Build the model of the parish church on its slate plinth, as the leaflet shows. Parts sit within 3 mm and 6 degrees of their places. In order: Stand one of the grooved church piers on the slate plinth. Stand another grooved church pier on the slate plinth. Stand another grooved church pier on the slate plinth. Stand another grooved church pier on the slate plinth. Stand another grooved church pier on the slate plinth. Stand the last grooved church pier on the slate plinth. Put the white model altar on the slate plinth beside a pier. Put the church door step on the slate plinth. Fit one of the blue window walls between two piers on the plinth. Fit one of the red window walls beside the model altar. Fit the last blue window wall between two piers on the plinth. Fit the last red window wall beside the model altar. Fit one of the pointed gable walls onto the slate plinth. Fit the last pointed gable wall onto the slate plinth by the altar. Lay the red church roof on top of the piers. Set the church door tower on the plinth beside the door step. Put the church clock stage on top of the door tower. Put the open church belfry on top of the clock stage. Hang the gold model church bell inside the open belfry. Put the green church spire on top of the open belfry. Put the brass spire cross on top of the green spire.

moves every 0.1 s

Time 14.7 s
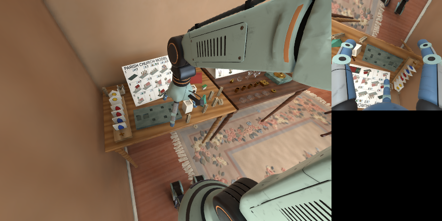C554 R513602327500600500402500479142t500418647i571541647m429541647e549508255

Rt500501500i499500500m501500500
R503505504t500512500i490494500m510494500
R508513509500499500500
R514524515500498500500t500510499i491495499m509495499
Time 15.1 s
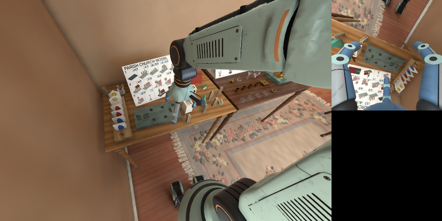C554 R515606330500600500402500478126t500429647i561535647m439535647e548508257

R518532521500498500500t500507499i491495499m509495499
R521537524500498500500t500506500i490495500m510495500
R523539525501498500500t500505500i490494500m510494500
R523540525t500506500i489494500m511494500
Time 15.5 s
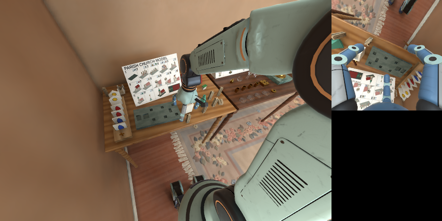C554 R524622340500600499403500475104t500436647i550529647m450529647e545511269

R523540525501499500500t500507500i490494500m510494500
R522540525501498500500t500508500i490494500m510494500
R522540524t500508500i490494500m510494500
R520538522501499499500t500509500i490494500m510494500
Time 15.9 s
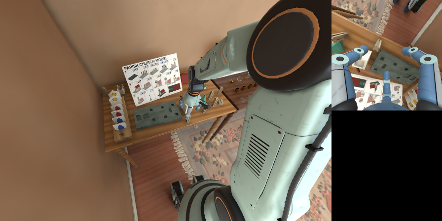C554 R533638350499600499404499473082t500445647i540523647m460523647e544518286

R517535519501498499500t500509500i490494500m510494500
R513529514t500510500i490494500m510494500
R508522509501499500500t500512500i490494500m510494500
R504513505t500512500i496497500m504497500
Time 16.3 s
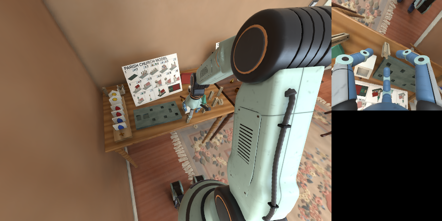C554 R538651357500600500404500471053t500459647i527516647m473515647e545525297

R502505502t500512500i496498500m504498500
Rt500505500i499499500m501499500
Rt500508497i486492495m514492495
Rt500505500i499499500m501499500
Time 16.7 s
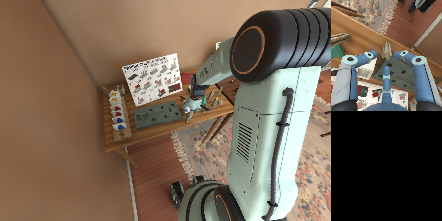C554 R539652357500600500404500471035t500470645i520511645m480511645e545526298

R498501500500499500500t500509498i490494496m510494496
R496504501500498500500t500515495i485491492m515491492
R496512502500498500500t500499501i505503502m495503502
R498521501i510506504m490506504
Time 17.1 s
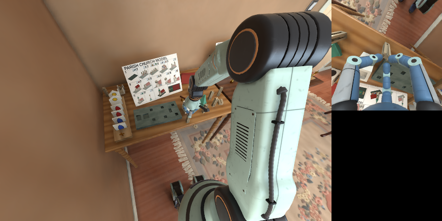C554 R538655358500600500405500469021t500478644i515508643m485508643e544527300

R500527500
R500530500t500498501i503502502m497502502
R500527500t500511500i491495500m509495500
R500522499
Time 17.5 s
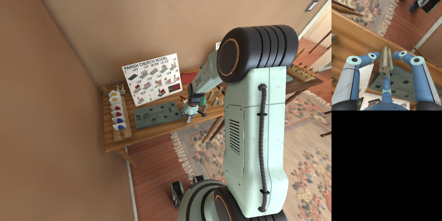C554 R538668357500600500405500469028t500478647i519511647m481511647e543533307

R500514499t500502500i498499499m502499499
R500505500t500503498i494497497m506497497
Rt500506497i490495495m510495495
hold
hold
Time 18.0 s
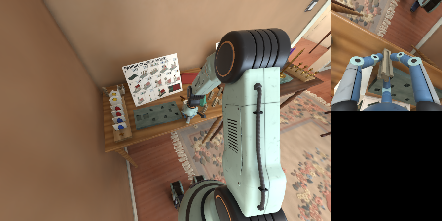C554 R538670357500600500405500469020t500482646i516508646m484508646e543535309

hold
R500495500
R500489500
R500483500
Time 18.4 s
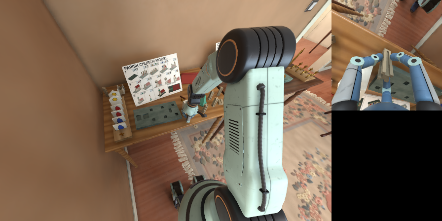C554 R538668357500600500405500469020t500482646i516508646m484508646e543534308

R500481500
R500488500
R500496500
hold
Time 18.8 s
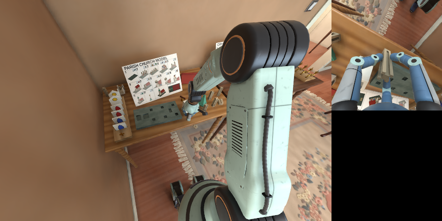C554 R538662357500600500405500469020t500482646i516508646m484508646e544531305

hold
R493494505498500498500
R485489511497501496500
R474488519497501494500
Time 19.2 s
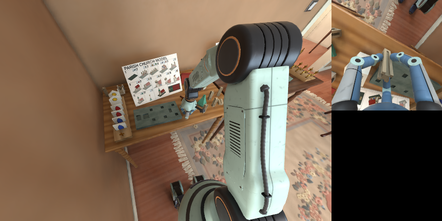C554 R535660359503600498405502469020t500482646i516508646m484508646e541531305

R466491524497501494500
R466497525497501495500
R470503522497501496500
R480509515497501496500
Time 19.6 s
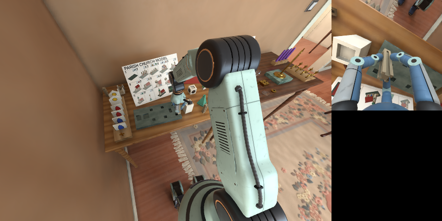C554 R521658369511599493405509471020t500482646i516508646m484508646e533539311

R489512508498501497500
R496508503
R499502501
hold
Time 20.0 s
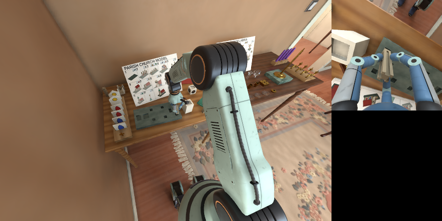C554 R518661371514599491405511471020t500482646i516508646m484508646e530544314

hold
R499504499501500499500
R499507498
R499507499
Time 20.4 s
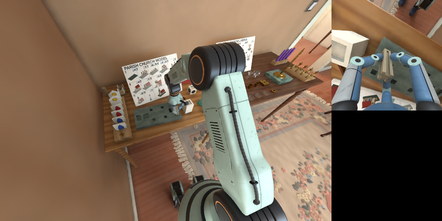C554 R518663371515599492405512472020t500482646i516508646m484508646e530544314

R499504500
R498502501
R498501501501500501500
R502501499504500506500
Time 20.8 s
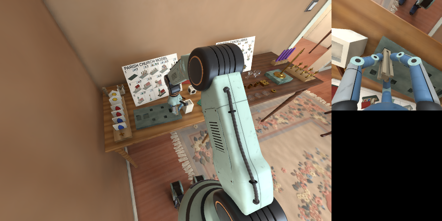C554 R517664371513599493405511472020t500482646i516508646m484508646e530545314

R506501497506500510500
R506502497506500509500
R504502498504500506500
hold
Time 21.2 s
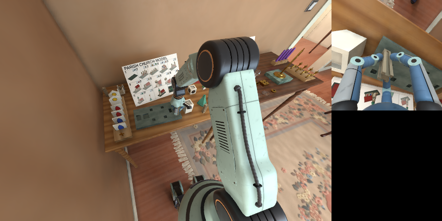C554 R519665370501600500404501472020t500482646i516508646m484508646e534540312

hold
hold
R500502500
R500505500t500504498i493497497m508498497
Rt500501499i497499499m503499499
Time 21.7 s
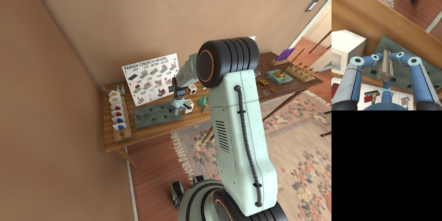C554 R519666370501600500404501472020t500482646i516508646m484509646e534541312

Rt500499500i501501500m499500500
Rt500497500i503502500m497501500
Rt500496500i503502500m496502500
Rm497502500
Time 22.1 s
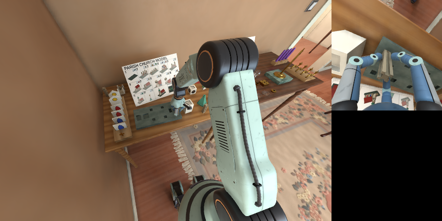C554 R519666370501600500404501472026t500479646i518510646m482510646e534541313

Ri502501500
Rt500498501i502501501m498502501
Ri502502501
hold
Rt500499500
hold
Ri501500500
R500498500
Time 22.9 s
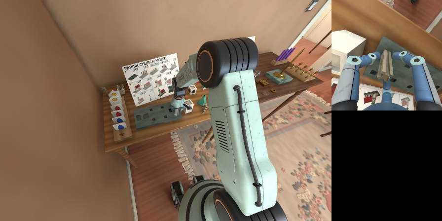C554 R519666370501600500404501472033t500475646i521512647m479512647e534541313

R500489500
R500478500t500497500i503502500m497502500
R502466500500499500500
R505458501500498500500
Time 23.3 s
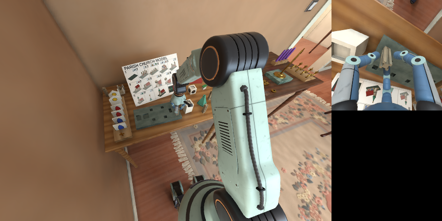C554 R519657370501600501404501471038t500473646i523513647m477513647e535536308

R519461503499496500500
R533470506499495500500
R544481508500495500500
R548491508500495500500
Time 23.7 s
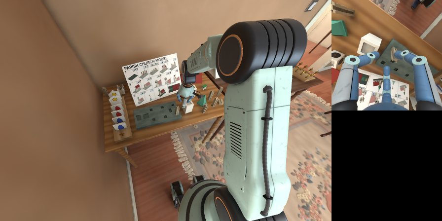C554 R532644373501600501406501465040t500472646i524514647m476514647e542530303

R550498508499495500500
R549502508499495500500
R549506508500496500500
R548509507501496500500
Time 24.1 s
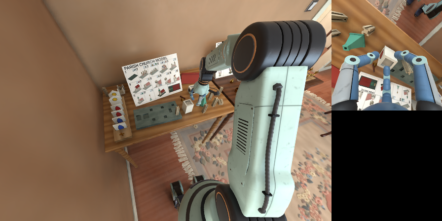C554 R554644376500600500409500458040t500472646i524514647m476514647e551531305

R543513506500496499500
R535514506500496499500
R524514504500496500500
R514513502500496500500
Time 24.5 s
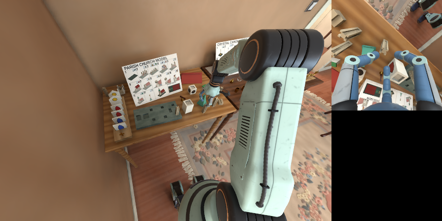C554 R569650378499600499412499453040t500472646i524514647m476514647e558536310

R506508501
hold
hold
hold
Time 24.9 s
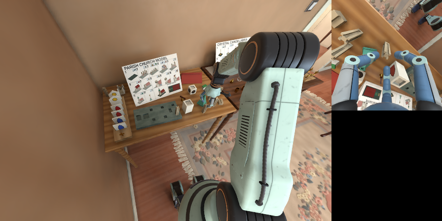C554 R571652379500600499413499451040t500472646i524514647m476514647e559537311

R499512500
R499525501501501500500
R500533501
R500533500t500506500i495497500m505497500
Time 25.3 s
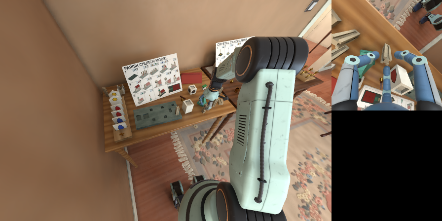C554 R570661379500600500413500452040t500472646i524514647m476514647e559541315

R500527499t500512500i489494500m511494500
R500520500i490494500m510494500
R500510500t500503499i495497498m505497498
R500503500t500506497i491495495m509495495
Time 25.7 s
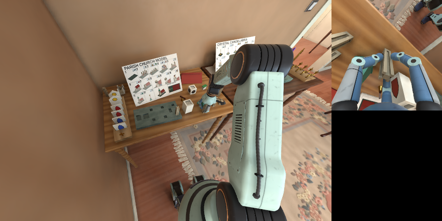C554 R570670379500600500413500452021t500482647i517509647m484509647e560546318

Rt500507496i489494494m511495494
Ri490495496m510496496
Rt500506498
hold
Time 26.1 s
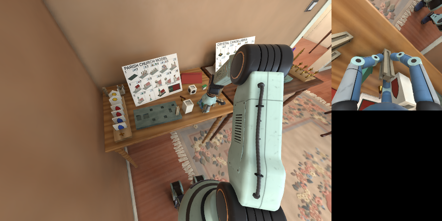C554 R570670379500600500413500452019t500483645i516509646m485508646e560546318

hold
hold
R500495500
R500489500
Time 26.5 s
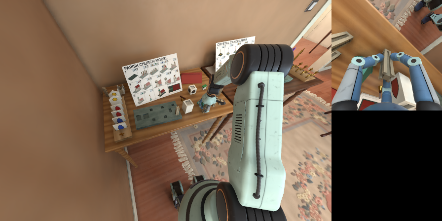C554 R570669379500600500413500452019t500483646i516509646m485508646e560546318

R500483500
R500481500
R500488500
hold
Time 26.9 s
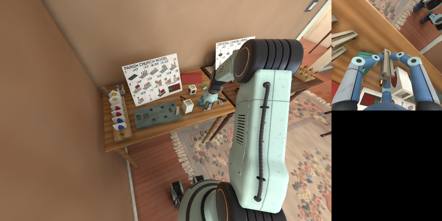C554 R570662379500600500412500452019t500483646i516509646m485508646e559542315

hold
Ri489496495
R499498500
R498488500499501499500
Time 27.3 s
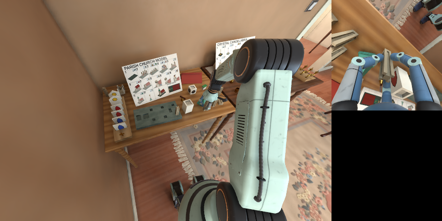C554 R570662379500600500412500452019t500484646i516509646m484508646e559542315

R495477499499502499500
R485466498499503499500
R475461496499503498500
R465463494498503498500
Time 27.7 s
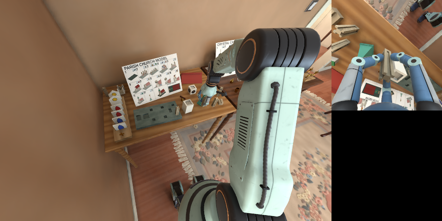C554 R563647378503600499410502456019t500484646i516509646m484508646e555535309

R458469493498504498500
R453476492498504498500
R450483491498503498500
R449489491498503499500
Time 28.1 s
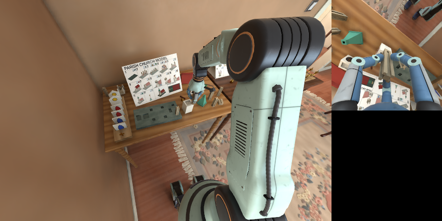C554 R542637374506600496408504460019t500484646i516509646m484508646e546529303

R447493491498504499500t500505498m511497495
R447498491498504498500
R448504491498503498500
R449511491499503499500
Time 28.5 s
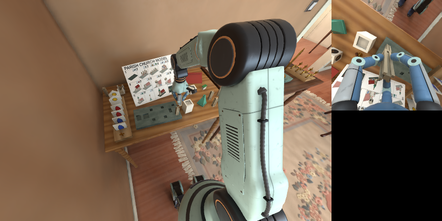C554 R519637369509599494406507465019t500484646i516509646m485509646e536530302

R451516492499504499500
R455525492498504498500
R460532493498504498500
R472538495499504499500
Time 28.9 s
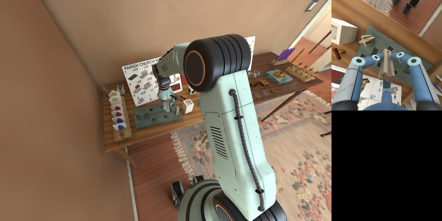C554 R500649366512599491405509471019t500484646i516509646m485509646e526537306

R484538497500503499500
R493531498500502499500
R498522499
R500511500
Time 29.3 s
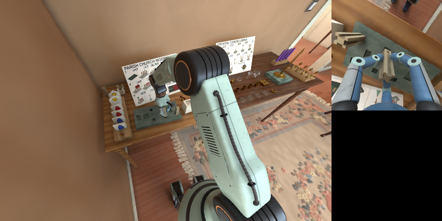C554 R498661365513599490404510474019t500484646i516509646m485509646e521545311

hold
hold
R501503500
R501506499501500500500
R501506499
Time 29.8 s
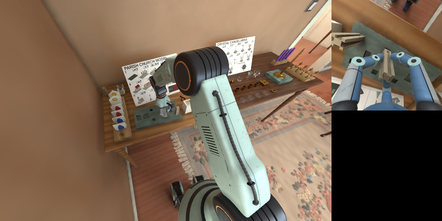C554 R498663365513599491404510474019t500484646i516509646m485509646e521546312

R500504499
R499503500
R498502501501500501500
R502501499504500506500
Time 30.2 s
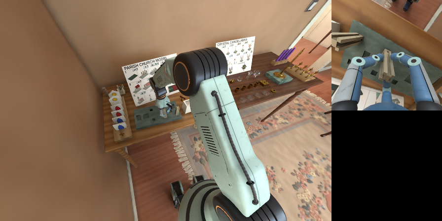C554 R497664365513599492404510474019t500484646i516509646m485509646e521546312

R506501497506500510500
R506501497505500509500
R504501498503500506500
R502501499
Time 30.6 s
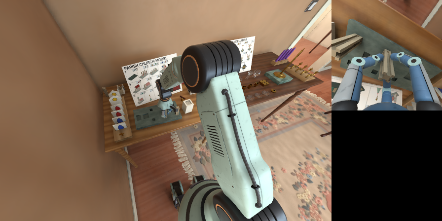C554 R499665365500600499403500474019t500484646i516509646m485509646e525541310

hold
hold
R499503500500500499500
R499505500t500503499i492497497m508498497
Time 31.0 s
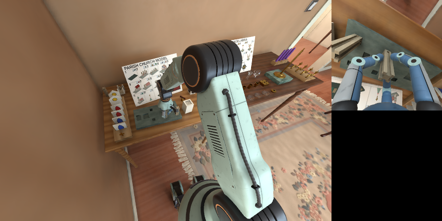C554 R499665365500600499403500474019t500484646i516509646m485509646e525541310

R499504500501500499500t500501500i497499499m503499499
Rt500499500i501501500m499501500
Rt500497500i503502500m497502500
Rt500495500i504502500m496502500
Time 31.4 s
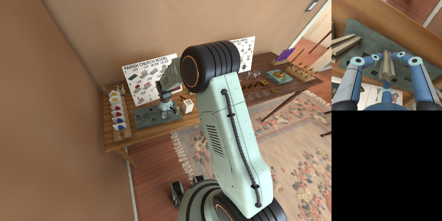C554 R499666365501600500403501474023t500482646i518510647m483510647e524542310

hold
Rt500497500
Rt500498500m498501500
Rt500498500
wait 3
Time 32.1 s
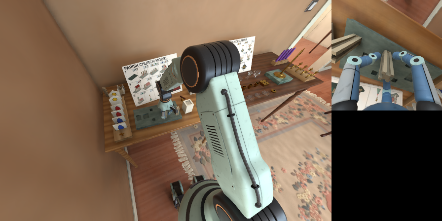C554 R499666365501600500403501474032t500476646i521512647m479512647e524542310

R500488500t500496501i503502500m497502500
R500474500
R501460501t500497500i503502500
R505454502
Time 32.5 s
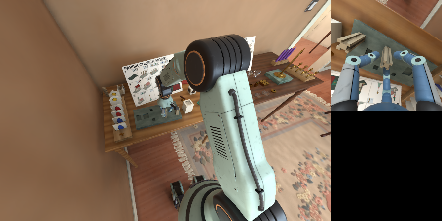C554 R499656365501600500403501474038t500473647i523513647m477513647e526536306

R524467508
R543483514
R552494517
R553496517500501500500
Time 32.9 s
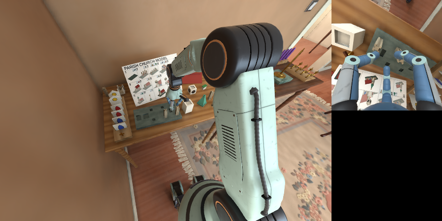C554 R515646370501600500403501474039t500472646i524514647m476514647e535532303

R553497516
R553498516
R553499517
R554499517
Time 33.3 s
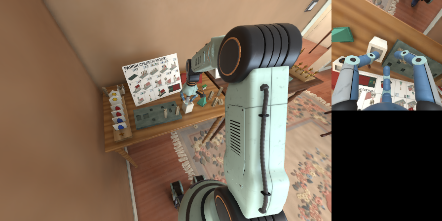C554 R538645377500600500403500475039t500472646i524514647m476514647e544533307

R554500517
R553501516
R553502517
R553503517
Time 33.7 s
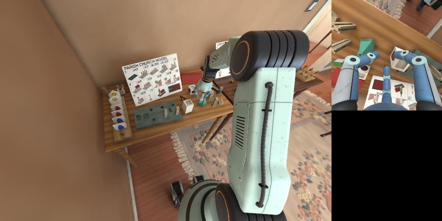C554 R561645384500600499403500475039t500472646i524514647m476514647e554537311

R552504517501501500500
R551505516
R548507514
R542509513
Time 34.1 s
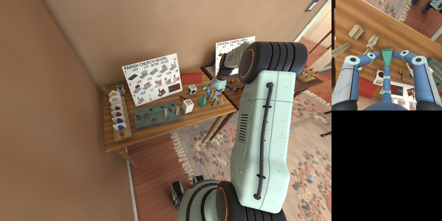C554 R581647390500600500403500476039t500472646i524514647m476514647e565545317

R530511510
R519511506
R509507502
hold
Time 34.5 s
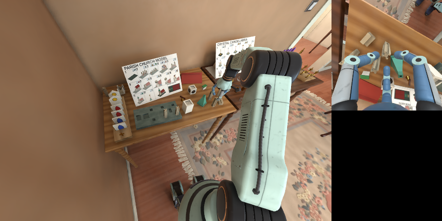C554 R593652394500600500403500476039t500472646i524514647m476514647e570551320

hold
hold
R499513501
R499526501
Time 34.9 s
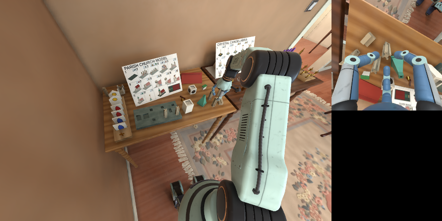C554 R593654394500600500403500476039t500472646i524514647m476514647e570552320

R499533501
R499532500t500505500i494497500m505497500
R500527499t500511500i489494500m510494500
R500520500t500511500m510494500
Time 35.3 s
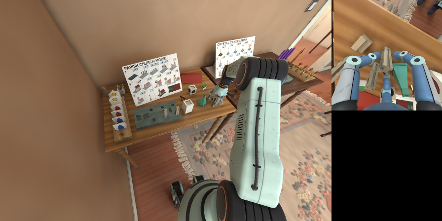C554 R592667394500600500403500476030t500477646i520512647m480512647e571558324

R500511500t500503499i495497498m505497498
Rt500505497i491495495m508495495
Rt500506497i490494494m510495495
Rm509496496
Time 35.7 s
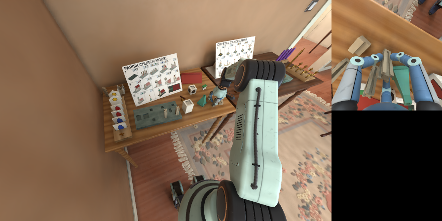C554 R592670394500600500403500476020t500482645i516508646m484508646e571560325

Ri491496496
hold
hold
R500495500
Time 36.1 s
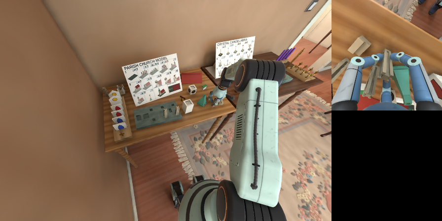C554 R592670394500600500403500476019t500483646i516508646m484508646e571560325

R500489500
R500483500
R500481500
R500488500
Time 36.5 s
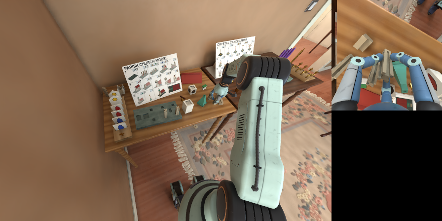C554 R592663394500600500403500476019t500483646i516508646m484508646e571556323

R500496500
hold
R500500500
R499498500
R496489499499500500500m509498497
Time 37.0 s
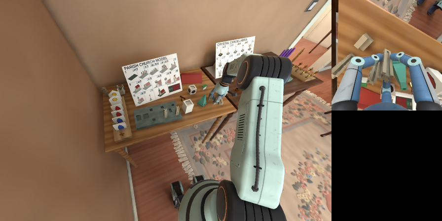C554 R592662394500600500403500476019t500483646i516508646m484508646e570556323

R490480498499500499500
R479474494499499498500
R467471490
R459472488499500499500
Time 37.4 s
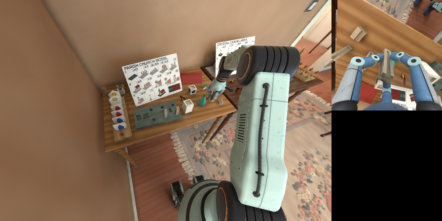C554 R581650391502600499403502475019t500483646i516509646m484509646e565547318

R456476487498500498500
R454480487
R452482486499499499500
R452485486499499499500
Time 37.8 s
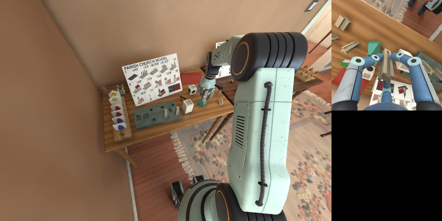C554 R561641385505600498403505474019t500483646i516509646m484509646e554537312

R452487486i490497496m509496496
R452489486498500499500
R451490485
R451491485
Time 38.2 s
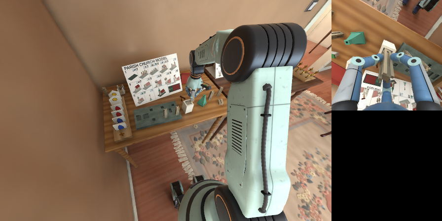C554 R542637379507600497404506474019t500483646i516509646m484509646e545532306

R451493486499500500500
R450496486499500499500
R450498485498499499500
R450499485
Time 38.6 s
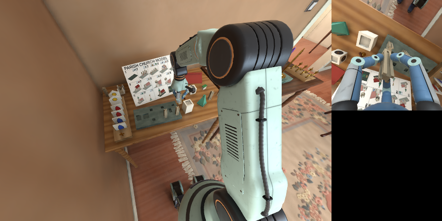C554 R518635372509599495404507473019t500483646i516509646m484509646e536531303

R450502485499500500500
R451505485499500499500
R451508486
R452513486499499499500
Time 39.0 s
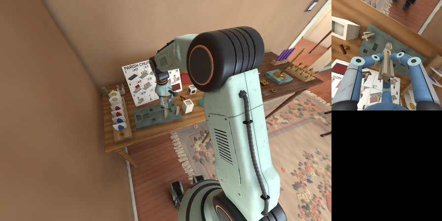C554 R497638365511599494404509473019t500483646i516509646m484509646e527533302

R455518486499499499500
R459526488499500499500m510497496
R464533489498500499500
R475536493
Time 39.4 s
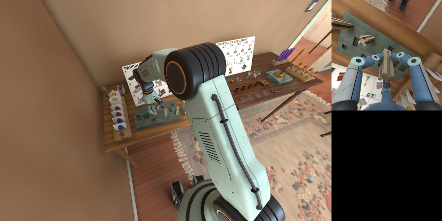C554 R480650360513599492405511472019t500483645i516509646m484509646e515541305

R486535496499500499500
R495530498
R498522499
R500510500
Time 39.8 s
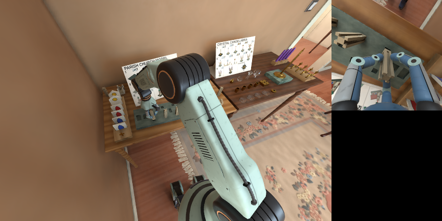C554 R477661359515599491405512472019t500483645i516509646m484509646e511548308

R501503500
hold
hold
R500503499501500501500
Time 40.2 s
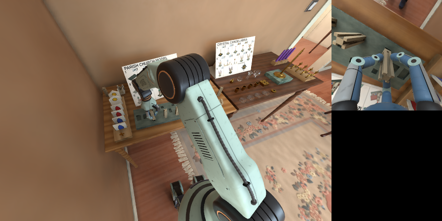C554 R477662359514599492405511472019t500483645i516509646m484509646e511549309

R500505499
R500505499501500501500
R500504500
R499503501
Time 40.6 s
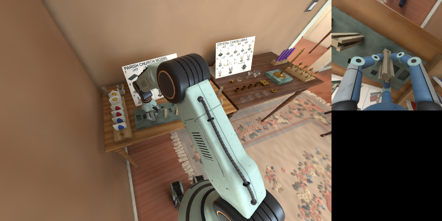C554 R477664359513599493404510472019t500483645i516509646m484509646e511549309

R498502501500500501500
R501501499503500506500
R506501497506500511500
R506501497506500509500
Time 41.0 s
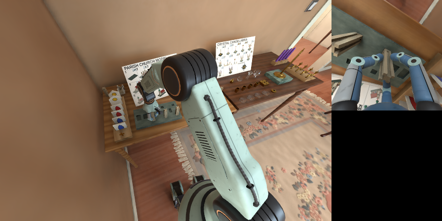C554 R478665359503600498404502473019t500483645i516509646m484509646e513545308

R504501498504500505500
R502501499501500503500
R501501500500500501500
R500500500
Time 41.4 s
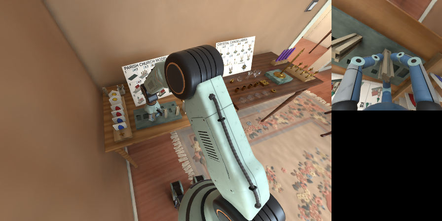C554 R479665359499600500404499473019t500483645i516509646m484509646e515543307

hold
hold
R500503500
R499505500501500499500t500503499i492497497m508498497
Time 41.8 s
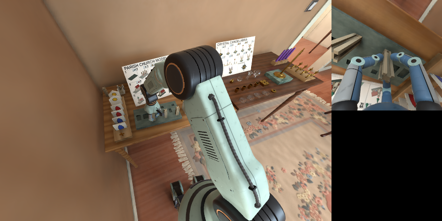C554 R478666359499600500404500473019t500483645i516509646m484509646e515543307

Rt500501500i497499499m503499499
Rt500499500i501501500m499501500
Rt500497500i503502500m497502500
Rt500496500i504502500m496502500
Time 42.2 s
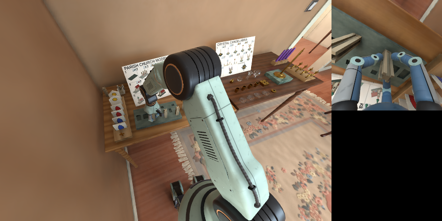C554 R478666359500600501404501472024t500481646i518511647m482510646e515544307

hold
Rt500497500
Rt500498500
Rt500498501m499501500
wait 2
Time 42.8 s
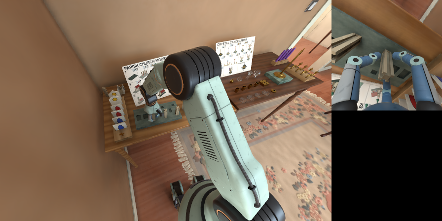C554 R478666359500600501404501472031t500476647i520512647m479512647e515544307

R500487500t500499500
R500473500
R500461500
R500456500
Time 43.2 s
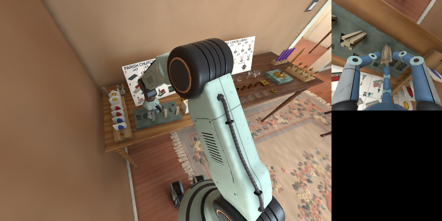C554 R478653359500600501404500473032t500476647i520512647m479512647e517538303

R500453500
R500452500
R499451501
R499452501
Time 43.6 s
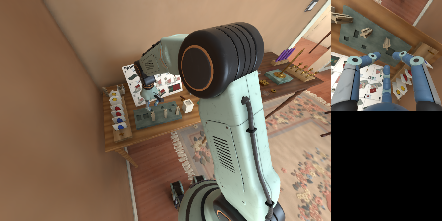C554 R478632359500600502404500473032t500476647i520512647m479512647e522529296

R500458500
R500465500
R499479500
hold
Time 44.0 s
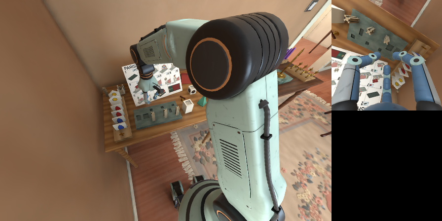C554 R478620358500600501404501473032t500476647i520512647m479512647e524525291

R500500501
hold
R500500500
hold
B502501500
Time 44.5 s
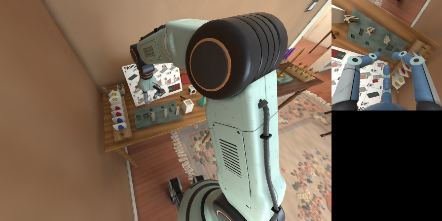C554 R478620359500600501404501473032t500476647i520512647m479512647e524526292

B509505502
B518510504
B528515506
B537519508
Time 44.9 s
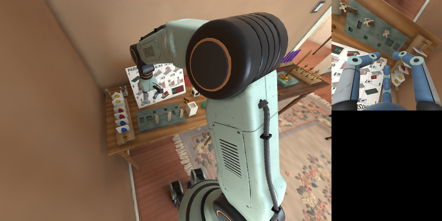C554 R478619359500600501404501473032t500476647i520512647m479512647e526525290

B544523510
B550527511
B555529511
B558531512
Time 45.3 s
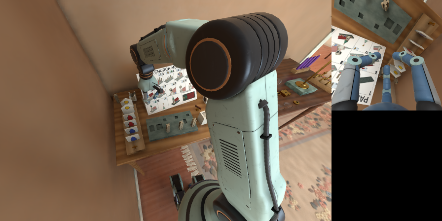C554 R478620359500600501404501473032t500476647i520512647m479512647e527525289

B558531513
B558531513
B556530512
B552528511
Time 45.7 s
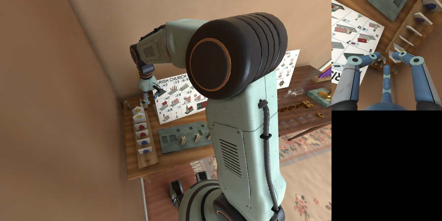C554 R478620358500600501404501473032t500476647i520512647m479512647e527525289

B547525510
B541522509
B533517507
B524513505
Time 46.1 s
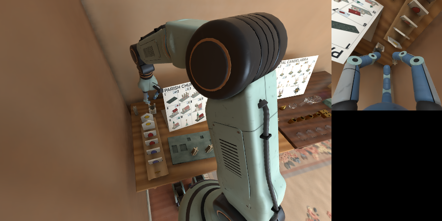C554 R478620358501600501404501473032t500476647i520512647m479512647e525525291

B515508503
hold
hold
B500500500
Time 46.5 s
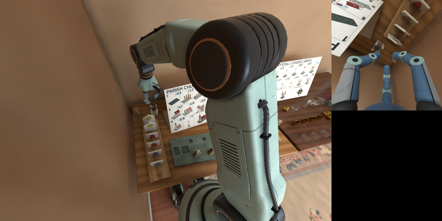C554 R478620358500600501404501473032t500476647i520512647m479512647e524526291

R500499500
Re501504499
Re502508498
Re502511496
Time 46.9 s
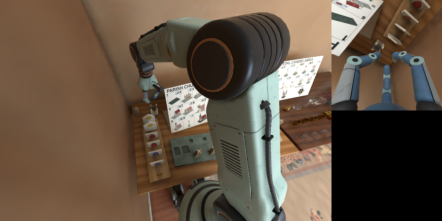C554 R478617358500600501404501473032t500476647i520512647m479512647e525525291

Re503513496
Re503516496
Re503518496
Re502518496
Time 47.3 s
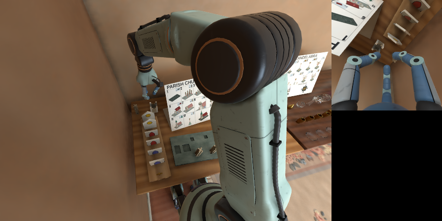C554 R478610358500600501404501473032t500476647i520512647m479512647e526524289

R500499500e502518497
Re502517497
Re501516498
R500501500e501514498
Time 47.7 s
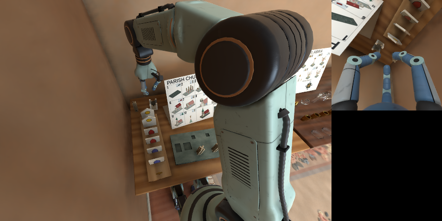C554 R479601357500600501404501473032t500476647i520512647m479512647e527523287

Re501511499
Re500509500
hold
hold
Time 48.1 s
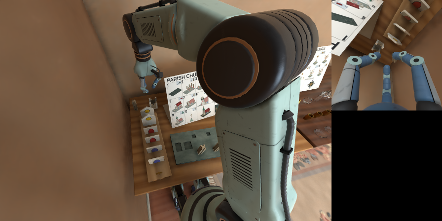C554 R479598357500600501404501473032t500476647i520512647m479512647e527523286

hold
hold
hold
R510498496500501500500t500496500i504502500m497502500
R523495492500503500500
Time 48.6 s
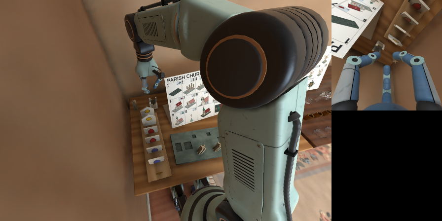C554 R482598356500600501403501474036t500474647i522513647m478513647e529522285

R537496487500503500500t500497500
R546500484500503500500
R551503483
R553504483499502500500
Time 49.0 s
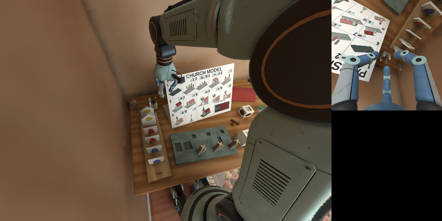C554 R502598349500600501403500477040t500472647i524514647m476514647e539515275

R553505484
R552506486500502499500
R552506486500502499500
R553507487
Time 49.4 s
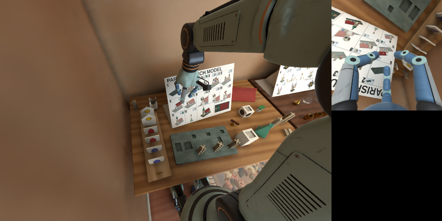C554 R525601343499600501402499480040t500472647i524514647m476514647e546510265

R554508488500502499500
R553508489
R553508490499501499500
R553508491499501499500
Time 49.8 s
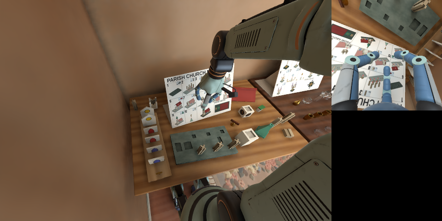C554 R548604338499600501402499482040t500472647i524514647m476514647e549509258

R554509492500502499500
R553509492
R554509493500501498500
R554509494500501498500
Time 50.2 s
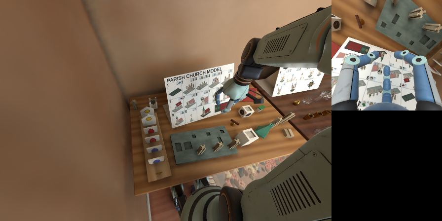C554 R571608335499600501401499484040t500472647i524514647m476514647e549509259

R554510496499502499500
R554510497499502499500
R555511497
R555511498500501499500
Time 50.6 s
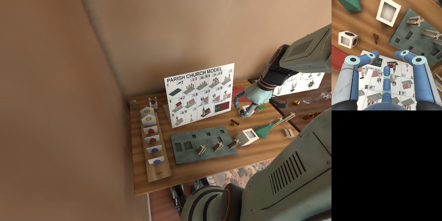C554 R595613333499600500401499486040t500472647i524514647m476514647e554511266

R554511499500502499500
R555511500
R555512501500501498500
R554513502500502499500
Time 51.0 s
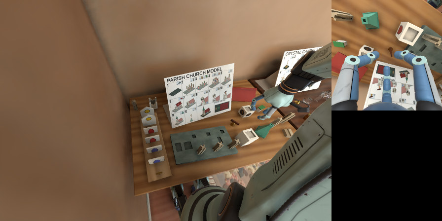C554 R618617333499600500401499488040t500472647i524514647m476514647e565515275

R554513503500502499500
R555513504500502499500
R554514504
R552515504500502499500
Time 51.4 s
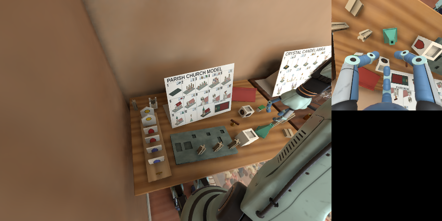C554 R642623334499600500400499491040t500472647i524514647m476514647e580522283

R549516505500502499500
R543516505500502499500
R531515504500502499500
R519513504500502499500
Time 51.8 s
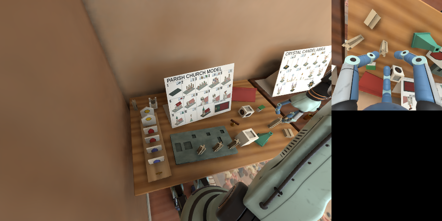C554 R658629336499600500400499494040t500472647i524514647m476514647e593532288

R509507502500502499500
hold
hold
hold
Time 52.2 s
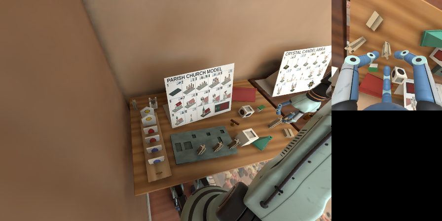C554 R659631336500600500400500496040t500472647i524514647m476514647e595534289

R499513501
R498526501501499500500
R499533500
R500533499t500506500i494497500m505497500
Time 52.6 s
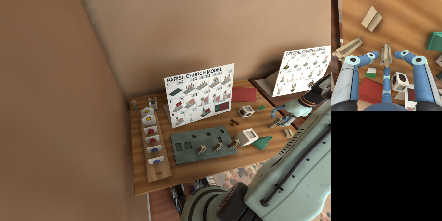C554 R659641337499600500400499495040t500472647i524514647m476514647e597536291

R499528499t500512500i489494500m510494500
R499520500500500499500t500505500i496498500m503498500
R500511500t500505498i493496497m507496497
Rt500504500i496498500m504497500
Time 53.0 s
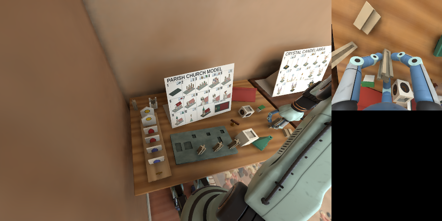C554 R659649336500600500400500495023t500481646i516509646m483510646e599540293

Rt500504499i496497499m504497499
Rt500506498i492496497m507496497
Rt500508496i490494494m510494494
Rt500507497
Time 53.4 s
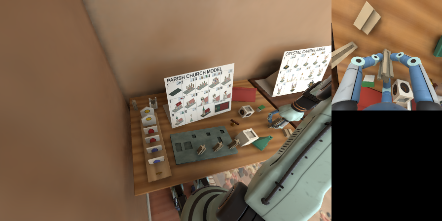C554 R659649336500600500400500495019t500482646i515509646m484509646e599540293

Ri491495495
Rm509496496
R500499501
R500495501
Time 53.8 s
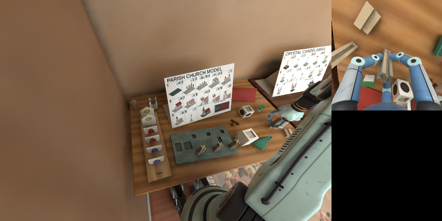C554 R659649337500600500400500495020t500482646i515508646m484509646e599540293

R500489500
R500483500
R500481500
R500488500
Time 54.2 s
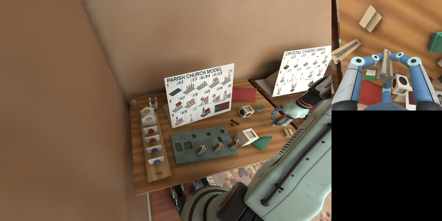C554 R659642337501600500400501495020t500482646i515508646m484509646e597537292

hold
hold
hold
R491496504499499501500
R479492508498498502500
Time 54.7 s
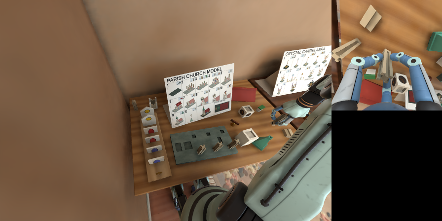C554 R657641337500600500400500494020t500482646i515508646m484509646e596537292

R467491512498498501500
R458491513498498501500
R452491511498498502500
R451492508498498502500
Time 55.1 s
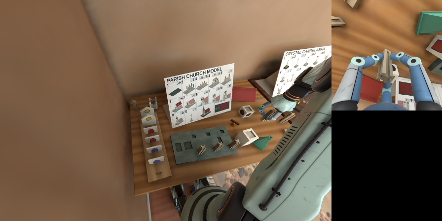C554 R640637342498600497400498491020t500482646i515508646m484509646e586531292

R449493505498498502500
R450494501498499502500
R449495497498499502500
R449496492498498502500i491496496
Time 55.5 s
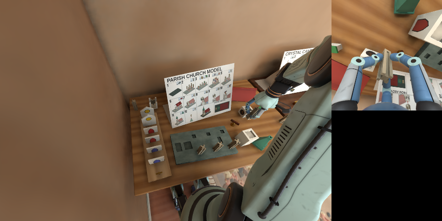C554 R621635343497600494401496489019t500482646i515508646m484509646e574525289

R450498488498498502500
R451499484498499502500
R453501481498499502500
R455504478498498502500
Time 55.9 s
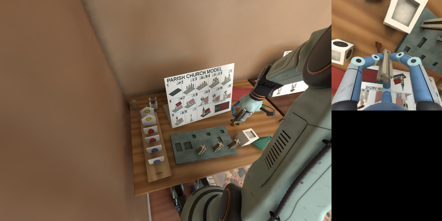C554 R596634336495599491401494487020t500482646i515509646m484509646e564518283

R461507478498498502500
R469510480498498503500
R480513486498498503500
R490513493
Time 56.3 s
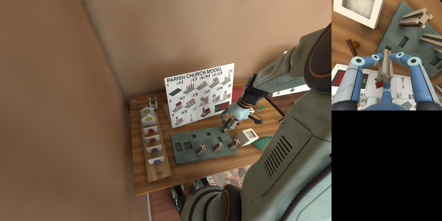C554 R583638327493599489402491484020t500482646i515509646m484509646e559516279

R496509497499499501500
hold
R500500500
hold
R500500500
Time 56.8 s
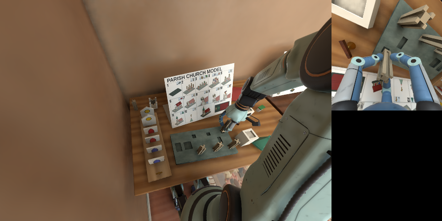C554 R581641327492599488402490483020t500482646i515509646m484509646e559517280

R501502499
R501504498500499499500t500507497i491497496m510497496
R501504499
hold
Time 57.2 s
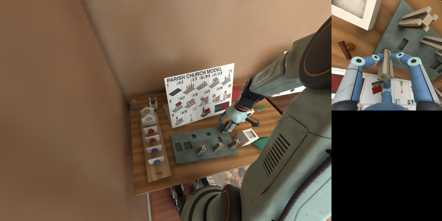C554 R582642326493599488402491482020t500483646i515509646m484510646e559517281

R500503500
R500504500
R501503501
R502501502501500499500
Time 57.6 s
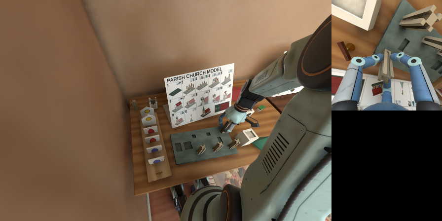C554 R582643326493599488402491482020t500483646i515509646m485510646e560517282

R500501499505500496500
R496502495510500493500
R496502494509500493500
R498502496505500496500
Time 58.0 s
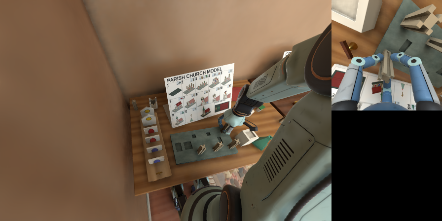C554 R581644325501600499402501482020t500483646i515510646m485510646e557515277

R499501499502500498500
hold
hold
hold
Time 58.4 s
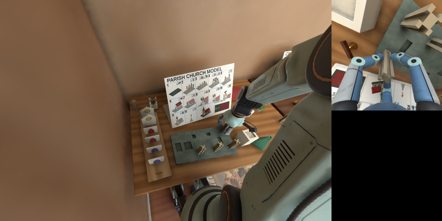C554 R581644325502600500402502482020t500483646i515510646m485510646e556514276

R501503500500500501500
R501505500500501502500t500504498i492497497m507496497
Rt500501499i497499499m503499499
Rt500499500i501501500m499501500
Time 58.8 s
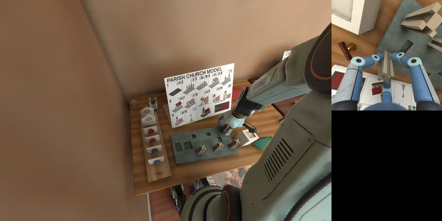C554 R581646325500600500402500483021t500482646i516510646m484510646e557515277

Rt500497500i503502500m497502500
Rt500496500i504502500m496502500
Rt500496500
Rt500497500
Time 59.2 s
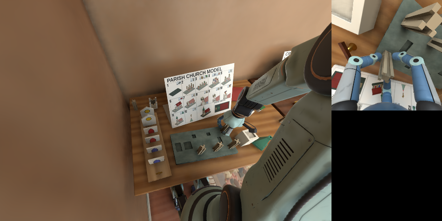C554 R581645325501600500402501483028t500479646i519512646m481512646e557515277

Rt500498500
Rt500498500i501500500
hold
Ri501500500
Rm499499500
Rt500500501
R500498500t500496501i504502500m496502500
R500489500
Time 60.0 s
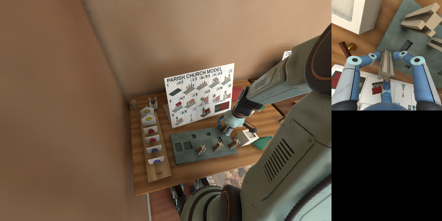C554 R581645325501600500402501483036t500474647i522513647m478513647e557515277

R500477500t500497500m497502500
R500463500
R503457501
R517468504500506501500
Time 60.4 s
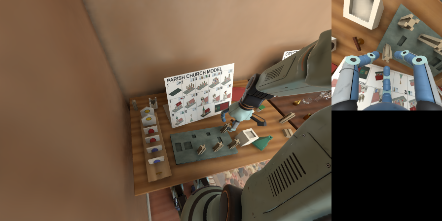C554 R583629326501600501401501484040t500472647i524514647m476514647e553511267

R534482507500511501500
R545492509499511500500
R550496510499509500500
R551498510500508500500
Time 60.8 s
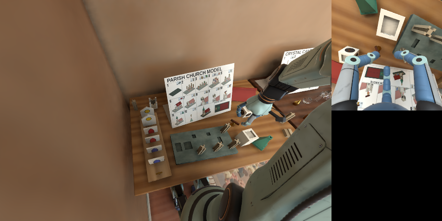C554 R599625329499600500400499498040t500472647i525514647m476514647e559513271

R552498510500507499500
R552498511500507499500
R552499511500506499500
R552500510500506499500
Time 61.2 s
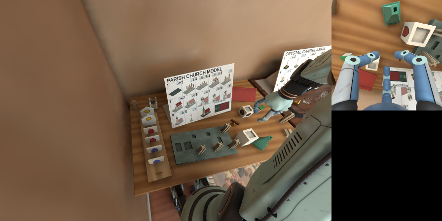C554 R625624334500600500400500509040t500472647i525514647m476514647e570518280

R553500510500506499500
R553501510501506499500
R552502510501506499500
R552502510500506499500
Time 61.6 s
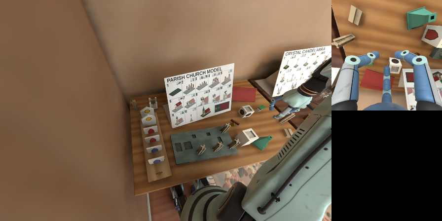C554 R648624338500600500402500518040t500472647i525514647m476514647e585526287

R553503511500507500500
R552504511500507500500
R551506510501507499500
R547508509501508499500
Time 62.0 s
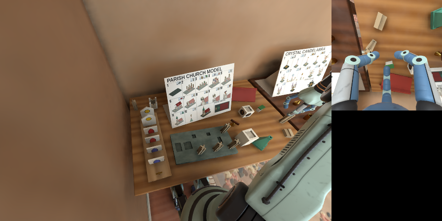C554 R668626342499600499404499528040t500472647i525514647m476514647e601541292

R540509508501509499500
R528511506500508499500
R517511504500507500500
R508507502501505500500
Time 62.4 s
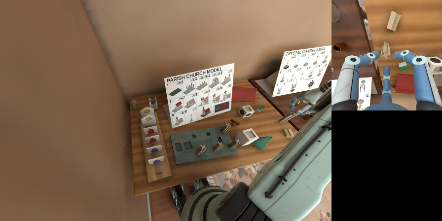C554 R681631345499600499408499540040t500472647i525514647m476514647e612554294

R502502500501502499500
hold
hold
R500513501
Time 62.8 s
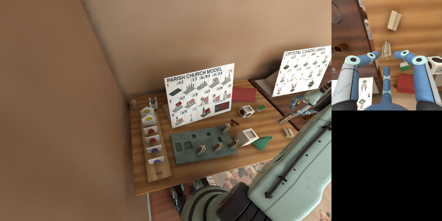C554 R681631345500600500409500541040t500472647i525514647m476514647e612554294

R499525501
R499532500
R499532500t500506500i495497500m505497500
R500527500t500512500i489494500m510494500
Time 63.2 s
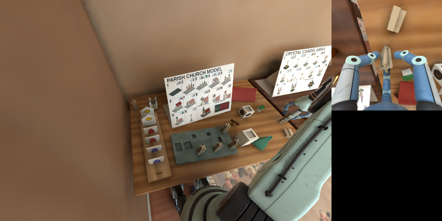C554 R681645345500600500409500540035t500475647i523513647m478513647e614558296

R500520500m510494500
R500510500t500504498i495497498m505497498
Rt500506497i492495496m509495496
R500501500t500507497i490495495m510495495
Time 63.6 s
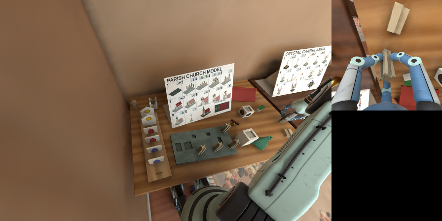C554 R681649345500600500409500540020t500483646i516508646m484509646e614560297

hold
hold
hold
R500495500
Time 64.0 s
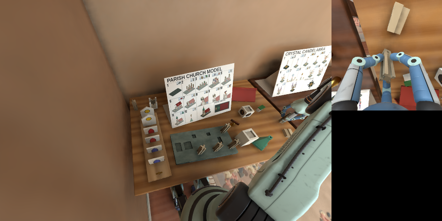C554 R681649345500600500409500540019t500484646i516508646m484509646e614560297

R500489500
R500483500
R500481500
R500487500
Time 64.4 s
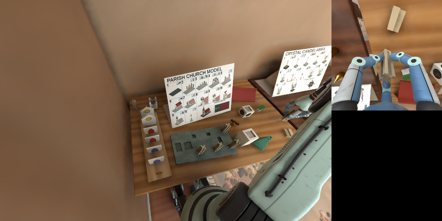C554 R681641345500600500409500541018t500484646i516508646m484509646e613557296

R500496500
hold
R500500500
R498499500
R491493499499497501500
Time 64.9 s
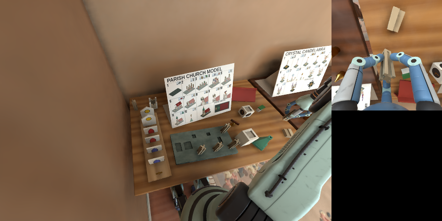C554 R681641345500600500409500541018t500484646i516508646m484509646e613556296

R482486497498493502500
R469481495498492502500i490497496m509496496
R458481492498493501500
R452481491498494501500
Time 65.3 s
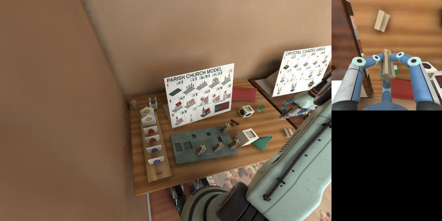C554 R668634343498600498405499531018t500484646i516509646m484509646e604545294

R449482491499494502500
R450484492499495502500
R449486492498495502500
R448487491498495502500m510497496
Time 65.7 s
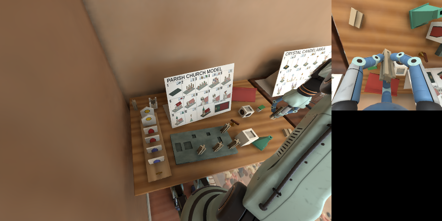C554 R649628340497600496403498524018t500484646i516509646m484509646e588530290

R449487491498496502500
R449488491499496502500
R448489491499495502500
R448490491499496502500
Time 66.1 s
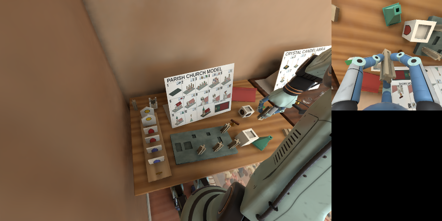C554 R623622335495600494401496516018t500485646i516509646m484509646e573520283

R448491491499496502500
R448492491498496502500
R448493491498496502500
R448494491499496502500
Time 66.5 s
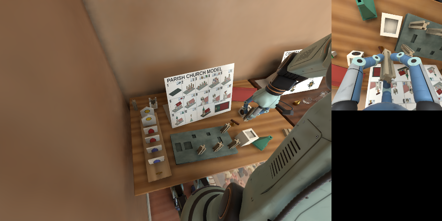C554 R601619331494600492401495510018t500485646i516509646m484509646e561514274

R447495491499496502500
R447497491499496503500
R447499492499495503500
R448501492499495502500
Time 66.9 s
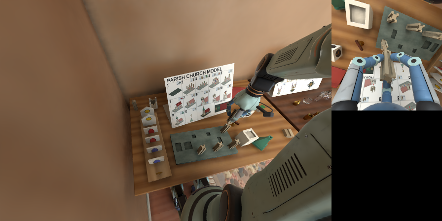C554 R578618326493599491400493504018t500485646i516509646m484509646e552510265

R447503491499495502500
R448507491499495503500
R448512492499494503500
R452520493499494503500
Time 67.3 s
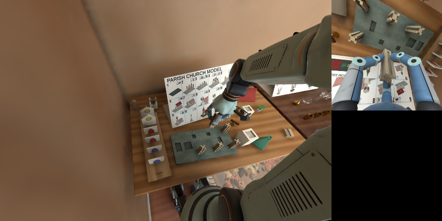C554 R555621322491599489401491496018t500485646i516509646m484509646e549509259

R457527493499494504500
R469533495499494504500t500504498i489497495m511496495
R481535497499494503500
R492530499499496502500
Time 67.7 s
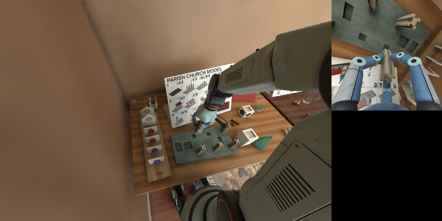C554 R541634320489598486402487487018t500485646i516509646m484509646e549511267

R497523499
R500512500
hold
R500500500501500500500
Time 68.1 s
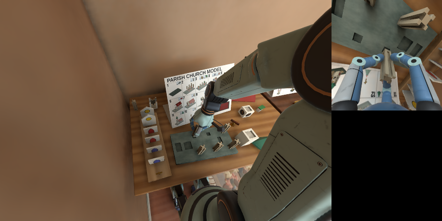C554 R541640320488598486402486485018t500485646i516509646m484509646e548513272

hold
hold
R500502499
R500505498
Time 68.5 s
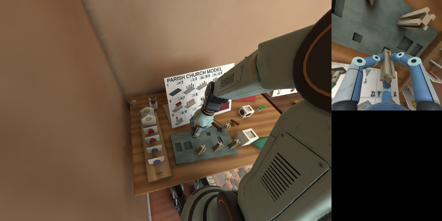C554 R540641320488598486402486485018t500485646i516509646m484509646e548513272

R499505498
R499503499
R500503500
R501503500
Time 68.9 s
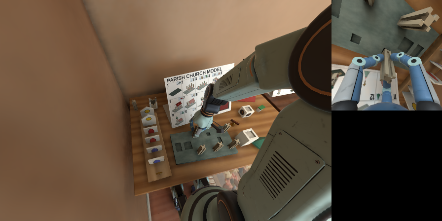C554 R540643319488598486402486485018t500485646i516509646m484509646e548513273

R501502501
R501501502
R499502499505500496500
R497502495510500493500
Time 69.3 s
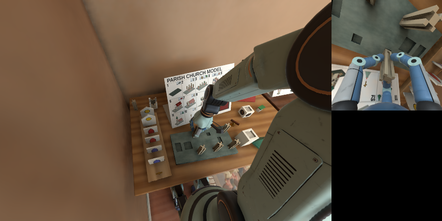C554 R540644319490599489402489485018t500485646i515509646m484509646e548513272

R496501495509499494500
R497501497506500496500
R499502499
hold
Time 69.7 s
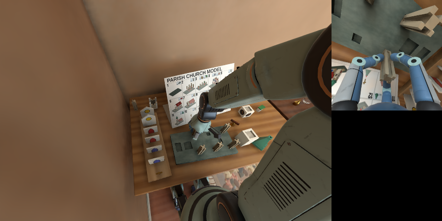C554 R539644318497600499401496484018t500485646i515509646m484509646e547511268

hold
Rt500503498m511497495
hold
R500502500
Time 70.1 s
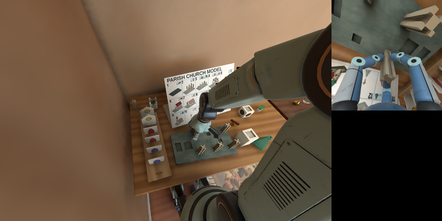C554 R539644318497600499401496484019t500484645i515509646m484509646e547512268

R500504500501499500500t500502500i492498497m508498497
Rt500501500i497499499m503499499
Rt500499500i501501500m499501500
Rt500497500i503502500m497502500
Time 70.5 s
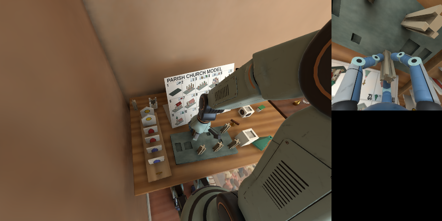C554 R539645318497600500401497483021t500483646i517510646m483510646e547512269

Rt500495500i504502500m496502500
Rt500496500
Rt500497500
Rt500497500i501501500
Rt500497501
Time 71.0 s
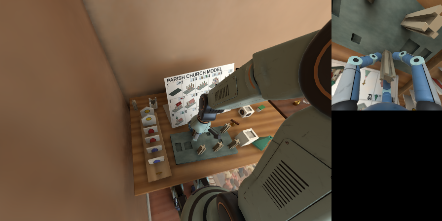C554 R539645318497600500401497483030t500478646i520512646m480512646e547512269

hold
hold
R500488500t500496500i504502500m496502500
R500474500
R500460500
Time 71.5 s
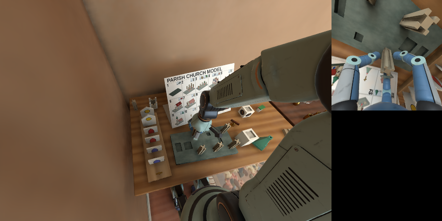C554 R540640318497600500401497483037t500473647i523513646m477513646e548510263

R496454503
R481462512499502500500
R465475522499504500500
R456485528499504500500
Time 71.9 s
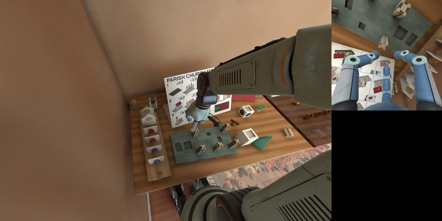C554 R534625322497600500401497485040t500472647i524514646m476514646e549508256

R454491529500504500500
R452494529500503500500
R452495529500502500500
R453496530500502500500
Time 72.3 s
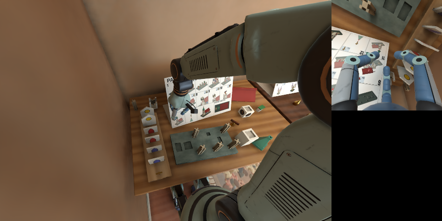C554 R512620335499600499400499491040t500472647i524514646m476514647e543512268

R453498530500502501500
R453499529500502501500
R453500529500502501500
R453501529501502501500
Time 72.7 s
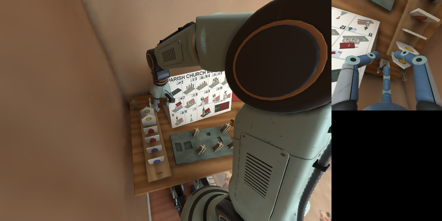C554 R491619348499600499400499494040t500472647i524514646m476514647e533519282

R453502529501502500500
R454504529501503500500
R453506530
R452508529500502501500
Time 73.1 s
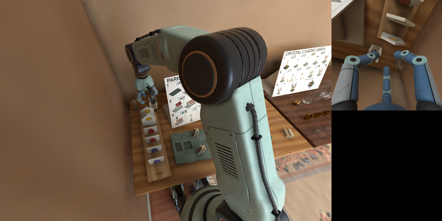C554 R473620359500600499400500498040t500472647i524514646m476514647e520532294

R454511528500503500500
R459515526501503500500
R466519522501503501500
R478520514501503501500
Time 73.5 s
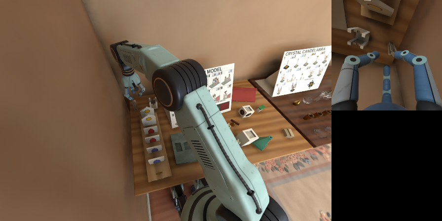C554 R453626371500600499400500502040t500472647i524514646m476514647e507552305

R489518508501503500500
R496510504
hold
R500500500
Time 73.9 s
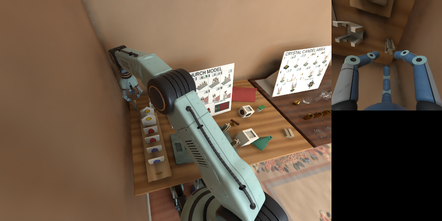C554 R450631373500600500400500505040t500472647i524514646m476514647e504558307

hold
R500500499500499500500
R500500496500496500500
R499501492500492500500
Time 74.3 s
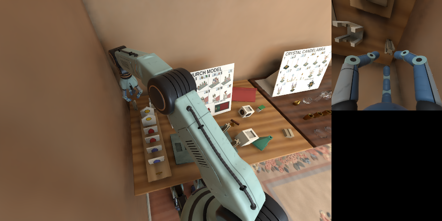C554 R450631372500600500400500502040t500472647i524514646m476514647e504556306

R499501490500490500500
R498504490500491500500
R499513493500494500500
R500524498
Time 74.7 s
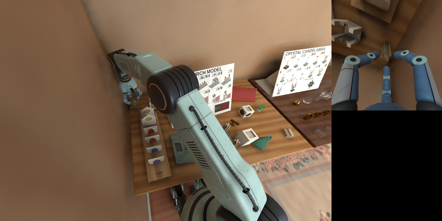C554 R449634369500600500401500490040t500472647i524514646m476514647e504554304

R500530500
R500529500t500506500i495497500m505497500
R500525499t500512500i490494500m510494500
R500519500i490494500m510494500
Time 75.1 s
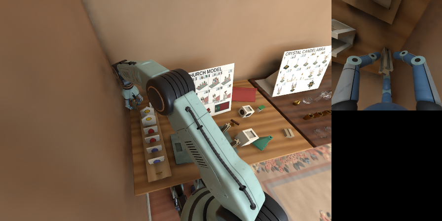C554 R449646369500600500401500490030t500478647i521512647m479512647e503558306

R500510500t500503499i496498499m505498499
Rt500501500i499500500m501500500
Rt500503499i495498498m505498498
R500501500t500507498i491495496m509495496
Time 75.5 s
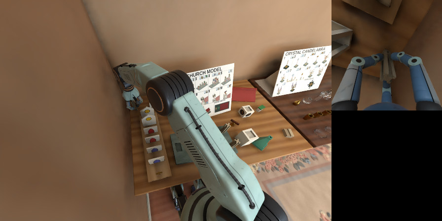C554 R449648369500600500401500490021t500483646i517509647m483509647e503559307

Ri491495496
hold
hold
R500495500m509496496
R500489500i491496496
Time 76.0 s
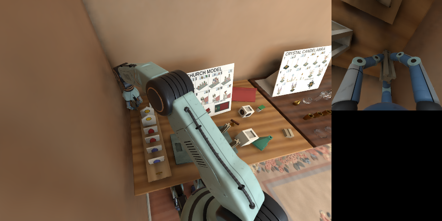C554 R449648369500600500401500490018t500484646i516508646m484508646e503558306

R500483500
R500481500
R500486500
hold
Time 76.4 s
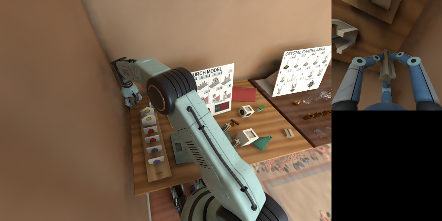C554 R449641369500600500401500490018t500484646i516508646m484508646e504556305

hold
hold
R501488500500503500500
R503475499500507501500
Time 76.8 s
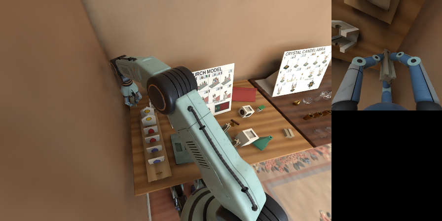C554 R450638369500600500400500493018t500484646i516508646m484508646e504555305

R507462496501510501500
R513455494501513501500t500506497
R521454491501515502500i490497496m510496496
R529457488501516502500
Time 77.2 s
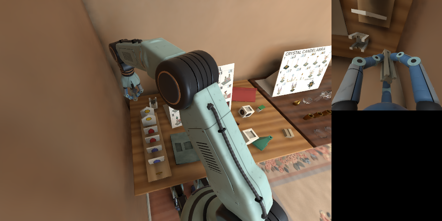C554 R457619365497600502401497513018t500485646i516509646m484508646e511542299

R536463485500516501500m510496495
R540469483500515501500
R543475482500514501500
R546480480500514501500
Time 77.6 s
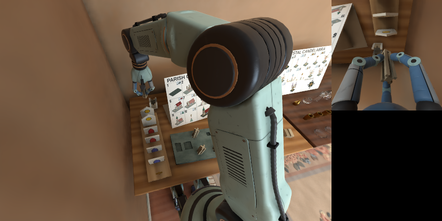C554 R474606358495600504406494535018t500485646i516509646m484508646e525526288

R548485479500514502500
R548489479500514502500
R549493479500513501500
R550497479499513501500
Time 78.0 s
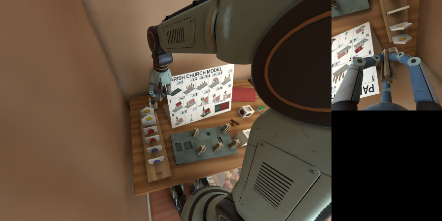C554 R495602349493600506416491553018t500485646i516509646m484508646e538515274

R549500479499513501500
R550502479500513501500
R549505479500512501500
R549508479500512501500
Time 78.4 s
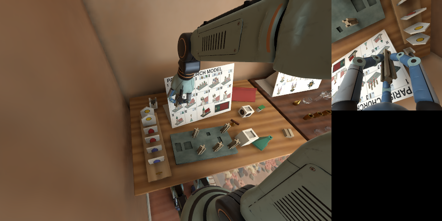C554 R517604340491599508428488568018t500485646i516509646m484508646e547509260

R548512480499513501500
R547514480499513501500
R546517480500513501500
R546520480500514502500i490495495m511497495
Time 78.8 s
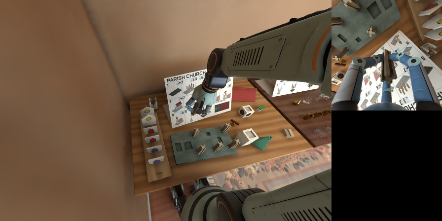C554 R535610332490599509441486580018t500485646i516509646m484508646e549507250

R544524481499515502500
R542529482499515502500
R539534483499516502500
R534537485499516502500
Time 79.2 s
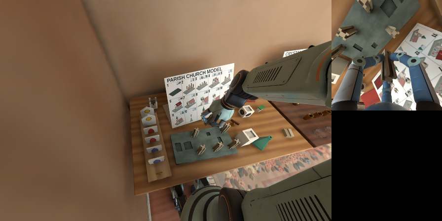C554 R555624324487598511464485592018t500485646i516508646m485509646e548507250

R526539489499516502500
R518538492499515501500
R510531495500511501500
R504522497500507501500
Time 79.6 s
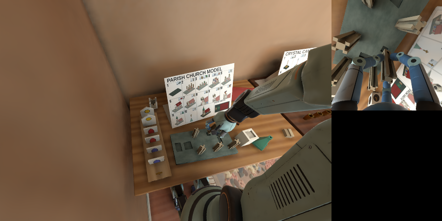C554 R561639321486598513482485597018t500485646i516508646m485509646e550509261

R502511499500504500500t500505498i489497495m510496496
hold
hold
R499500500
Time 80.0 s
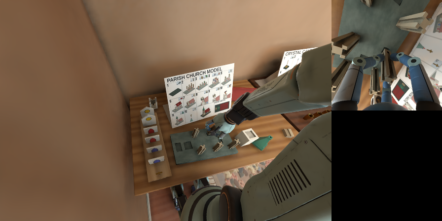C554 R562641321486598513485485598018t500485646i516509646m484509646e551510264

hold
R499502500501500500500
R499504500502500501500
R499504500
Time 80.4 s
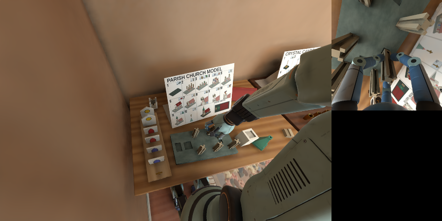C554 R561642321485598515485483597018t500485646i516509646m484509646e551510264

R500503500
R500503500
R500504500
R501503499
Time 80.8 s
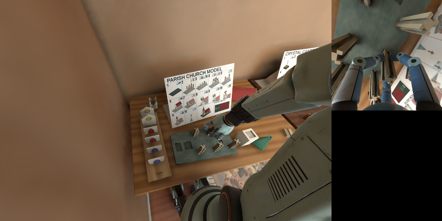C554 R561643321485598515485483597018t500485646i516509646m484509646e552511266

R502501499499500499500
R498501501496500495500
R494502503493499490500
R494502504494499491500
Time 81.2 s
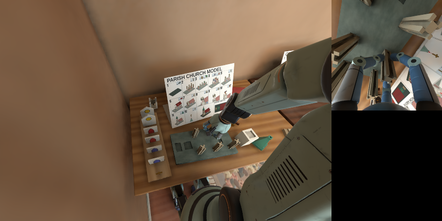C554 R561644321495600508483491598018t500485646i515509646m484509646e551511267

R497502503497500495500
R499501502
Rt500504498m512496495
hold
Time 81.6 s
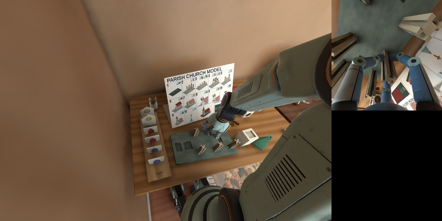C554 R560644322498600507483493598018t500485646i516509646m484509646e551511268

hold
R500503500
R500505499t500503499i492497497m508497497
R500503499501500500500t500501500i497499499m503499499
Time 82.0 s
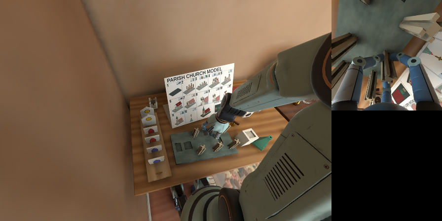C554 R560646322498600507483493598018t500485646i516509646m484509647e551512269

R500501500t500499500i501501500m499501500
Rt500497500i503502500m497502500
Rt500495500i504503500m496503500
Rt500493501i505503500m496503500
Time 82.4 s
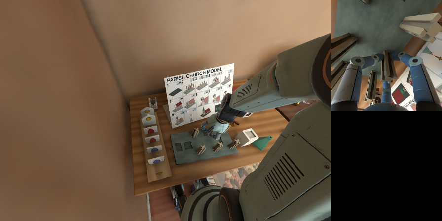C554 R560646322498600508483492598024t500482646i518511646m482510647e551512269

Ri503502500m497502500
hold
Rt500498500
hold
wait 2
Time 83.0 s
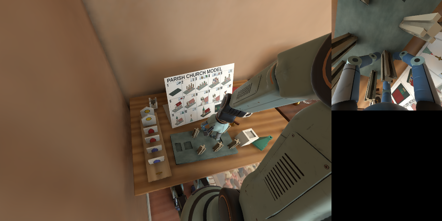C554 R560646322498600508483492598033t500476647i521512647m479512647e551512269

R500488500t500494500i505503500m495503500
R499474500t500492500i507504500m493504500
R499461500
R501456501500502501500
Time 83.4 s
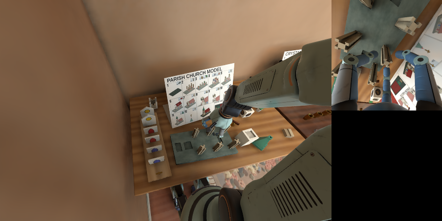C554 R560633322498600508483492598047t500468647i527516647m473516647e549509260

R507467504499508501500
R515482508499515501500
R527492514499518501500
R538494518499519501500
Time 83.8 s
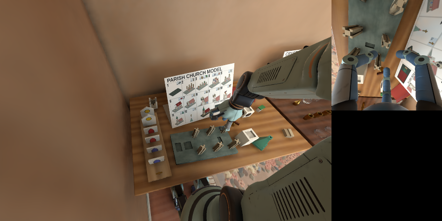C554 R567625325498600508502492600049t500468647i528516647m472516647e549508256

R545497521499518501500
R549499523499516500500
R550501524499515500500
R549502524499514500500
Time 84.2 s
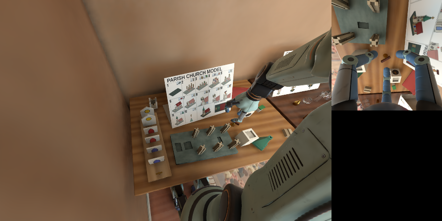C554 R587624335497600506527495596049t500468647i528516647m472516647e555512269

R549503523499513499500
R550505523499512499500
R550506523500512499500
R550507524500513499500
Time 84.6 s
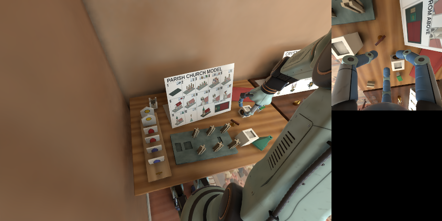C554 R612626346498600505547497588049t500468647i528516647m472516647e567518282

R549508523500513500500
R548509523500512500500
R548510524499513499500
R549512524499514499500
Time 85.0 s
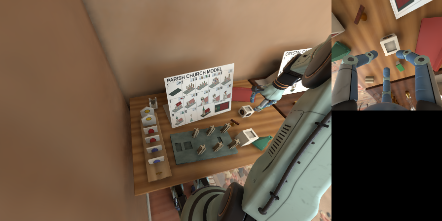C554 R633630356499600503564499577049t500468647i528516647m472516647e581529293

R548515523499515499500
R546518522499516500500
R541521520500517500500
R533522516500517499500
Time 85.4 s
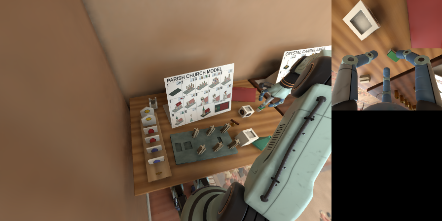C554 R652638365499600501581500559049t500468647i528516647m472516647e595546302

R521521511499515499500
R511519507499512499500
R504511503500507499500
hold
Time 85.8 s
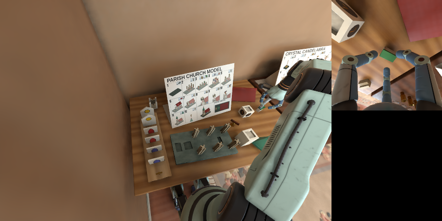C554 R656644367499600500588501547049t500468647i528516647m472516647e601556306

hold
R499506499500501500500
R498514499t500506500i495497500m506497500
R498521499t500512500i490494500m511494500
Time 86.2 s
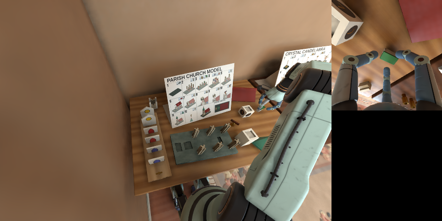C554 R656648367500600500589500546044t500471647i526515647m474515647e601557306

R499522499t500512500i490494500m511494500
R500514500t500512500i489494500m511493500
R500505500t500501499i498499499m503498499
Rt500505498i494496497m507496497
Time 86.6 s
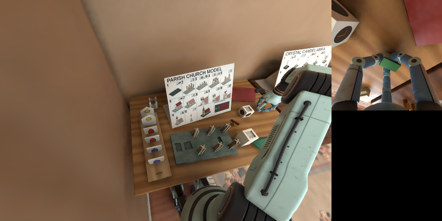C554 R656653367500600500589500546022t500482646i517510646m484509647e602559307

Rt500502500i498499499m503499499
Rt500506499i493496498m507496498
Rt500507497i490494496m510494495
Rt500508496i488493494m512493494
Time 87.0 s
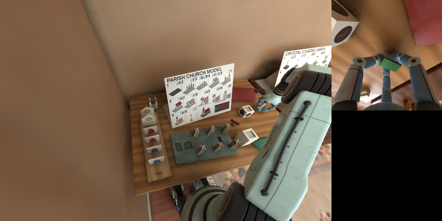C554 R656653367500600500589500546017t500485646i516508646m486508646e602559307

hold
Ri489495495m511495495
hold
Ri488496495
hold
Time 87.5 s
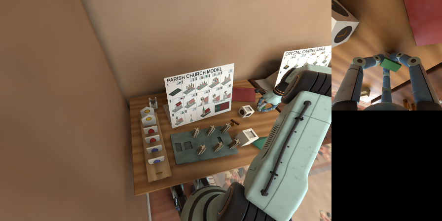C554 R656653367500600500589500546016t500485645i515508646m486507646e601559307

R500499500
R500495500
R500489500m512496494
R500483500
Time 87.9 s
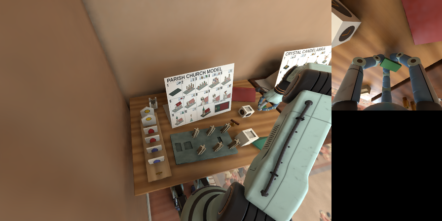C554 R656651367500600500589500546016t500486645i515508646m486507646e601558307

R500481500
R500488500
hold
hold
B499500500
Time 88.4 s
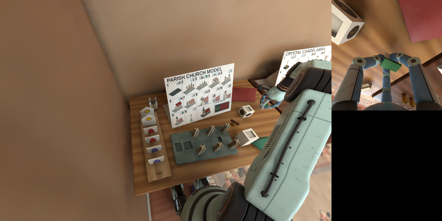C554 R656646367500600500589500546015t500486645i515508646m486507646e600556306

R500499500 B491500499
B476501499
B460501498
B451501497
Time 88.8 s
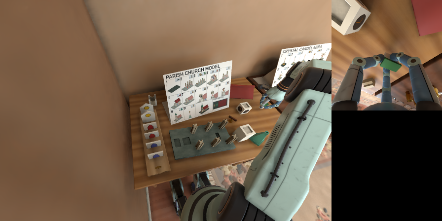C554 R656646366500600500589500546015t500486645i515508646m486507646e601556305

Rt500505498i487496494m512497494 B450501497
B457501498
B470501499
B486501499
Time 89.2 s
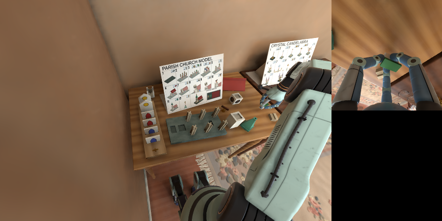C554 R656646367500600500589500546016t500486645i515508646m486508646e600556307

hold
hold
hold
hold
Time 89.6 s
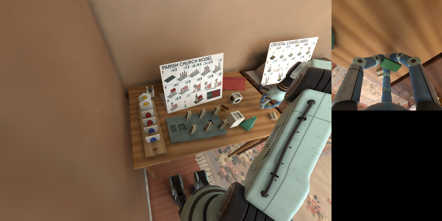C554 R656646367500600500589500546016t500486645i515508646m486508646e600556306

hold
hold
R495492498500492499500
R488484496500485499500
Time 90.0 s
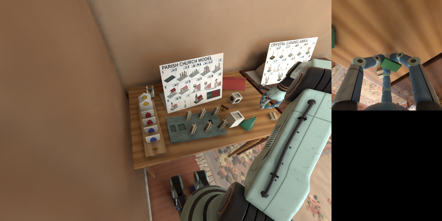C554 R655645366500600500587500550016t500486645i515508646m486508646e599554305

R477478493500483499500
R469475491499482498500
R462473488499483498500
R458473487499484499500
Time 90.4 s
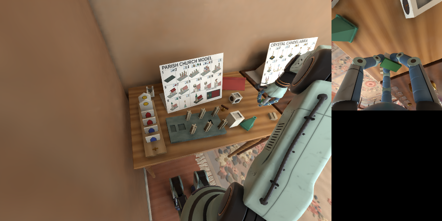C554 R643634362503600500571498570016t500486645i515508646m486508646e589540300

R455475486499485500500
R455477486499486500500
R454479486499486499500t500504499i487497494m513497494
R453480486499486499500
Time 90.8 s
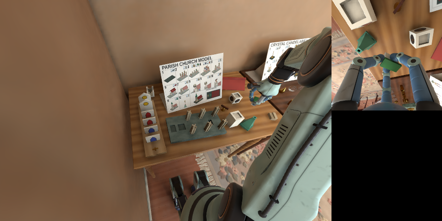C554 R623624356505600501553497585016t500486645i515508646m486508646e574526291

R453483485498487500500
R452485485498487500500m513498494
R450489485498486499500
R451492485499486499500
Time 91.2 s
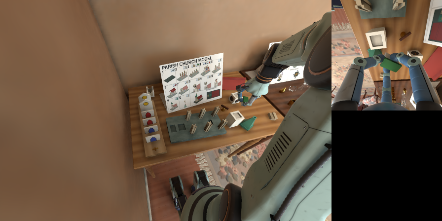C554 R602618350507600500535498594016t500486646i515509646m486508646e562517281

R450497485499485500500
R450503484498484500500
R453512485498483499500t500503498
R457521486498483499500
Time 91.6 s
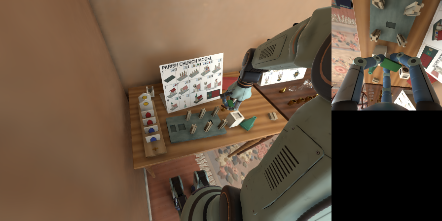C554 R581619343509600500511499599016t500486646i515509646m486508646e553513272

R465532489498483500500
R474540492498484500500
R483542495498486500500
R492538497499490500500
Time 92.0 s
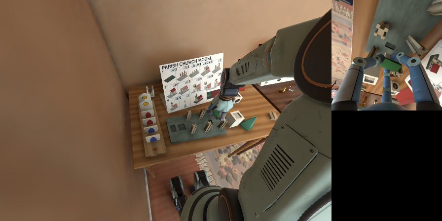C554 R569635339510599499487502599016t500486645i515509646m486508646e552514276

R497530498500494500500t500503499
R499521499
R500511500500499500500
Ri486497494
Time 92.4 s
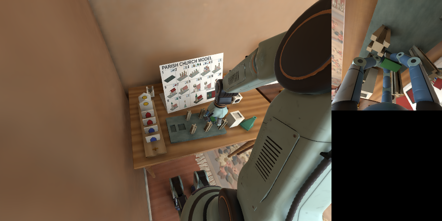C554 R568645339510599499482502598016t500486646i515509646m486508646e552518283

hold
hold
R501503500499501500500
R501505500498502500500
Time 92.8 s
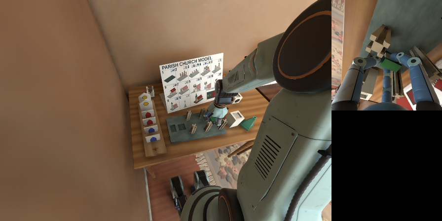C554 R568646339510599499482503598016t500486646i515509646m486508646e552518283

R501505500498502501500
R500504500
R499503500
R498502501
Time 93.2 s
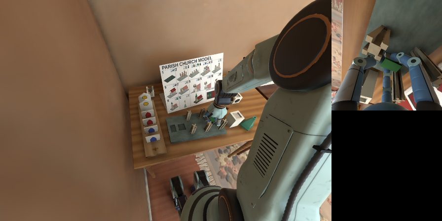C554 R568648339510599497484505599016t500486646i515509646m486508646e553519285

R500502500503500505500
R503503499505500510500
R504503498505500508500
R503503499503500504500
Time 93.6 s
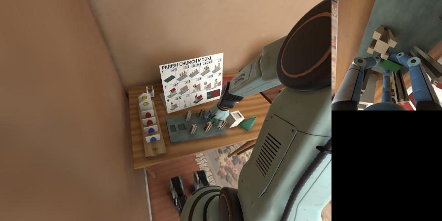C554 R569649338499600503484497599016t500486646i515509646m486508646e555519284

R501502499501500502500
hold
R501500500
hold
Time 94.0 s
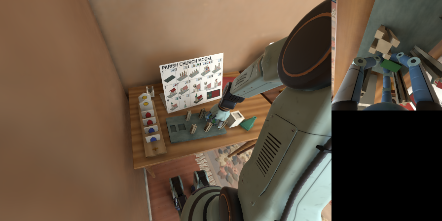C554 R569649338498600503483497599016t500486646i515509646m486508646e555519285

R500500500
R500502500
R499505500t500502499i490497495m510498496
R499504500499500500500t500501500i496499499m503499499
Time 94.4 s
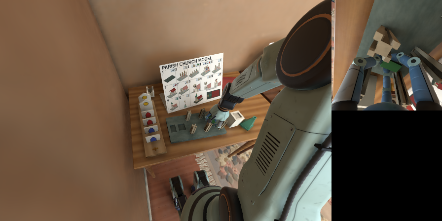C554 R569650338498600503483497599016t500486646i515509646m486508646e555519285

Rt500499500i501500500m499501500
Rt500497500i503502500m497502500
Rt500495500i504503500m496503500
Rt500489501i509505500m491505500
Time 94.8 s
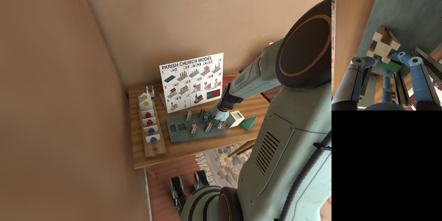C554 R569650338498600502483497599024t500482646i518511646m482511646e555519286

Ri506503500m493504500
Rt500493500
Rt500497500
hold
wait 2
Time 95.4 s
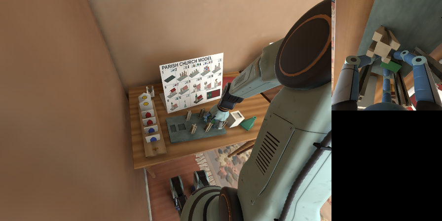C554 R569650338498600502483497599038t500473646i523514646m476514646e555519286

R500487500
R500473500t500493500i506503500m495503500
R501460500500501500500t500490500i508505500m492504500
R505453501500502500500
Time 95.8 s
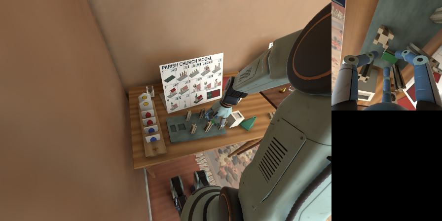C554 R569640338498600503484497599048t500467647i528516646m473516646e554515278

R519455503500504500500
R533462504499505500500i502501500m498501500
R545474506499506500500
R552486507499506500500
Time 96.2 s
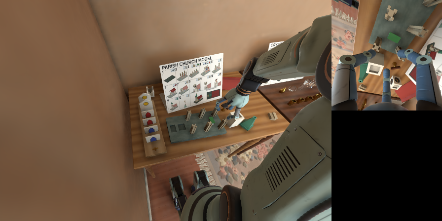C554 R582623340498600503491497600057t500463647i532518646m468518646e555513272

R555496508499505500500
R555501508499504499500
R555505507499504499500
R555507507500504499500
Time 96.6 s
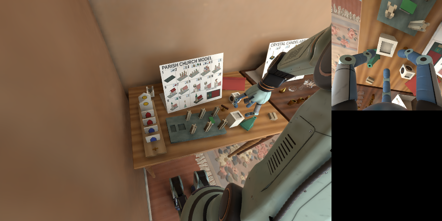C554 R606622343498600501498499600057t500463647i532518646m468518646e565517280

R555510507500504499500
R554512507500503498500
R554515507500503498500
R554516507500504499500
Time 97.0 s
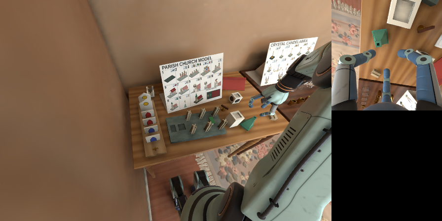C554 R629627346498600501503499600057t500463647i532518646m468518646e578525289

R554518507500504499500
R552519507500504499500
R552521507500504499500
R550522506500504499500
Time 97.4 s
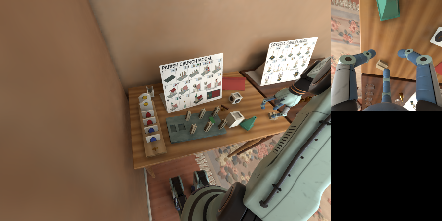C554 R652635349498600500509500600057t500463647i532518646m468518646e594538295

R546524506500505498500
R540524506501505498500
R528521504501505499500
R517517503500504499500
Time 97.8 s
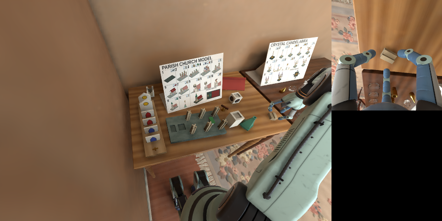C554 R669644351499600500516500599057t500463647i532518646m468518646e607553299

R507510502500503499500
hold
hold
R500500500
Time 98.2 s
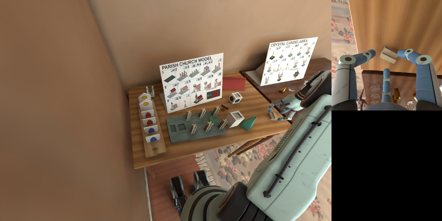C554 R671647352500600500519500598057t500463647i532518646m468518646e608555299

R500502500
R500509501
R500516501t500506500i495497500m505497500
R500518501t500512500i490494500m510494500
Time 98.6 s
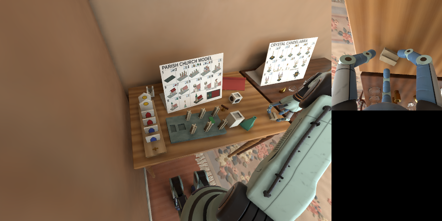C554 R671649352500600500519500598057t500463647i532518646m468518646e609557300

R500515500t500512500i490494500m510494500
R500509500t500512500i490494500m510494500
Rt500511500i490494500m510494500
Rt500502499i497498499m503499499
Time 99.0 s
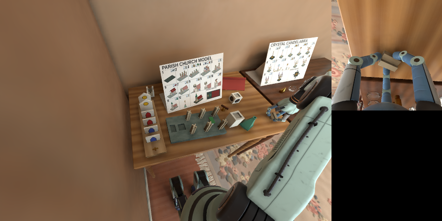C554 R671655352500600500519500598030t500479647i521512647m479511647e609559301

Rt500502497i493497496m507497496
Rt500505496i489495494m511495494
hold
Ri490496496m510496496
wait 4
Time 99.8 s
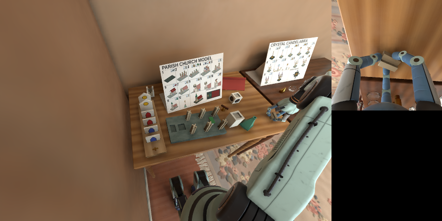C554 R671655352500600500519500598029t500479645i521511646m479511646e609559301

R500494500
R500488500
R500483500
R500482500
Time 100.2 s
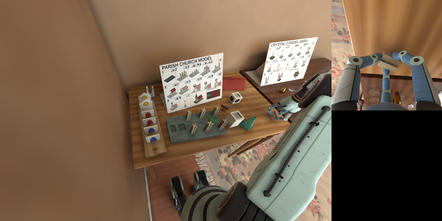C554 R671650352500600500519500598029t500479645i521511646m479511646e609557300

R500488500
hold
hold
hold
hold
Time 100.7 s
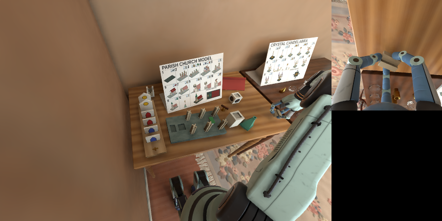C554 R671647352500600500519500598029t500479645i521511646m479511646e608555299

R495490499500498500500
R488480498500497500500
R474474497500496501500
R462473495499496501500
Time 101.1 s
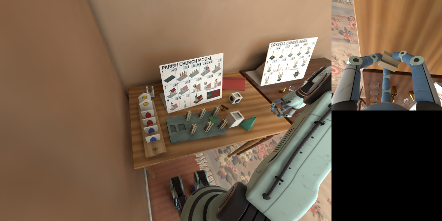C554 R665640351499600500515500599029t500479645i521511646m479511646e603548298

R455475494499496501500
R451479494499496501500
R450482494499497501500t500504498i489497495m511497495
R449484493499498502500
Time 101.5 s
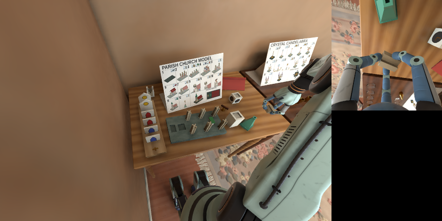C554 R645631348499600500510501600029t500479645i521511646m479511646e588533293

R448486493499497502500
R448487493499497501500
R449489493499498501500t500504499
R447490493499498502500
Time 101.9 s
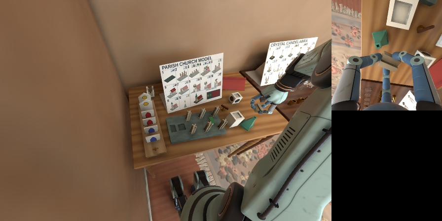C554 R623625345498600499506501600029t500479645i520511646m479511646e574523287

R447491493499497502500
R448492493
R447492493500498501500
R447493493499497501500
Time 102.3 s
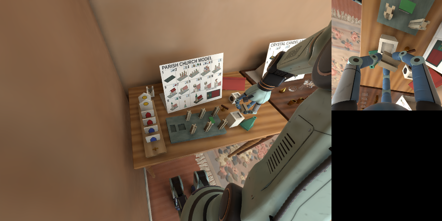C554 R600622342497600499502501600029t500479645i520511646m479511646e562516278

R447495493499497502500
R447496493
R447497493500498502500
R447498493
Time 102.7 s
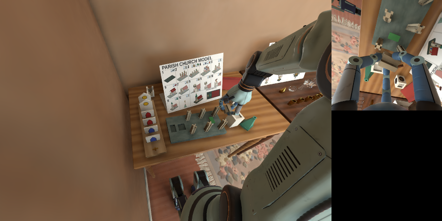C554 R577620339496600498499502600029t500479645i520511646m479511646e554512270

R447500493499498501500
R447501494499497501500
R447502494500497502500
R447504493500497502500m511497496
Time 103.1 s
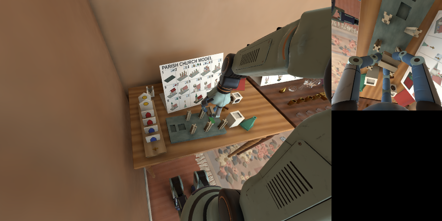C554 R554620335496600497495502600029t500479645i520511646m479511646e549510264

R447507493499497502500
R448510493499497502500
R449513494499497502500
R450516494500497502500
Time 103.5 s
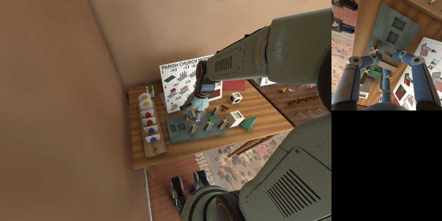C554 R531624332495600496490503599029t500479645i521511646m479511646e547511265

R453523494500497502500i489497496
R458530494500496502500
R469535496500496502500
R481535498500497502500
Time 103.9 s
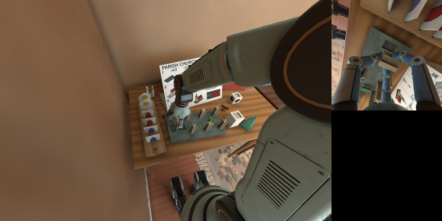C554 R514636330494600496485503599029t500479645i520511646m479511646e542514274

R491530499500498502500
R497522500
R500512500
hold
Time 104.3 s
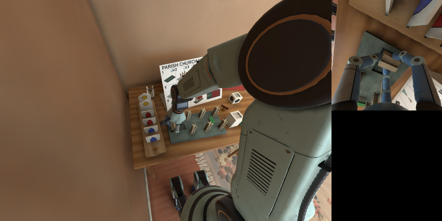C554 R511646329492600496483503599029t500479645i520511646m479511646e539518281

hold
hold
R501502498499499500500
R501505496498498499500
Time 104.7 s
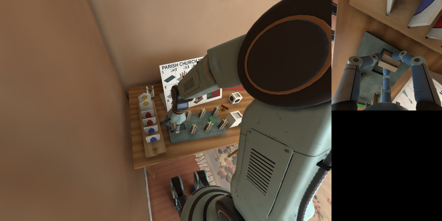C554 R511647329492600495482504598029t500479645i520511646m479511646e539518281

R500505497
R500503499
R500503499
R500504500
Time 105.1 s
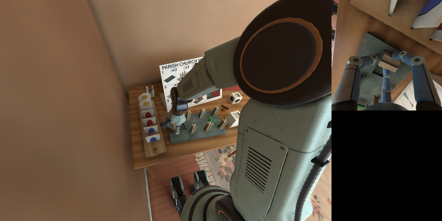C554 R511648328493600494482505598029t500479645i520511646m479511646e538518282

R501503501t500503499
R502501502
R500502500503500496500
R498504499506500493500
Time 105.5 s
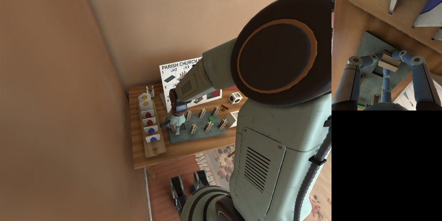C554 R511650328497600497482502598029t500479645i521511646m480511646e537519283

R497504498506500494500t500502499i490499496m509497496
R498503498504500497500t500501500i492499497m507498497
Rm508498497
R500500500i491499497
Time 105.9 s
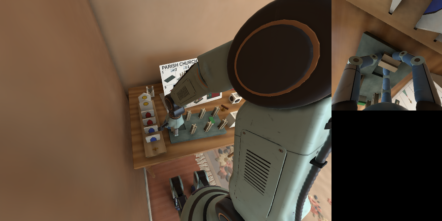C554 R511651328501600502482498598030t500479646i521512646m479511646e536519282

Ri491498497
Rt500502499
Ri493499498m507498498
Rt500500499i498500499m502499499
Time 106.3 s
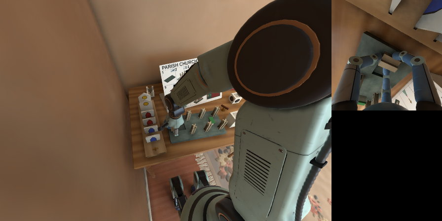C554 R511651328501600502482498598030t500479646i521512646m479511646e536519282

Rt500499500i501501500m499501500
Rt500496501i503502500m497502500
Rt500494501i504502500m496503500
Rt500492500i506504500m494504500
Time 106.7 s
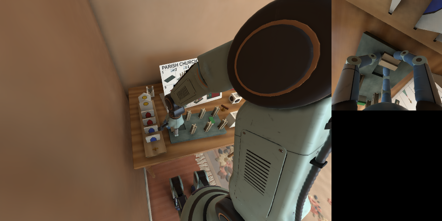C554 R511651328501600502482498598038t500474646i524514646m476513646e536519282

Rt500493500i504502500m497503500
Ri502502501
Rm500501501
hold
hold
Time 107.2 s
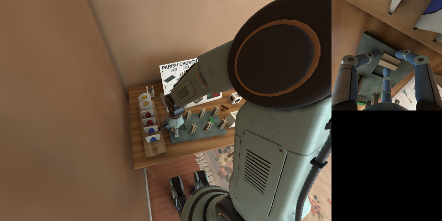C554 R511651328501600502482498598047t500469646i527516647m473516647e536519282

R500490500
R499479500
R494469500500499500500
R486464500499498500500
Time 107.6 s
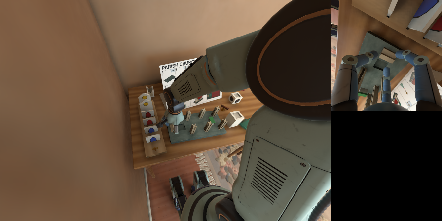C554 R509640328501600502481498598047t500469646i527516647m473516647e538516276

R473466499499498500500
R463472498499498500500t500505501i495497500m506496500
R457480498499498500500t500502500i498498499m502498499
R456487499499498500500t500504499i493496498m507496498
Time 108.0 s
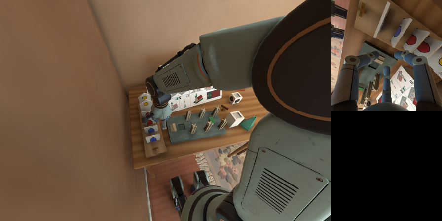C554 R493629327501600501478499598040t500471646i524514646m476514646e537514272

R460496499t500505500i496497500m505497500
R465503498499499501500t500504501i497498501m503498501
R477508499499498501500t500503501i498499501m503498501
R487511500t500502500m501500500
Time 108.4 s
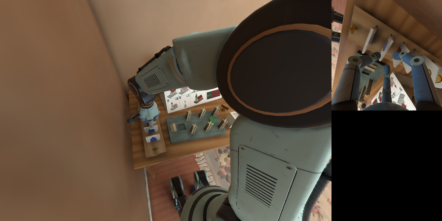C554 R480631327501600500476500597031t500476647i520512647m480511647e530517276

R495507500t500504498i495497498m506497498
Rt500503500i498499500m501499500
Rt500503499i496498498m504497498
R500501500t500505498i494496497m507496497
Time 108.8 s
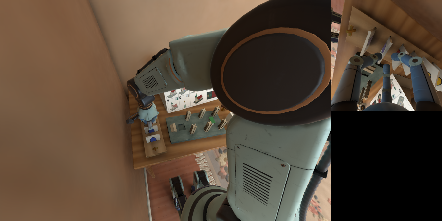C554 R479632326501600500476500597024t500479646i518510646m483510646e529518277

R500502500t500501500i499499500m502499500
R501510499500500501500t500503499i497498499m504498499
R502519498t500501501i501501502m500500502
R501521499t500502502i499500502m501499502
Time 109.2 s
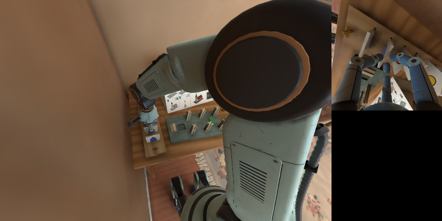C554 R480637326500600500476500597017t500483645i515508645m487507646e528519279

R500517500t500502502i499500502m501499502
R500510500t500504501i497498501m503498501
Rt500506500i496497500m505497500
Rt500506500i495497500m505497500
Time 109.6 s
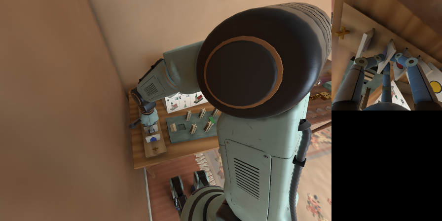C554 R480641326500600500476500597010t500486647i512507647m490506648e526521281

Rt500501499i495497499m506497499
Ri497499500m506496499
Rt500506497i497497498m505496497
Rt500510496i493496495m508494494
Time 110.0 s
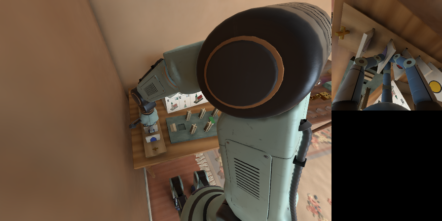C554 R480641326500600500476500597005t500487647i509505646m494505647e526521281

Rt500513495i490494493m510493492
Ri491494494
hold
Ri493494495m508492494
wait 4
R500494501
R500488501
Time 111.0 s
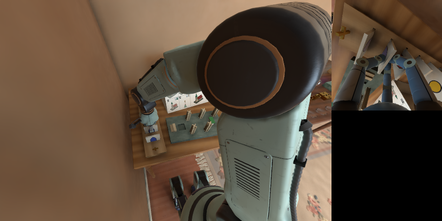C554 R480640326500600500476500597003t500488647i507506645m495505646e527520280

R500483500
R500482500
R499488500
R500496500
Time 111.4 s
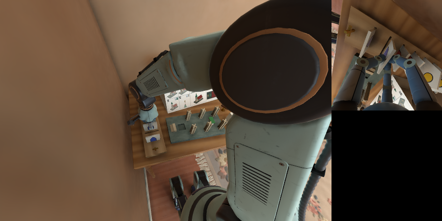C554 R480633326500600500476500597003t500488647i507505645m495505646e529518278

hold
hold
R506491500500500499500t500511494i494495496
R515482500499501498500
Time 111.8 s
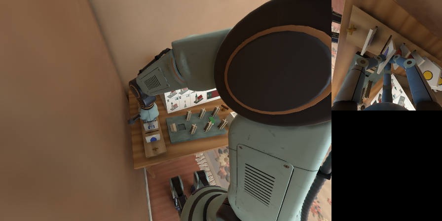C554 R482631326501600500476500597003t500488647i507506645m495505646e530518277

R528477500499501498500
R538476500499501498500
R544476500499501498500
R547478500499501497500
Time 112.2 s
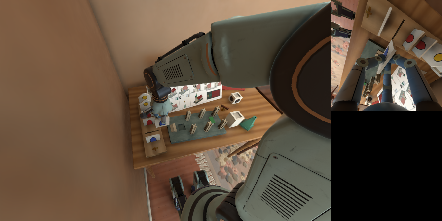C554 R498621326503600499477502597003t500488647i507506645m495505646e539513269

R548480500499501497500
R549482500500501497500
R550484500500501498500
R550485500499501498500
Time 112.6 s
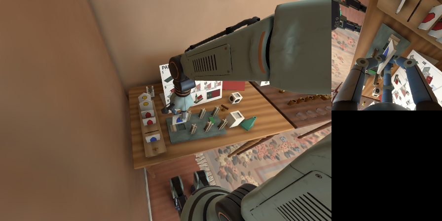C554 R517614326505600498479503598003t500488647i507506645m495505646e547509259

R551487500499502497500t500512494m507492494
R551491500499502496500
R546497500t500510495i492494495m509493493
R540502501500501497500
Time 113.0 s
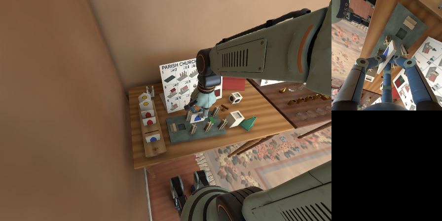C554 R540610326508600497481505598003t500488647i507506645m495505646e549508253

R527509501500501496500
R515512500499501497500
R506509500
R502503500500500499500
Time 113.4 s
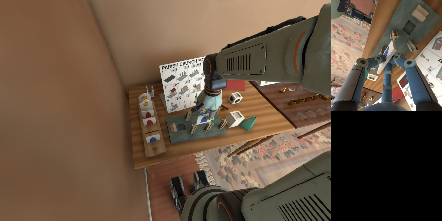C554 R546614326511599496483506598003t500488647i507506645m495506646e549508254

hold
hold
R499502501500501500500
R499504501499501500500
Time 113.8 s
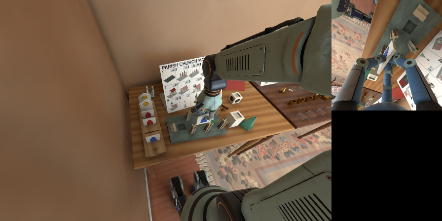C554 R546614326511599496483506598003t500488647i507506645m495506646e549508255

hold
R500503500
R500504500
R500506500
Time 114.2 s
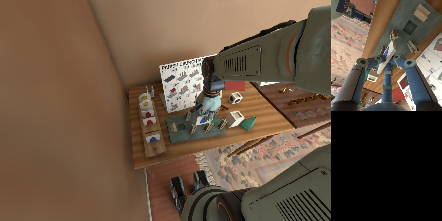C554 R546616326511599495483507598003t500488647i507506645m495506646e549508256

R499504500
R499502500500500501500
R502503500499501505500
R506505501499501509500
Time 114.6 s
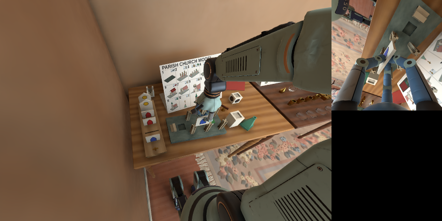C554 R546618326506600494484507598003t500488647i507506645m495506646e549509257

R506505501499500508500
R504504501
R502503500500500501500
R501501500
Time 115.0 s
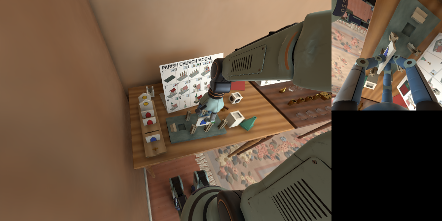C554 R548619327500600493483507598003t500488647i507506645m495506646e549509259

hold
hold
R500510500
R500520500
R500527500
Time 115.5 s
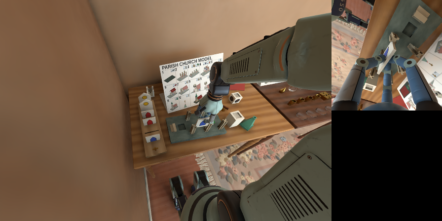C554 R548624327500600493483507598003t500488647i507506645m495506646e549509261

R500528499
R500524499500500501500
R500518499
R500513499
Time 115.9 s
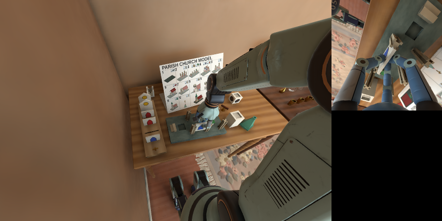C554 R548633327500600493483507598003t500488647i507506645m495506646e549512268

R500509500m508492494
R500505500
hold
hold
Rt500508496i494495496m506494496
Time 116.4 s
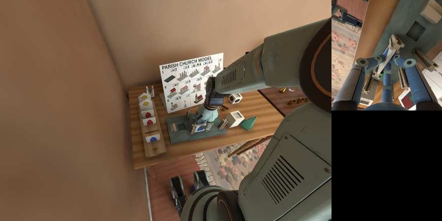C554 R548637326499600493483507598003t500488647i507506645m495506646e548512270

Rt500503499i498498499m502498499
Rt500499500i501501500m499501500
Rt500497500i503502500m497502500
Rt500495500i505502500m496502500
Rt500494499i506502501m492503500
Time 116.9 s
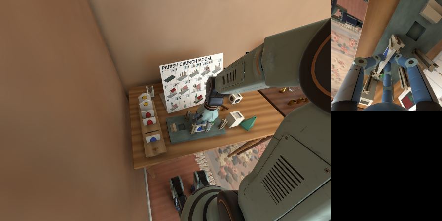C554 R548637326499600493483507598011t500484647i510508645m491508646e548512270

Rt500496499i505502501m492502500
Ri504501501
hold
Rt500501500
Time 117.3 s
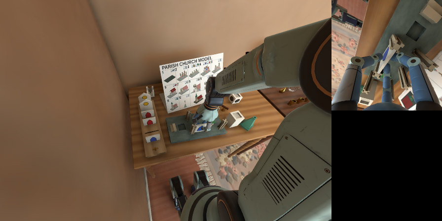C554 R548637326499600493483507598020t500481646i515509646m485509646e548512270

hold
hold
R500489500
R497478501
R485473503501499500500
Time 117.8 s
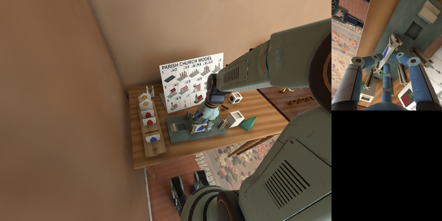C554 R547632327499600493483507598020t500482646i515509646m484509646e548511267

R472474505501498500500t500497500i503501500m498501500
R460481507501498500500
R453489509501498500500
R450494510
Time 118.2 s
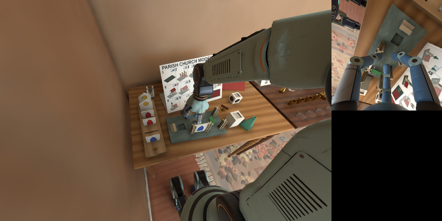C554 R531623330501600495480505598025t500479646i518510646m483510646e547510264

R450498509500499501500
R450500509501499501500
R449502509501498501500
R450504509
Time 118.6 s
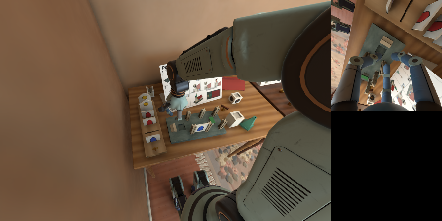C554 R510622333501600496479504598025t500479646i518510646m483510646e542513271

R450506510501499501500
R450508510502499501500
R451509509
R456512508501498501500
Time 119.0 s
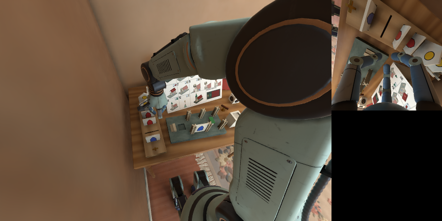C554 R488625337501600498477502597025t500479646i518510646m482510646e532518279

R464514507501498501500
R475514504501499501500
R485513502501499501500
R494508502
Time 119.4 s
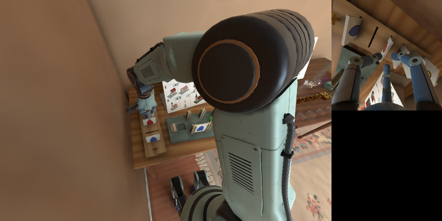C554 R476631339501600499475501597025t500479646i518510646m482510646e525523284

hold
hold
hold
R501507498
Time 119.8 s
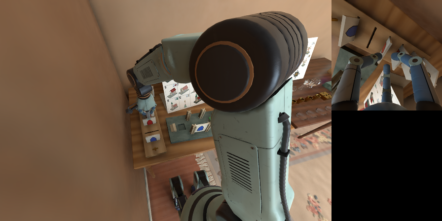C554 R476632340500600499475501597025t500479646i518510646m482510646e525523285

R501514497501501500500t500504500i496498500m503498500
R501520499
R501522499t500504500i496498500
R500514500t500504500i496498500m503498500
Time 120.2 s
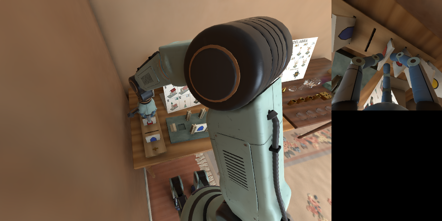C554 R476638339500600500476500597019t500482646i515508646m485509646e523526287

R500505500t500504500i496498500m503498500
Rt500504500i496498500m503498500
Rt500504500i496498500m503498500
Rt500499500i496497500m503498500
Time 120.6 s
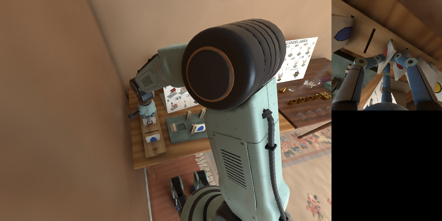C554 R476641339500600500476500597011t500487647i511507647m488507646e522526287

Rt500499500i501500500m504498500
Rm504498500
Rm504498500
Ri501500500m504497500
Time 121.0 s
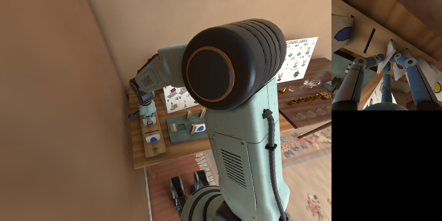C554 R476641339500600500476500597009t500485647i511507647m491506647e523526287

Rm505497500
Rt500502499i497498499m502498498
Rt500506498i493496497m505496496
Rt500509496i489494494m509494493
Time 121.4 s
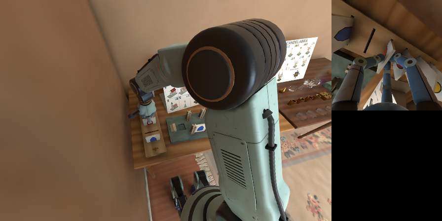C554 R476641339500600500476500597006t500486647i509505646m494505646e523526287

Rt500509495
Rt500509496i492495495m509493494
Ri492495495
hold
R500499500
R500494500
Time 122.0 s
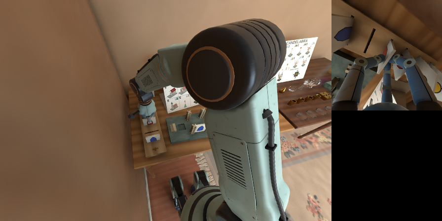C554 R476641339500600500476500597003t500487646i507505645m495505646e523526287

R500489500
R500484500
R500482500
R500487501
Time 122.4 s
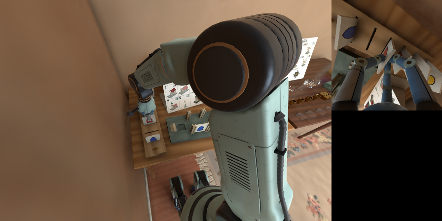C554 R476634339500600500476500597003t500487646i507505645m495505646e524524285

hold
R500500500
hold
hold
hold
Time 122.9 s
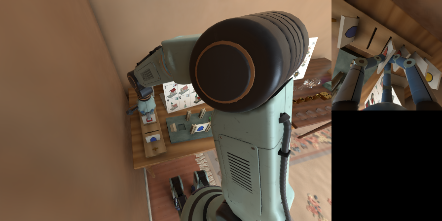C554 R476633339500600500476500597003t500487646i507505645m495505646e525523284

R511496499499501501500
R523492498499501502500
R535487497499501502500
R544485496499501502500
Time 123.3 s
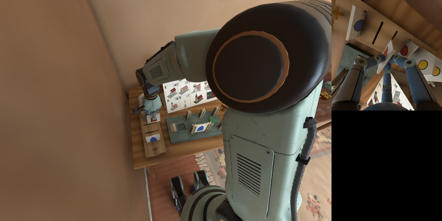C554 R483631338498600499477500597003t500487646i507505645m495505646e531520281

R548484496t500509496m508494495
R550483496499501501500
R551483495
R550484495499501500500
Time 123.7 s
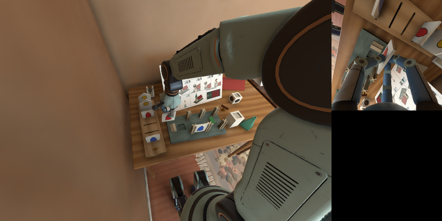C554 R507623336495600498478501598003t500487646i507505645m495505646e542513272

R550485495499501500500
R551485496499501501500
R551485496
R551487495499501500500
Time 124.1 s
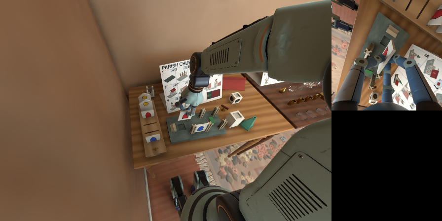C554 R529616334493600497479501598003t500487646i507505645m495505646e547510262

R551488496
R551488496499501500500
R552489495499501500500
R552492496499501500500
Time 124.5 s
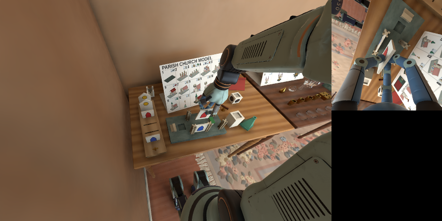C554 R548612332491600497480501598003t500487646i507505645m495505646e549509258

R548496496499501501500
R542501497499501501500
R530507498499501500500
R517510499499501500500
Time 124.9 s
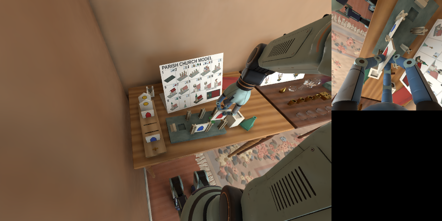C554 R568611330488599496482502598003t500487646i507505645m495505646e550509261

R507508500
R502503500
hold
hold
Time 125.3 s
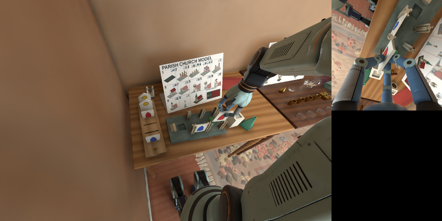C554 R570613330488599495483503598003t500487646i507505645m495505646e551510262

R499502502499500499500t500510495m507494496
R499504503498500499500
R499504502
R500503500
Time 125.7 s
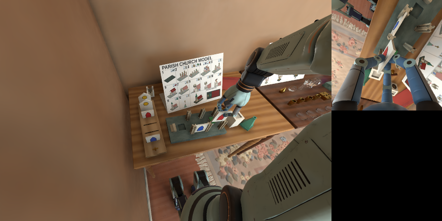C554 R570615331489599493483505598003t500488646i507505645m495505646e551510264

R500504499
R500506499
R502505500
R502502501500500499500
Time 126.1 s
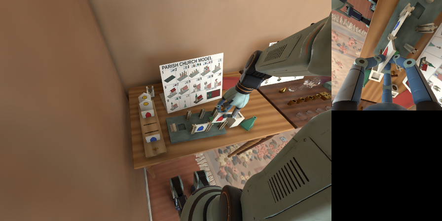C554 R570617331489599493482505598003t500488646i507505645m495505646e552510265

R498502500501500495500i491495494
R494504499502499491500
R493505499502499492500t500508496i492494495m509493493
R496505499501500496500
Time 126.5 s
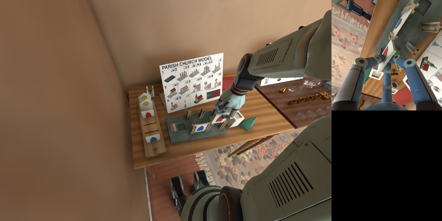C554 R569618331498600495482504598003t500488646i507505645m495505646e550510263

hold
hold
R500500500
hold
R500502500
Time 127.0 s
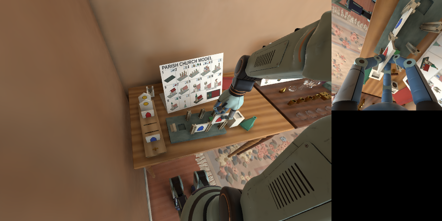C554 R569619331500600496482504598003t500487646i507505645m495505646e550510263

R500510500
R500519500
R500526500
R500528499
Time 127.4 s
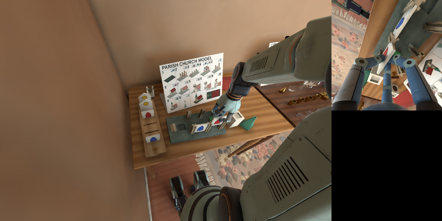C554 R569627331500600496482504598003t500487646i507505645m495505646e551511267

R500524499
R500518500499500500500
R500513500
R500509500
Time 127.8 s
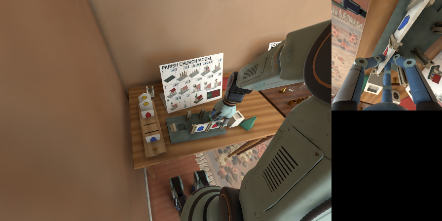C554 R569635331500600494482505598003t500487646i507505645m495505646e553513273

R499505499
hold
R500500500t500509496m508493495
hold
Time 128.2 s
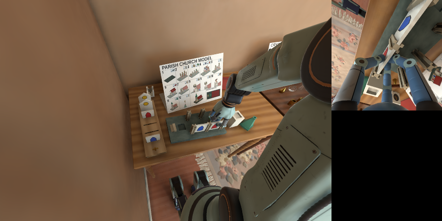C554 R568637330500600495482505598003t500487646i507505645m495505646e553513274

Rt500507497i494496497m506495497
Rt500502499i498499499m502498499
Rt500499500i501500500m499500500
Rt500497500i503501500m497501500
Rt500495499i504502499m496502499
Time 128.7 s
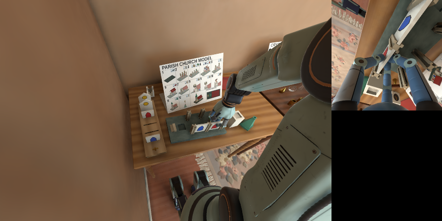C554 R568637331500600495482505598006t500486647i508506646m494505646e553513274

Rt500494499i506503500m491504499
Rt500497500i506503501m492504500
Rm494502501
Rt500501500
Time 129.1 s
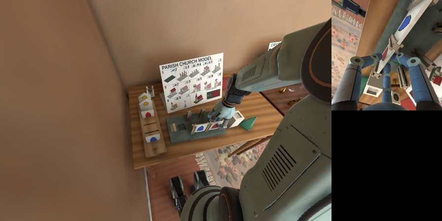C554 R568637331500600495482505598019t500480646i514509645m486509646e553513274

Rt500501500
hold
hold
R500488500t500498500i503501500m498501500
R497478500
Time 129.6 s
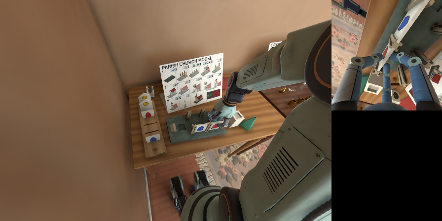C554 R568635330500600495482505598021t500481646i516509646m484509646e552513272

R483475497501500500500m498501500
R467478494501499500500
R456484492
R451489492500499500500
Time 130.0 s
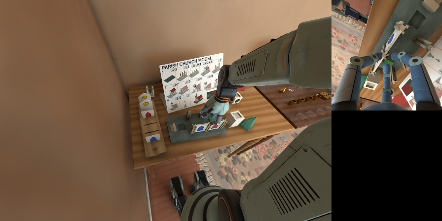C554 R553625328501600496482504598025t500479646i518510646m483510646e549510262

R449493492501499501500
R449496491
R449497491500499501500
R448498492
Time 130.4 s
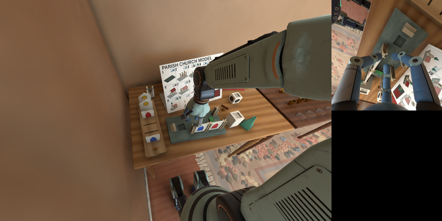C554 R531622324501600498480503598025t500479646i518510646m483510646e548509258

R447500491
R448501491500499501500
R448502491
R448504491501499502500
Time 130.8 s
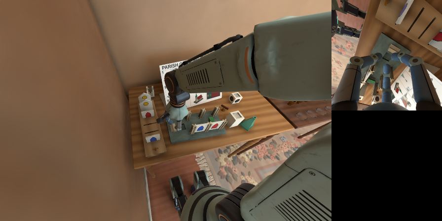C554 R509623320501600498479502598025t500479646i518510646m483510646e546509261

R449507491
R450508492
R455511493500499501500
R462514494
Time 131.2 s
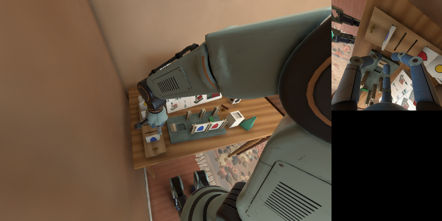C554 R491626317501600499478501598025t500479646i518510646m483510646e539512267

R474516496501499501500
R486515497
R495509499
R499503500
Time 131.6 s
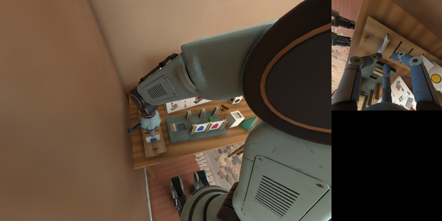C554 R483631316500600500477500597025t500479646i518510646m483510646e533514271

R500501500
hold
R500501499
R500502494500499500500
R500504490
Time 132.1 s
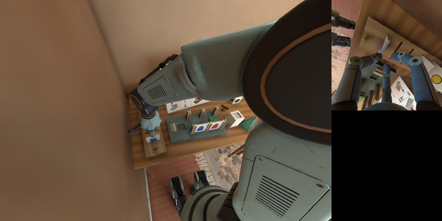C554 R483632315500600500477500597025t500479646i518510646m483510646e533514271

R500510492
R500516497t500505500i497498500m504498500
R500518500
R501516500t500505500m504498500
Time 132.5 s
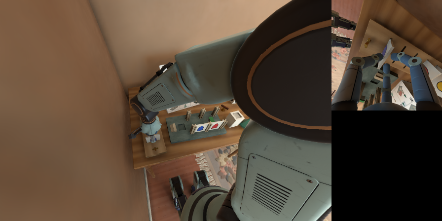C554 R483638313500600500477500597020t500483646i516509646m485509646e531516273

R501510500t500505500i497498500m504497500
R500504500t500505500i497498500m504497500
Rt500505500i497498500m504497500
Rt500499500i496498501m504497500
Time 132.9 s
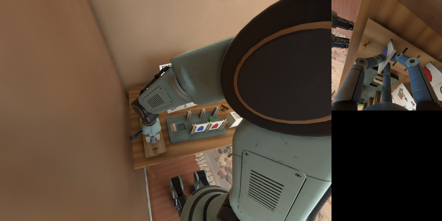C554 R483641313500600500477500597011t500487647i513507646m489507647e530516274

Rm505497500
Ri501501500m505496499
Rm506496499
Rt500504499i496498498m504497498
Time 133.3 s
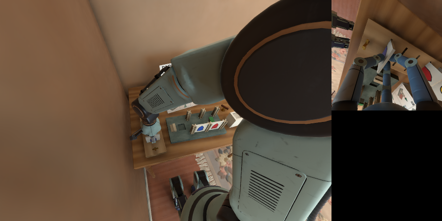C554 R483641313500600500477500597009t500485647i511507647m492505647e530516274

Rt500507497i491495496m507496495
Rt500510496i487492494m510494493
R500499500t500510495m509493493
R500494500
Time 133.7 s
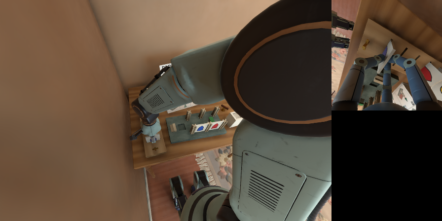C554 R483641313500600500477500597003t500487647i507505645m495505646e530516274

R500489500
R500484500
R500482500
R499487501
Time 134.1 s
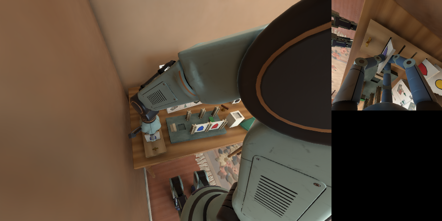C554 R483635313500600500477500597003t500487646i507505645m495504646e533514271

hold
R500500500
hold
hold
hold
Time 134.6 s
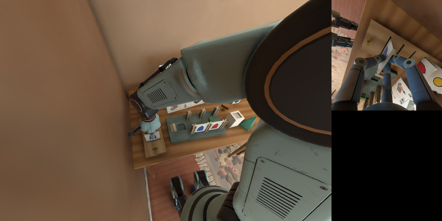C554 R483633313500600500477500597003t500487646i507505645m495504646e534514270

R507492504499500501500
R515483509499501502500
R527477516500501503500
R536477521500501502500
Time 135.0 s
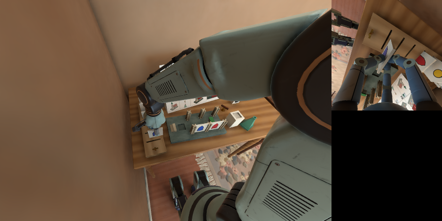C554 R489627317497600500477500597003t500487646i507505645m495504646e539512267

R542479524499502502500
R543481526
R544482527500501501500
R545483527500501501500
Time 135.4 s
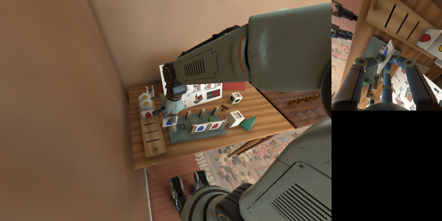C554 R508618328494600498479500598003t500487646i507504645m495504646e545510263

R546485526500501501500
R546487527500501501500
R546489527500501501500
R546491527499501501500
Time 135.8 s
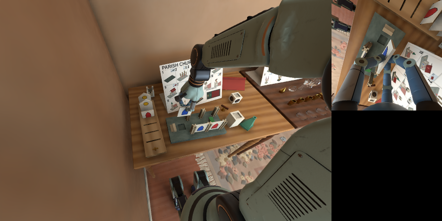C554 R528612339490600498481500598003t500487646i507504645m495504646e547510264

R544494526499501501500
R538499523500501501500
R527505515500501501500m508494495
R516509509499502501500
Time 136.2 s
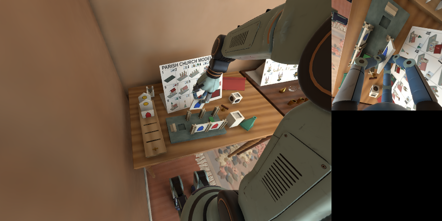C554 R543611348488599497482501598003t500487646i507504645m495504646e549513272

R507507505500501500500
hold
hold
hold
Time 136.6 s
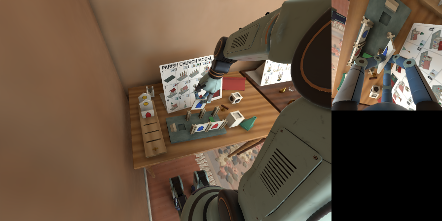C554 R546613349487599497483501599003t500487646i507505645m495504646e550513274

R499502499499500499500
R498505499
R498505499
R500503499
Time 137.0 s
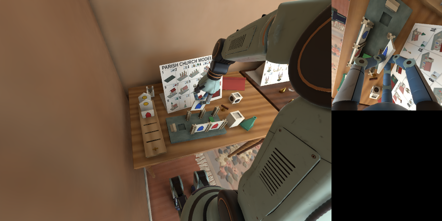C554 R545615349488599496483502598003t500487646i507505645m495504646e550514274

R500504500
R500505500499500500500
R501504500
R502503501500500499500
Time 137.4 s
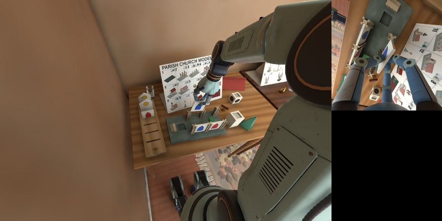C554 R545616349488599495483503598003t500487646i507505645m495504646e550514275

R498503500501500496500
R494504499502500492500
R494505499502499492500
R496505499501500495500
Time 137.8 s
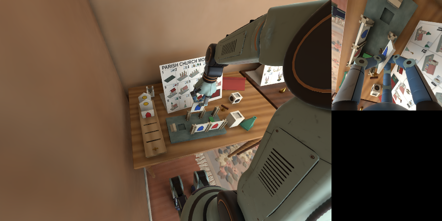C554 R544618349497600497483502598003t500487646i507505645m495504646e548514275

R498503499
hold
hold
hold
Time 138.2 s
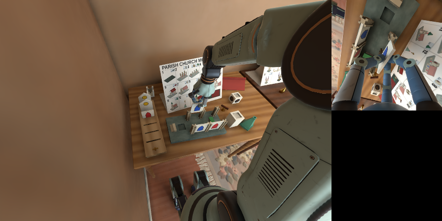C554 R543619349499600497483502599003t500487646i507505645m495504646e548514275

R500510500
R501520500
R501526500
R501528500
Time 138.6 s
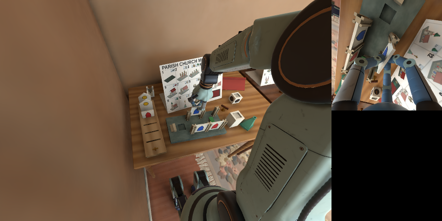C554 R544626349499600497483503599003t500487646i507505645m495504646e548516278

R500524500500500500500
R500518499
R500513499
R500509500
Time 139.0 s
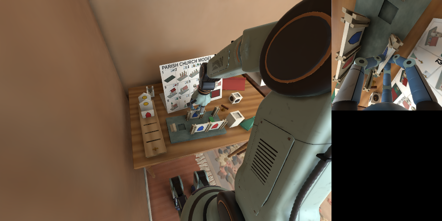C554 R544635349499600497483503599003t500487646i507505645m495504646e548518283

R500505500
hold
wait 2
Rt500505498i496497498m504497498
Rt500501500i499500500m501500500
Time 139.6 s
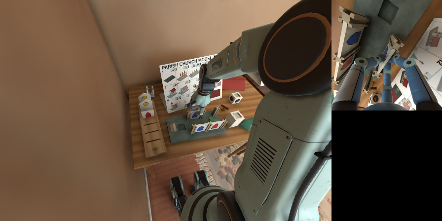C554 R544636349499600497483503599004t500487647i507505645m495505646e547518284

Rt500498500i502501500m498501500
Rt500496500i504502500m496502500
Rt500494499i506503500m491504499
Ri506503501m492504500
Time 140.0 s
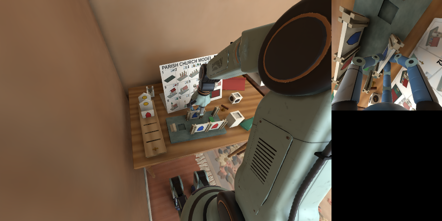C554 R544636349499600497483503599014t500481647i511507646m489507646e547518284

Rt500499500i505502501m493503500
hold
hold
hold
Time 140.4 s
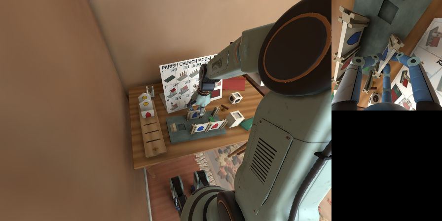C554 R544636349499600497483503599020t500481647i515509646m484510646e547518284

R500488500
R496475500t500498500i503502500m498501500
R480472501500499500500
R462475503500498500500
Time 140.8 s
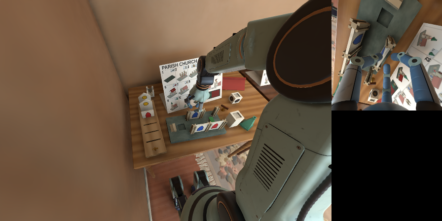C554 R538627349499600497482502598024t500480647i517510646m483511646e547516279

R451484503500498500500
R447491503501498500500
R444496503
R445499503500499500500
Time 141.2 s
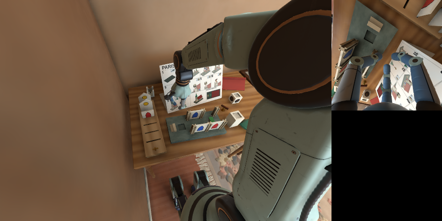C554 R515623350500600498480502598025t500480647i518511646m482511646e541517280

R444502503
R445504504500499501500
R444506503501498501500
R445509503
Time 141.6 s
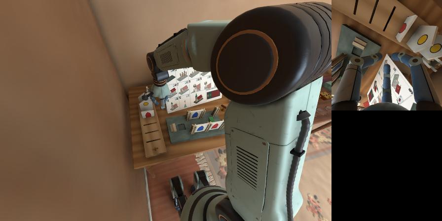C554 R490624351500600499478501598025t500480647i518511646m482511646e532522285

R450512503501499501500
R457514503500499501500
R471515502500498501500
R483514501501498500500
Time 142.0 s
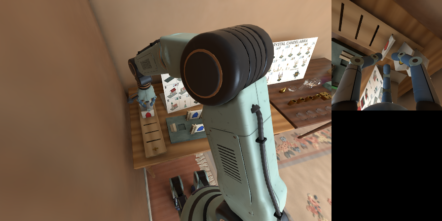C554 R475630352500600499476501597025t500480647i518511646m482511646e523529291

R493508500
R498503500
hold
hold
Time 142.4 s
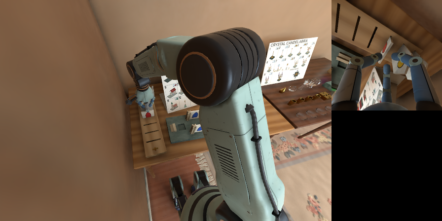C554 R473632352501600500476500597025t500480647i518511646m482511646e521530292

R500510499
R499520499500501501500t500505500i496498500m503498500
R499521500
R500517500t500505500i496498500m503498500
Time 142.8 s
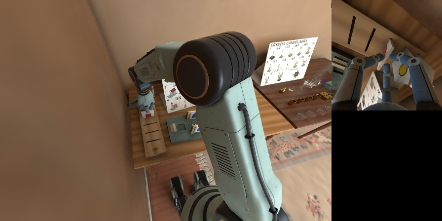C554 R473639352500600500476500597019t500484647i515509646m485509646e520532294

R500510499t500505500i496497500m503498500
Rt500505500i496497500m503498500
R500500500t500505500i496497500m503498500
Rt500500499i496497500m504498500
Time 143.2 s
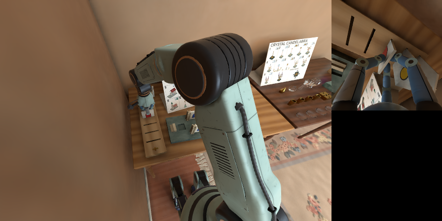C554 R473641352500600500476500597011t500488647i512507647m487508646e519533294

Rt500500499i500500499m504497500
Ri501500499m504497500
Rm504497500
Rm505497500
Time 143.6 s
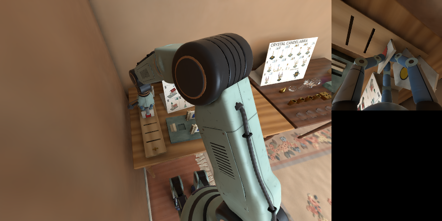C554 R473641352500600500476500597010t500486647i512507646m491506647e519533294

Rm505496500
Rt500502499i499499499m502498498
Rt500505497i495497497m506496495
Rt500509496i491495495m509493493
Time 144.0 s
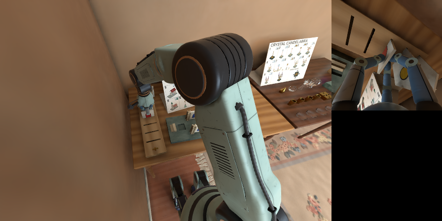C554 R473641352500600500476500597006t500487646i510506645m495505646e519533294

Rt500510496i490495495m510492493
Rt500509496i493495496m508493494
Ri494496497
Ri495495497
Rm507492495
R500499500
R500495500
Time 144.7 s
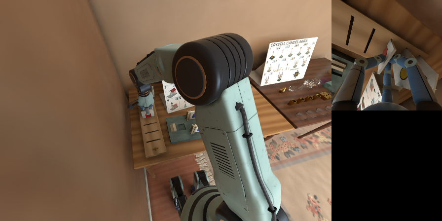C554 R473641352500600500476500597003t500488646i508505644m495505646e519533294

R500489500
R500483500
R500481500
R500488500
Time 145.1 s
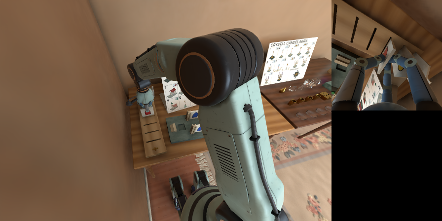C554 R473634352499600500476500597003t500488646i508505644m495505646e521530292

hold
hold
hold
R506490500500500501500m506491495
R514481500499501502500
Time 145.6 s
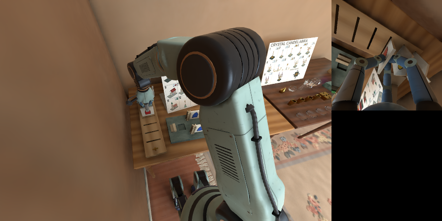C554 R473633352499600500476500597003t500488646i508505644m495505646e522529291

R528476500499501502500
R540476500499501502500
R548478501
R551482500499501501500t500509495i496495497
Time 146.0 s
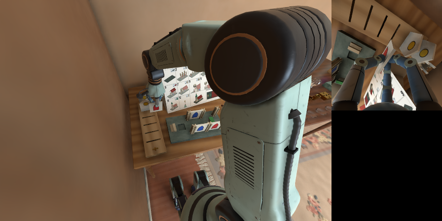C554 R489622352496600499478500597003t500487646i508505644m495505646e532522286

R551484500499502501500
R551486500
R552488500499501501500
R552489500
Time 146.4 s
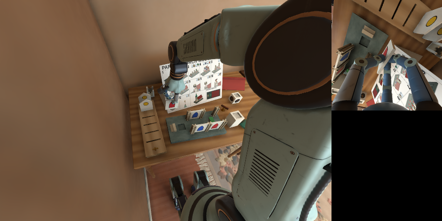C554 R509616352494600498479501598003t500487646i508505644m495504646e541516279

R553490501499501501500
R553491501
R552493500499501500500
R553493500499501500500
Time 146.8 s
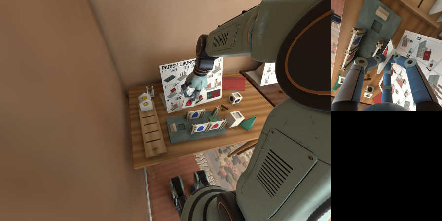C554 R535612352491600497481501598003t500487646i508505644m495504646e547514275

R553495501499501501500t500510495i497495498m505491495
R552498501500501501500
R549501500499501501500
R542504500499502501500
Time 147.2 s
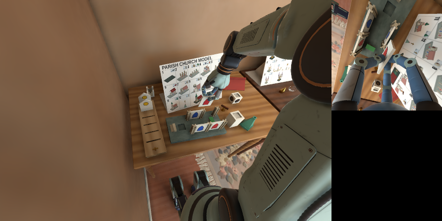C554 R557610352488599496482502598003t500487646i508504645m495504645e552514276

R530508500
R518510500499501500500
R508507500
R502502501500500500500
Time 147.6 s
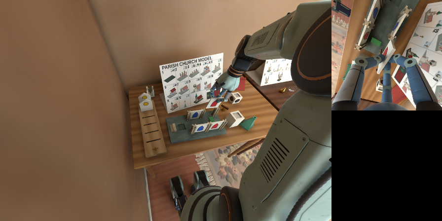C554 R566614352487599495484503599003t500487646i508504645m495504645e555516279

hold
hold
R499501501499500500500
R499503503499500501500
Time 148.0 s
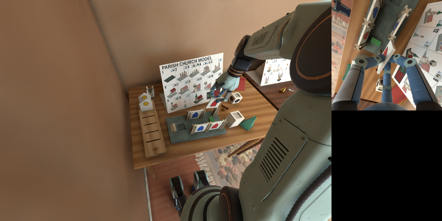C554 R566614352487599495484503599003t500487646i508504645m495504645e555516280

R499504503
R500503501
R500504499
R500505499
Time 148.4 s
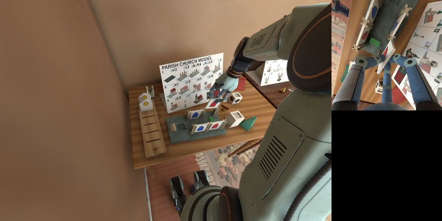C554 R566616353486599494484503599003t500487646i508504645m495504645e555517281

R501504500
R502502501500500499500i498496498m504491496
R498503500501500495500
R494505499501499492500
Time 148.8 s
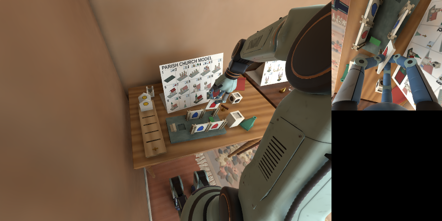C554 R566617353491599495484503599003t500487646i508504644m495504646e555517281

R494505498501499493500
R496504499501500495500
hold
R499501500
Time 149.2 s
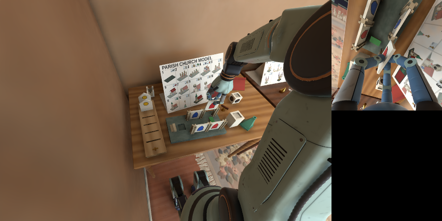C554 R565619353497600496483503599003t500487646i508504644m495504646e553516280

hold
hold
R500510500
R500520500
R500527500
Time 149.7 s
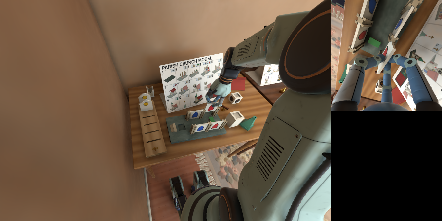C554 R565625353497600496483504599003t500487646i508504644m495504646e553517282

R501528499
R501524499
R500517500
R500513499t499511495i499495499
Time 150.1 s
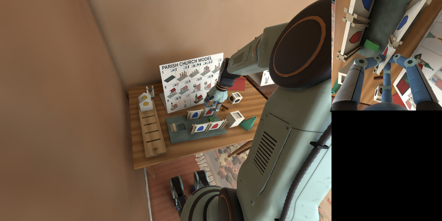C554 R565634353497600496483504599003t500487646i508504644m495504646e554520287

R500510499
R500505500
hold
hold
Rt499508496i499496499m504494497
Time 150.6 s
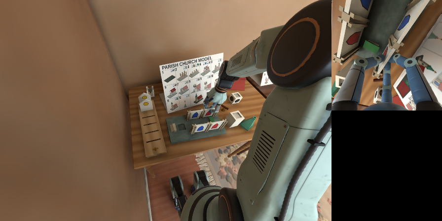C554 R565636353497600496483503599003t500487647i509504645m495504646e554521288

Rt500503499i500499500m501498499
Rt500499500i501501500m499500500
Rt500497500i503502500m497501500
Rt500495500i505502500m495502500
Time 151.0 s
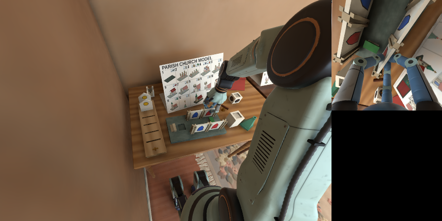C554 R565636353497600496483503599008t500484647i510506645m494505646e554521288

Rt500495499i507504501m490505500
Rt500497499i504503501
Rt500500499m494503501
Rt500501501i501501501
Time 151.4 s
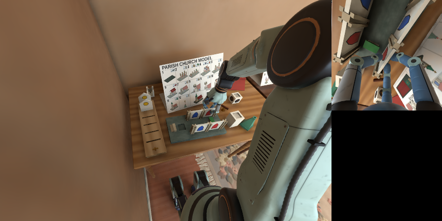C554 R565636353497600496483503599020t500481646i515509646m485510646e554521288

Rt500501501m499500501
hold
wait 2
R500489500
R498478501
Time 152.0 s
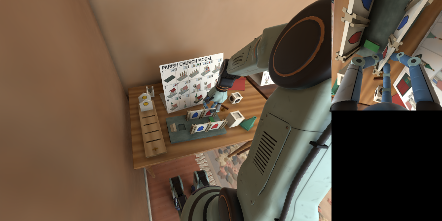C554 R565633353497600496483503599021t500482647i516509647m484510647e554520287

R485472502500499499500
R471472504t500498500i502501500m498501500
R460478505500499500500
R453484506501499500500
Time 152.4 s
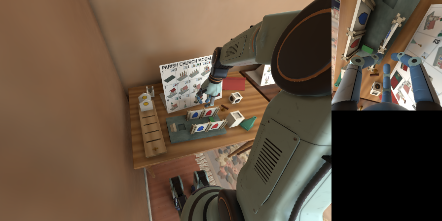C554 R551623354498600497482503598024t500480647i517510647m483510647e550517282

R450488507501499500500
R450491507500499500500
R451493507
R450494507500499501500
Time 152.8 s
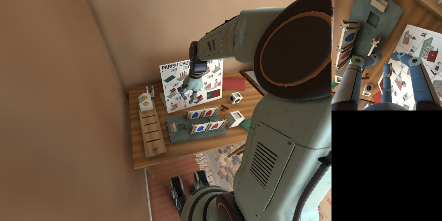C554 R530618357499600497481503598025t500480647i518510647m482511647e545518282

R450495507501499501500
R449496507
R449496507500499500500
R450498507
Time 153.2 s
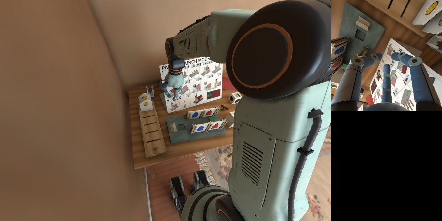C554 R507616360500600498480502598025t500480647i518510647m482511647e538521286

R450499507501499501500
R450500507
R450501507501499500500
R450503507
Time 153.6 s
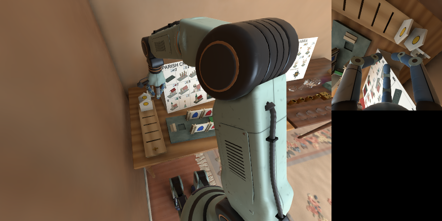C554 R485616363500600499479501598025t500480647i518510647m482511647e529527292

R454505506
R462507505501499500500
R474510504
R484511502
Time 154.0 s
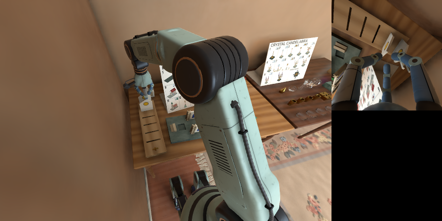C554 R471620365501600499478501598025t500480647i518510647m482511647e520535297

R492507501501499501500
hold
hold
hold
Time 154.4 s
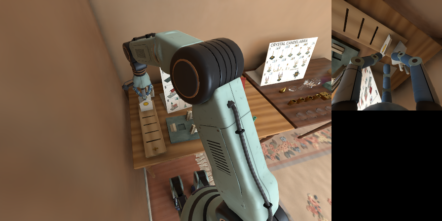C554 R470621365500600500477500597025t500480647i518510647m482511647e518536297

hold
R500510499
R500521498
R500526499500499500500
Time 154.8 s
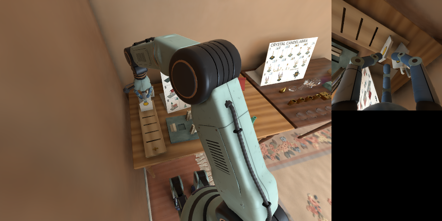C554 R469627365500600500477500597025t500480647i518510647m482511647e518536298

R500525500t500506500i495497500m505497500
R501521500500500500500
R501516499t500506500m505497500
R500509499t500506500i495497500m505496500
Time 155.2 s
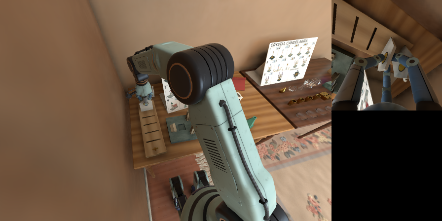C554 R470635365500600500477500597014t500486647i513508647m487508647e517539300

Rt500506500i495497500m505496500
Rt500502500i495497500m505496500
Rt500500499i500500499m506496499
Ri501500499m507495499
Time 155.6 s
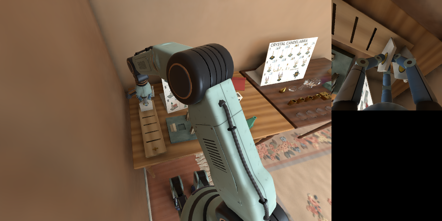C554 R470635365500600500476500597008t500486648i510507647m491506648e517539300

Rt500507497i495496497m505496497
Rt500511496i490494496m508494494
Rt500514494i487492493m511492491
Ri490493494
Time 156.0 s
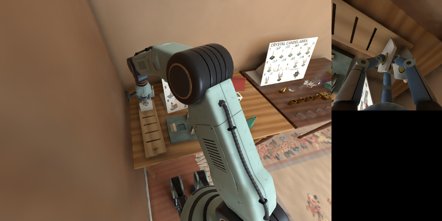C554 R470635365500600500476500597003t500489647i507506646m494506647e517539300

hold
R500499501m508492494
R500495501
R500489500
R500483500
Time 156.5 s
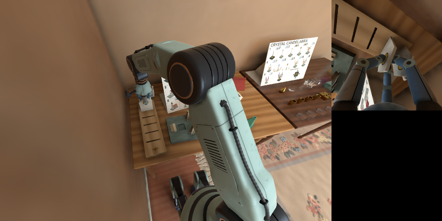C554 R470633365500600500476500597003t500489647i507506646m494506647e517539300

R500481500
R500487500
Ri491493494m510492493
hold
hold
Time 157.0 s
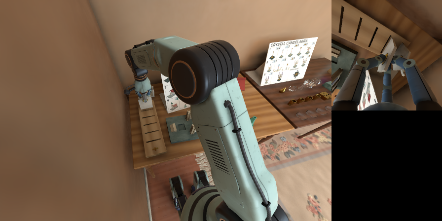C554 R470628365500600500476500597003t500489647i507506646m494506647e518537298

R503495499499492499500
R507489497499485499500
R512486495499482500500
R517485493498482500500
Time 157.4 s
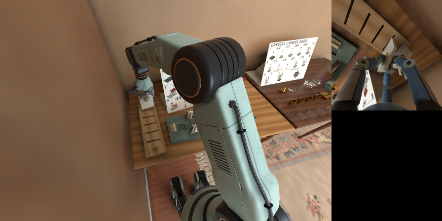C554 R473624364501600499459501591003t500489647i507506646m494506647e520534297

R522486490498482499500
R527485488498482499500
R531484486498482500500
R533484485498482500500
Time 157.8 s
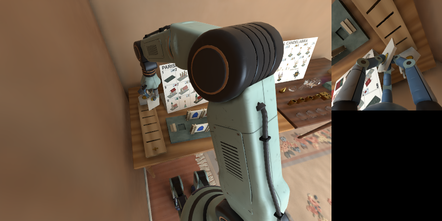C554 R484618359502600497436504577003t500489647i506506646m494506647e527527291

R537485484498482500500
R538486484498482500500
R540486484498482499500
R540486483498482499500
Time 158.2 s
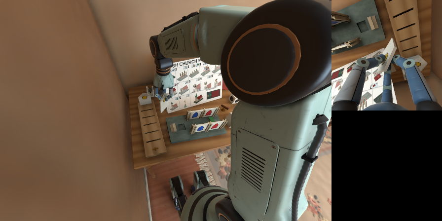C554 R498612352502600495419505559003t500489647i506506646m494506647e536519282

R539487483498481500500
R538489483497482500500
R537492484497482500500
R535493485498482500500
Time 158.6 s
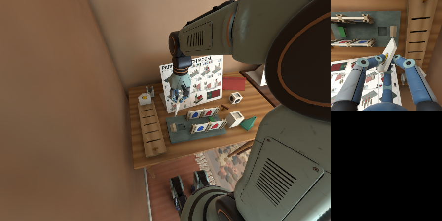C554 R517607344503600492405505531003t500489647i506506646m494506647e543513273

R531495487498482500500
R528497488498482500500
R523500490497482500500
R519503492497482500500
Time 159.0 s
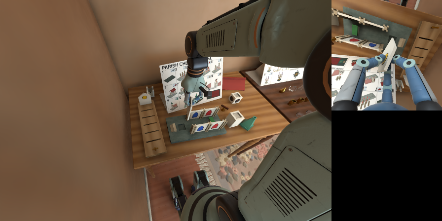C554 R530605339504599491400505504003t500489647i506506646m494506647e546511267

R513506495498482500500
R508508497498484501500
R503506498499491500500
hold
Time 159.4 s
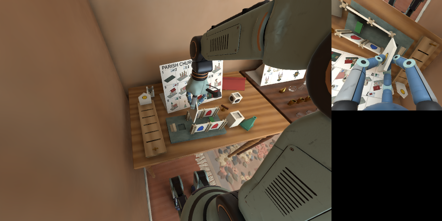C554 R534608337505599489402504483003t500489647i506506646m494506647e547511267

R500499500500499500500
hold
hold
R500503499500501498500
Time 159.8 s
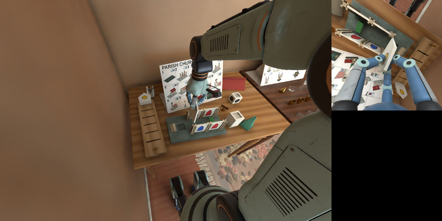C554 R534608337506599489402504482003t500489647i506506646m494506647e547511266

R500505498500500497500
R500505499
R500503500
R500504500
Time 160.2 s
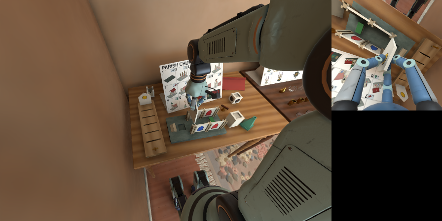C554 R534610337509599489402506481003t500489647i506506646m494506647e546511267

R500505500
R500504501
R500503502
R500503497505500501500
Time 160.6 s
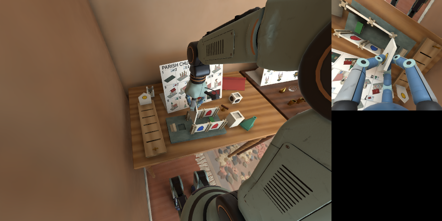C554 R534612337509599489402506482003t500489647i506506646m494506647e546512268

R501505492509500502500
R502504492508500501500
R501504495504500501500
hold
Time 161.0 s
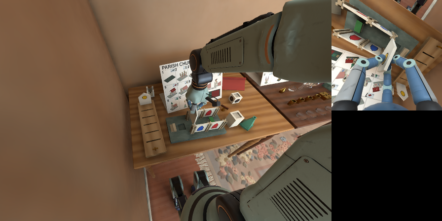C554 R534614335506600499402506482003t500489647i506506646m494506646e547510262

R500501500
hold
hold
R500510500
R500520500
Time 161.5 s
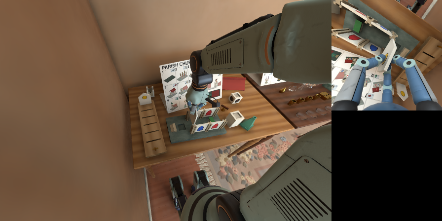C554 R534615335506600499402506482003t500489647i506506646m494506647e547510262

R500526500
R501528500
R501524499
R500518499
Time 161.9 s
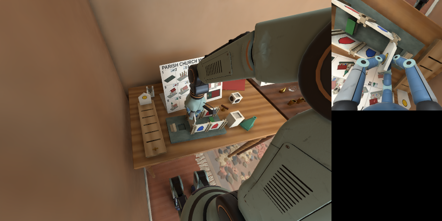C554 R534627335506600499402506482003t500489647i506506646m494506646e546512268

R500512500
R500509500
R500505500
hold
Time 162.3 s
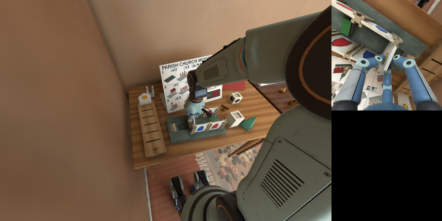C554 R534631335506600499402506482003t500489647i506506646m494506646e545513271

hold
Rt500509496i493494496m507494495
Rt500503499i498498499m502498499
R500500500500501500500t500499500i501501500m499501500
Rt500497500i503502500m497502500
Rt500495500i504502500m496502500
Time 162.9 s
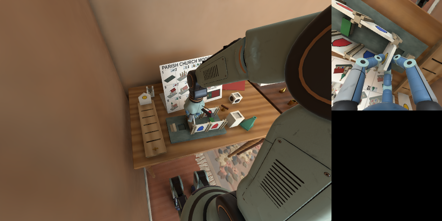C554 R534631335506600499402506483007t500487648i508507646m493507647e545513271

Rt500494499i506502500m492503500
Rt500496499i506501501m493502500
Rt500499499m495501500
hold
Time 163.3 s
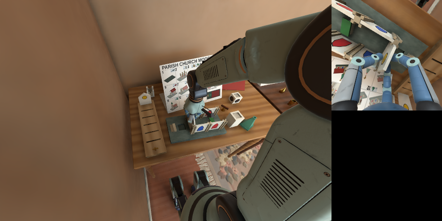C554 R534631335506600499402506483019t500482647i514509646m486509647e545513271

hold
R500488500
R500475500500501500500
R499467501500505500500
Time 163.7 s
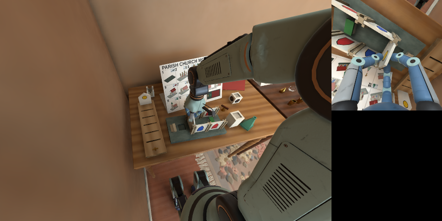C554 R534626335506600499402506483019t500482647i515509647m485509647e546511268

R496465503500510500500t500497500i503502500m497501500
R491468506501514500500
R485474510501517500500t500498500
R479480514500518500500
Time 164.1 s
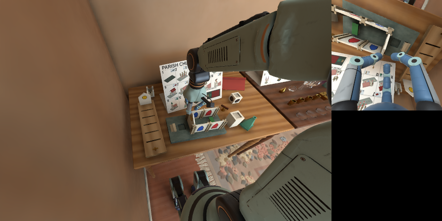C554 R531612337506600499400506503024t500479647i517510647m483510647e547510263

R474485517500518500500
R469489521500519501500
R465493523500519501500
R461496525501518501500
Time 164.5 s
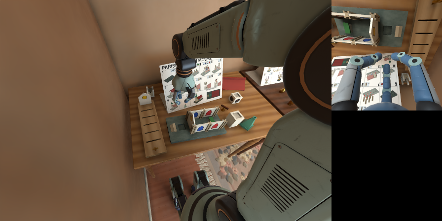C554 R517607346505600498405506531025t500479647i517510647m482510647e543513272

R459499526501518501500
R458502527501519501500
R457505528501519501500
R457508528501518501500
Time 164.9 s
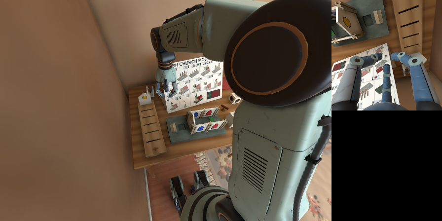C554 R499607357505600498418505557025t500479647i517510647m482510647e534521285

R458509527502518501500
R460511526502518501500
R461512525501519501500
R464514524501519502500
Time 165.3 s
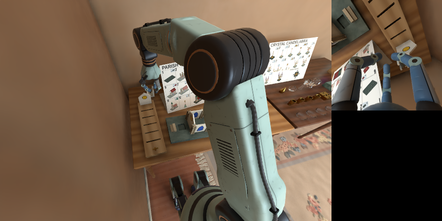C554 R481611368504600498437504577025t500479647i517510647m482510647e523533297

R468514521502518502500
R474514518502518501500
R478514515502519501500
R484515510501519502500
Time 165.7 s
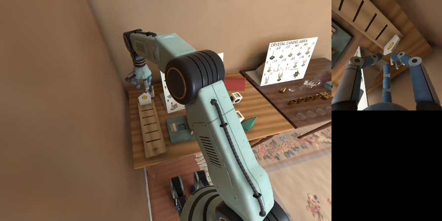C554 R470617376502600499458502591025t500479647i517510647m482510647e515545305

R491513506501517502500
R496508503501510501500
hold
hold
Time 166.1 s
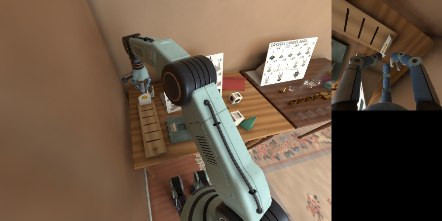C554 R466621378500600500476500597025t500479647i517510647m482510647e514548306

hold
R501510500
R500521499
R500526499
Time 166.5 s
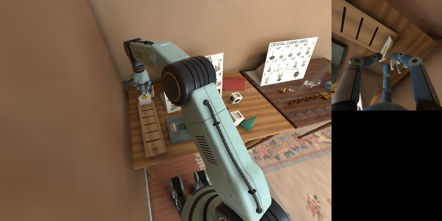C554 R466625378500600500476500597025t500479647i517510647m482510647e513549307

R500525499t500505500i496497500m505497500
R500522500
R500516500t500505500i495497500m505497500
R500508500t500505500i495497500m505497500
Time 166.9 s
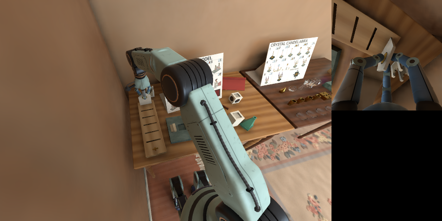C554 R466635378500600500476500597016t500484647i514508647m486508647e513551308

R500502500t500505500i495497500m505497500
Rt500505500i495497500m505497500
R500500500500501500500t500500499i499499499m506496499
Rt500499499m506496499
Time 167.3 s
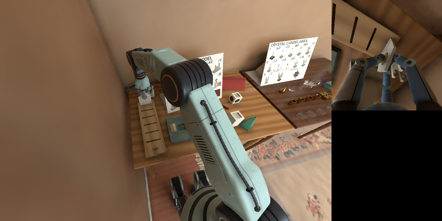C554 R466635378500600500477500597008t500486647i510506647m492506648e513551308

Rt500504498i497498498m503497498
Rt500508498i493495497m506496496
Rt500511496i489493495m509494493
Rt500511495i489493494m511492492
Rt500511495m509492493
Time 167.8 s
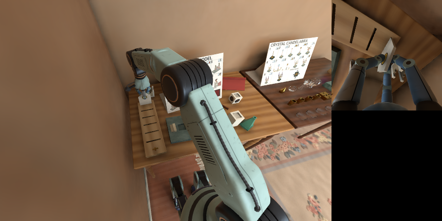C554 R466635378500600500477500597003t500488647i507505646m495505646e513551308

R500499500
R500495500m508492494
R500489500
R500483500
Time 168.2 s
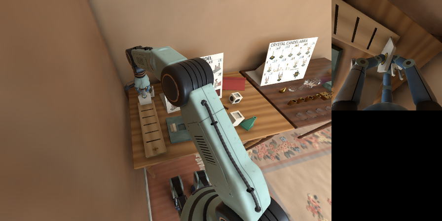C554 R466632378500600500477500597003t500488647i507505646m494505646e513550308

R500481500
R500488500
R500496500m509493494
hold
hold
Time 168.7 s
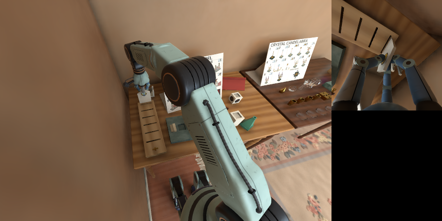C554 R466628378500600500477500597003t500488647i507505646m494505646e513549307

R504490499501507500500
R509481497501514501500
R518477494501517501500
R526477491501518501500
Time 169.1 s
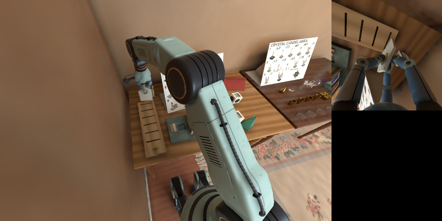C554 R470621376499600501494498600003t500488647i507505646m494505646e517543304

R534478488501519501500
R541480486500519501500
R546482484500518501500
R549485483500516500500
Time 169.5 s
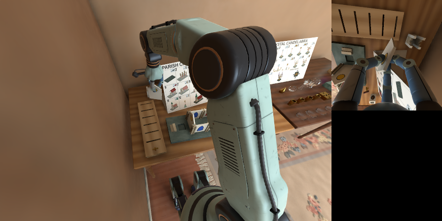C554 R487613371498600503522497598003t500488647i507505646m494505646e528529294

R549487483500515500500
R549488483501515501500
R550490483500515501500
R551491482500515500500
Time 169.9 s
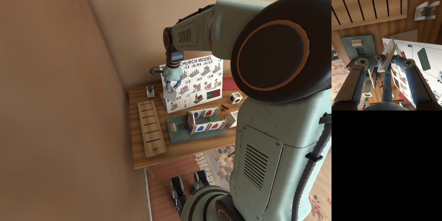C554 R509608363497600505543497590003t500488647i507505646m494505646e539518282

R550492483500514500500
R550493483500514501500
R550494483500514501500
R551495483500514500500
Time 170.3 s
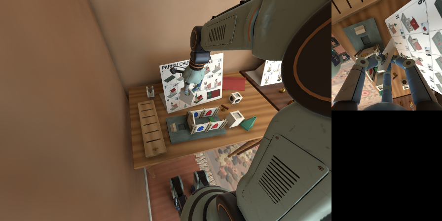C554 R528605357496600506560497580003t500488647i507505646m494505646e546513271

R551496483500514500500
R550498483500515501500
R551499483500516501500
R551499483500517501500
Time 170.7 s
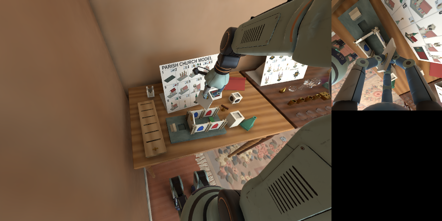C554 R551604349495600508576499565003t500488647i507505646m494505646e549510263

R549501484500518501500
R545503485500518501500
R538505487500518502500
R530506490500518502500
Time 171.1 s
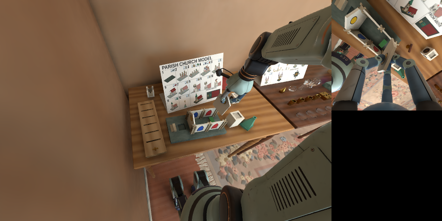C554 R573605342494599510592502539003t500488647i507505646m494505646e550509260

R520509493499518501500
R512509496499516501500
R506506498500510501500
hold
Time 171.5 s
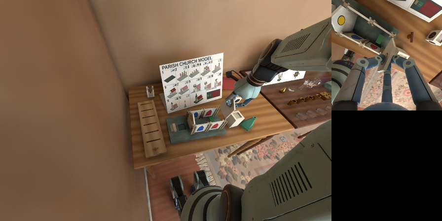C554 R579608340494599511598504519003t500488647i507505646m494505646e551509261

hold
hold
R498501502
R497502503
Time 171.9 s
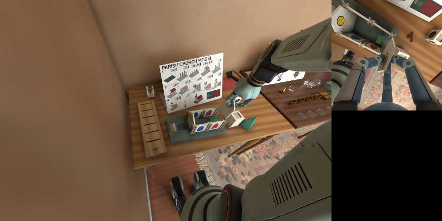C554 R579608340494599511598504518003t500488647i507505646m494505646e551509261

R497503502
R499503501
R500504500
R501505500
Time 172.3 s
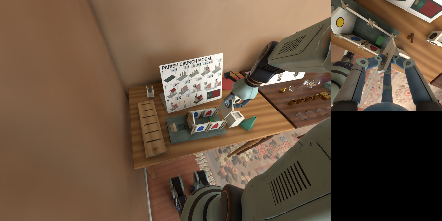C554 R578610340494599511598504518003t500488647i507505646m494505646e551510262

R501504499
R500502498499500500500
R499503502495500500500
R499505508492500499500
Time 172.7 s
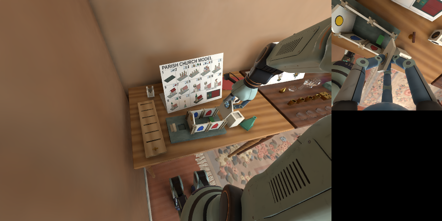C554 R578611340494599508598505518003t500488647i507505646m494505646e552510264

R499507508493500499500
R499506505495500499500
hold
hold
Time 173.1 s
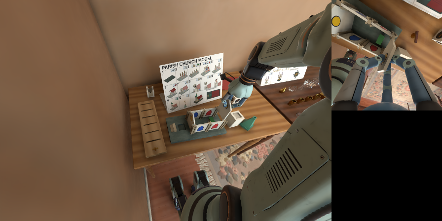C554 R578614342495600500598505517003t500488647i507505646m494505646e554512270

hold
R500510500
R500520500
R500526500
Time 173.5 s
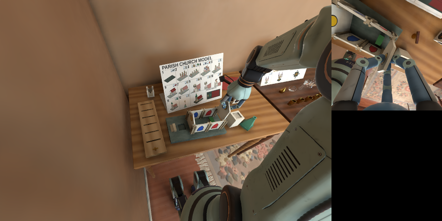C554 R578618342495600500598505518003t500488647i507505646m494505646e554513272

R500528499
R500523499
R500518500501500500500
R500513500
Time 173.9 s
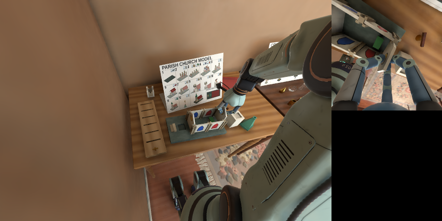C554 R578628342495600500598505518003t500488647i507505646m494505646e556515277

R500510499
hold
R500501500
hold
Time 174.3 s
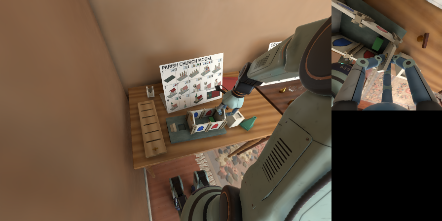C554 R578631342495600501598505518003t500488647i507505646m494505646e556515278

hold
Rt500509496i492494495m507494495
Rt500503498i499498498m500498498
Rt500496499i507503500m492503500
Rt500493500i510504501m489504501
Rt500493499i511504501m489504501
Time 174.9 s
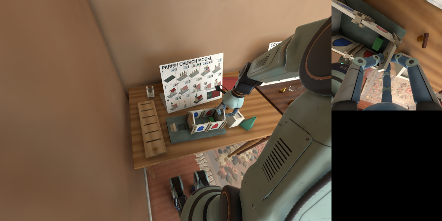C554 R578631342495600501598505518016t500483647i513508646m487508646e556515278

Rt500496500i507503501m494503501
Rt500499500i502501500m498501500
hold
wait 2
R500498500
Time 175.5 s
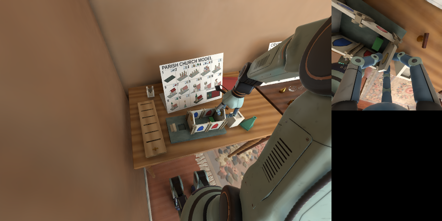C554 R578631342495600501598505518023t500481647i517510646m483510646e556515278

R500491500
R500482500
R500472500
R500468500
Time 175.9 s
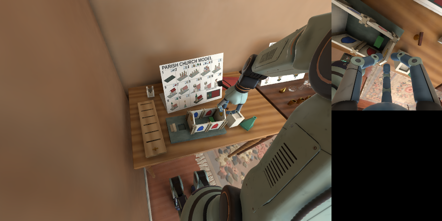C554 R578621342495600501598504518023t500481647i517510646m483510646e555513274

R500469501
R500474501
R500485501
R500495500
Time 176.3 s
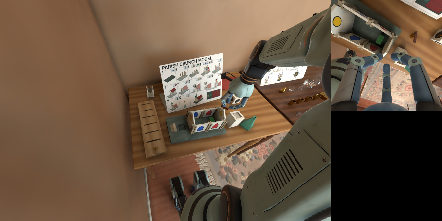C554 R578612342495600501598504518023t500481647i517510646m483510646e553512269

hold
hold
B501499500
B502496500
B503491500
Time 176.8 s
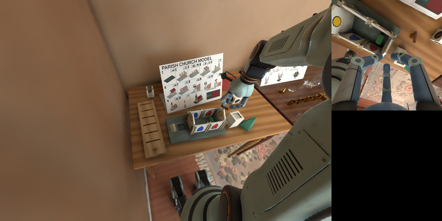C554 R578612342495600501598504518023t500481647i517510646m483510646e553512269

B504485500
B505481500
B507477500
R500500500 B508474501
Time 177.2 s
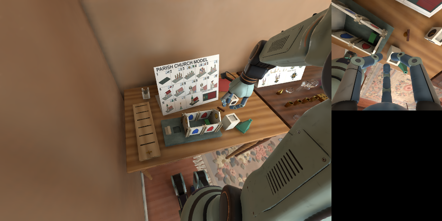C554 R578612342495600501598504518023t500481647i517510646m483510646e552512268

B509470501
B510467500
B510465500
B511464500
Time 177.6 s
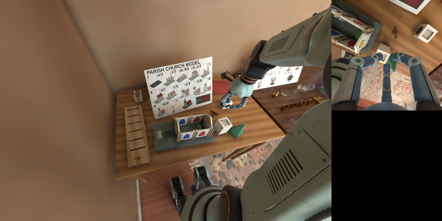C554 R578612342495600501598504518023t500481647i517510646m483510646e552512268

B511463500
B511463500
B511464501
B511465501
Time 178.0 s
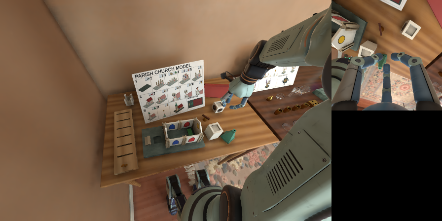C554 R578612342495600501598504518023t500481647i517510646m483510646e551512268

B510467500
B509469500
B509471500
B508475501
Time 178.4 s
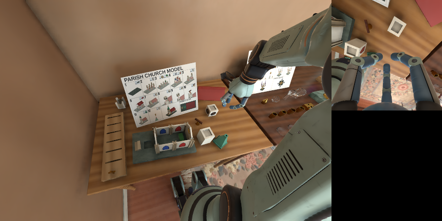C554 R578612342495600501598505518023t500481647i517510646m483510646e552512268

B506479501
B505484500
B503488500
B502492500
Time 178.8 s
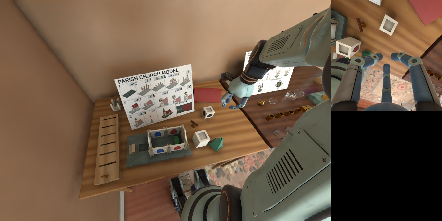C554 R578612342495600501598505518023t500481647i517510646m483510646e553512269

hold
hold
hold
hold
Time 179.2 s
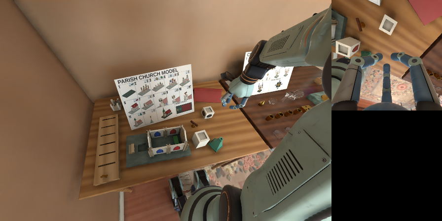C554 R578612342495600501598504518023t500481647i517510646m483510646e554512269

hold
R500501504500492500500t500494500i505503500m494503500
R499502509501484500500
R499504517501481500500m495503500
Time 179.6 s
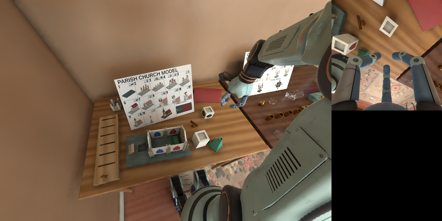C554 R578613345495600501594504532032t500476647i521512646m479512646e554512271

R500506524500480499500t500498500
R500509531500480499500
R499511536501481500500
R498511540501481500500
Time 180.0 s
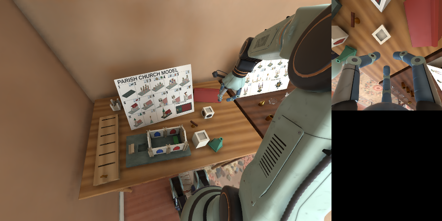C554 R577617359496600499581504559035t500474647i522512646m478513647e557517282

R499512543501481499500
R499514546502481499500
R499515545502481500500
R498515545501481499500
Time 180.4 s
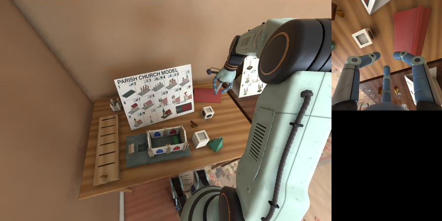C554 R577623379497600499560503580035t500474647i522512646m478513647e560528298

R498516545501481499500
R499517542502481499500
R499517537502481499500
R499516533501481499500
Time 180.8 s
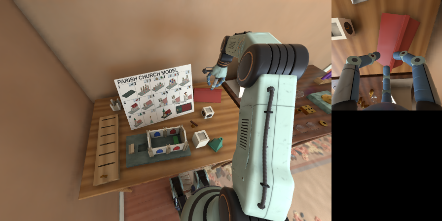C554 R576630396499600499535501594035t500474647i522512646m478513647e561543313

R499516527501481499500
R500516519501481499500
R500514512501482499500
R500508506501489500500
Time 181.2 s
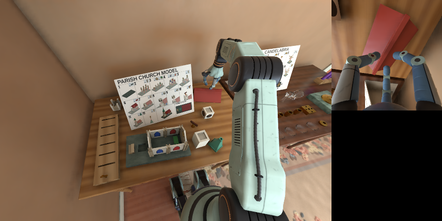C554 R576636403500600499509501600035t500474647i522512646m478513647e562555320

hold
R500500500
hold
hold
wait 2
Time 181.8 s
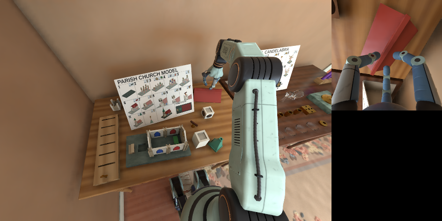C554 R576636404500600500508500600035t500474647i522512646m478513647e562555320

R500500499
hold
hold
hold
R498505499
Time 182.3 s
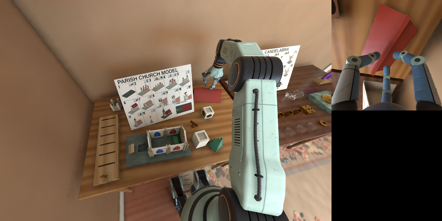C554 R576636403500600500508500600035t500474647i522512646m478513647e562555320

R497512497t500506500i496498500m504498500
R498517497
R499519499t500506500i496498500m504498500
R500513500t500506500i496498500m504498500
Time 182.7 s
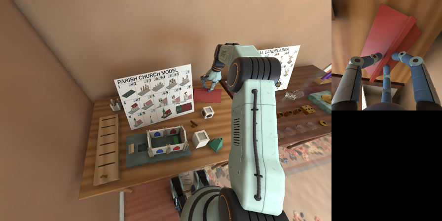C554 R575643403500600500508500600026t500480647i519511647m481511647e562556321

Rt500505500i496497500m504497500
Rt500506500i496497500m504497500
Rt500501500i500499500m504497500
Rm505497499
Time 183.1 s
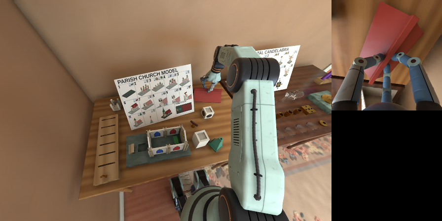C554 R575644403500600500508500600020t500484648i516510647m484510647e562556321

Rm505496499
Rm505496499
Rm505496500
hold
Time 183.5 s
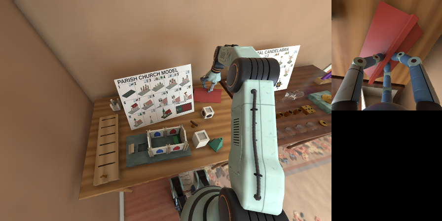C554 R575644403500600500508500600018t500483648i517509647m488509648e562556321

Rm505495499
R499501500500500500500m506494499
Rm506494499
Rm506494499
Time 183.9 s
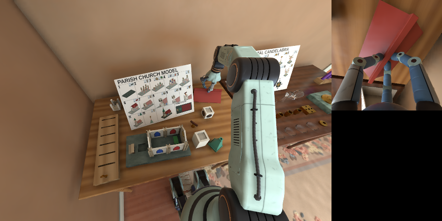C554 R575644403500600500508500600016t500482648i517509647m491507649e562556321

R500502500500500500500t500506497i495498498m506494496
Rt500511495i489494495m511491492
Rt500516492i484491491m516488487
Rt500516492m514488488
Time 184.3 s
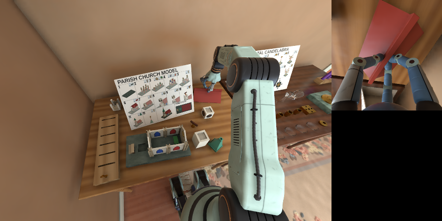C554 R575644403500600500508500600007t500484647i509507644m497507645e562556321

R500499500i491493495m511488491
R500495500t500515493i492493495
R500489500
R500483500
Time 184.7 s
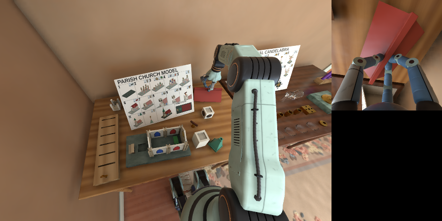C554 R575641403500600500508500600007t500484647i509507644m497507645e562555320

R500480500
R500486500i493492495m509487492
hold
hold
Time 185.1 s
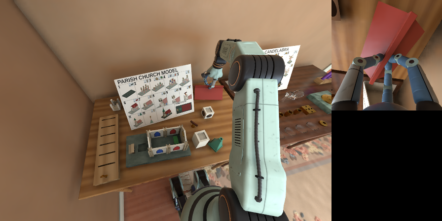C554 R575636403500600500508500600007t500484647i510506644m497507645e562553319

hold
R500489498500499500500m508486492
R500476495
R501466486499498501500
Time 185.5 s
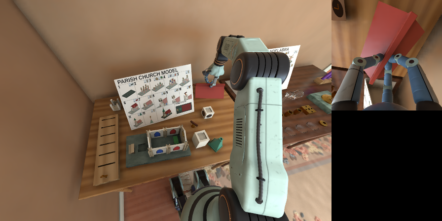C554 R575632402500600500507500600007t500484647i510506644m497506645e561551318

R501461476499497501500
R500462467499497501500t500516492i493492495m507486492
R499466460499497501500
R498471456
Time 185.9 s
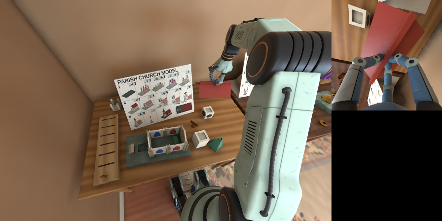C554 R575614386499600500502500600007t500484647i510506644m497506645e560535305

R496475454499498501500
R494479452499498501500i494492496m506485493
R492481451499498500500
R489483450499498500500
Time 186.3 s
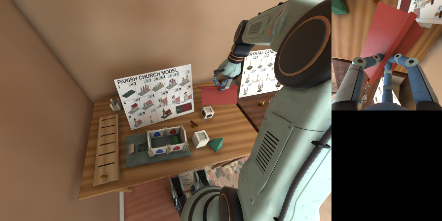C554 R572606365498600500499500600007t500484647i510506644m497506645e556520287

R486485451
R483487451499498500500
R479488452498497500500
R475490455497497499500
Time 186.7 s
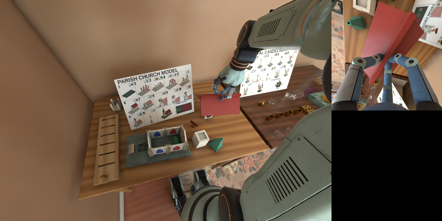C554 R564600344498600499496501600007t500483647i510506644m497506645e551511266

R472492456497497499500t500517491i495492496m505485493
R469494458497497500500
R466495460496498501500
R463496463496499501500
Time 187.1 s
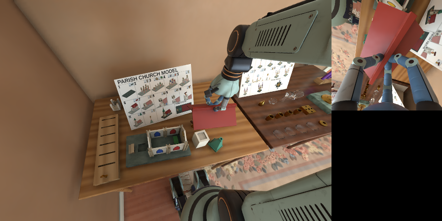C554 R551598326499600495493505600007t500483647i510506644m497506645e548507249

R462497465497499502500
R460498466498499503500
R459499466499500504500
R458500468500500504500
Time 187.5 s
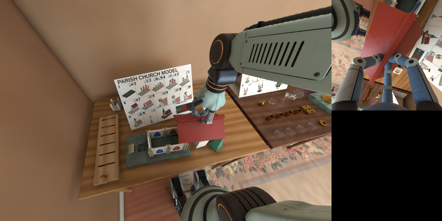C554 R533597311496600494492506599007t500483647i510506644m497506645e552507236

R456501470501500503500
R454502473501499502500
R453504476501498501500t500518491i496492496m504485494
R456506481500498500500
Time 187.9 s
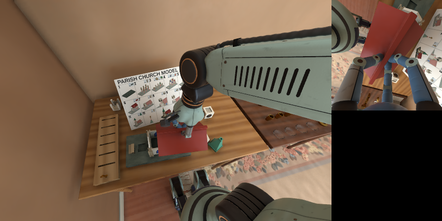C554 R514599300496600497490503599007t500484647i510506644m497506645e562507234

R462508485499498500500
R471509490499497501500
R481509494499498502500
R491506497499499502500
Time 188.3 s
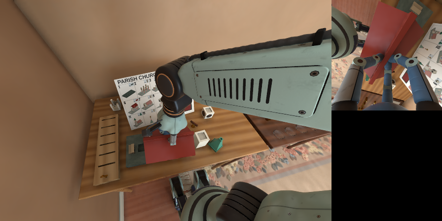C554 R503603296496600496487504599007t500484647i510506644m497506645e562507241

R497502499t500518490i497491496m504486494
hold
hold
R499506509
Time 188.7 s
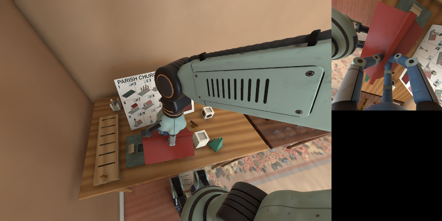C554 R503603296495600495486504599007t500484647i510506644m497506645e562507241

R499513517
R498518523
R498519525
R498516521500500500500
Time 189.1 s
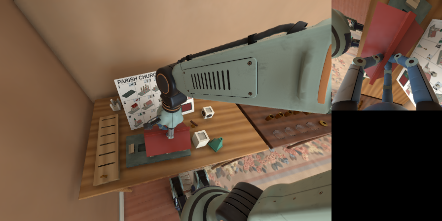C554 R502611306495600495486505599007t500484647i510506644m497506645e554507249

R499512516
R500507508
R500504502
R500505500
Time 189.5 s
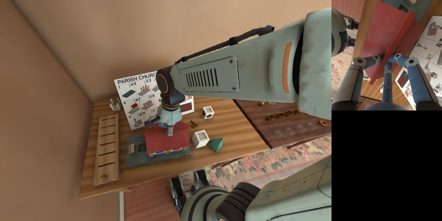C554 R502614309495600495486505599007t500484647i510506644m497506645e551508253

R500506500
R502504500
R503501500
R501502500500500498500
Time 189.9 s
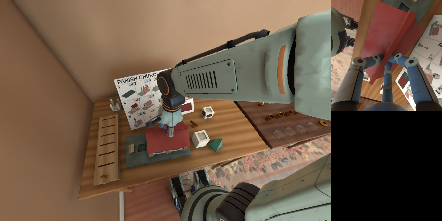C554 R503616309495600495486504599007t500484647i510506644m497506645e550508254

R498505500501500496500
R497505500501500496500
R498504499
R499502499
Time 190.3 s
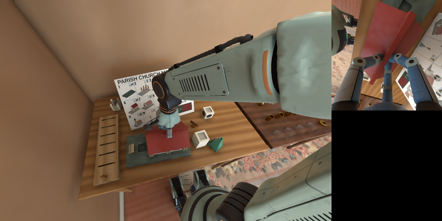C554 R502618309500600496486504599007t500484647i510506644m497506645e549508256

hold
R500500500
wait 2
R501502500500501500500
R501505500500502500500t500514493i497495497m505493496
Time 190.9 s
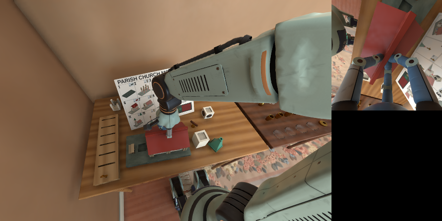C554 R502618309499600496486504599007t500484647i510506644m497506645e549508256

Rt500505498i499498499m501496499
Rt500499500i501500500m499500500
Rt500497500i503501500m497501500
Rt500495500i504502500m495502500
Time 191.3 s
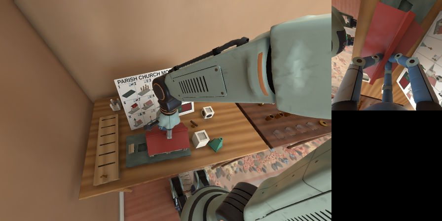C554 R502619309499600496488504599010t500482647i511506644m497507646e548508257

Rt500485499i516509501m477510500
Ri514508502m477509501
Rt500493499i510506502m483506501
Rm493502501
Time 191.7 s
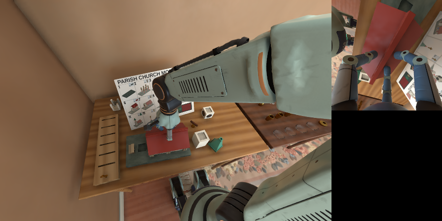C554 R502619309499600496488504599044t500468647i525514646m475515646e548508257

Rt500502500
hold
hold
hold
R502490500500502500500
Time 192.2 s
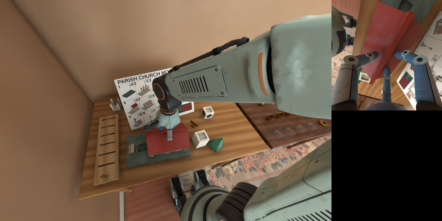C554 R502619309499600496488504599044t500469646i526515646m474516647e548508256

R507480500500505500500t500494500i506504500m495503500
R521476501501508499500t500482500i516509500m484509500
R536477502501510499500t500479500i519511500m482510500
R545484502501510499500
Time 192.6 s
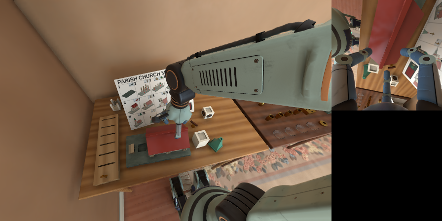C554 R513609310499600497501503600079t500451647i541523647m460524647e554507248

R549493502501509499500
R551503502501509499500
R549511502501509499500
R545521502501509499500
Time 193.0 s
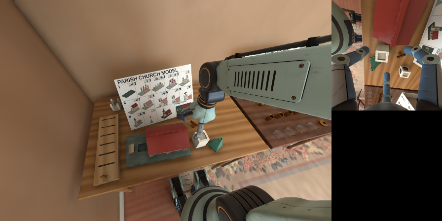C554 R532610311498600498513502599088t500448647i545526646m455526647e553507238

R540529501501509498500
R529534501501508498500
R518535500501506498500
R510529500501504499500
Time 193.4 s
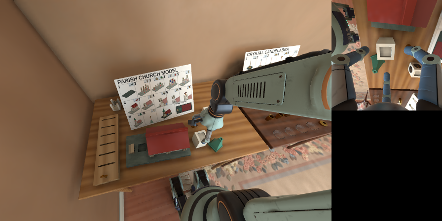C554 R545626311500600499525501597088t500448647i545526646m455526647e550507244

R504521500501503499500
R501511499
hold
R500500500500500500500
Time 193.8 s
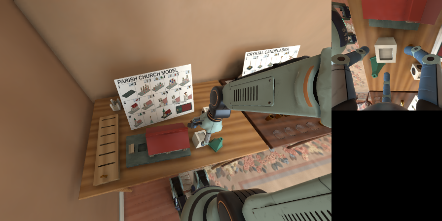C554 R546630311500600500526500596088t500448647i545526646m455526647e549507248

hold
R501501500
R502507499
R504514498500499500500t500506500i495497500m505497500
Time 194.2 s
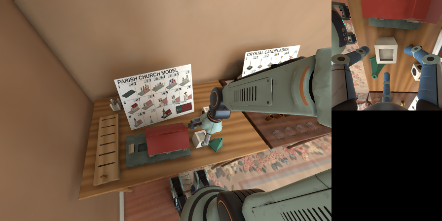C554 R546631311500600500527500596088t500448647i545526646m455526647e549507250

R503521499t500512500i489494500m510494500
R501524500t500512500m510494500
R500516500t500512500i490494500m510494500
Rt500512500i490494500m511494500
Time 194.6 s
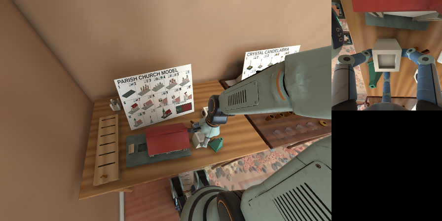C554 R547640311500600500526500597065t500460647i535521647m465520647e549509257

Rt500502500i500499500m511494500
Rt500498500i501500500m511494500
Rt500504499i495495499m502499499
Rt500510498i489492497m504497497
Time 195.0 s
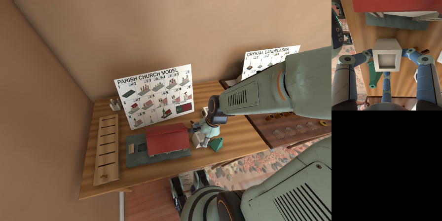C554 R547639311500600500526500597056t500462647i535521647m475514647e549509257

Rt500515496i483490495m508495495
Rm510494495
Ri485489495m509495496
R500500500i486488496
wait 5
Ri487487496m509496497
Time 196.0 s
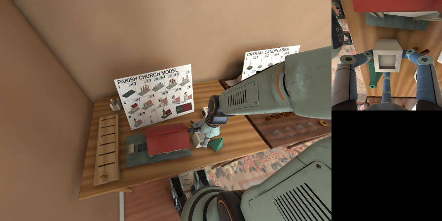C554 R547640311500600500526500597053t500464647i533522647m476514645e549509257

hold
hold
R500495500
R500489500
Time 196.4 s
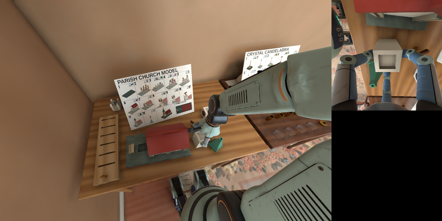C554 R547638311500600500526500597053t500464647i533521647m476514645e549508257

R500483500
R500480500
R500487500
R500496500
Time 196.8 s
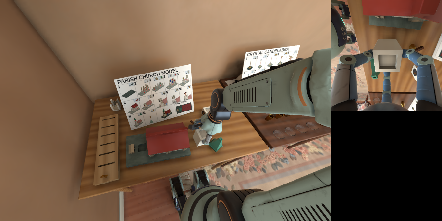C554 R547632311500600500526500597053t500464647i533521647m476514645e549507250

hold
hold
R499488501500494500500
R498476503500488500500
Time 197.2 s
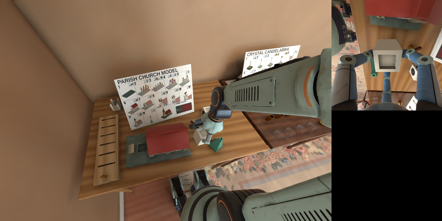C554 R547629311500600500520500598053t500464647i533521647m476514645e549507248

R496469506499484499500
R494466511499482499500
R491467515499482500500i486487495m508496498
R489469518499482500500
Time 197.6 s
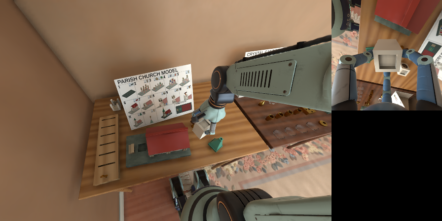C554 R544614316501600499493501600053t500464647i533521647m476514646e550507243

R487470520499481500500
R485471523499481500500
R483473525500481500500
R481474526500482500500
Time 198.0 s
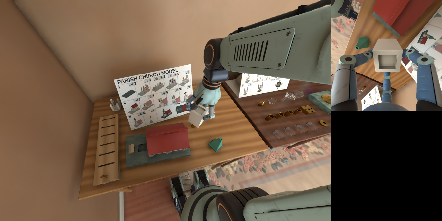C554 R537602326502600499465502594053t500464647i533521647m476514646e550507247

R479475526499482500500
R478477526499481500500
R477479526499481500500
R477480525499481500500
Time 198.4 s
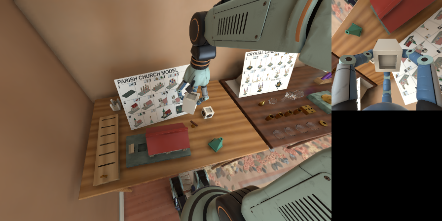C554 R527592337503600497441504580053t500464647i533521647m476514646e549508256

R476481523500481500500
R475483521500482500500
R474484518499482500500
R474486516499481500500
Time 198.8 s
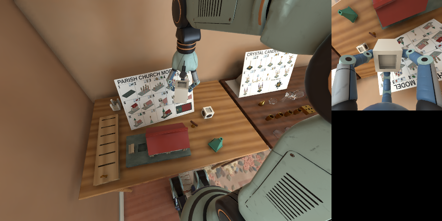C554 R516584346504600497421505561053t500464647i533521647m476514646e545511266

R473487513499481500500
R473488509499482501500
R474490506499482501500
R474492503499482500500
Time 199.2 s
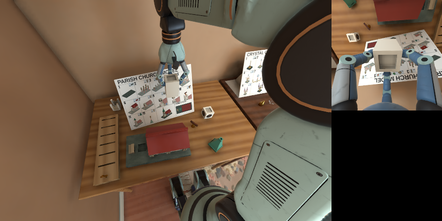C554 R505580349505600497407506536053t500464647i533521647m476514646e541514273

R474493498499481500500
R475495494498481500500
R475496491498481501500
R475497488499482501500
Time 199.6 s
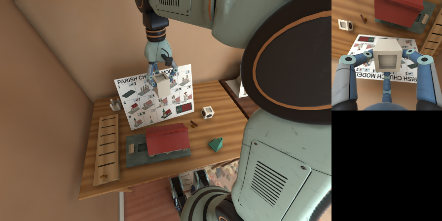C554 R494578346506600496401506508053t500464647i533521647m476514646e537516275

R476499484499482500500
R477500481498482500500
R478502479498481501500
R479503476498481501500
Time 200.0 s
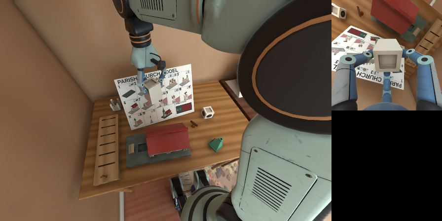C554 R485578339507600496402506483053t500464647i533521647m476514646e534515274

R480504474498482501500
R480506472498482500500
R482508471498482500500
R484509470498482501500
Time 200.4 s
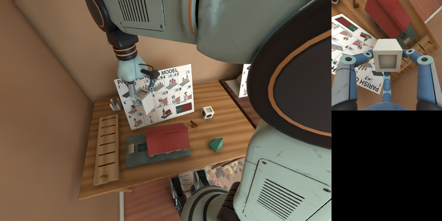C554 R477581327508600496410506457053t500464647i533521647m476514646e534514270

R485511471498482501500
R486512471497481501500i486486495m507496498
R487514473497481501500
R489515474497482500500
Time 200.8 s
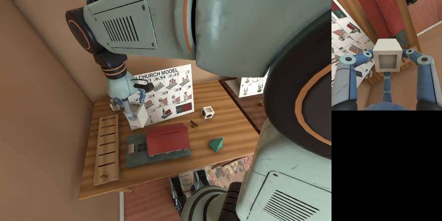C554 R470586315509599495426503433053t500464647i534521647m476514646e534513267

R490517477498482500500
R492519480498482501500
R494520483497482501500
R495522487497482501500
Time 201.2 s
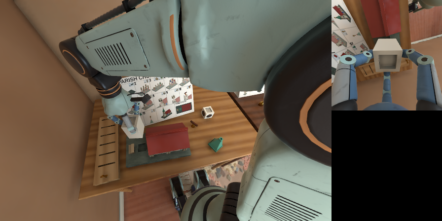C554 R466596305510599494450500413053t500464647i534521647m476514646e533513266

R497526492498483501500
R499530495498486501500
R500540498499492501500
R500547499
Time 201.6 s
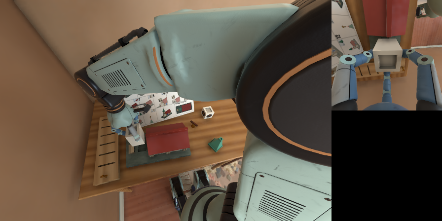C554 R466609303510599493466497406053t500464647i534521647m476514646e529514268

R501548500500500500500
R501541500
R501524500
R500507500
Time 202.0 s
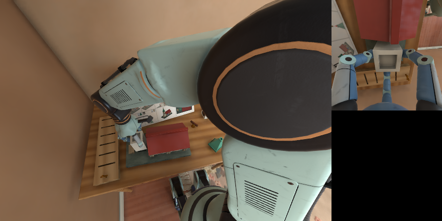C554 R466626303510599493466497406053t500464647i534521647m476514646e523518272

hold
hold
R500508500
R500515500
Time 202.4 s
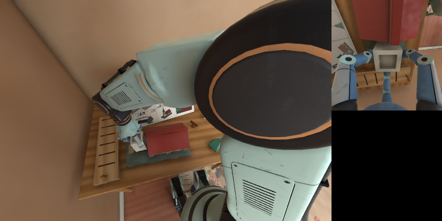C554 R466629303510599493466497406053t500464647i534521647m476514646e523518272

R500511500
R500503500
hold
hold
R500502500500501500500
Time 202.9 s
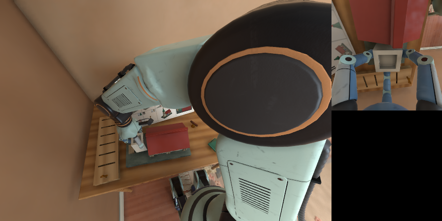C554 R466631303510599493466497406053t500464647i534521647m476514646e522519273

R500505500
R500505500500501501500
R500504500
R499503500
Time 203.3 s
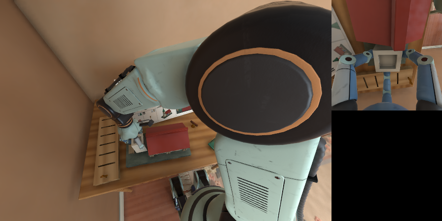C554 R466632303509599493464497407053t500464647i534521647m476514646e521519274

R498501501
R501501499503500504500
R506502496505500507500
R507501495505500506500
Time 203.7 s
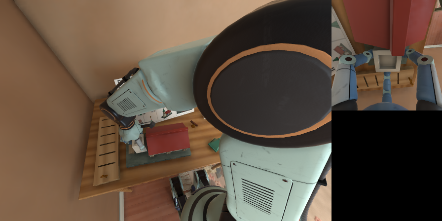C554 R466634303504600497465498406053t500464647i534521647m476515646e524518272

R504501497503500503500
hold
Ri485487494m506496497
R501500500500500500500
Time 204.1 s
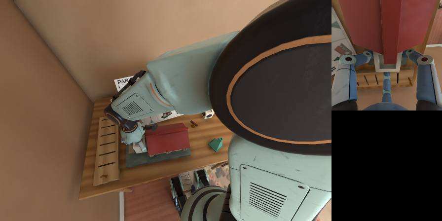C554 R467634302501600499465500406053t500464647i534521647m476514646e526516271

hold
hold
R500502500
R500503500501500500500t500510497i489490496m505497498
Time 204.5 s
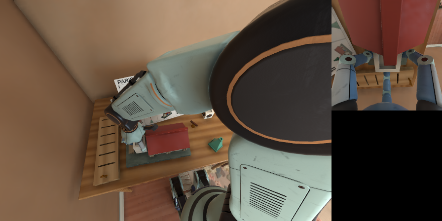C554 R467635302501600500465500406053t500464647i533521646m476514646e525517271

R500502500t500503499i496496499m502499499
Rt500499500i501500500m499501500
Rt500497500i503501500m497502500
Rt500495500i504502500m496503500
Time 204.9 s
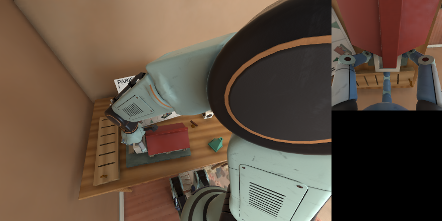C554 R467635302501600500465501406057t500461647i535522647m475515646e525517271

Rt500490500i509504500m486508501
Rt500493500i508503500m487507501
Ri503500500
Ri499498500
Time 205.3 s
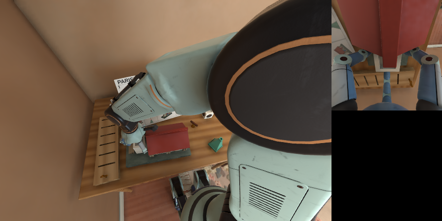C554 R467635302501600500465501406077t500453647i543525647m462522647e525517271

Rm498501500
hold
hold
R500488500
R501475500t500496500i503502500m495502500
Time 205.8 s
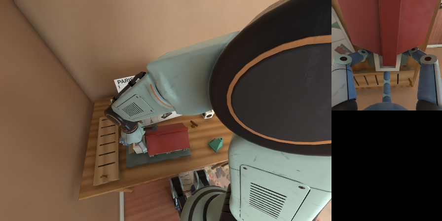C554 R467635302501600500465501406077t500453647i541523647m461523647e526516270

R504463502500502500500
R509455506500504500500i503502500m496502500
R520456512500506500500
R531464517500507500500
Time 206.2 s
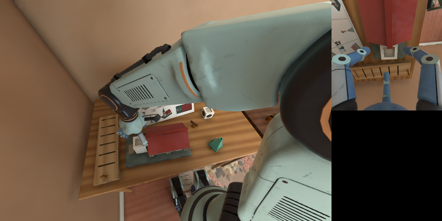C554 R472615305500600501459501409085t500450647i544525647m456525647e537512264

R539475521500507500500
R544484524500506499500
R547492526500505499500
R547498526500505499500
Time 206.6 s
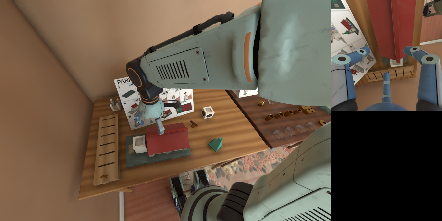C554 R488608313500600500452500412085t500449647i544525647m456525647e546509259

R548503526500505499500
R547506526500505499500
R548508526501505499500
R548511526501504499500
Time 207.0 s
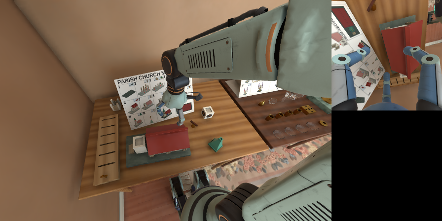C554 R511609326499600500445500417085t500449647i544525647m456525647e548509257

R547513525501504499500
R546515525500505499500
R546517525500505499500
R546518525501504499500
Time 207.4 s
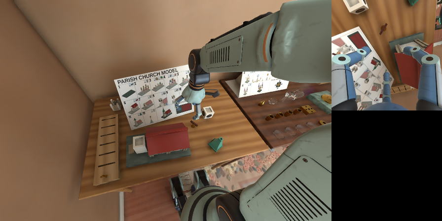C554 R531615337499600499439499421085t500449647i544525647m456525647e547510263

R545519524501504499500
R545521524501505499500
R544524524501506499500
R543526524501506499500
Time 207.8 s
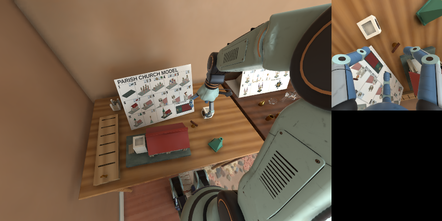C554 R550624347499600500434499425085t500449647i544525647m456525647e549514275

R538527520500506499500
R531526517500506499500
R521523512501506499500
R512519506501505499500
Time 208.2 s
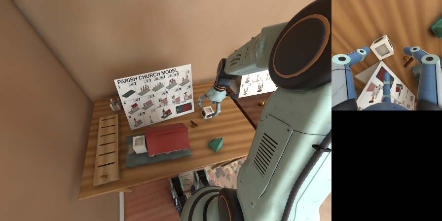C554 R564635355499600500427499432085t500449647i544525647m456525647e553520286

R505511502
hold
R500500500
hold
R500501500
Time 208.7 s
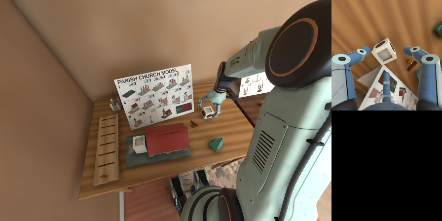C554 R565637355500600500426500433085t500449647i544525647m456525647e554521288

R502507501
R503513501t500506500i495497500m505497500
R502519501t500512500i490494500m511494500
R501522500t500512500i490494500
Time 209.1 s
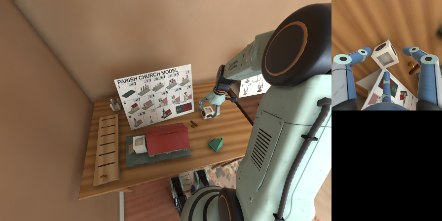C554 R566643356500600500426500433076t500455647i540523647m460523647e554523291

R500515500t500512500i490494500m511494500
Rt500512500i489494500m510494500
Ri489494500m504498500
Rt500499500i489494500m499500500
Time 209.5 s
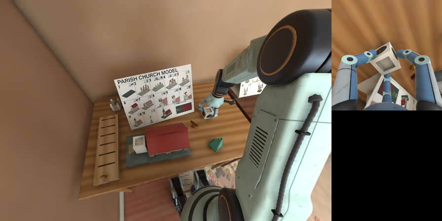C554 R566646356500600500426500433055t500465647i529517647m468520647e555524293

R500501500t500504498i498499499m505495498
Rt500509497i495497497m512490496
Rt500514496i492495495m518488494
Ri491495495
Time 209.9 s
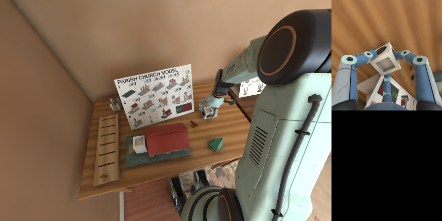C554 R566646356500600500426500433051t500466647i525514646m468520647e555524293

Rt500513496i491495496m516488495
Ri491496497m515488495
Rm514488495
hold
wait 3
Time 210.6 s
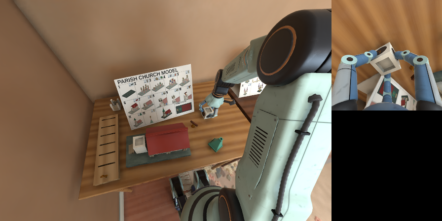C554 R566646356500600500426500433050t500466647i524514645m469520647e555524293

R500494500i491496497m514487495
R500488500
R500483500
R500482500
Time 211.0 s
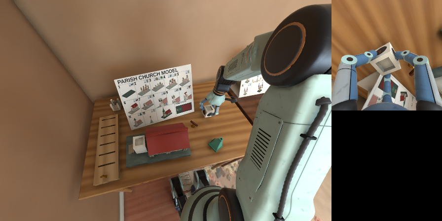C554 R566642356500600500426500433050t500466647i524514645m469520647e554523291

R500487500m513486495
hold
hold
hold
R497489498499507499500
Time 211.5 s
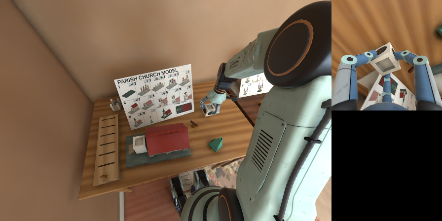C554 R566639356500600500426500433050t500466647i524514645m468520647e554521289

R492477496499514499500
R483469492500517499500
R476468488500518499500
R469467484499518499500i492497497
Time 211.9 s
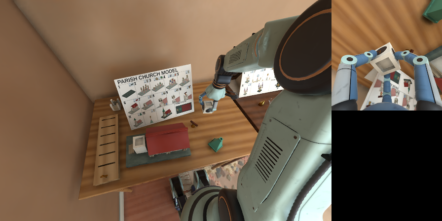C554 R559627352502600500412501453050t500466647i524514645m468520647e551516280

R463467481499518499500
R460469479499517499500
R458471478499516499500
R457473478499515499500
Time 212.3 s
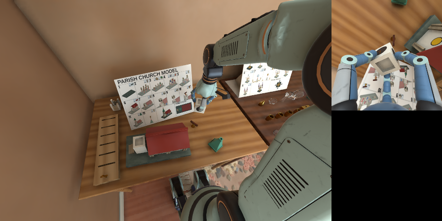C554 R543613343504600499403504477050t500466647i524515645m468519647e548511267

R456475477499515499500i493497498m514486494
R456477477499514500500
R455478477499514500500
R454480476499514499500
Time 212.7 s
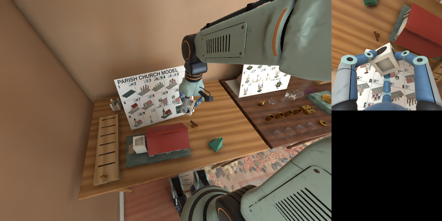C554 R526604334506600498400505496050t500466647i524515645m468519647e548509259

R453481475499514499500
R453484475500514500500i494496498
R452486475500515500500
R452488475499515499500
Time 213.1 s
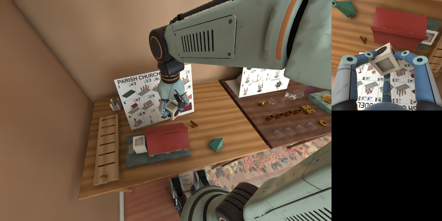C554 R506596323507600497402508518050t500466647i524515645m468519647e548508257

R451491475499516499500
R450496475500517499500
R452501475500518499500
R456507476500518499500t499513496i495497498
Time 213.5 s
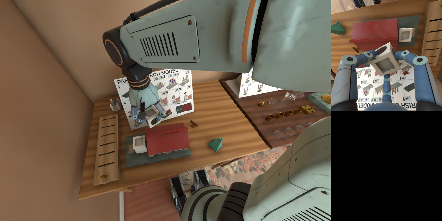C554 R483593311509599496411510545050t500466647i524515645m468519647e543510261

R460514479500519499500
R468522483500519498500
R475529487500518498500
R485535492501516499500
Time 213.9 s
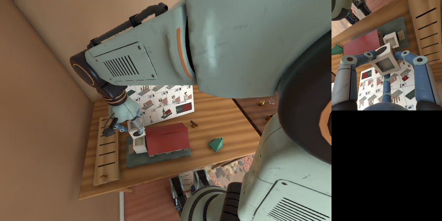C554 R470600304511599495426512566050t500466647i524515645m468519647e533513266

R493537496501512499500
R498532498500507500500
R499523500
R500512500
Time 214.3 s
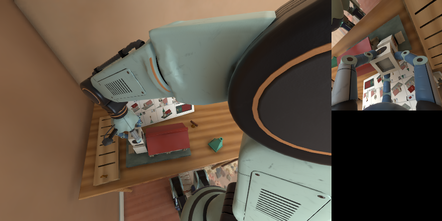C554 R467615302512599494437512576050t500466647i524515645m468519647e528515269

hold
hold
hold
R500503500
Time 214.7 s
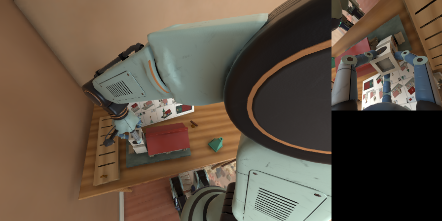C554 R467616302511599494436512576050t500466647i524515645m468519647e528515269

R500506499501499499500
R500506499
R500504499
R499502501t499513496i496497499m515486494
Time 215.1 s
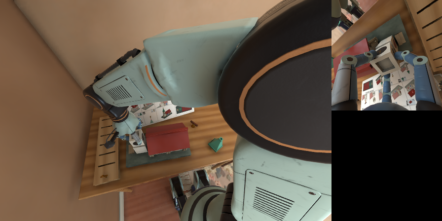C554 R467619302512599495436512576050t500466647i524515645m468519647e526516269

R498501502
R501502500503500504500
R504503497506500508500
R505502496505500507500
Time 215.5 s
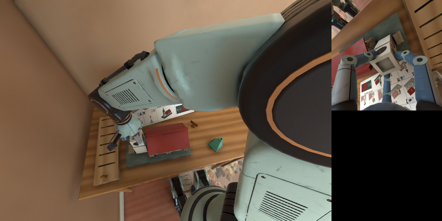C554 R467620302505600500435503576051t500466647i525514646m468520646e529514268

R504501497503500504500
hold
hold
R500500500
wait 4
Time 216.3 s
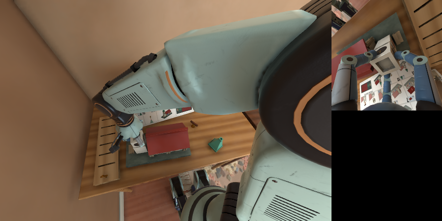C554 R468620301503600501435501576051t500466647i525515646m468520646e532513266

R500502500
R500503500500501500500t500510497i496499499m511490496
Rt500503499i499500500m504496499
Rt500499500i501500500m499500500
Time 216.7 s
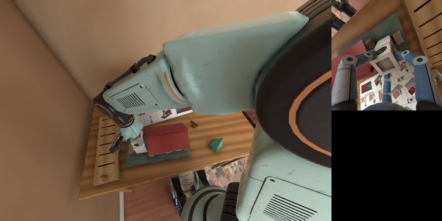C554 R468621301503600501436501577051t500466647i525515646m468520647e532513266

Rt500497500i503501500m497501500
Rt500495500i505502500m496502500
Rt500489500i513507501m491504500
Rt500491500
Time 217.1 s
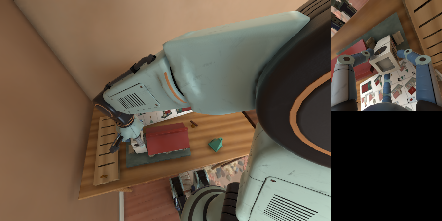C554 R468621301503600501436501577063t500460647i530517646m463522647e532513266

Rt500495500i509505500m498500500
hold
hold
hold
hold
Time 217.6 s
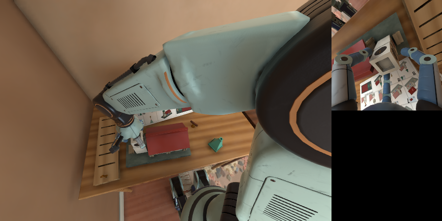C554 R468621301503600501436501577074t500454647i539522646m461523647e532513266

R500489500
R500478500
R500472500
R500472500
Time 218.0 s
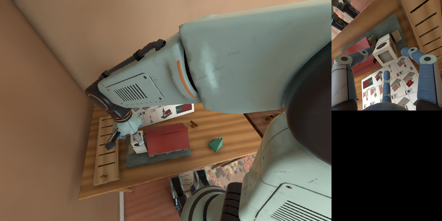C554 R468611301503600502436500577074t500454647i539522646m461523647e535512264

R500482500
hold
hold
hold
hold
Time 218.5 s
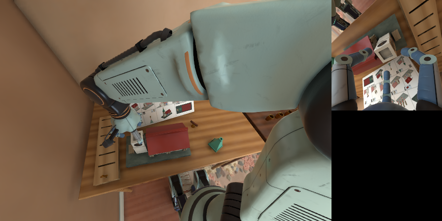C554 R468609301503600501436501577074t500454647i539522646m461523647e536511263

B500503500
B500508500
B499514500
B499519499
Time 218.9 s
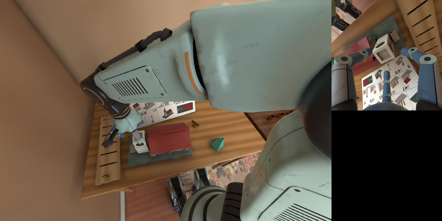C554 R468609301503600501436501577074t500454647i539522646m461523647e536511263

B499523499
B499527499
B499531500
B499534500
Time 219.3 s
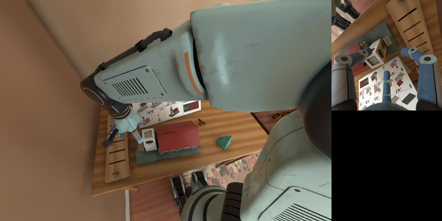C554 R468609301503600501436501577074t500454647i539522646m461523647e536511263

B499535499
B499536499
B499536499
B499535499
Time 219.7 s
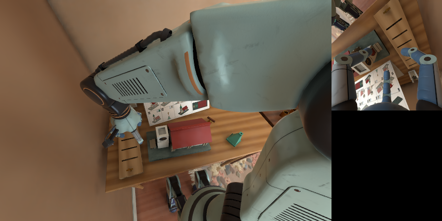C554 R468609301503600501436501577074t500454647i539522646m461523647e536511263

B499533499
B499530499
B499527500
B499523500
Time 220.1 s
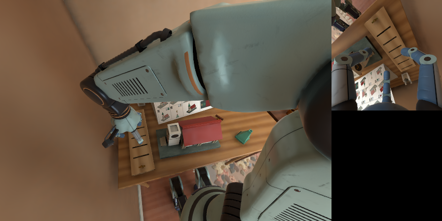C554 R468609301503600501436501577074t500454647i539522646m461523647e536511263

B500518500
B500513499
B500508499
hold
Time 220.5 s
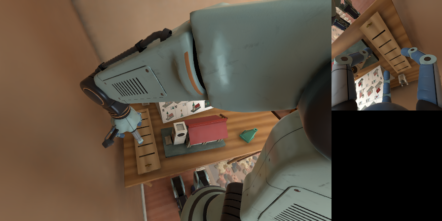C554 R468609301503600501436501577074t500454647i539522646m461523647e537511263

hold
hold
hold
hold
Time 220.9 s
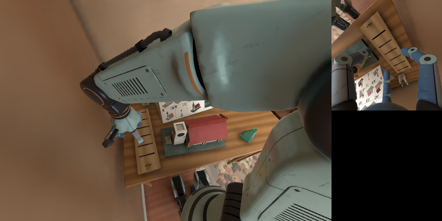C554 R468609301503600501436501577074t500454647i539522646m461523647e536511263

R500502510500505500500t500497500i503502500m497502500
R499505522500509501500
R498508536500510501500
R498510545500509500500
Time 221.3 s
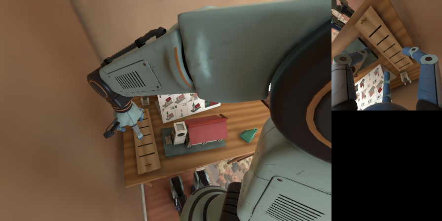C554 R467611310502600501444501583080t500452647i541524646m459524647e533513267

R498511549500508500500
R498512551501507501500
R498513552501507501500
R498513551501507500500
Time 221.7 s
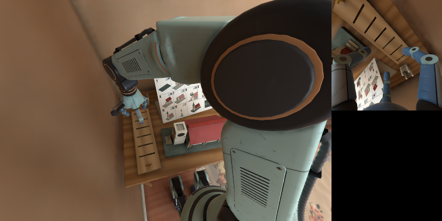C554 R466616332502600500454501589080t500452647i542524646m458524647e525520278

R498514552501507500500
R498515552501506501500
R498515551501506501500
R498516551501507500500
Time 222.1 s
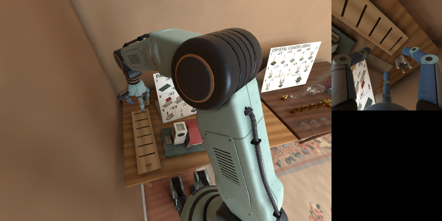C554 R465622354501600500463501593080t500452647i542524646m458524647e518531292

R498517551501507500500
R498518549501507501500
R498519544501508501500
R498519537501508501500
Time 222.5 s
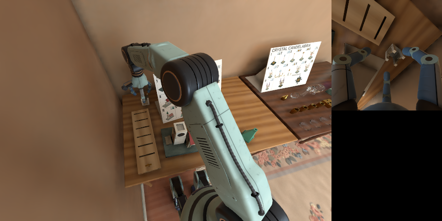C554 R465629375501600499474501597081t500452647i542524646m458524647e513548306

R498518526501508501500
R499515515501507501500
R500509507
hold
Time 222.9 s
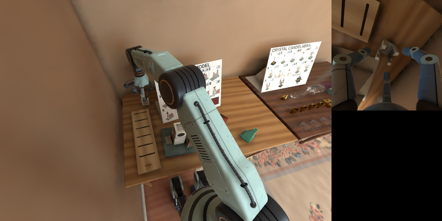C554 R464636382500600500483500599081t500452647i542524646m458524647e511558311

hold
hold
R500502502
R501506504
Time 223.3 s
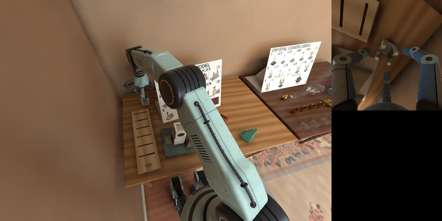C554 R464636383500600500483500599081t500452647i542524646m458524647e511558311

R501517503
R500526501t500506500i495497500m505497500
R500527500t500512500i490494500m510494500
R500520500t500512500i490494500m510494500
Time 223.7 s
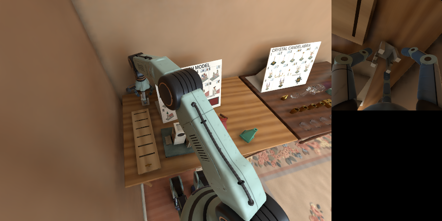C554 R465645384500600500483500599071t500457647i538522646m462522647e510562313

R500510500t500512500i490494500m511494500
R500503500t500502500i498499500m503498500
Rt500504499i495497499m506497499
Ri495497498m505497498
Rt500506498i493496498m507496498
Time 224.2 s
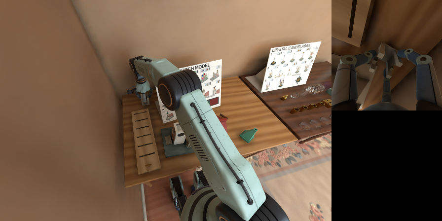C554 R464648384500600500483500599055t500465647i532518646m469518647e510562313

hold
R500500500t500505499i493497499
hold
hold
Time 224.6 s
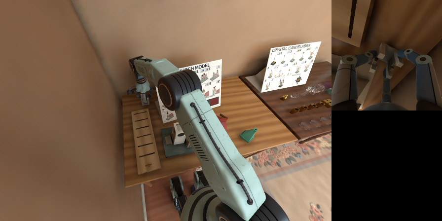C554 R464648384500600500483500599054t500466646i531517646m469517647e510562313

R500495500
R500489500
R500483500
R500481500
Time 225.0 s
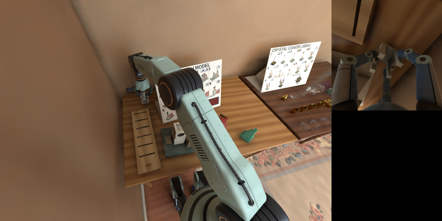C554 R464642384500600500483500599054t500467646i531517647m469517647e510561313

R500487500
hold
Ri493498498m507498498
hold
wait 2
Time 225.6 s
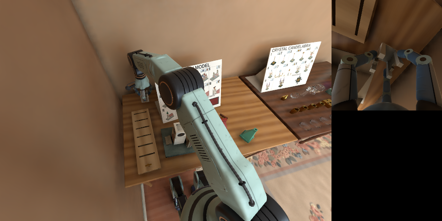C554 R465640384500600500483500599054t500467646i531518646m469518646e511560312

R499488497500506499500
R498476493501512499500
R496468483501515499500
R495466473501517499500
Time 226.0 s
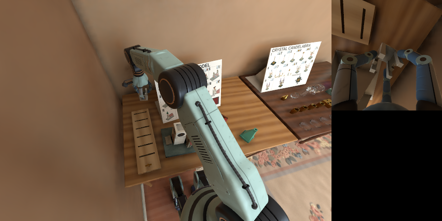C554 R464632380501600501497499600054t500467646i531518646m469518646e511554309

R495467464502518499500
R495469457501518499500
R497472453501518500500
R501475452501517500500
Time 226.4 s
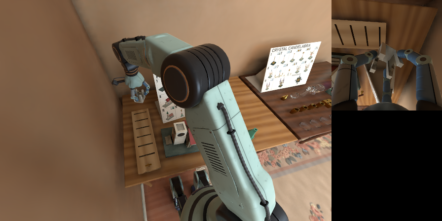C554 R462619362502600504525496597054t500467646i531518646m469518646e515536295

R505476451501517499500
R509478451501517499500
R514480452500517500500
R520482453500517500500
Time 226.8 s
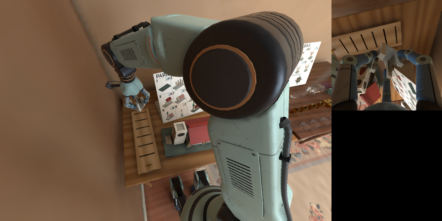C554 R466609341503600506549493587054t500467646i531518646m469518646e524521280

R527483456501517500500
R533485460501517499500
R538488465501518499500t500502500m507499499
R542490470501518500500
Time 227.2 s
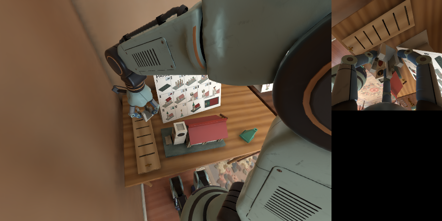C554 R480603324505600508570491571054t500467646i531518646m469518646e539512265

R547492474501518500500
R550494478501518500500m508498498
R548497484502518500500
R545499488502518500500
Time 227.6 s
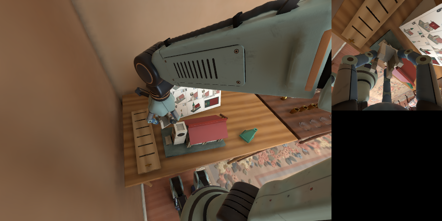C554 R501600314506599510587490549054t500467647i531518646m469518647e554507250

R540501492502519500500
R533504495502519500500i493498499
R522507497502517500500
R512509499502514500500
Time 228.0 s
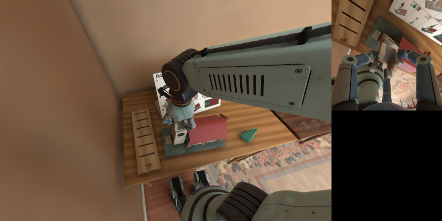C554 R514602311507599511596491526054t500467647i531518646m469518646e560507241

R506506500501508499500i492498498m507498499
hold
R500500500
R499500500500500500500
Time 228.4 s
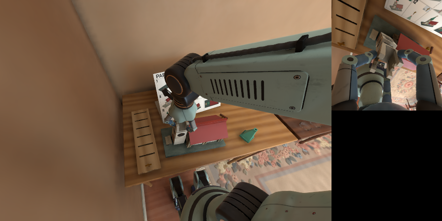C554 R516604311508599512598490516054t500467647i531518646m469519647e560507241

R500501501
R500503504
R501504506
R500504504500500501500
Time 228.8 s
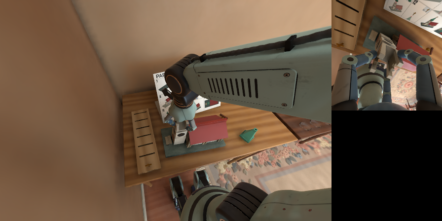C554 R517605313508599511598490516054t500467647i531518646m469519647e558507242

R500503501
R500503500
R500504500
R499503499
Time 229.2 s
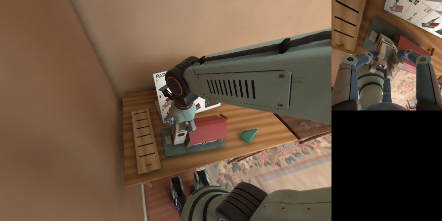C554 R516607313508599511598491516054t500467647i531518646m469519647e558507243

R499501498499500500500
R501501501495500503500
R503503505492500506500
R503504505493500506500
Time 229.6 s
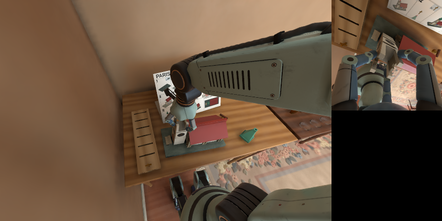C554 R517608313502600503599497517054t500467647i531518646m469519647e556507244

R503502504496500503500
R501501501498500501500
Rt500502499
R500500500
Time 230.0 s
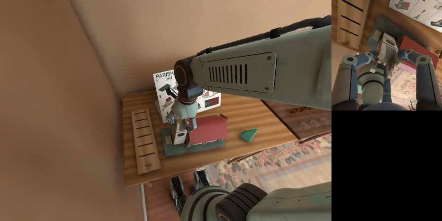C554 R517608314500600500599500517054t500467647i531518646m469519647e554507245

hold
hold
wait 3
R500502500
R499503500499500499500i494499499m506498499
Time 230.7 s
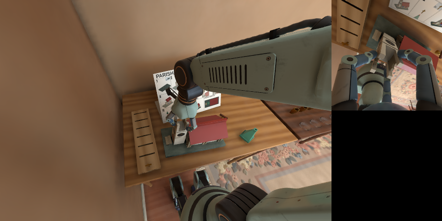C554 R517609314500600500599500517054t500467646i531518646m469519647e554507246

Rt500501500i498500500m502499500
Rt500499500i501501500m499501500
Rt500496500i503501500m497502500
Rt500494500i504502500m496503500
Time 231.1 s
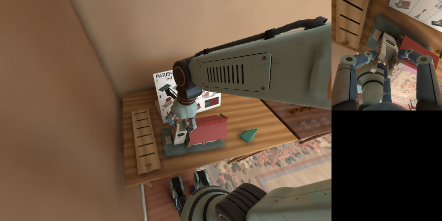C554 R517609314501600500599499517058t500465646i533519647m467519647e554507246

Rt500492500i506503500m494503500
Ri503502500m496501500
Ri502501500
hold
hold
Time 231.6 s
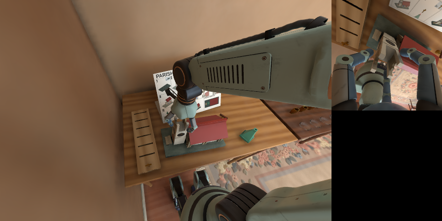C554 R517609314501600500599499517069t500458646i537521647m463521647e554507246

R500489500t500494500i505503500m496503499
R500478501
R503471502500497500500
R510472504500493500500m498501500
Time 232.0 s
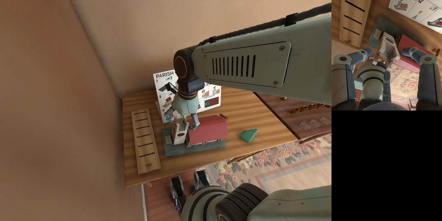C554 R517601314501600500598499519079t500452646i541524647m459524646e555507243

R525480510500489500500
R539490517500487500500
R546496520500488500500
R547499521500490500500
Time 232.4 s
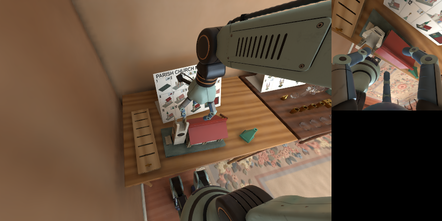C554 R532595320500600500594500535080t500452646i542524647m458524647e553507240

R548503521500491499500
R548507520500491499500
R547510520501491499500
R546513520501492499500
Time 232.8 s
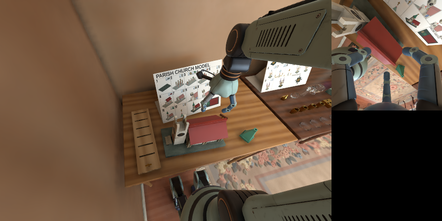C554 R550597328499600499589501546080t500452646i542524647m458524647e548507247

R545517519500492498500
R544522518500492498500
R542527517501492499500
R539532516501492499500
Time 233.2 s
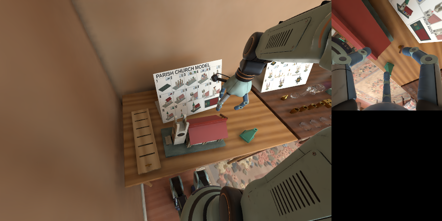C554 R571606337499600500581501558080t500452646i542524647m458524647e550509261

R534537514500492499500
R528541512500493499500
R522546509501493499500
R516548506501493499500
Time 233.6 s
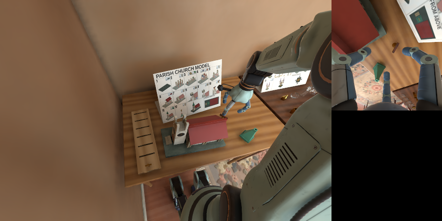C554 R584623342499600499574501567080t500452646i542524647m458524647e556514275

R511545504501494499500
R505540502501495500500
R502531500500497500500
R500522499
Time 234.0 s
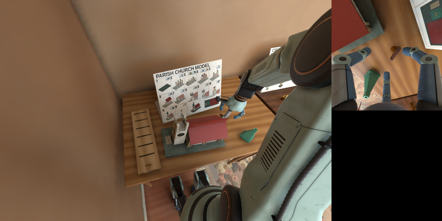C554 R587641344499600499569501572080t500452646i542524647m458524647e561520286

R499511500
hold
R500500500
hold
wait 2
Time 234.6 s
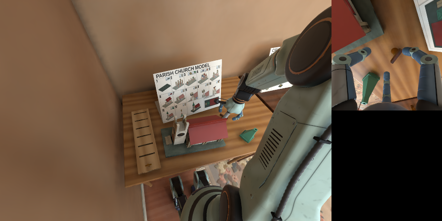C554 R587644344500600500569501572080t500452646i542524647m458524647e561521287

R500489500
R500481501
R499489506
R499502510
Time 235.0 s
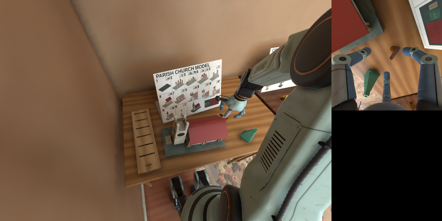C554 R587639345500600500569500572080t500452646i542524647m458524647e560519285

R499511508
R500515502
R500510500501500500500
hold
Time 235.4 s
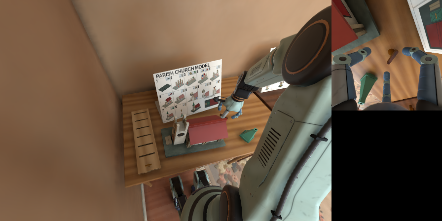C554 R587643346500600500569501572080t500452646i542524647m458524647e561521289

hold
R500508500
R501515500500499499500t500506500i495497500m505497500
R500516500t500512500i490494500m510494500
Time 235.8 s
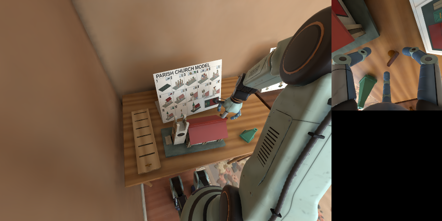C554 R587646347500600500569500572080t500452646i542524647m458524647e562523291

R500512500t500512500i490494500m510494500
R500507500t500512500i489494500m510494500
R500502500t500501500i498499500m502499500
Rt500503499i494497498m506497498
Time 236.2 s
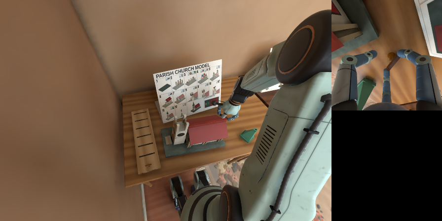C554 R587650347501600500568500573055t500467647i531518647m468518647e562524292

Rt500502499i494497498m506497498
Rt500505499i492496498m508496498
hold
Rm507498499
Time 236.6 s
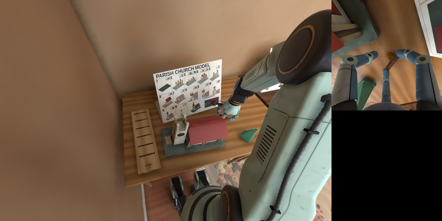C554 R587650347500600500568500573051t500469646i531516646m469516646e562524292

hold
hold
hold
hold
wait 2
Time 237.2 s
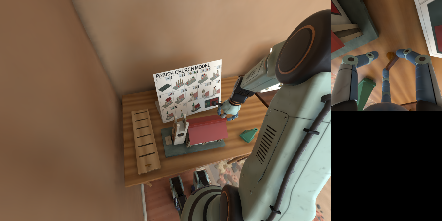C554 R587650347500600500568500573050t500470645i531515646m469515646e562524292

R500495500
R500489500
R500483500
R500481500
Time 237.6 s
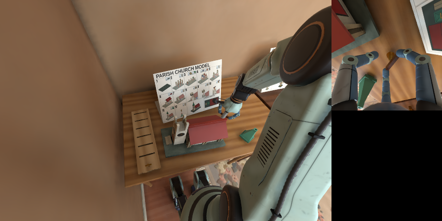C554 R587645346501600500568499573050t500470645i531515646m469515646e562522290

R500487500
hold
hold
hold
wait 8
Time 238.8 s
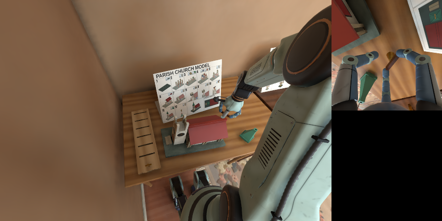C554 R587643346501600500568500573050t500470645i531515646m469515646e561521288

R500489501500499500500
R498476501500496500500
R491465500500492500500
R484459500500489501500
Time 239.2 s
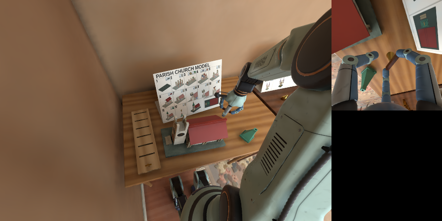C554 R584631347501600501562499578050t500470645i531515646m469515646e559518283

R475458500500488501500
R469460500500488500500
R464463498500488500500
R462466496500489501500
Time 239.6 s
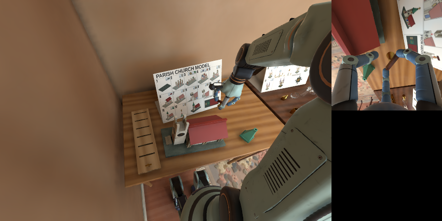C554 R570614346500600501547499588050t500470645i531515646m469515646e553512271

R460469493500489501500
R459471491500489501500
R458473488500490501500
R458475485500490501500
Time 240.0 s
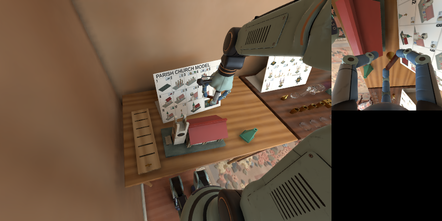C554 R552601341500600502532498595050t500470645i531515646m469515646e549509260

R458476481500489501500
R459478477500489501500
R460481474500489501500
R461483471499488501500
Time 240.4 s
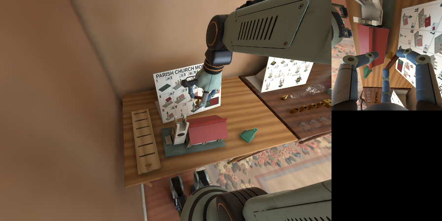C554 R535592331500600503516497599050t500470645i531515646m469515646e550507248

R463486467499487501500
R465490464500486501500
R470495465500485501500
R476501469500485501500
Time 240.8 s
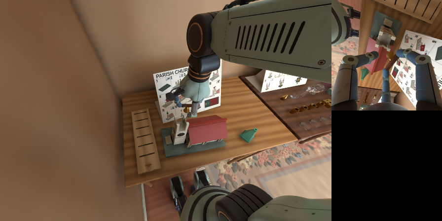C554 R521588316499600504495496600050t500470645i531515646m469515646e556507238

R484508478499486501500
R491512487499488501500
R496508495
R499503499500498500500
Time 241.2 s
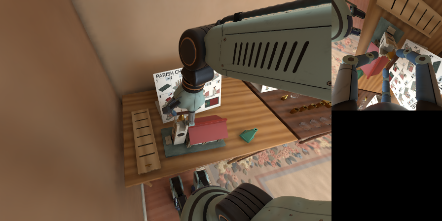C554 R517592311498600503481497598050t500470645i531515646m469515646e560507236

hold
R500500500
hold
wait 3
R500501498500501499500
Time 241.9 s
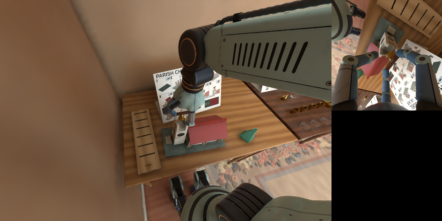C554 R517592311498600503481497598050t500470645i531515646m469515646e560507236

R501503496501502498500
R501510497
R501517499500501499500
R500520500
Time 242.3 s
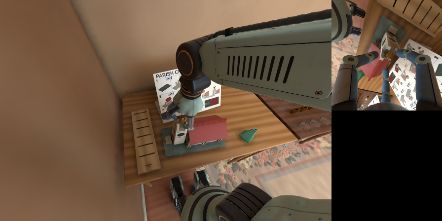C554 R518597310501600504483497598050t500470645i531515646m469515646e560507237

R500520500
R500517499
R500512500
R500507500
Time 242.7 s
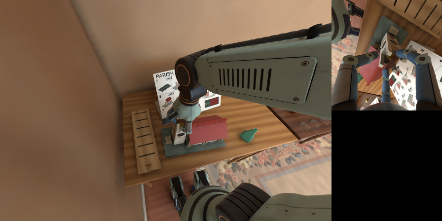C554 R518603310501600503483497598050t500470645i531515646m469515646e558507239

R500504500
R500502500
R500502500
R500502500
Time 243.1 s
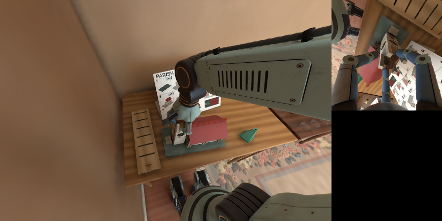C554 R518605310501600504483497598050t500470645i531515646m469515646e558507240

R500502500
hold
hold
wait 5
R500502500
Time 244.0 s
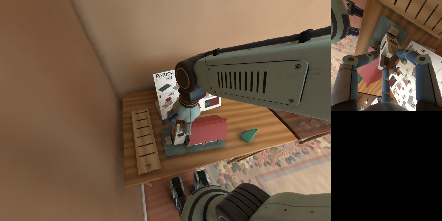C554 R518605310501600504483497598050t500470645i531515646m469515646e558507240

R500504500i494499499
Rt500497500i496500499m504500499
Rt500492501i502504500m499503500
Rt500489501i505506500m495506500
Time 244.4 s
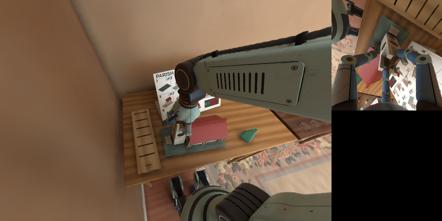C554 R518606310501600504483497598053t500467646i531516646m468516646e558507240

Rt500491501i505506500m495506500
Ri505504500
Ri502501500m498501500
hold
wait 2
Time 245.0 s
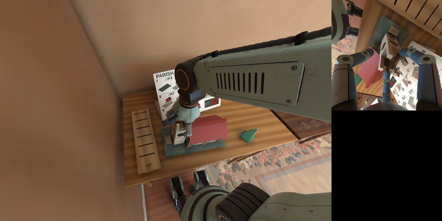C554 R518606310501600504483497598068t500458647i537521646m464521646e558507240

R500488500t500491500i507504500m492505500
R502475502500499500500
R512471512500496500500
R523475525499493500500i503502500
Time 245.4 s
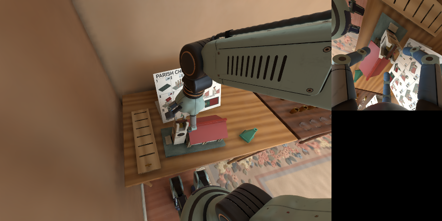C554 R521596314500600504479496598084t500450647i543525646m456525646e558507238

R533484534499493500500
R539495536500494499500
R543503534500494499500
R546508531500495499500
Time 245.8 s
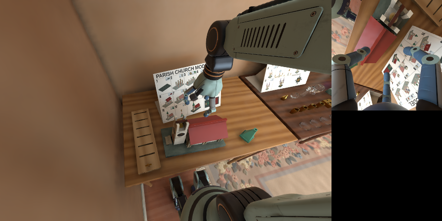C554 R538594328499600502469498595085t500450647i544525646m456526646e551507244

R548511527500495499500
R550513522500495499500
R552516517501496499500
R552518511501496499500
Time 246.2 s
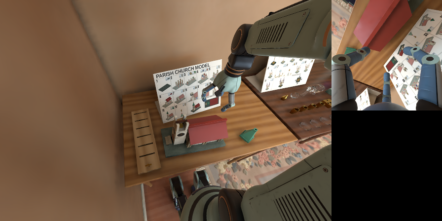C554 R560600337499600502463498593085t500450647i544525646m456526646e549508254

R553519504500495498500
R552520498500495498500
R551521492500496499500
R550521487500496499500
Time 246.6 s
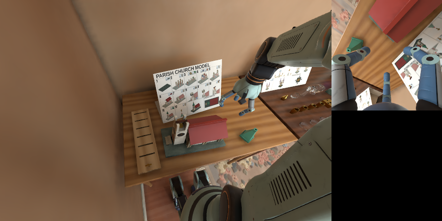C554 R582609336499600501456498590085t500450647i544525646m456526646e551510262

R548522482500496498500
R546523478500496498500
R544523474499495499500
R542523472499495499500
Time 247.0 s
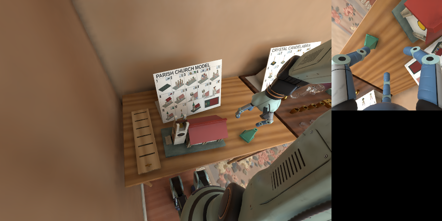C554 R602618326499600501450499587085t500450647i544525646m456526646e556511267

R537523473499495499500
R531522475499495499500
R522520481499495499500
R513516488499495499500
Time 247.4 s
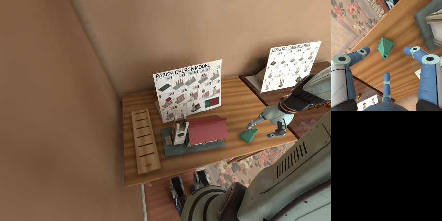C554 R614626318499600500444499583085t500450647i544525646m456526646e562513270

R506509494
hold
R500501499500500499500
hold
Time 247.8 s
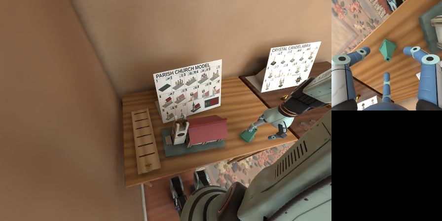C554 R615629316500600500442500581085t500450647i544525646m456526646e564513271

hold
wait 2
R501501505
R503507509500499500500
R503524506
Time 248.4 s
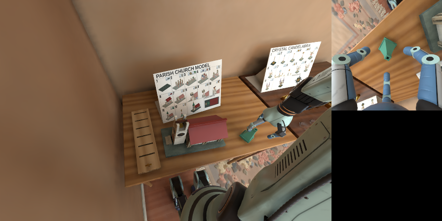C554 R616630318500600500442500581085t500450647i544525646m456526646e565514273

R501540502
R500548500
R499546499t500506500i495497500m505497500
R499535499t500512500i489494500m511494500
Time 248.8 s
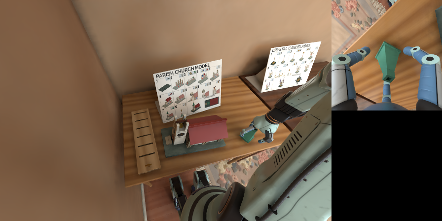C554 R616649318499600500441500581084t500451647i543525646m456525646e574520283

R500522499t500512500
R500511500t500512500i490494500m510494500
R500503500t500512500i490494500m510494500
Rt500512500i501500500m499500500
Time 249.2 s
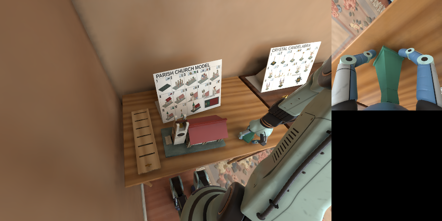C554 R616655318500600500441500581058t500466647i534519647m466519647e576523286

Rt500500499i497499499m504499499
Rt500501498i491496497m509496497
Rt500502497i486493496m514493496
Rt500505498i488494497m512494497
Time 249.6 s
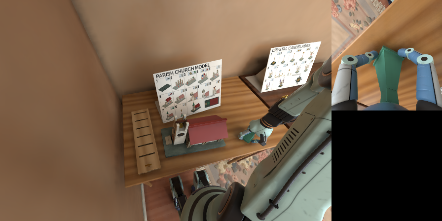C554 R616655318500600500441500581055t500469645i534517646m466517646e576523286

hold
Ri488496497
hold
hold
Rm512496497
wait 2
R500495500t500504499i488497497
R500489500
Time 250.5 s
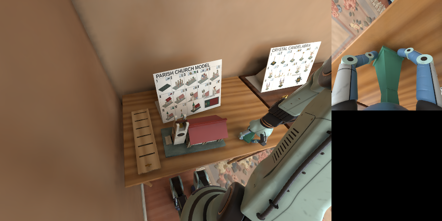C554 R616654318500600500441500581055t500469645i533517646m466517646e576522285

R500483500
R500481500
R500487500m512497497
hold
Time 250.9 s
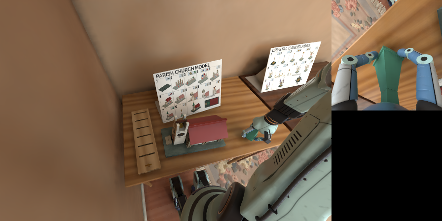C554 R616648318500600500441500581055t500469645i533517646m466517646e573519282

hold
hold
R499488501500501500500
R496474502500502499500
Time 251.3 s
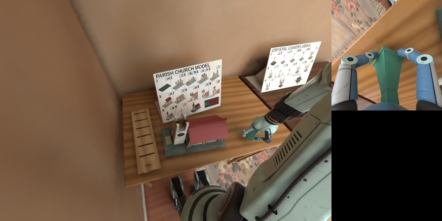C554 R616647318500600500441500581055t500469645i533517646m466517646e572519281

R489462504499504499500
R482457507499505499500
R474455510499505499500
R468459511499505499500
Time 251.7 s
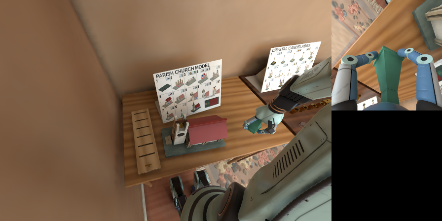C554 R609628321502600499447502585055t500469645i533517646m466517646e561513271

R462463511499505499500
R458466511499505499500
R455469510499505500500
R453472508499504500500
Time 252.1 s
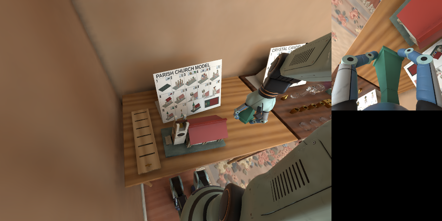C554 R591613325505600497454505589055t500470645i533517646m466517646e551509260

R452475506500504500500
R450477504500504500500
R448479502499504500500
R448481500499505500500m513497497
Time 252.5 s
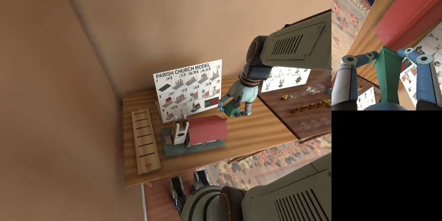C554 R569602327507600496460506591055t500470645i533517646m466517646e548507250

R448484497499505500500
R446485494499504500500
R446487491499504500500i487497497
R447489488499505500500
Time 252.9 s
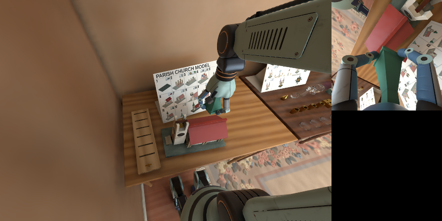C554 R547595324509599495467507594055t500470645i533517646m466518646e550507245

R447492485499506500500
R448495483499506499500t500503499
R452498483499506499500
R458502483499506499500
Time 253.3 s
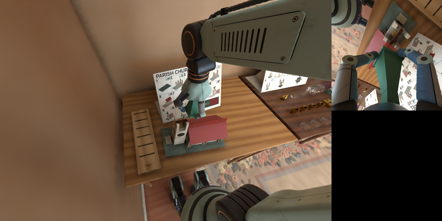C554 R525592317511599494476508597055t500470645i533517646m466518646e554507245

R470507487499506499500
R483510491499506499500
R492508496
R497503499
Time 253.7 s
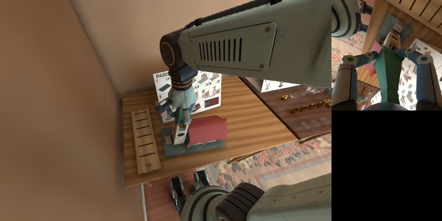C554 R517595313513599493483509598055t500470645i533517646m466518646e554507248

hold
R500500500500500501500
hold
R500503500500501500500
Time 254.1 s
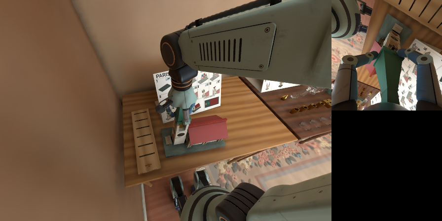C554 R517596313512599493483509598055t500470645i533517646m466518646e554507248

R499505499499502500500
R499506500
R500505500
R499503501
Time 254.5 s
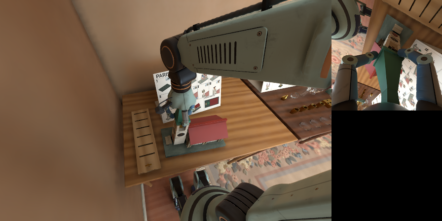C554 R516598313512599491485510598055t500470645i533517646m466518646e553507249

R498501501501500501500
R500502500505500505500
R503503498508500509500
R504502497506500508500
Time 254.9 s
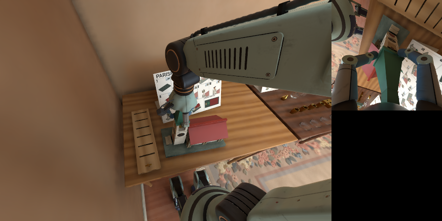C554 R516599313505600498485503599055t500470645i533517646m466518646e555507245

R502502498503500505500
R501501500502500503500i487498497
hold
R500500500500500500500
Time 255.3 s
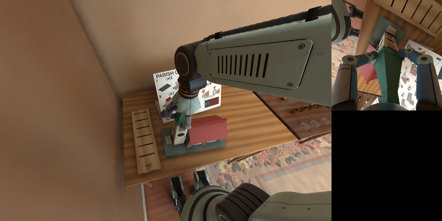C554 R517600312500600501485499599055t500470645i533517646m466518646e557507241

Ri487497497
hold
hold
R500501499
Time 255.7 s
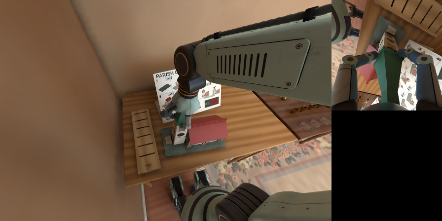C554 R517600313500600501485499599055t500470645i533517646m466518646e557507242

R500502499499499501500t500502500i490498498m510498498
Rt500501500i497499500m503499500
Rt500499500i501501500m499500500
Rt500497500i503502500m497502500
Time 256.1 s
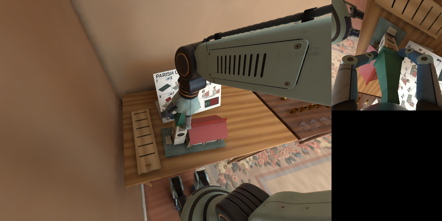C554 R517600312499600500484500599057t500469645i535518647m465518646e556507242

Rt500495500i504502500m496503500
Rt500487501i508506500m492506500
Rt500488501i505504500m495504500
Rt500491501i502503500m498502500
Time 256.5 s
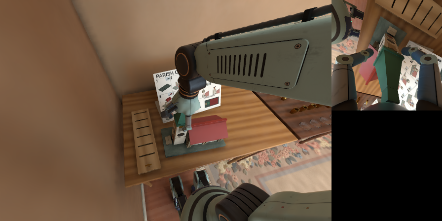C554 R517600312499600500484500599076t500456646i541523647m459523646e556507242

Rt500496500
Rm501500500
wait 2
R500488500
R500476500
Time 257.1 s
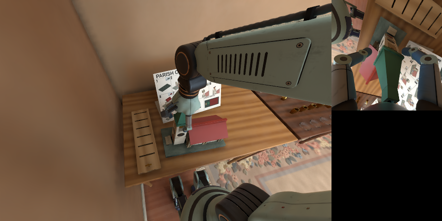C554 R517598312499600500484500599077t500454646i540523647m459523646e557507241

R500464500
R499455500
R496451498
R491454493499499500500
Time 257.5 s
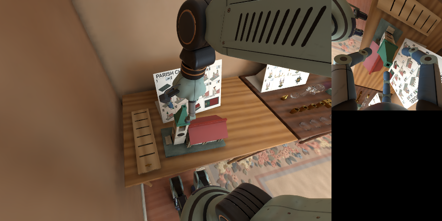C554 R516580312499600500484500599077t500454646i540523647m459523646e559507237

R479471482499498500500
R467490471500498499500t500506500i495497500m505497500
R462505466500498499500t500512500i490494500m511494500
R463515467499498500500t500512500i490494500
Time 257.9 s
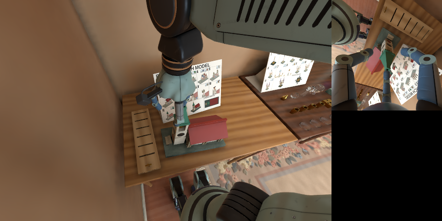C554 R504573301500600501481499598067t500459646i536521647m463521647e565507240

R466524469t500512500i490494500m510494500
R468530471499499501500t500512500i489494500m510494500
R471536473499498501500t500512500i489494500m510494500
R474541476t500505500i490495500m510495500
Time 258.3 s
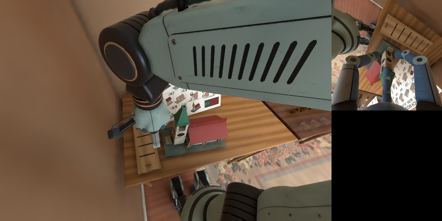C554 R490586289501600501479500598038t500475647i524514647m476514647e564508247

R478544479t500505500i495497500m505498500
R482546482499499501500t500501500i499499500m501500500
R485548485t500505499i495497498m504497498
R488550488t500501500i499499500m501499500
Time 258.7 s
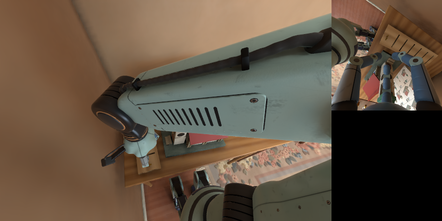C554 R482603282501600500478500597028t500478647i519511647m480512647e555508253

R491552491500499501500t500503499i495497498m505497498
R493552493t500499501i501501501m500500501
R496548495
R499542497i502501501
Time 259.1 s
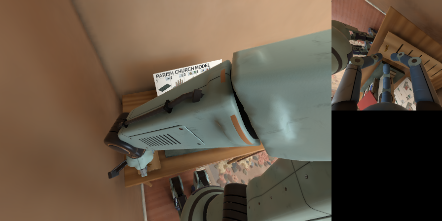C554 R478627278500600500477500597024t500480647i517510646m483510646e542509259

R500532498
R500521499
R500511500
R500504500
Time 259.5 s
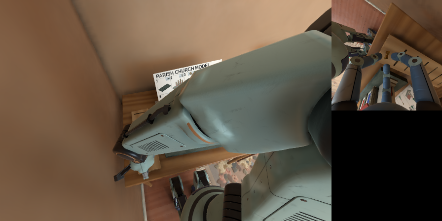C554 R478637278500600500477500597025t500479647i518510647m482510647e535511262

hold
hold
R503501505500496500500
R505504510500494500500
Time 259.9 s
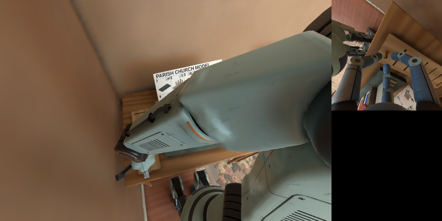C554 R478638279500600500474500597025t500479647i518510647m482510647e535511262

R504511508500496500500
R502517503t500506500i495497500m505497500
R500519500
R500518499t500506500m505497500
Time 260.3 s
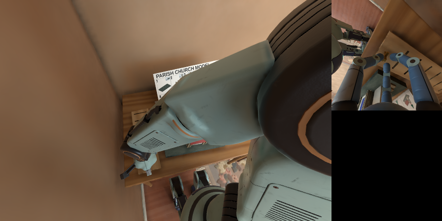C554 R479645281500600500471500596016t500484647i514508647m486508647e531513265

R500511499t500506500i495497500m505497500
Rt500506500i495497500m505497500
Rt500502500i495497500m505497500
Rt500500499i494496499m501499499
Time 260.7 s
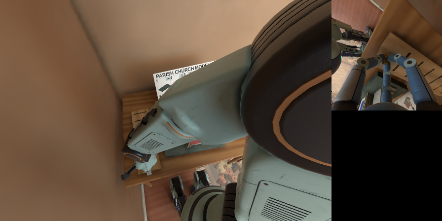C554 R479647280500600500471500596008t500487648i510506648m490506648e528514266

Ri494496499
Rt500504499i498498499m502498499
Rt500508497i496497497m507496497
Rt500511495i493495495m511493495
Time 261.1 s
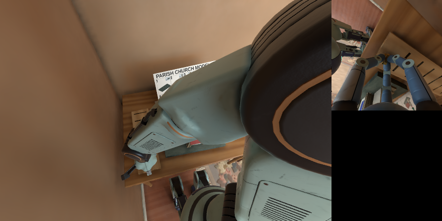C554 R479647280500600500471500596005t500487648i507506647m492506646e528514266

Rt500512494i490492493m511492493
Rm509492494
R500499501m508492495
R500495501
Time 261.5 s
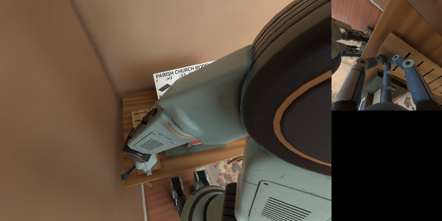C554 R479647280500600500471500596003t500488647i506505646m494505646e528514266

R500489500
R500483500
R500481500
R500488500i492491494
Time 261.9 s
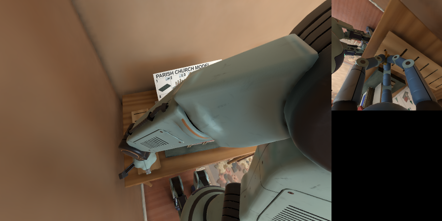C554 R479639281499600500471500596003t500488647i506505646m494505646e534512263

hold
hold
Rm507492495
hold
R500494500
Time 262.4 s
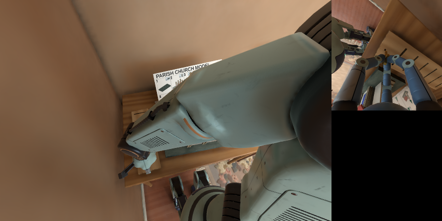C554 R479639280500600500471500596003t500488647i506505646m494505646e534512263

R500482501
R502469502
R505458504500501500500
R507453507499502499500
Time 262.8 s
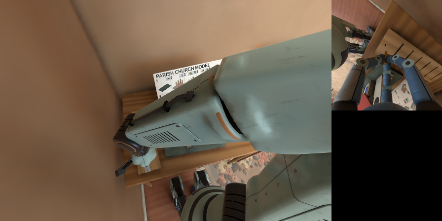C554 R480627281499600500471500596003t500488647i506505646m494505646e544509258

R509450510i493491494m506491495
R512450512500501499500
R515451514500502499500
R517453516
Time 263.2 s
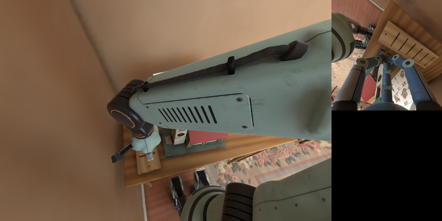C554 R486605286500600500474500597002t500488647i506504646m494504646e557508251

R518454518
R520455520500501499500
R522456521500502499500
R523458523500502499500
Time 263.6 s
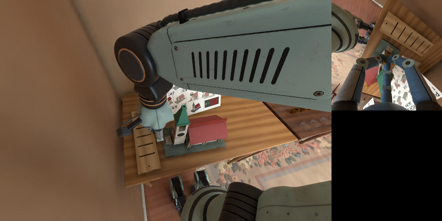C554 R495585294500600499476501597003t500487647i506504646m493504646e564507244

R525460524500502499500t500512494i494491495m505492495
R527462526500502499500
R529465527500502499500
R529470528500502498500
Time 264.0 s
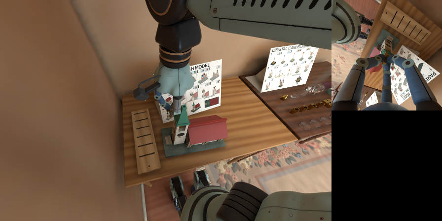C554 R506568305500600498478501598003t500487647i506504646m493504646e563507240

R529479528500502498500
R524492523500503499500
R516505514500503499500t500513494i495491496m504492497
R508510507
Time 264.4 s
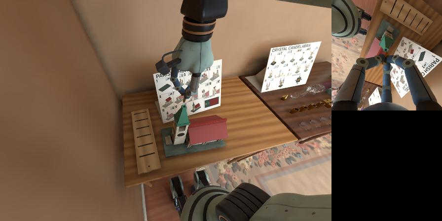C554 R516564314500600498482502598003t500487647i506504646m493504646e558507239

hold
hold
hold
R500507501498500498500
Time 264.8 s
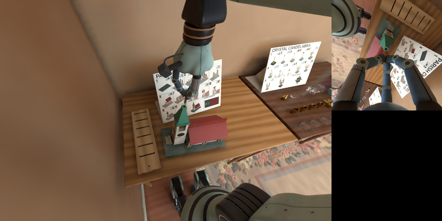C554 R517565314501600498482502598003t500487648i506504646m493504646e558507240

R499512501495499497500
R499510501
R500506500
R501505499
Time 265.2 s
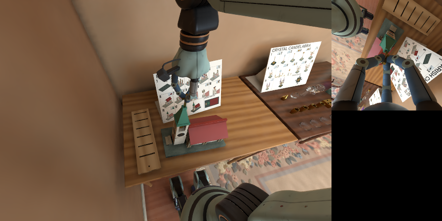C554 R517569314504600493482507598003t500487648i506504646m493504646e556507242

R500504500
hold
hold
hold
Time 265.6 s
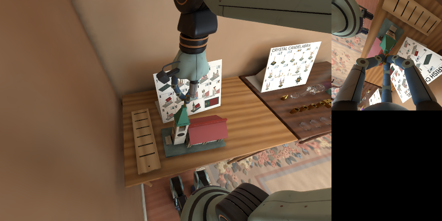C554 R517570314504600494482507598003t500487648i506504646m493504646e556507243

R500503500
R500506500
R500506499
R500505499t500510495i497494497m504494497
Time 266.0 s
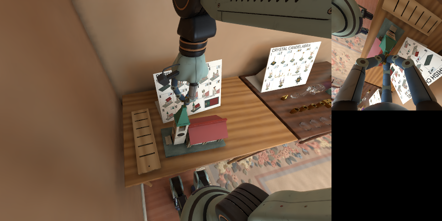C554 R517572314504600493482507598003t500487648i506504646m493504646e556507243

Rt500504498i499498499m501498499
Rt500499500i501501500m499501500
R500501501t500497500i503502500m497502500
Rt500495500i505502500m495502500
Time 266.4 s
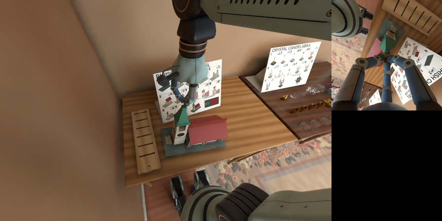C554 R517573314504600494482507598005t500486648i507505647m492505647e556507243

Rt500493499i510505500m491505500
Rt500496499i508504500m493504500
Rt500500499
Ri502501500
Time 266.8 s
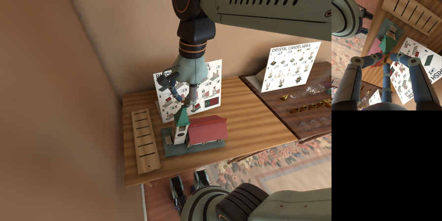C554 R517573314504600494482507598022t500480647i516509646m485509646e556507243

hold
hold
R500489500
R502479501
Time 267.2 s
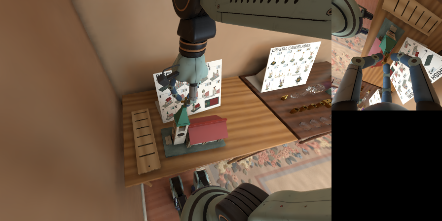C554 R517571314504600494482507598021t500481647i516510646m484509646e556507242

R513475507
R525477515t500494500i505503500m495503500
R534486521t500482500i516509500m484509500
R540495524t500482500m484509500
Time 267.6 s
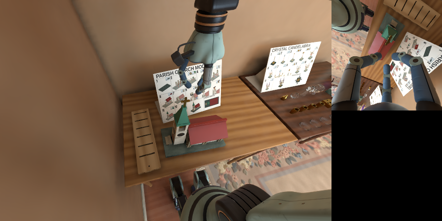C554 R524562319503600494482507598027t500478647i518511646m482511646e553507243

R543502526
R543506526
R539508523i502501500
R532510518
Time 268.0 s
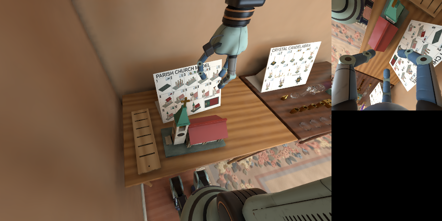C554 R544563331503600493482508598059t500462647i532519646m468519646e549507249

R522512512
R514512508
R506507504
hold
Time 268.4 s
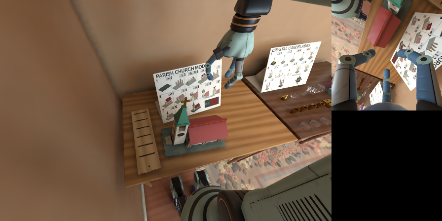C554 R551568335503600493482508598059t500462647i532519646m467519646e549508252

R500500500
hold
hold
hold
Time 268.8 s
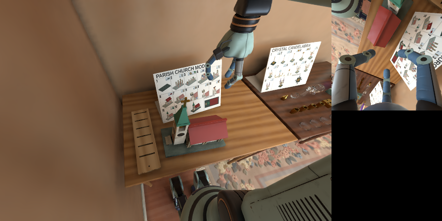C554 R551568335504600493481507598059t500462647i532519646m467519646e549508252

hold
hold
hold
hold
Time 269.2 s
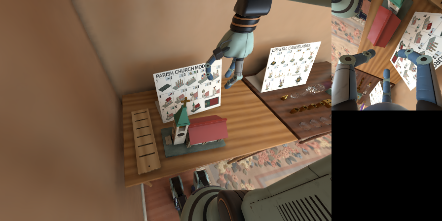C554 R551568335504600493482507598059t500462647i532519646m467519646e549508252

done
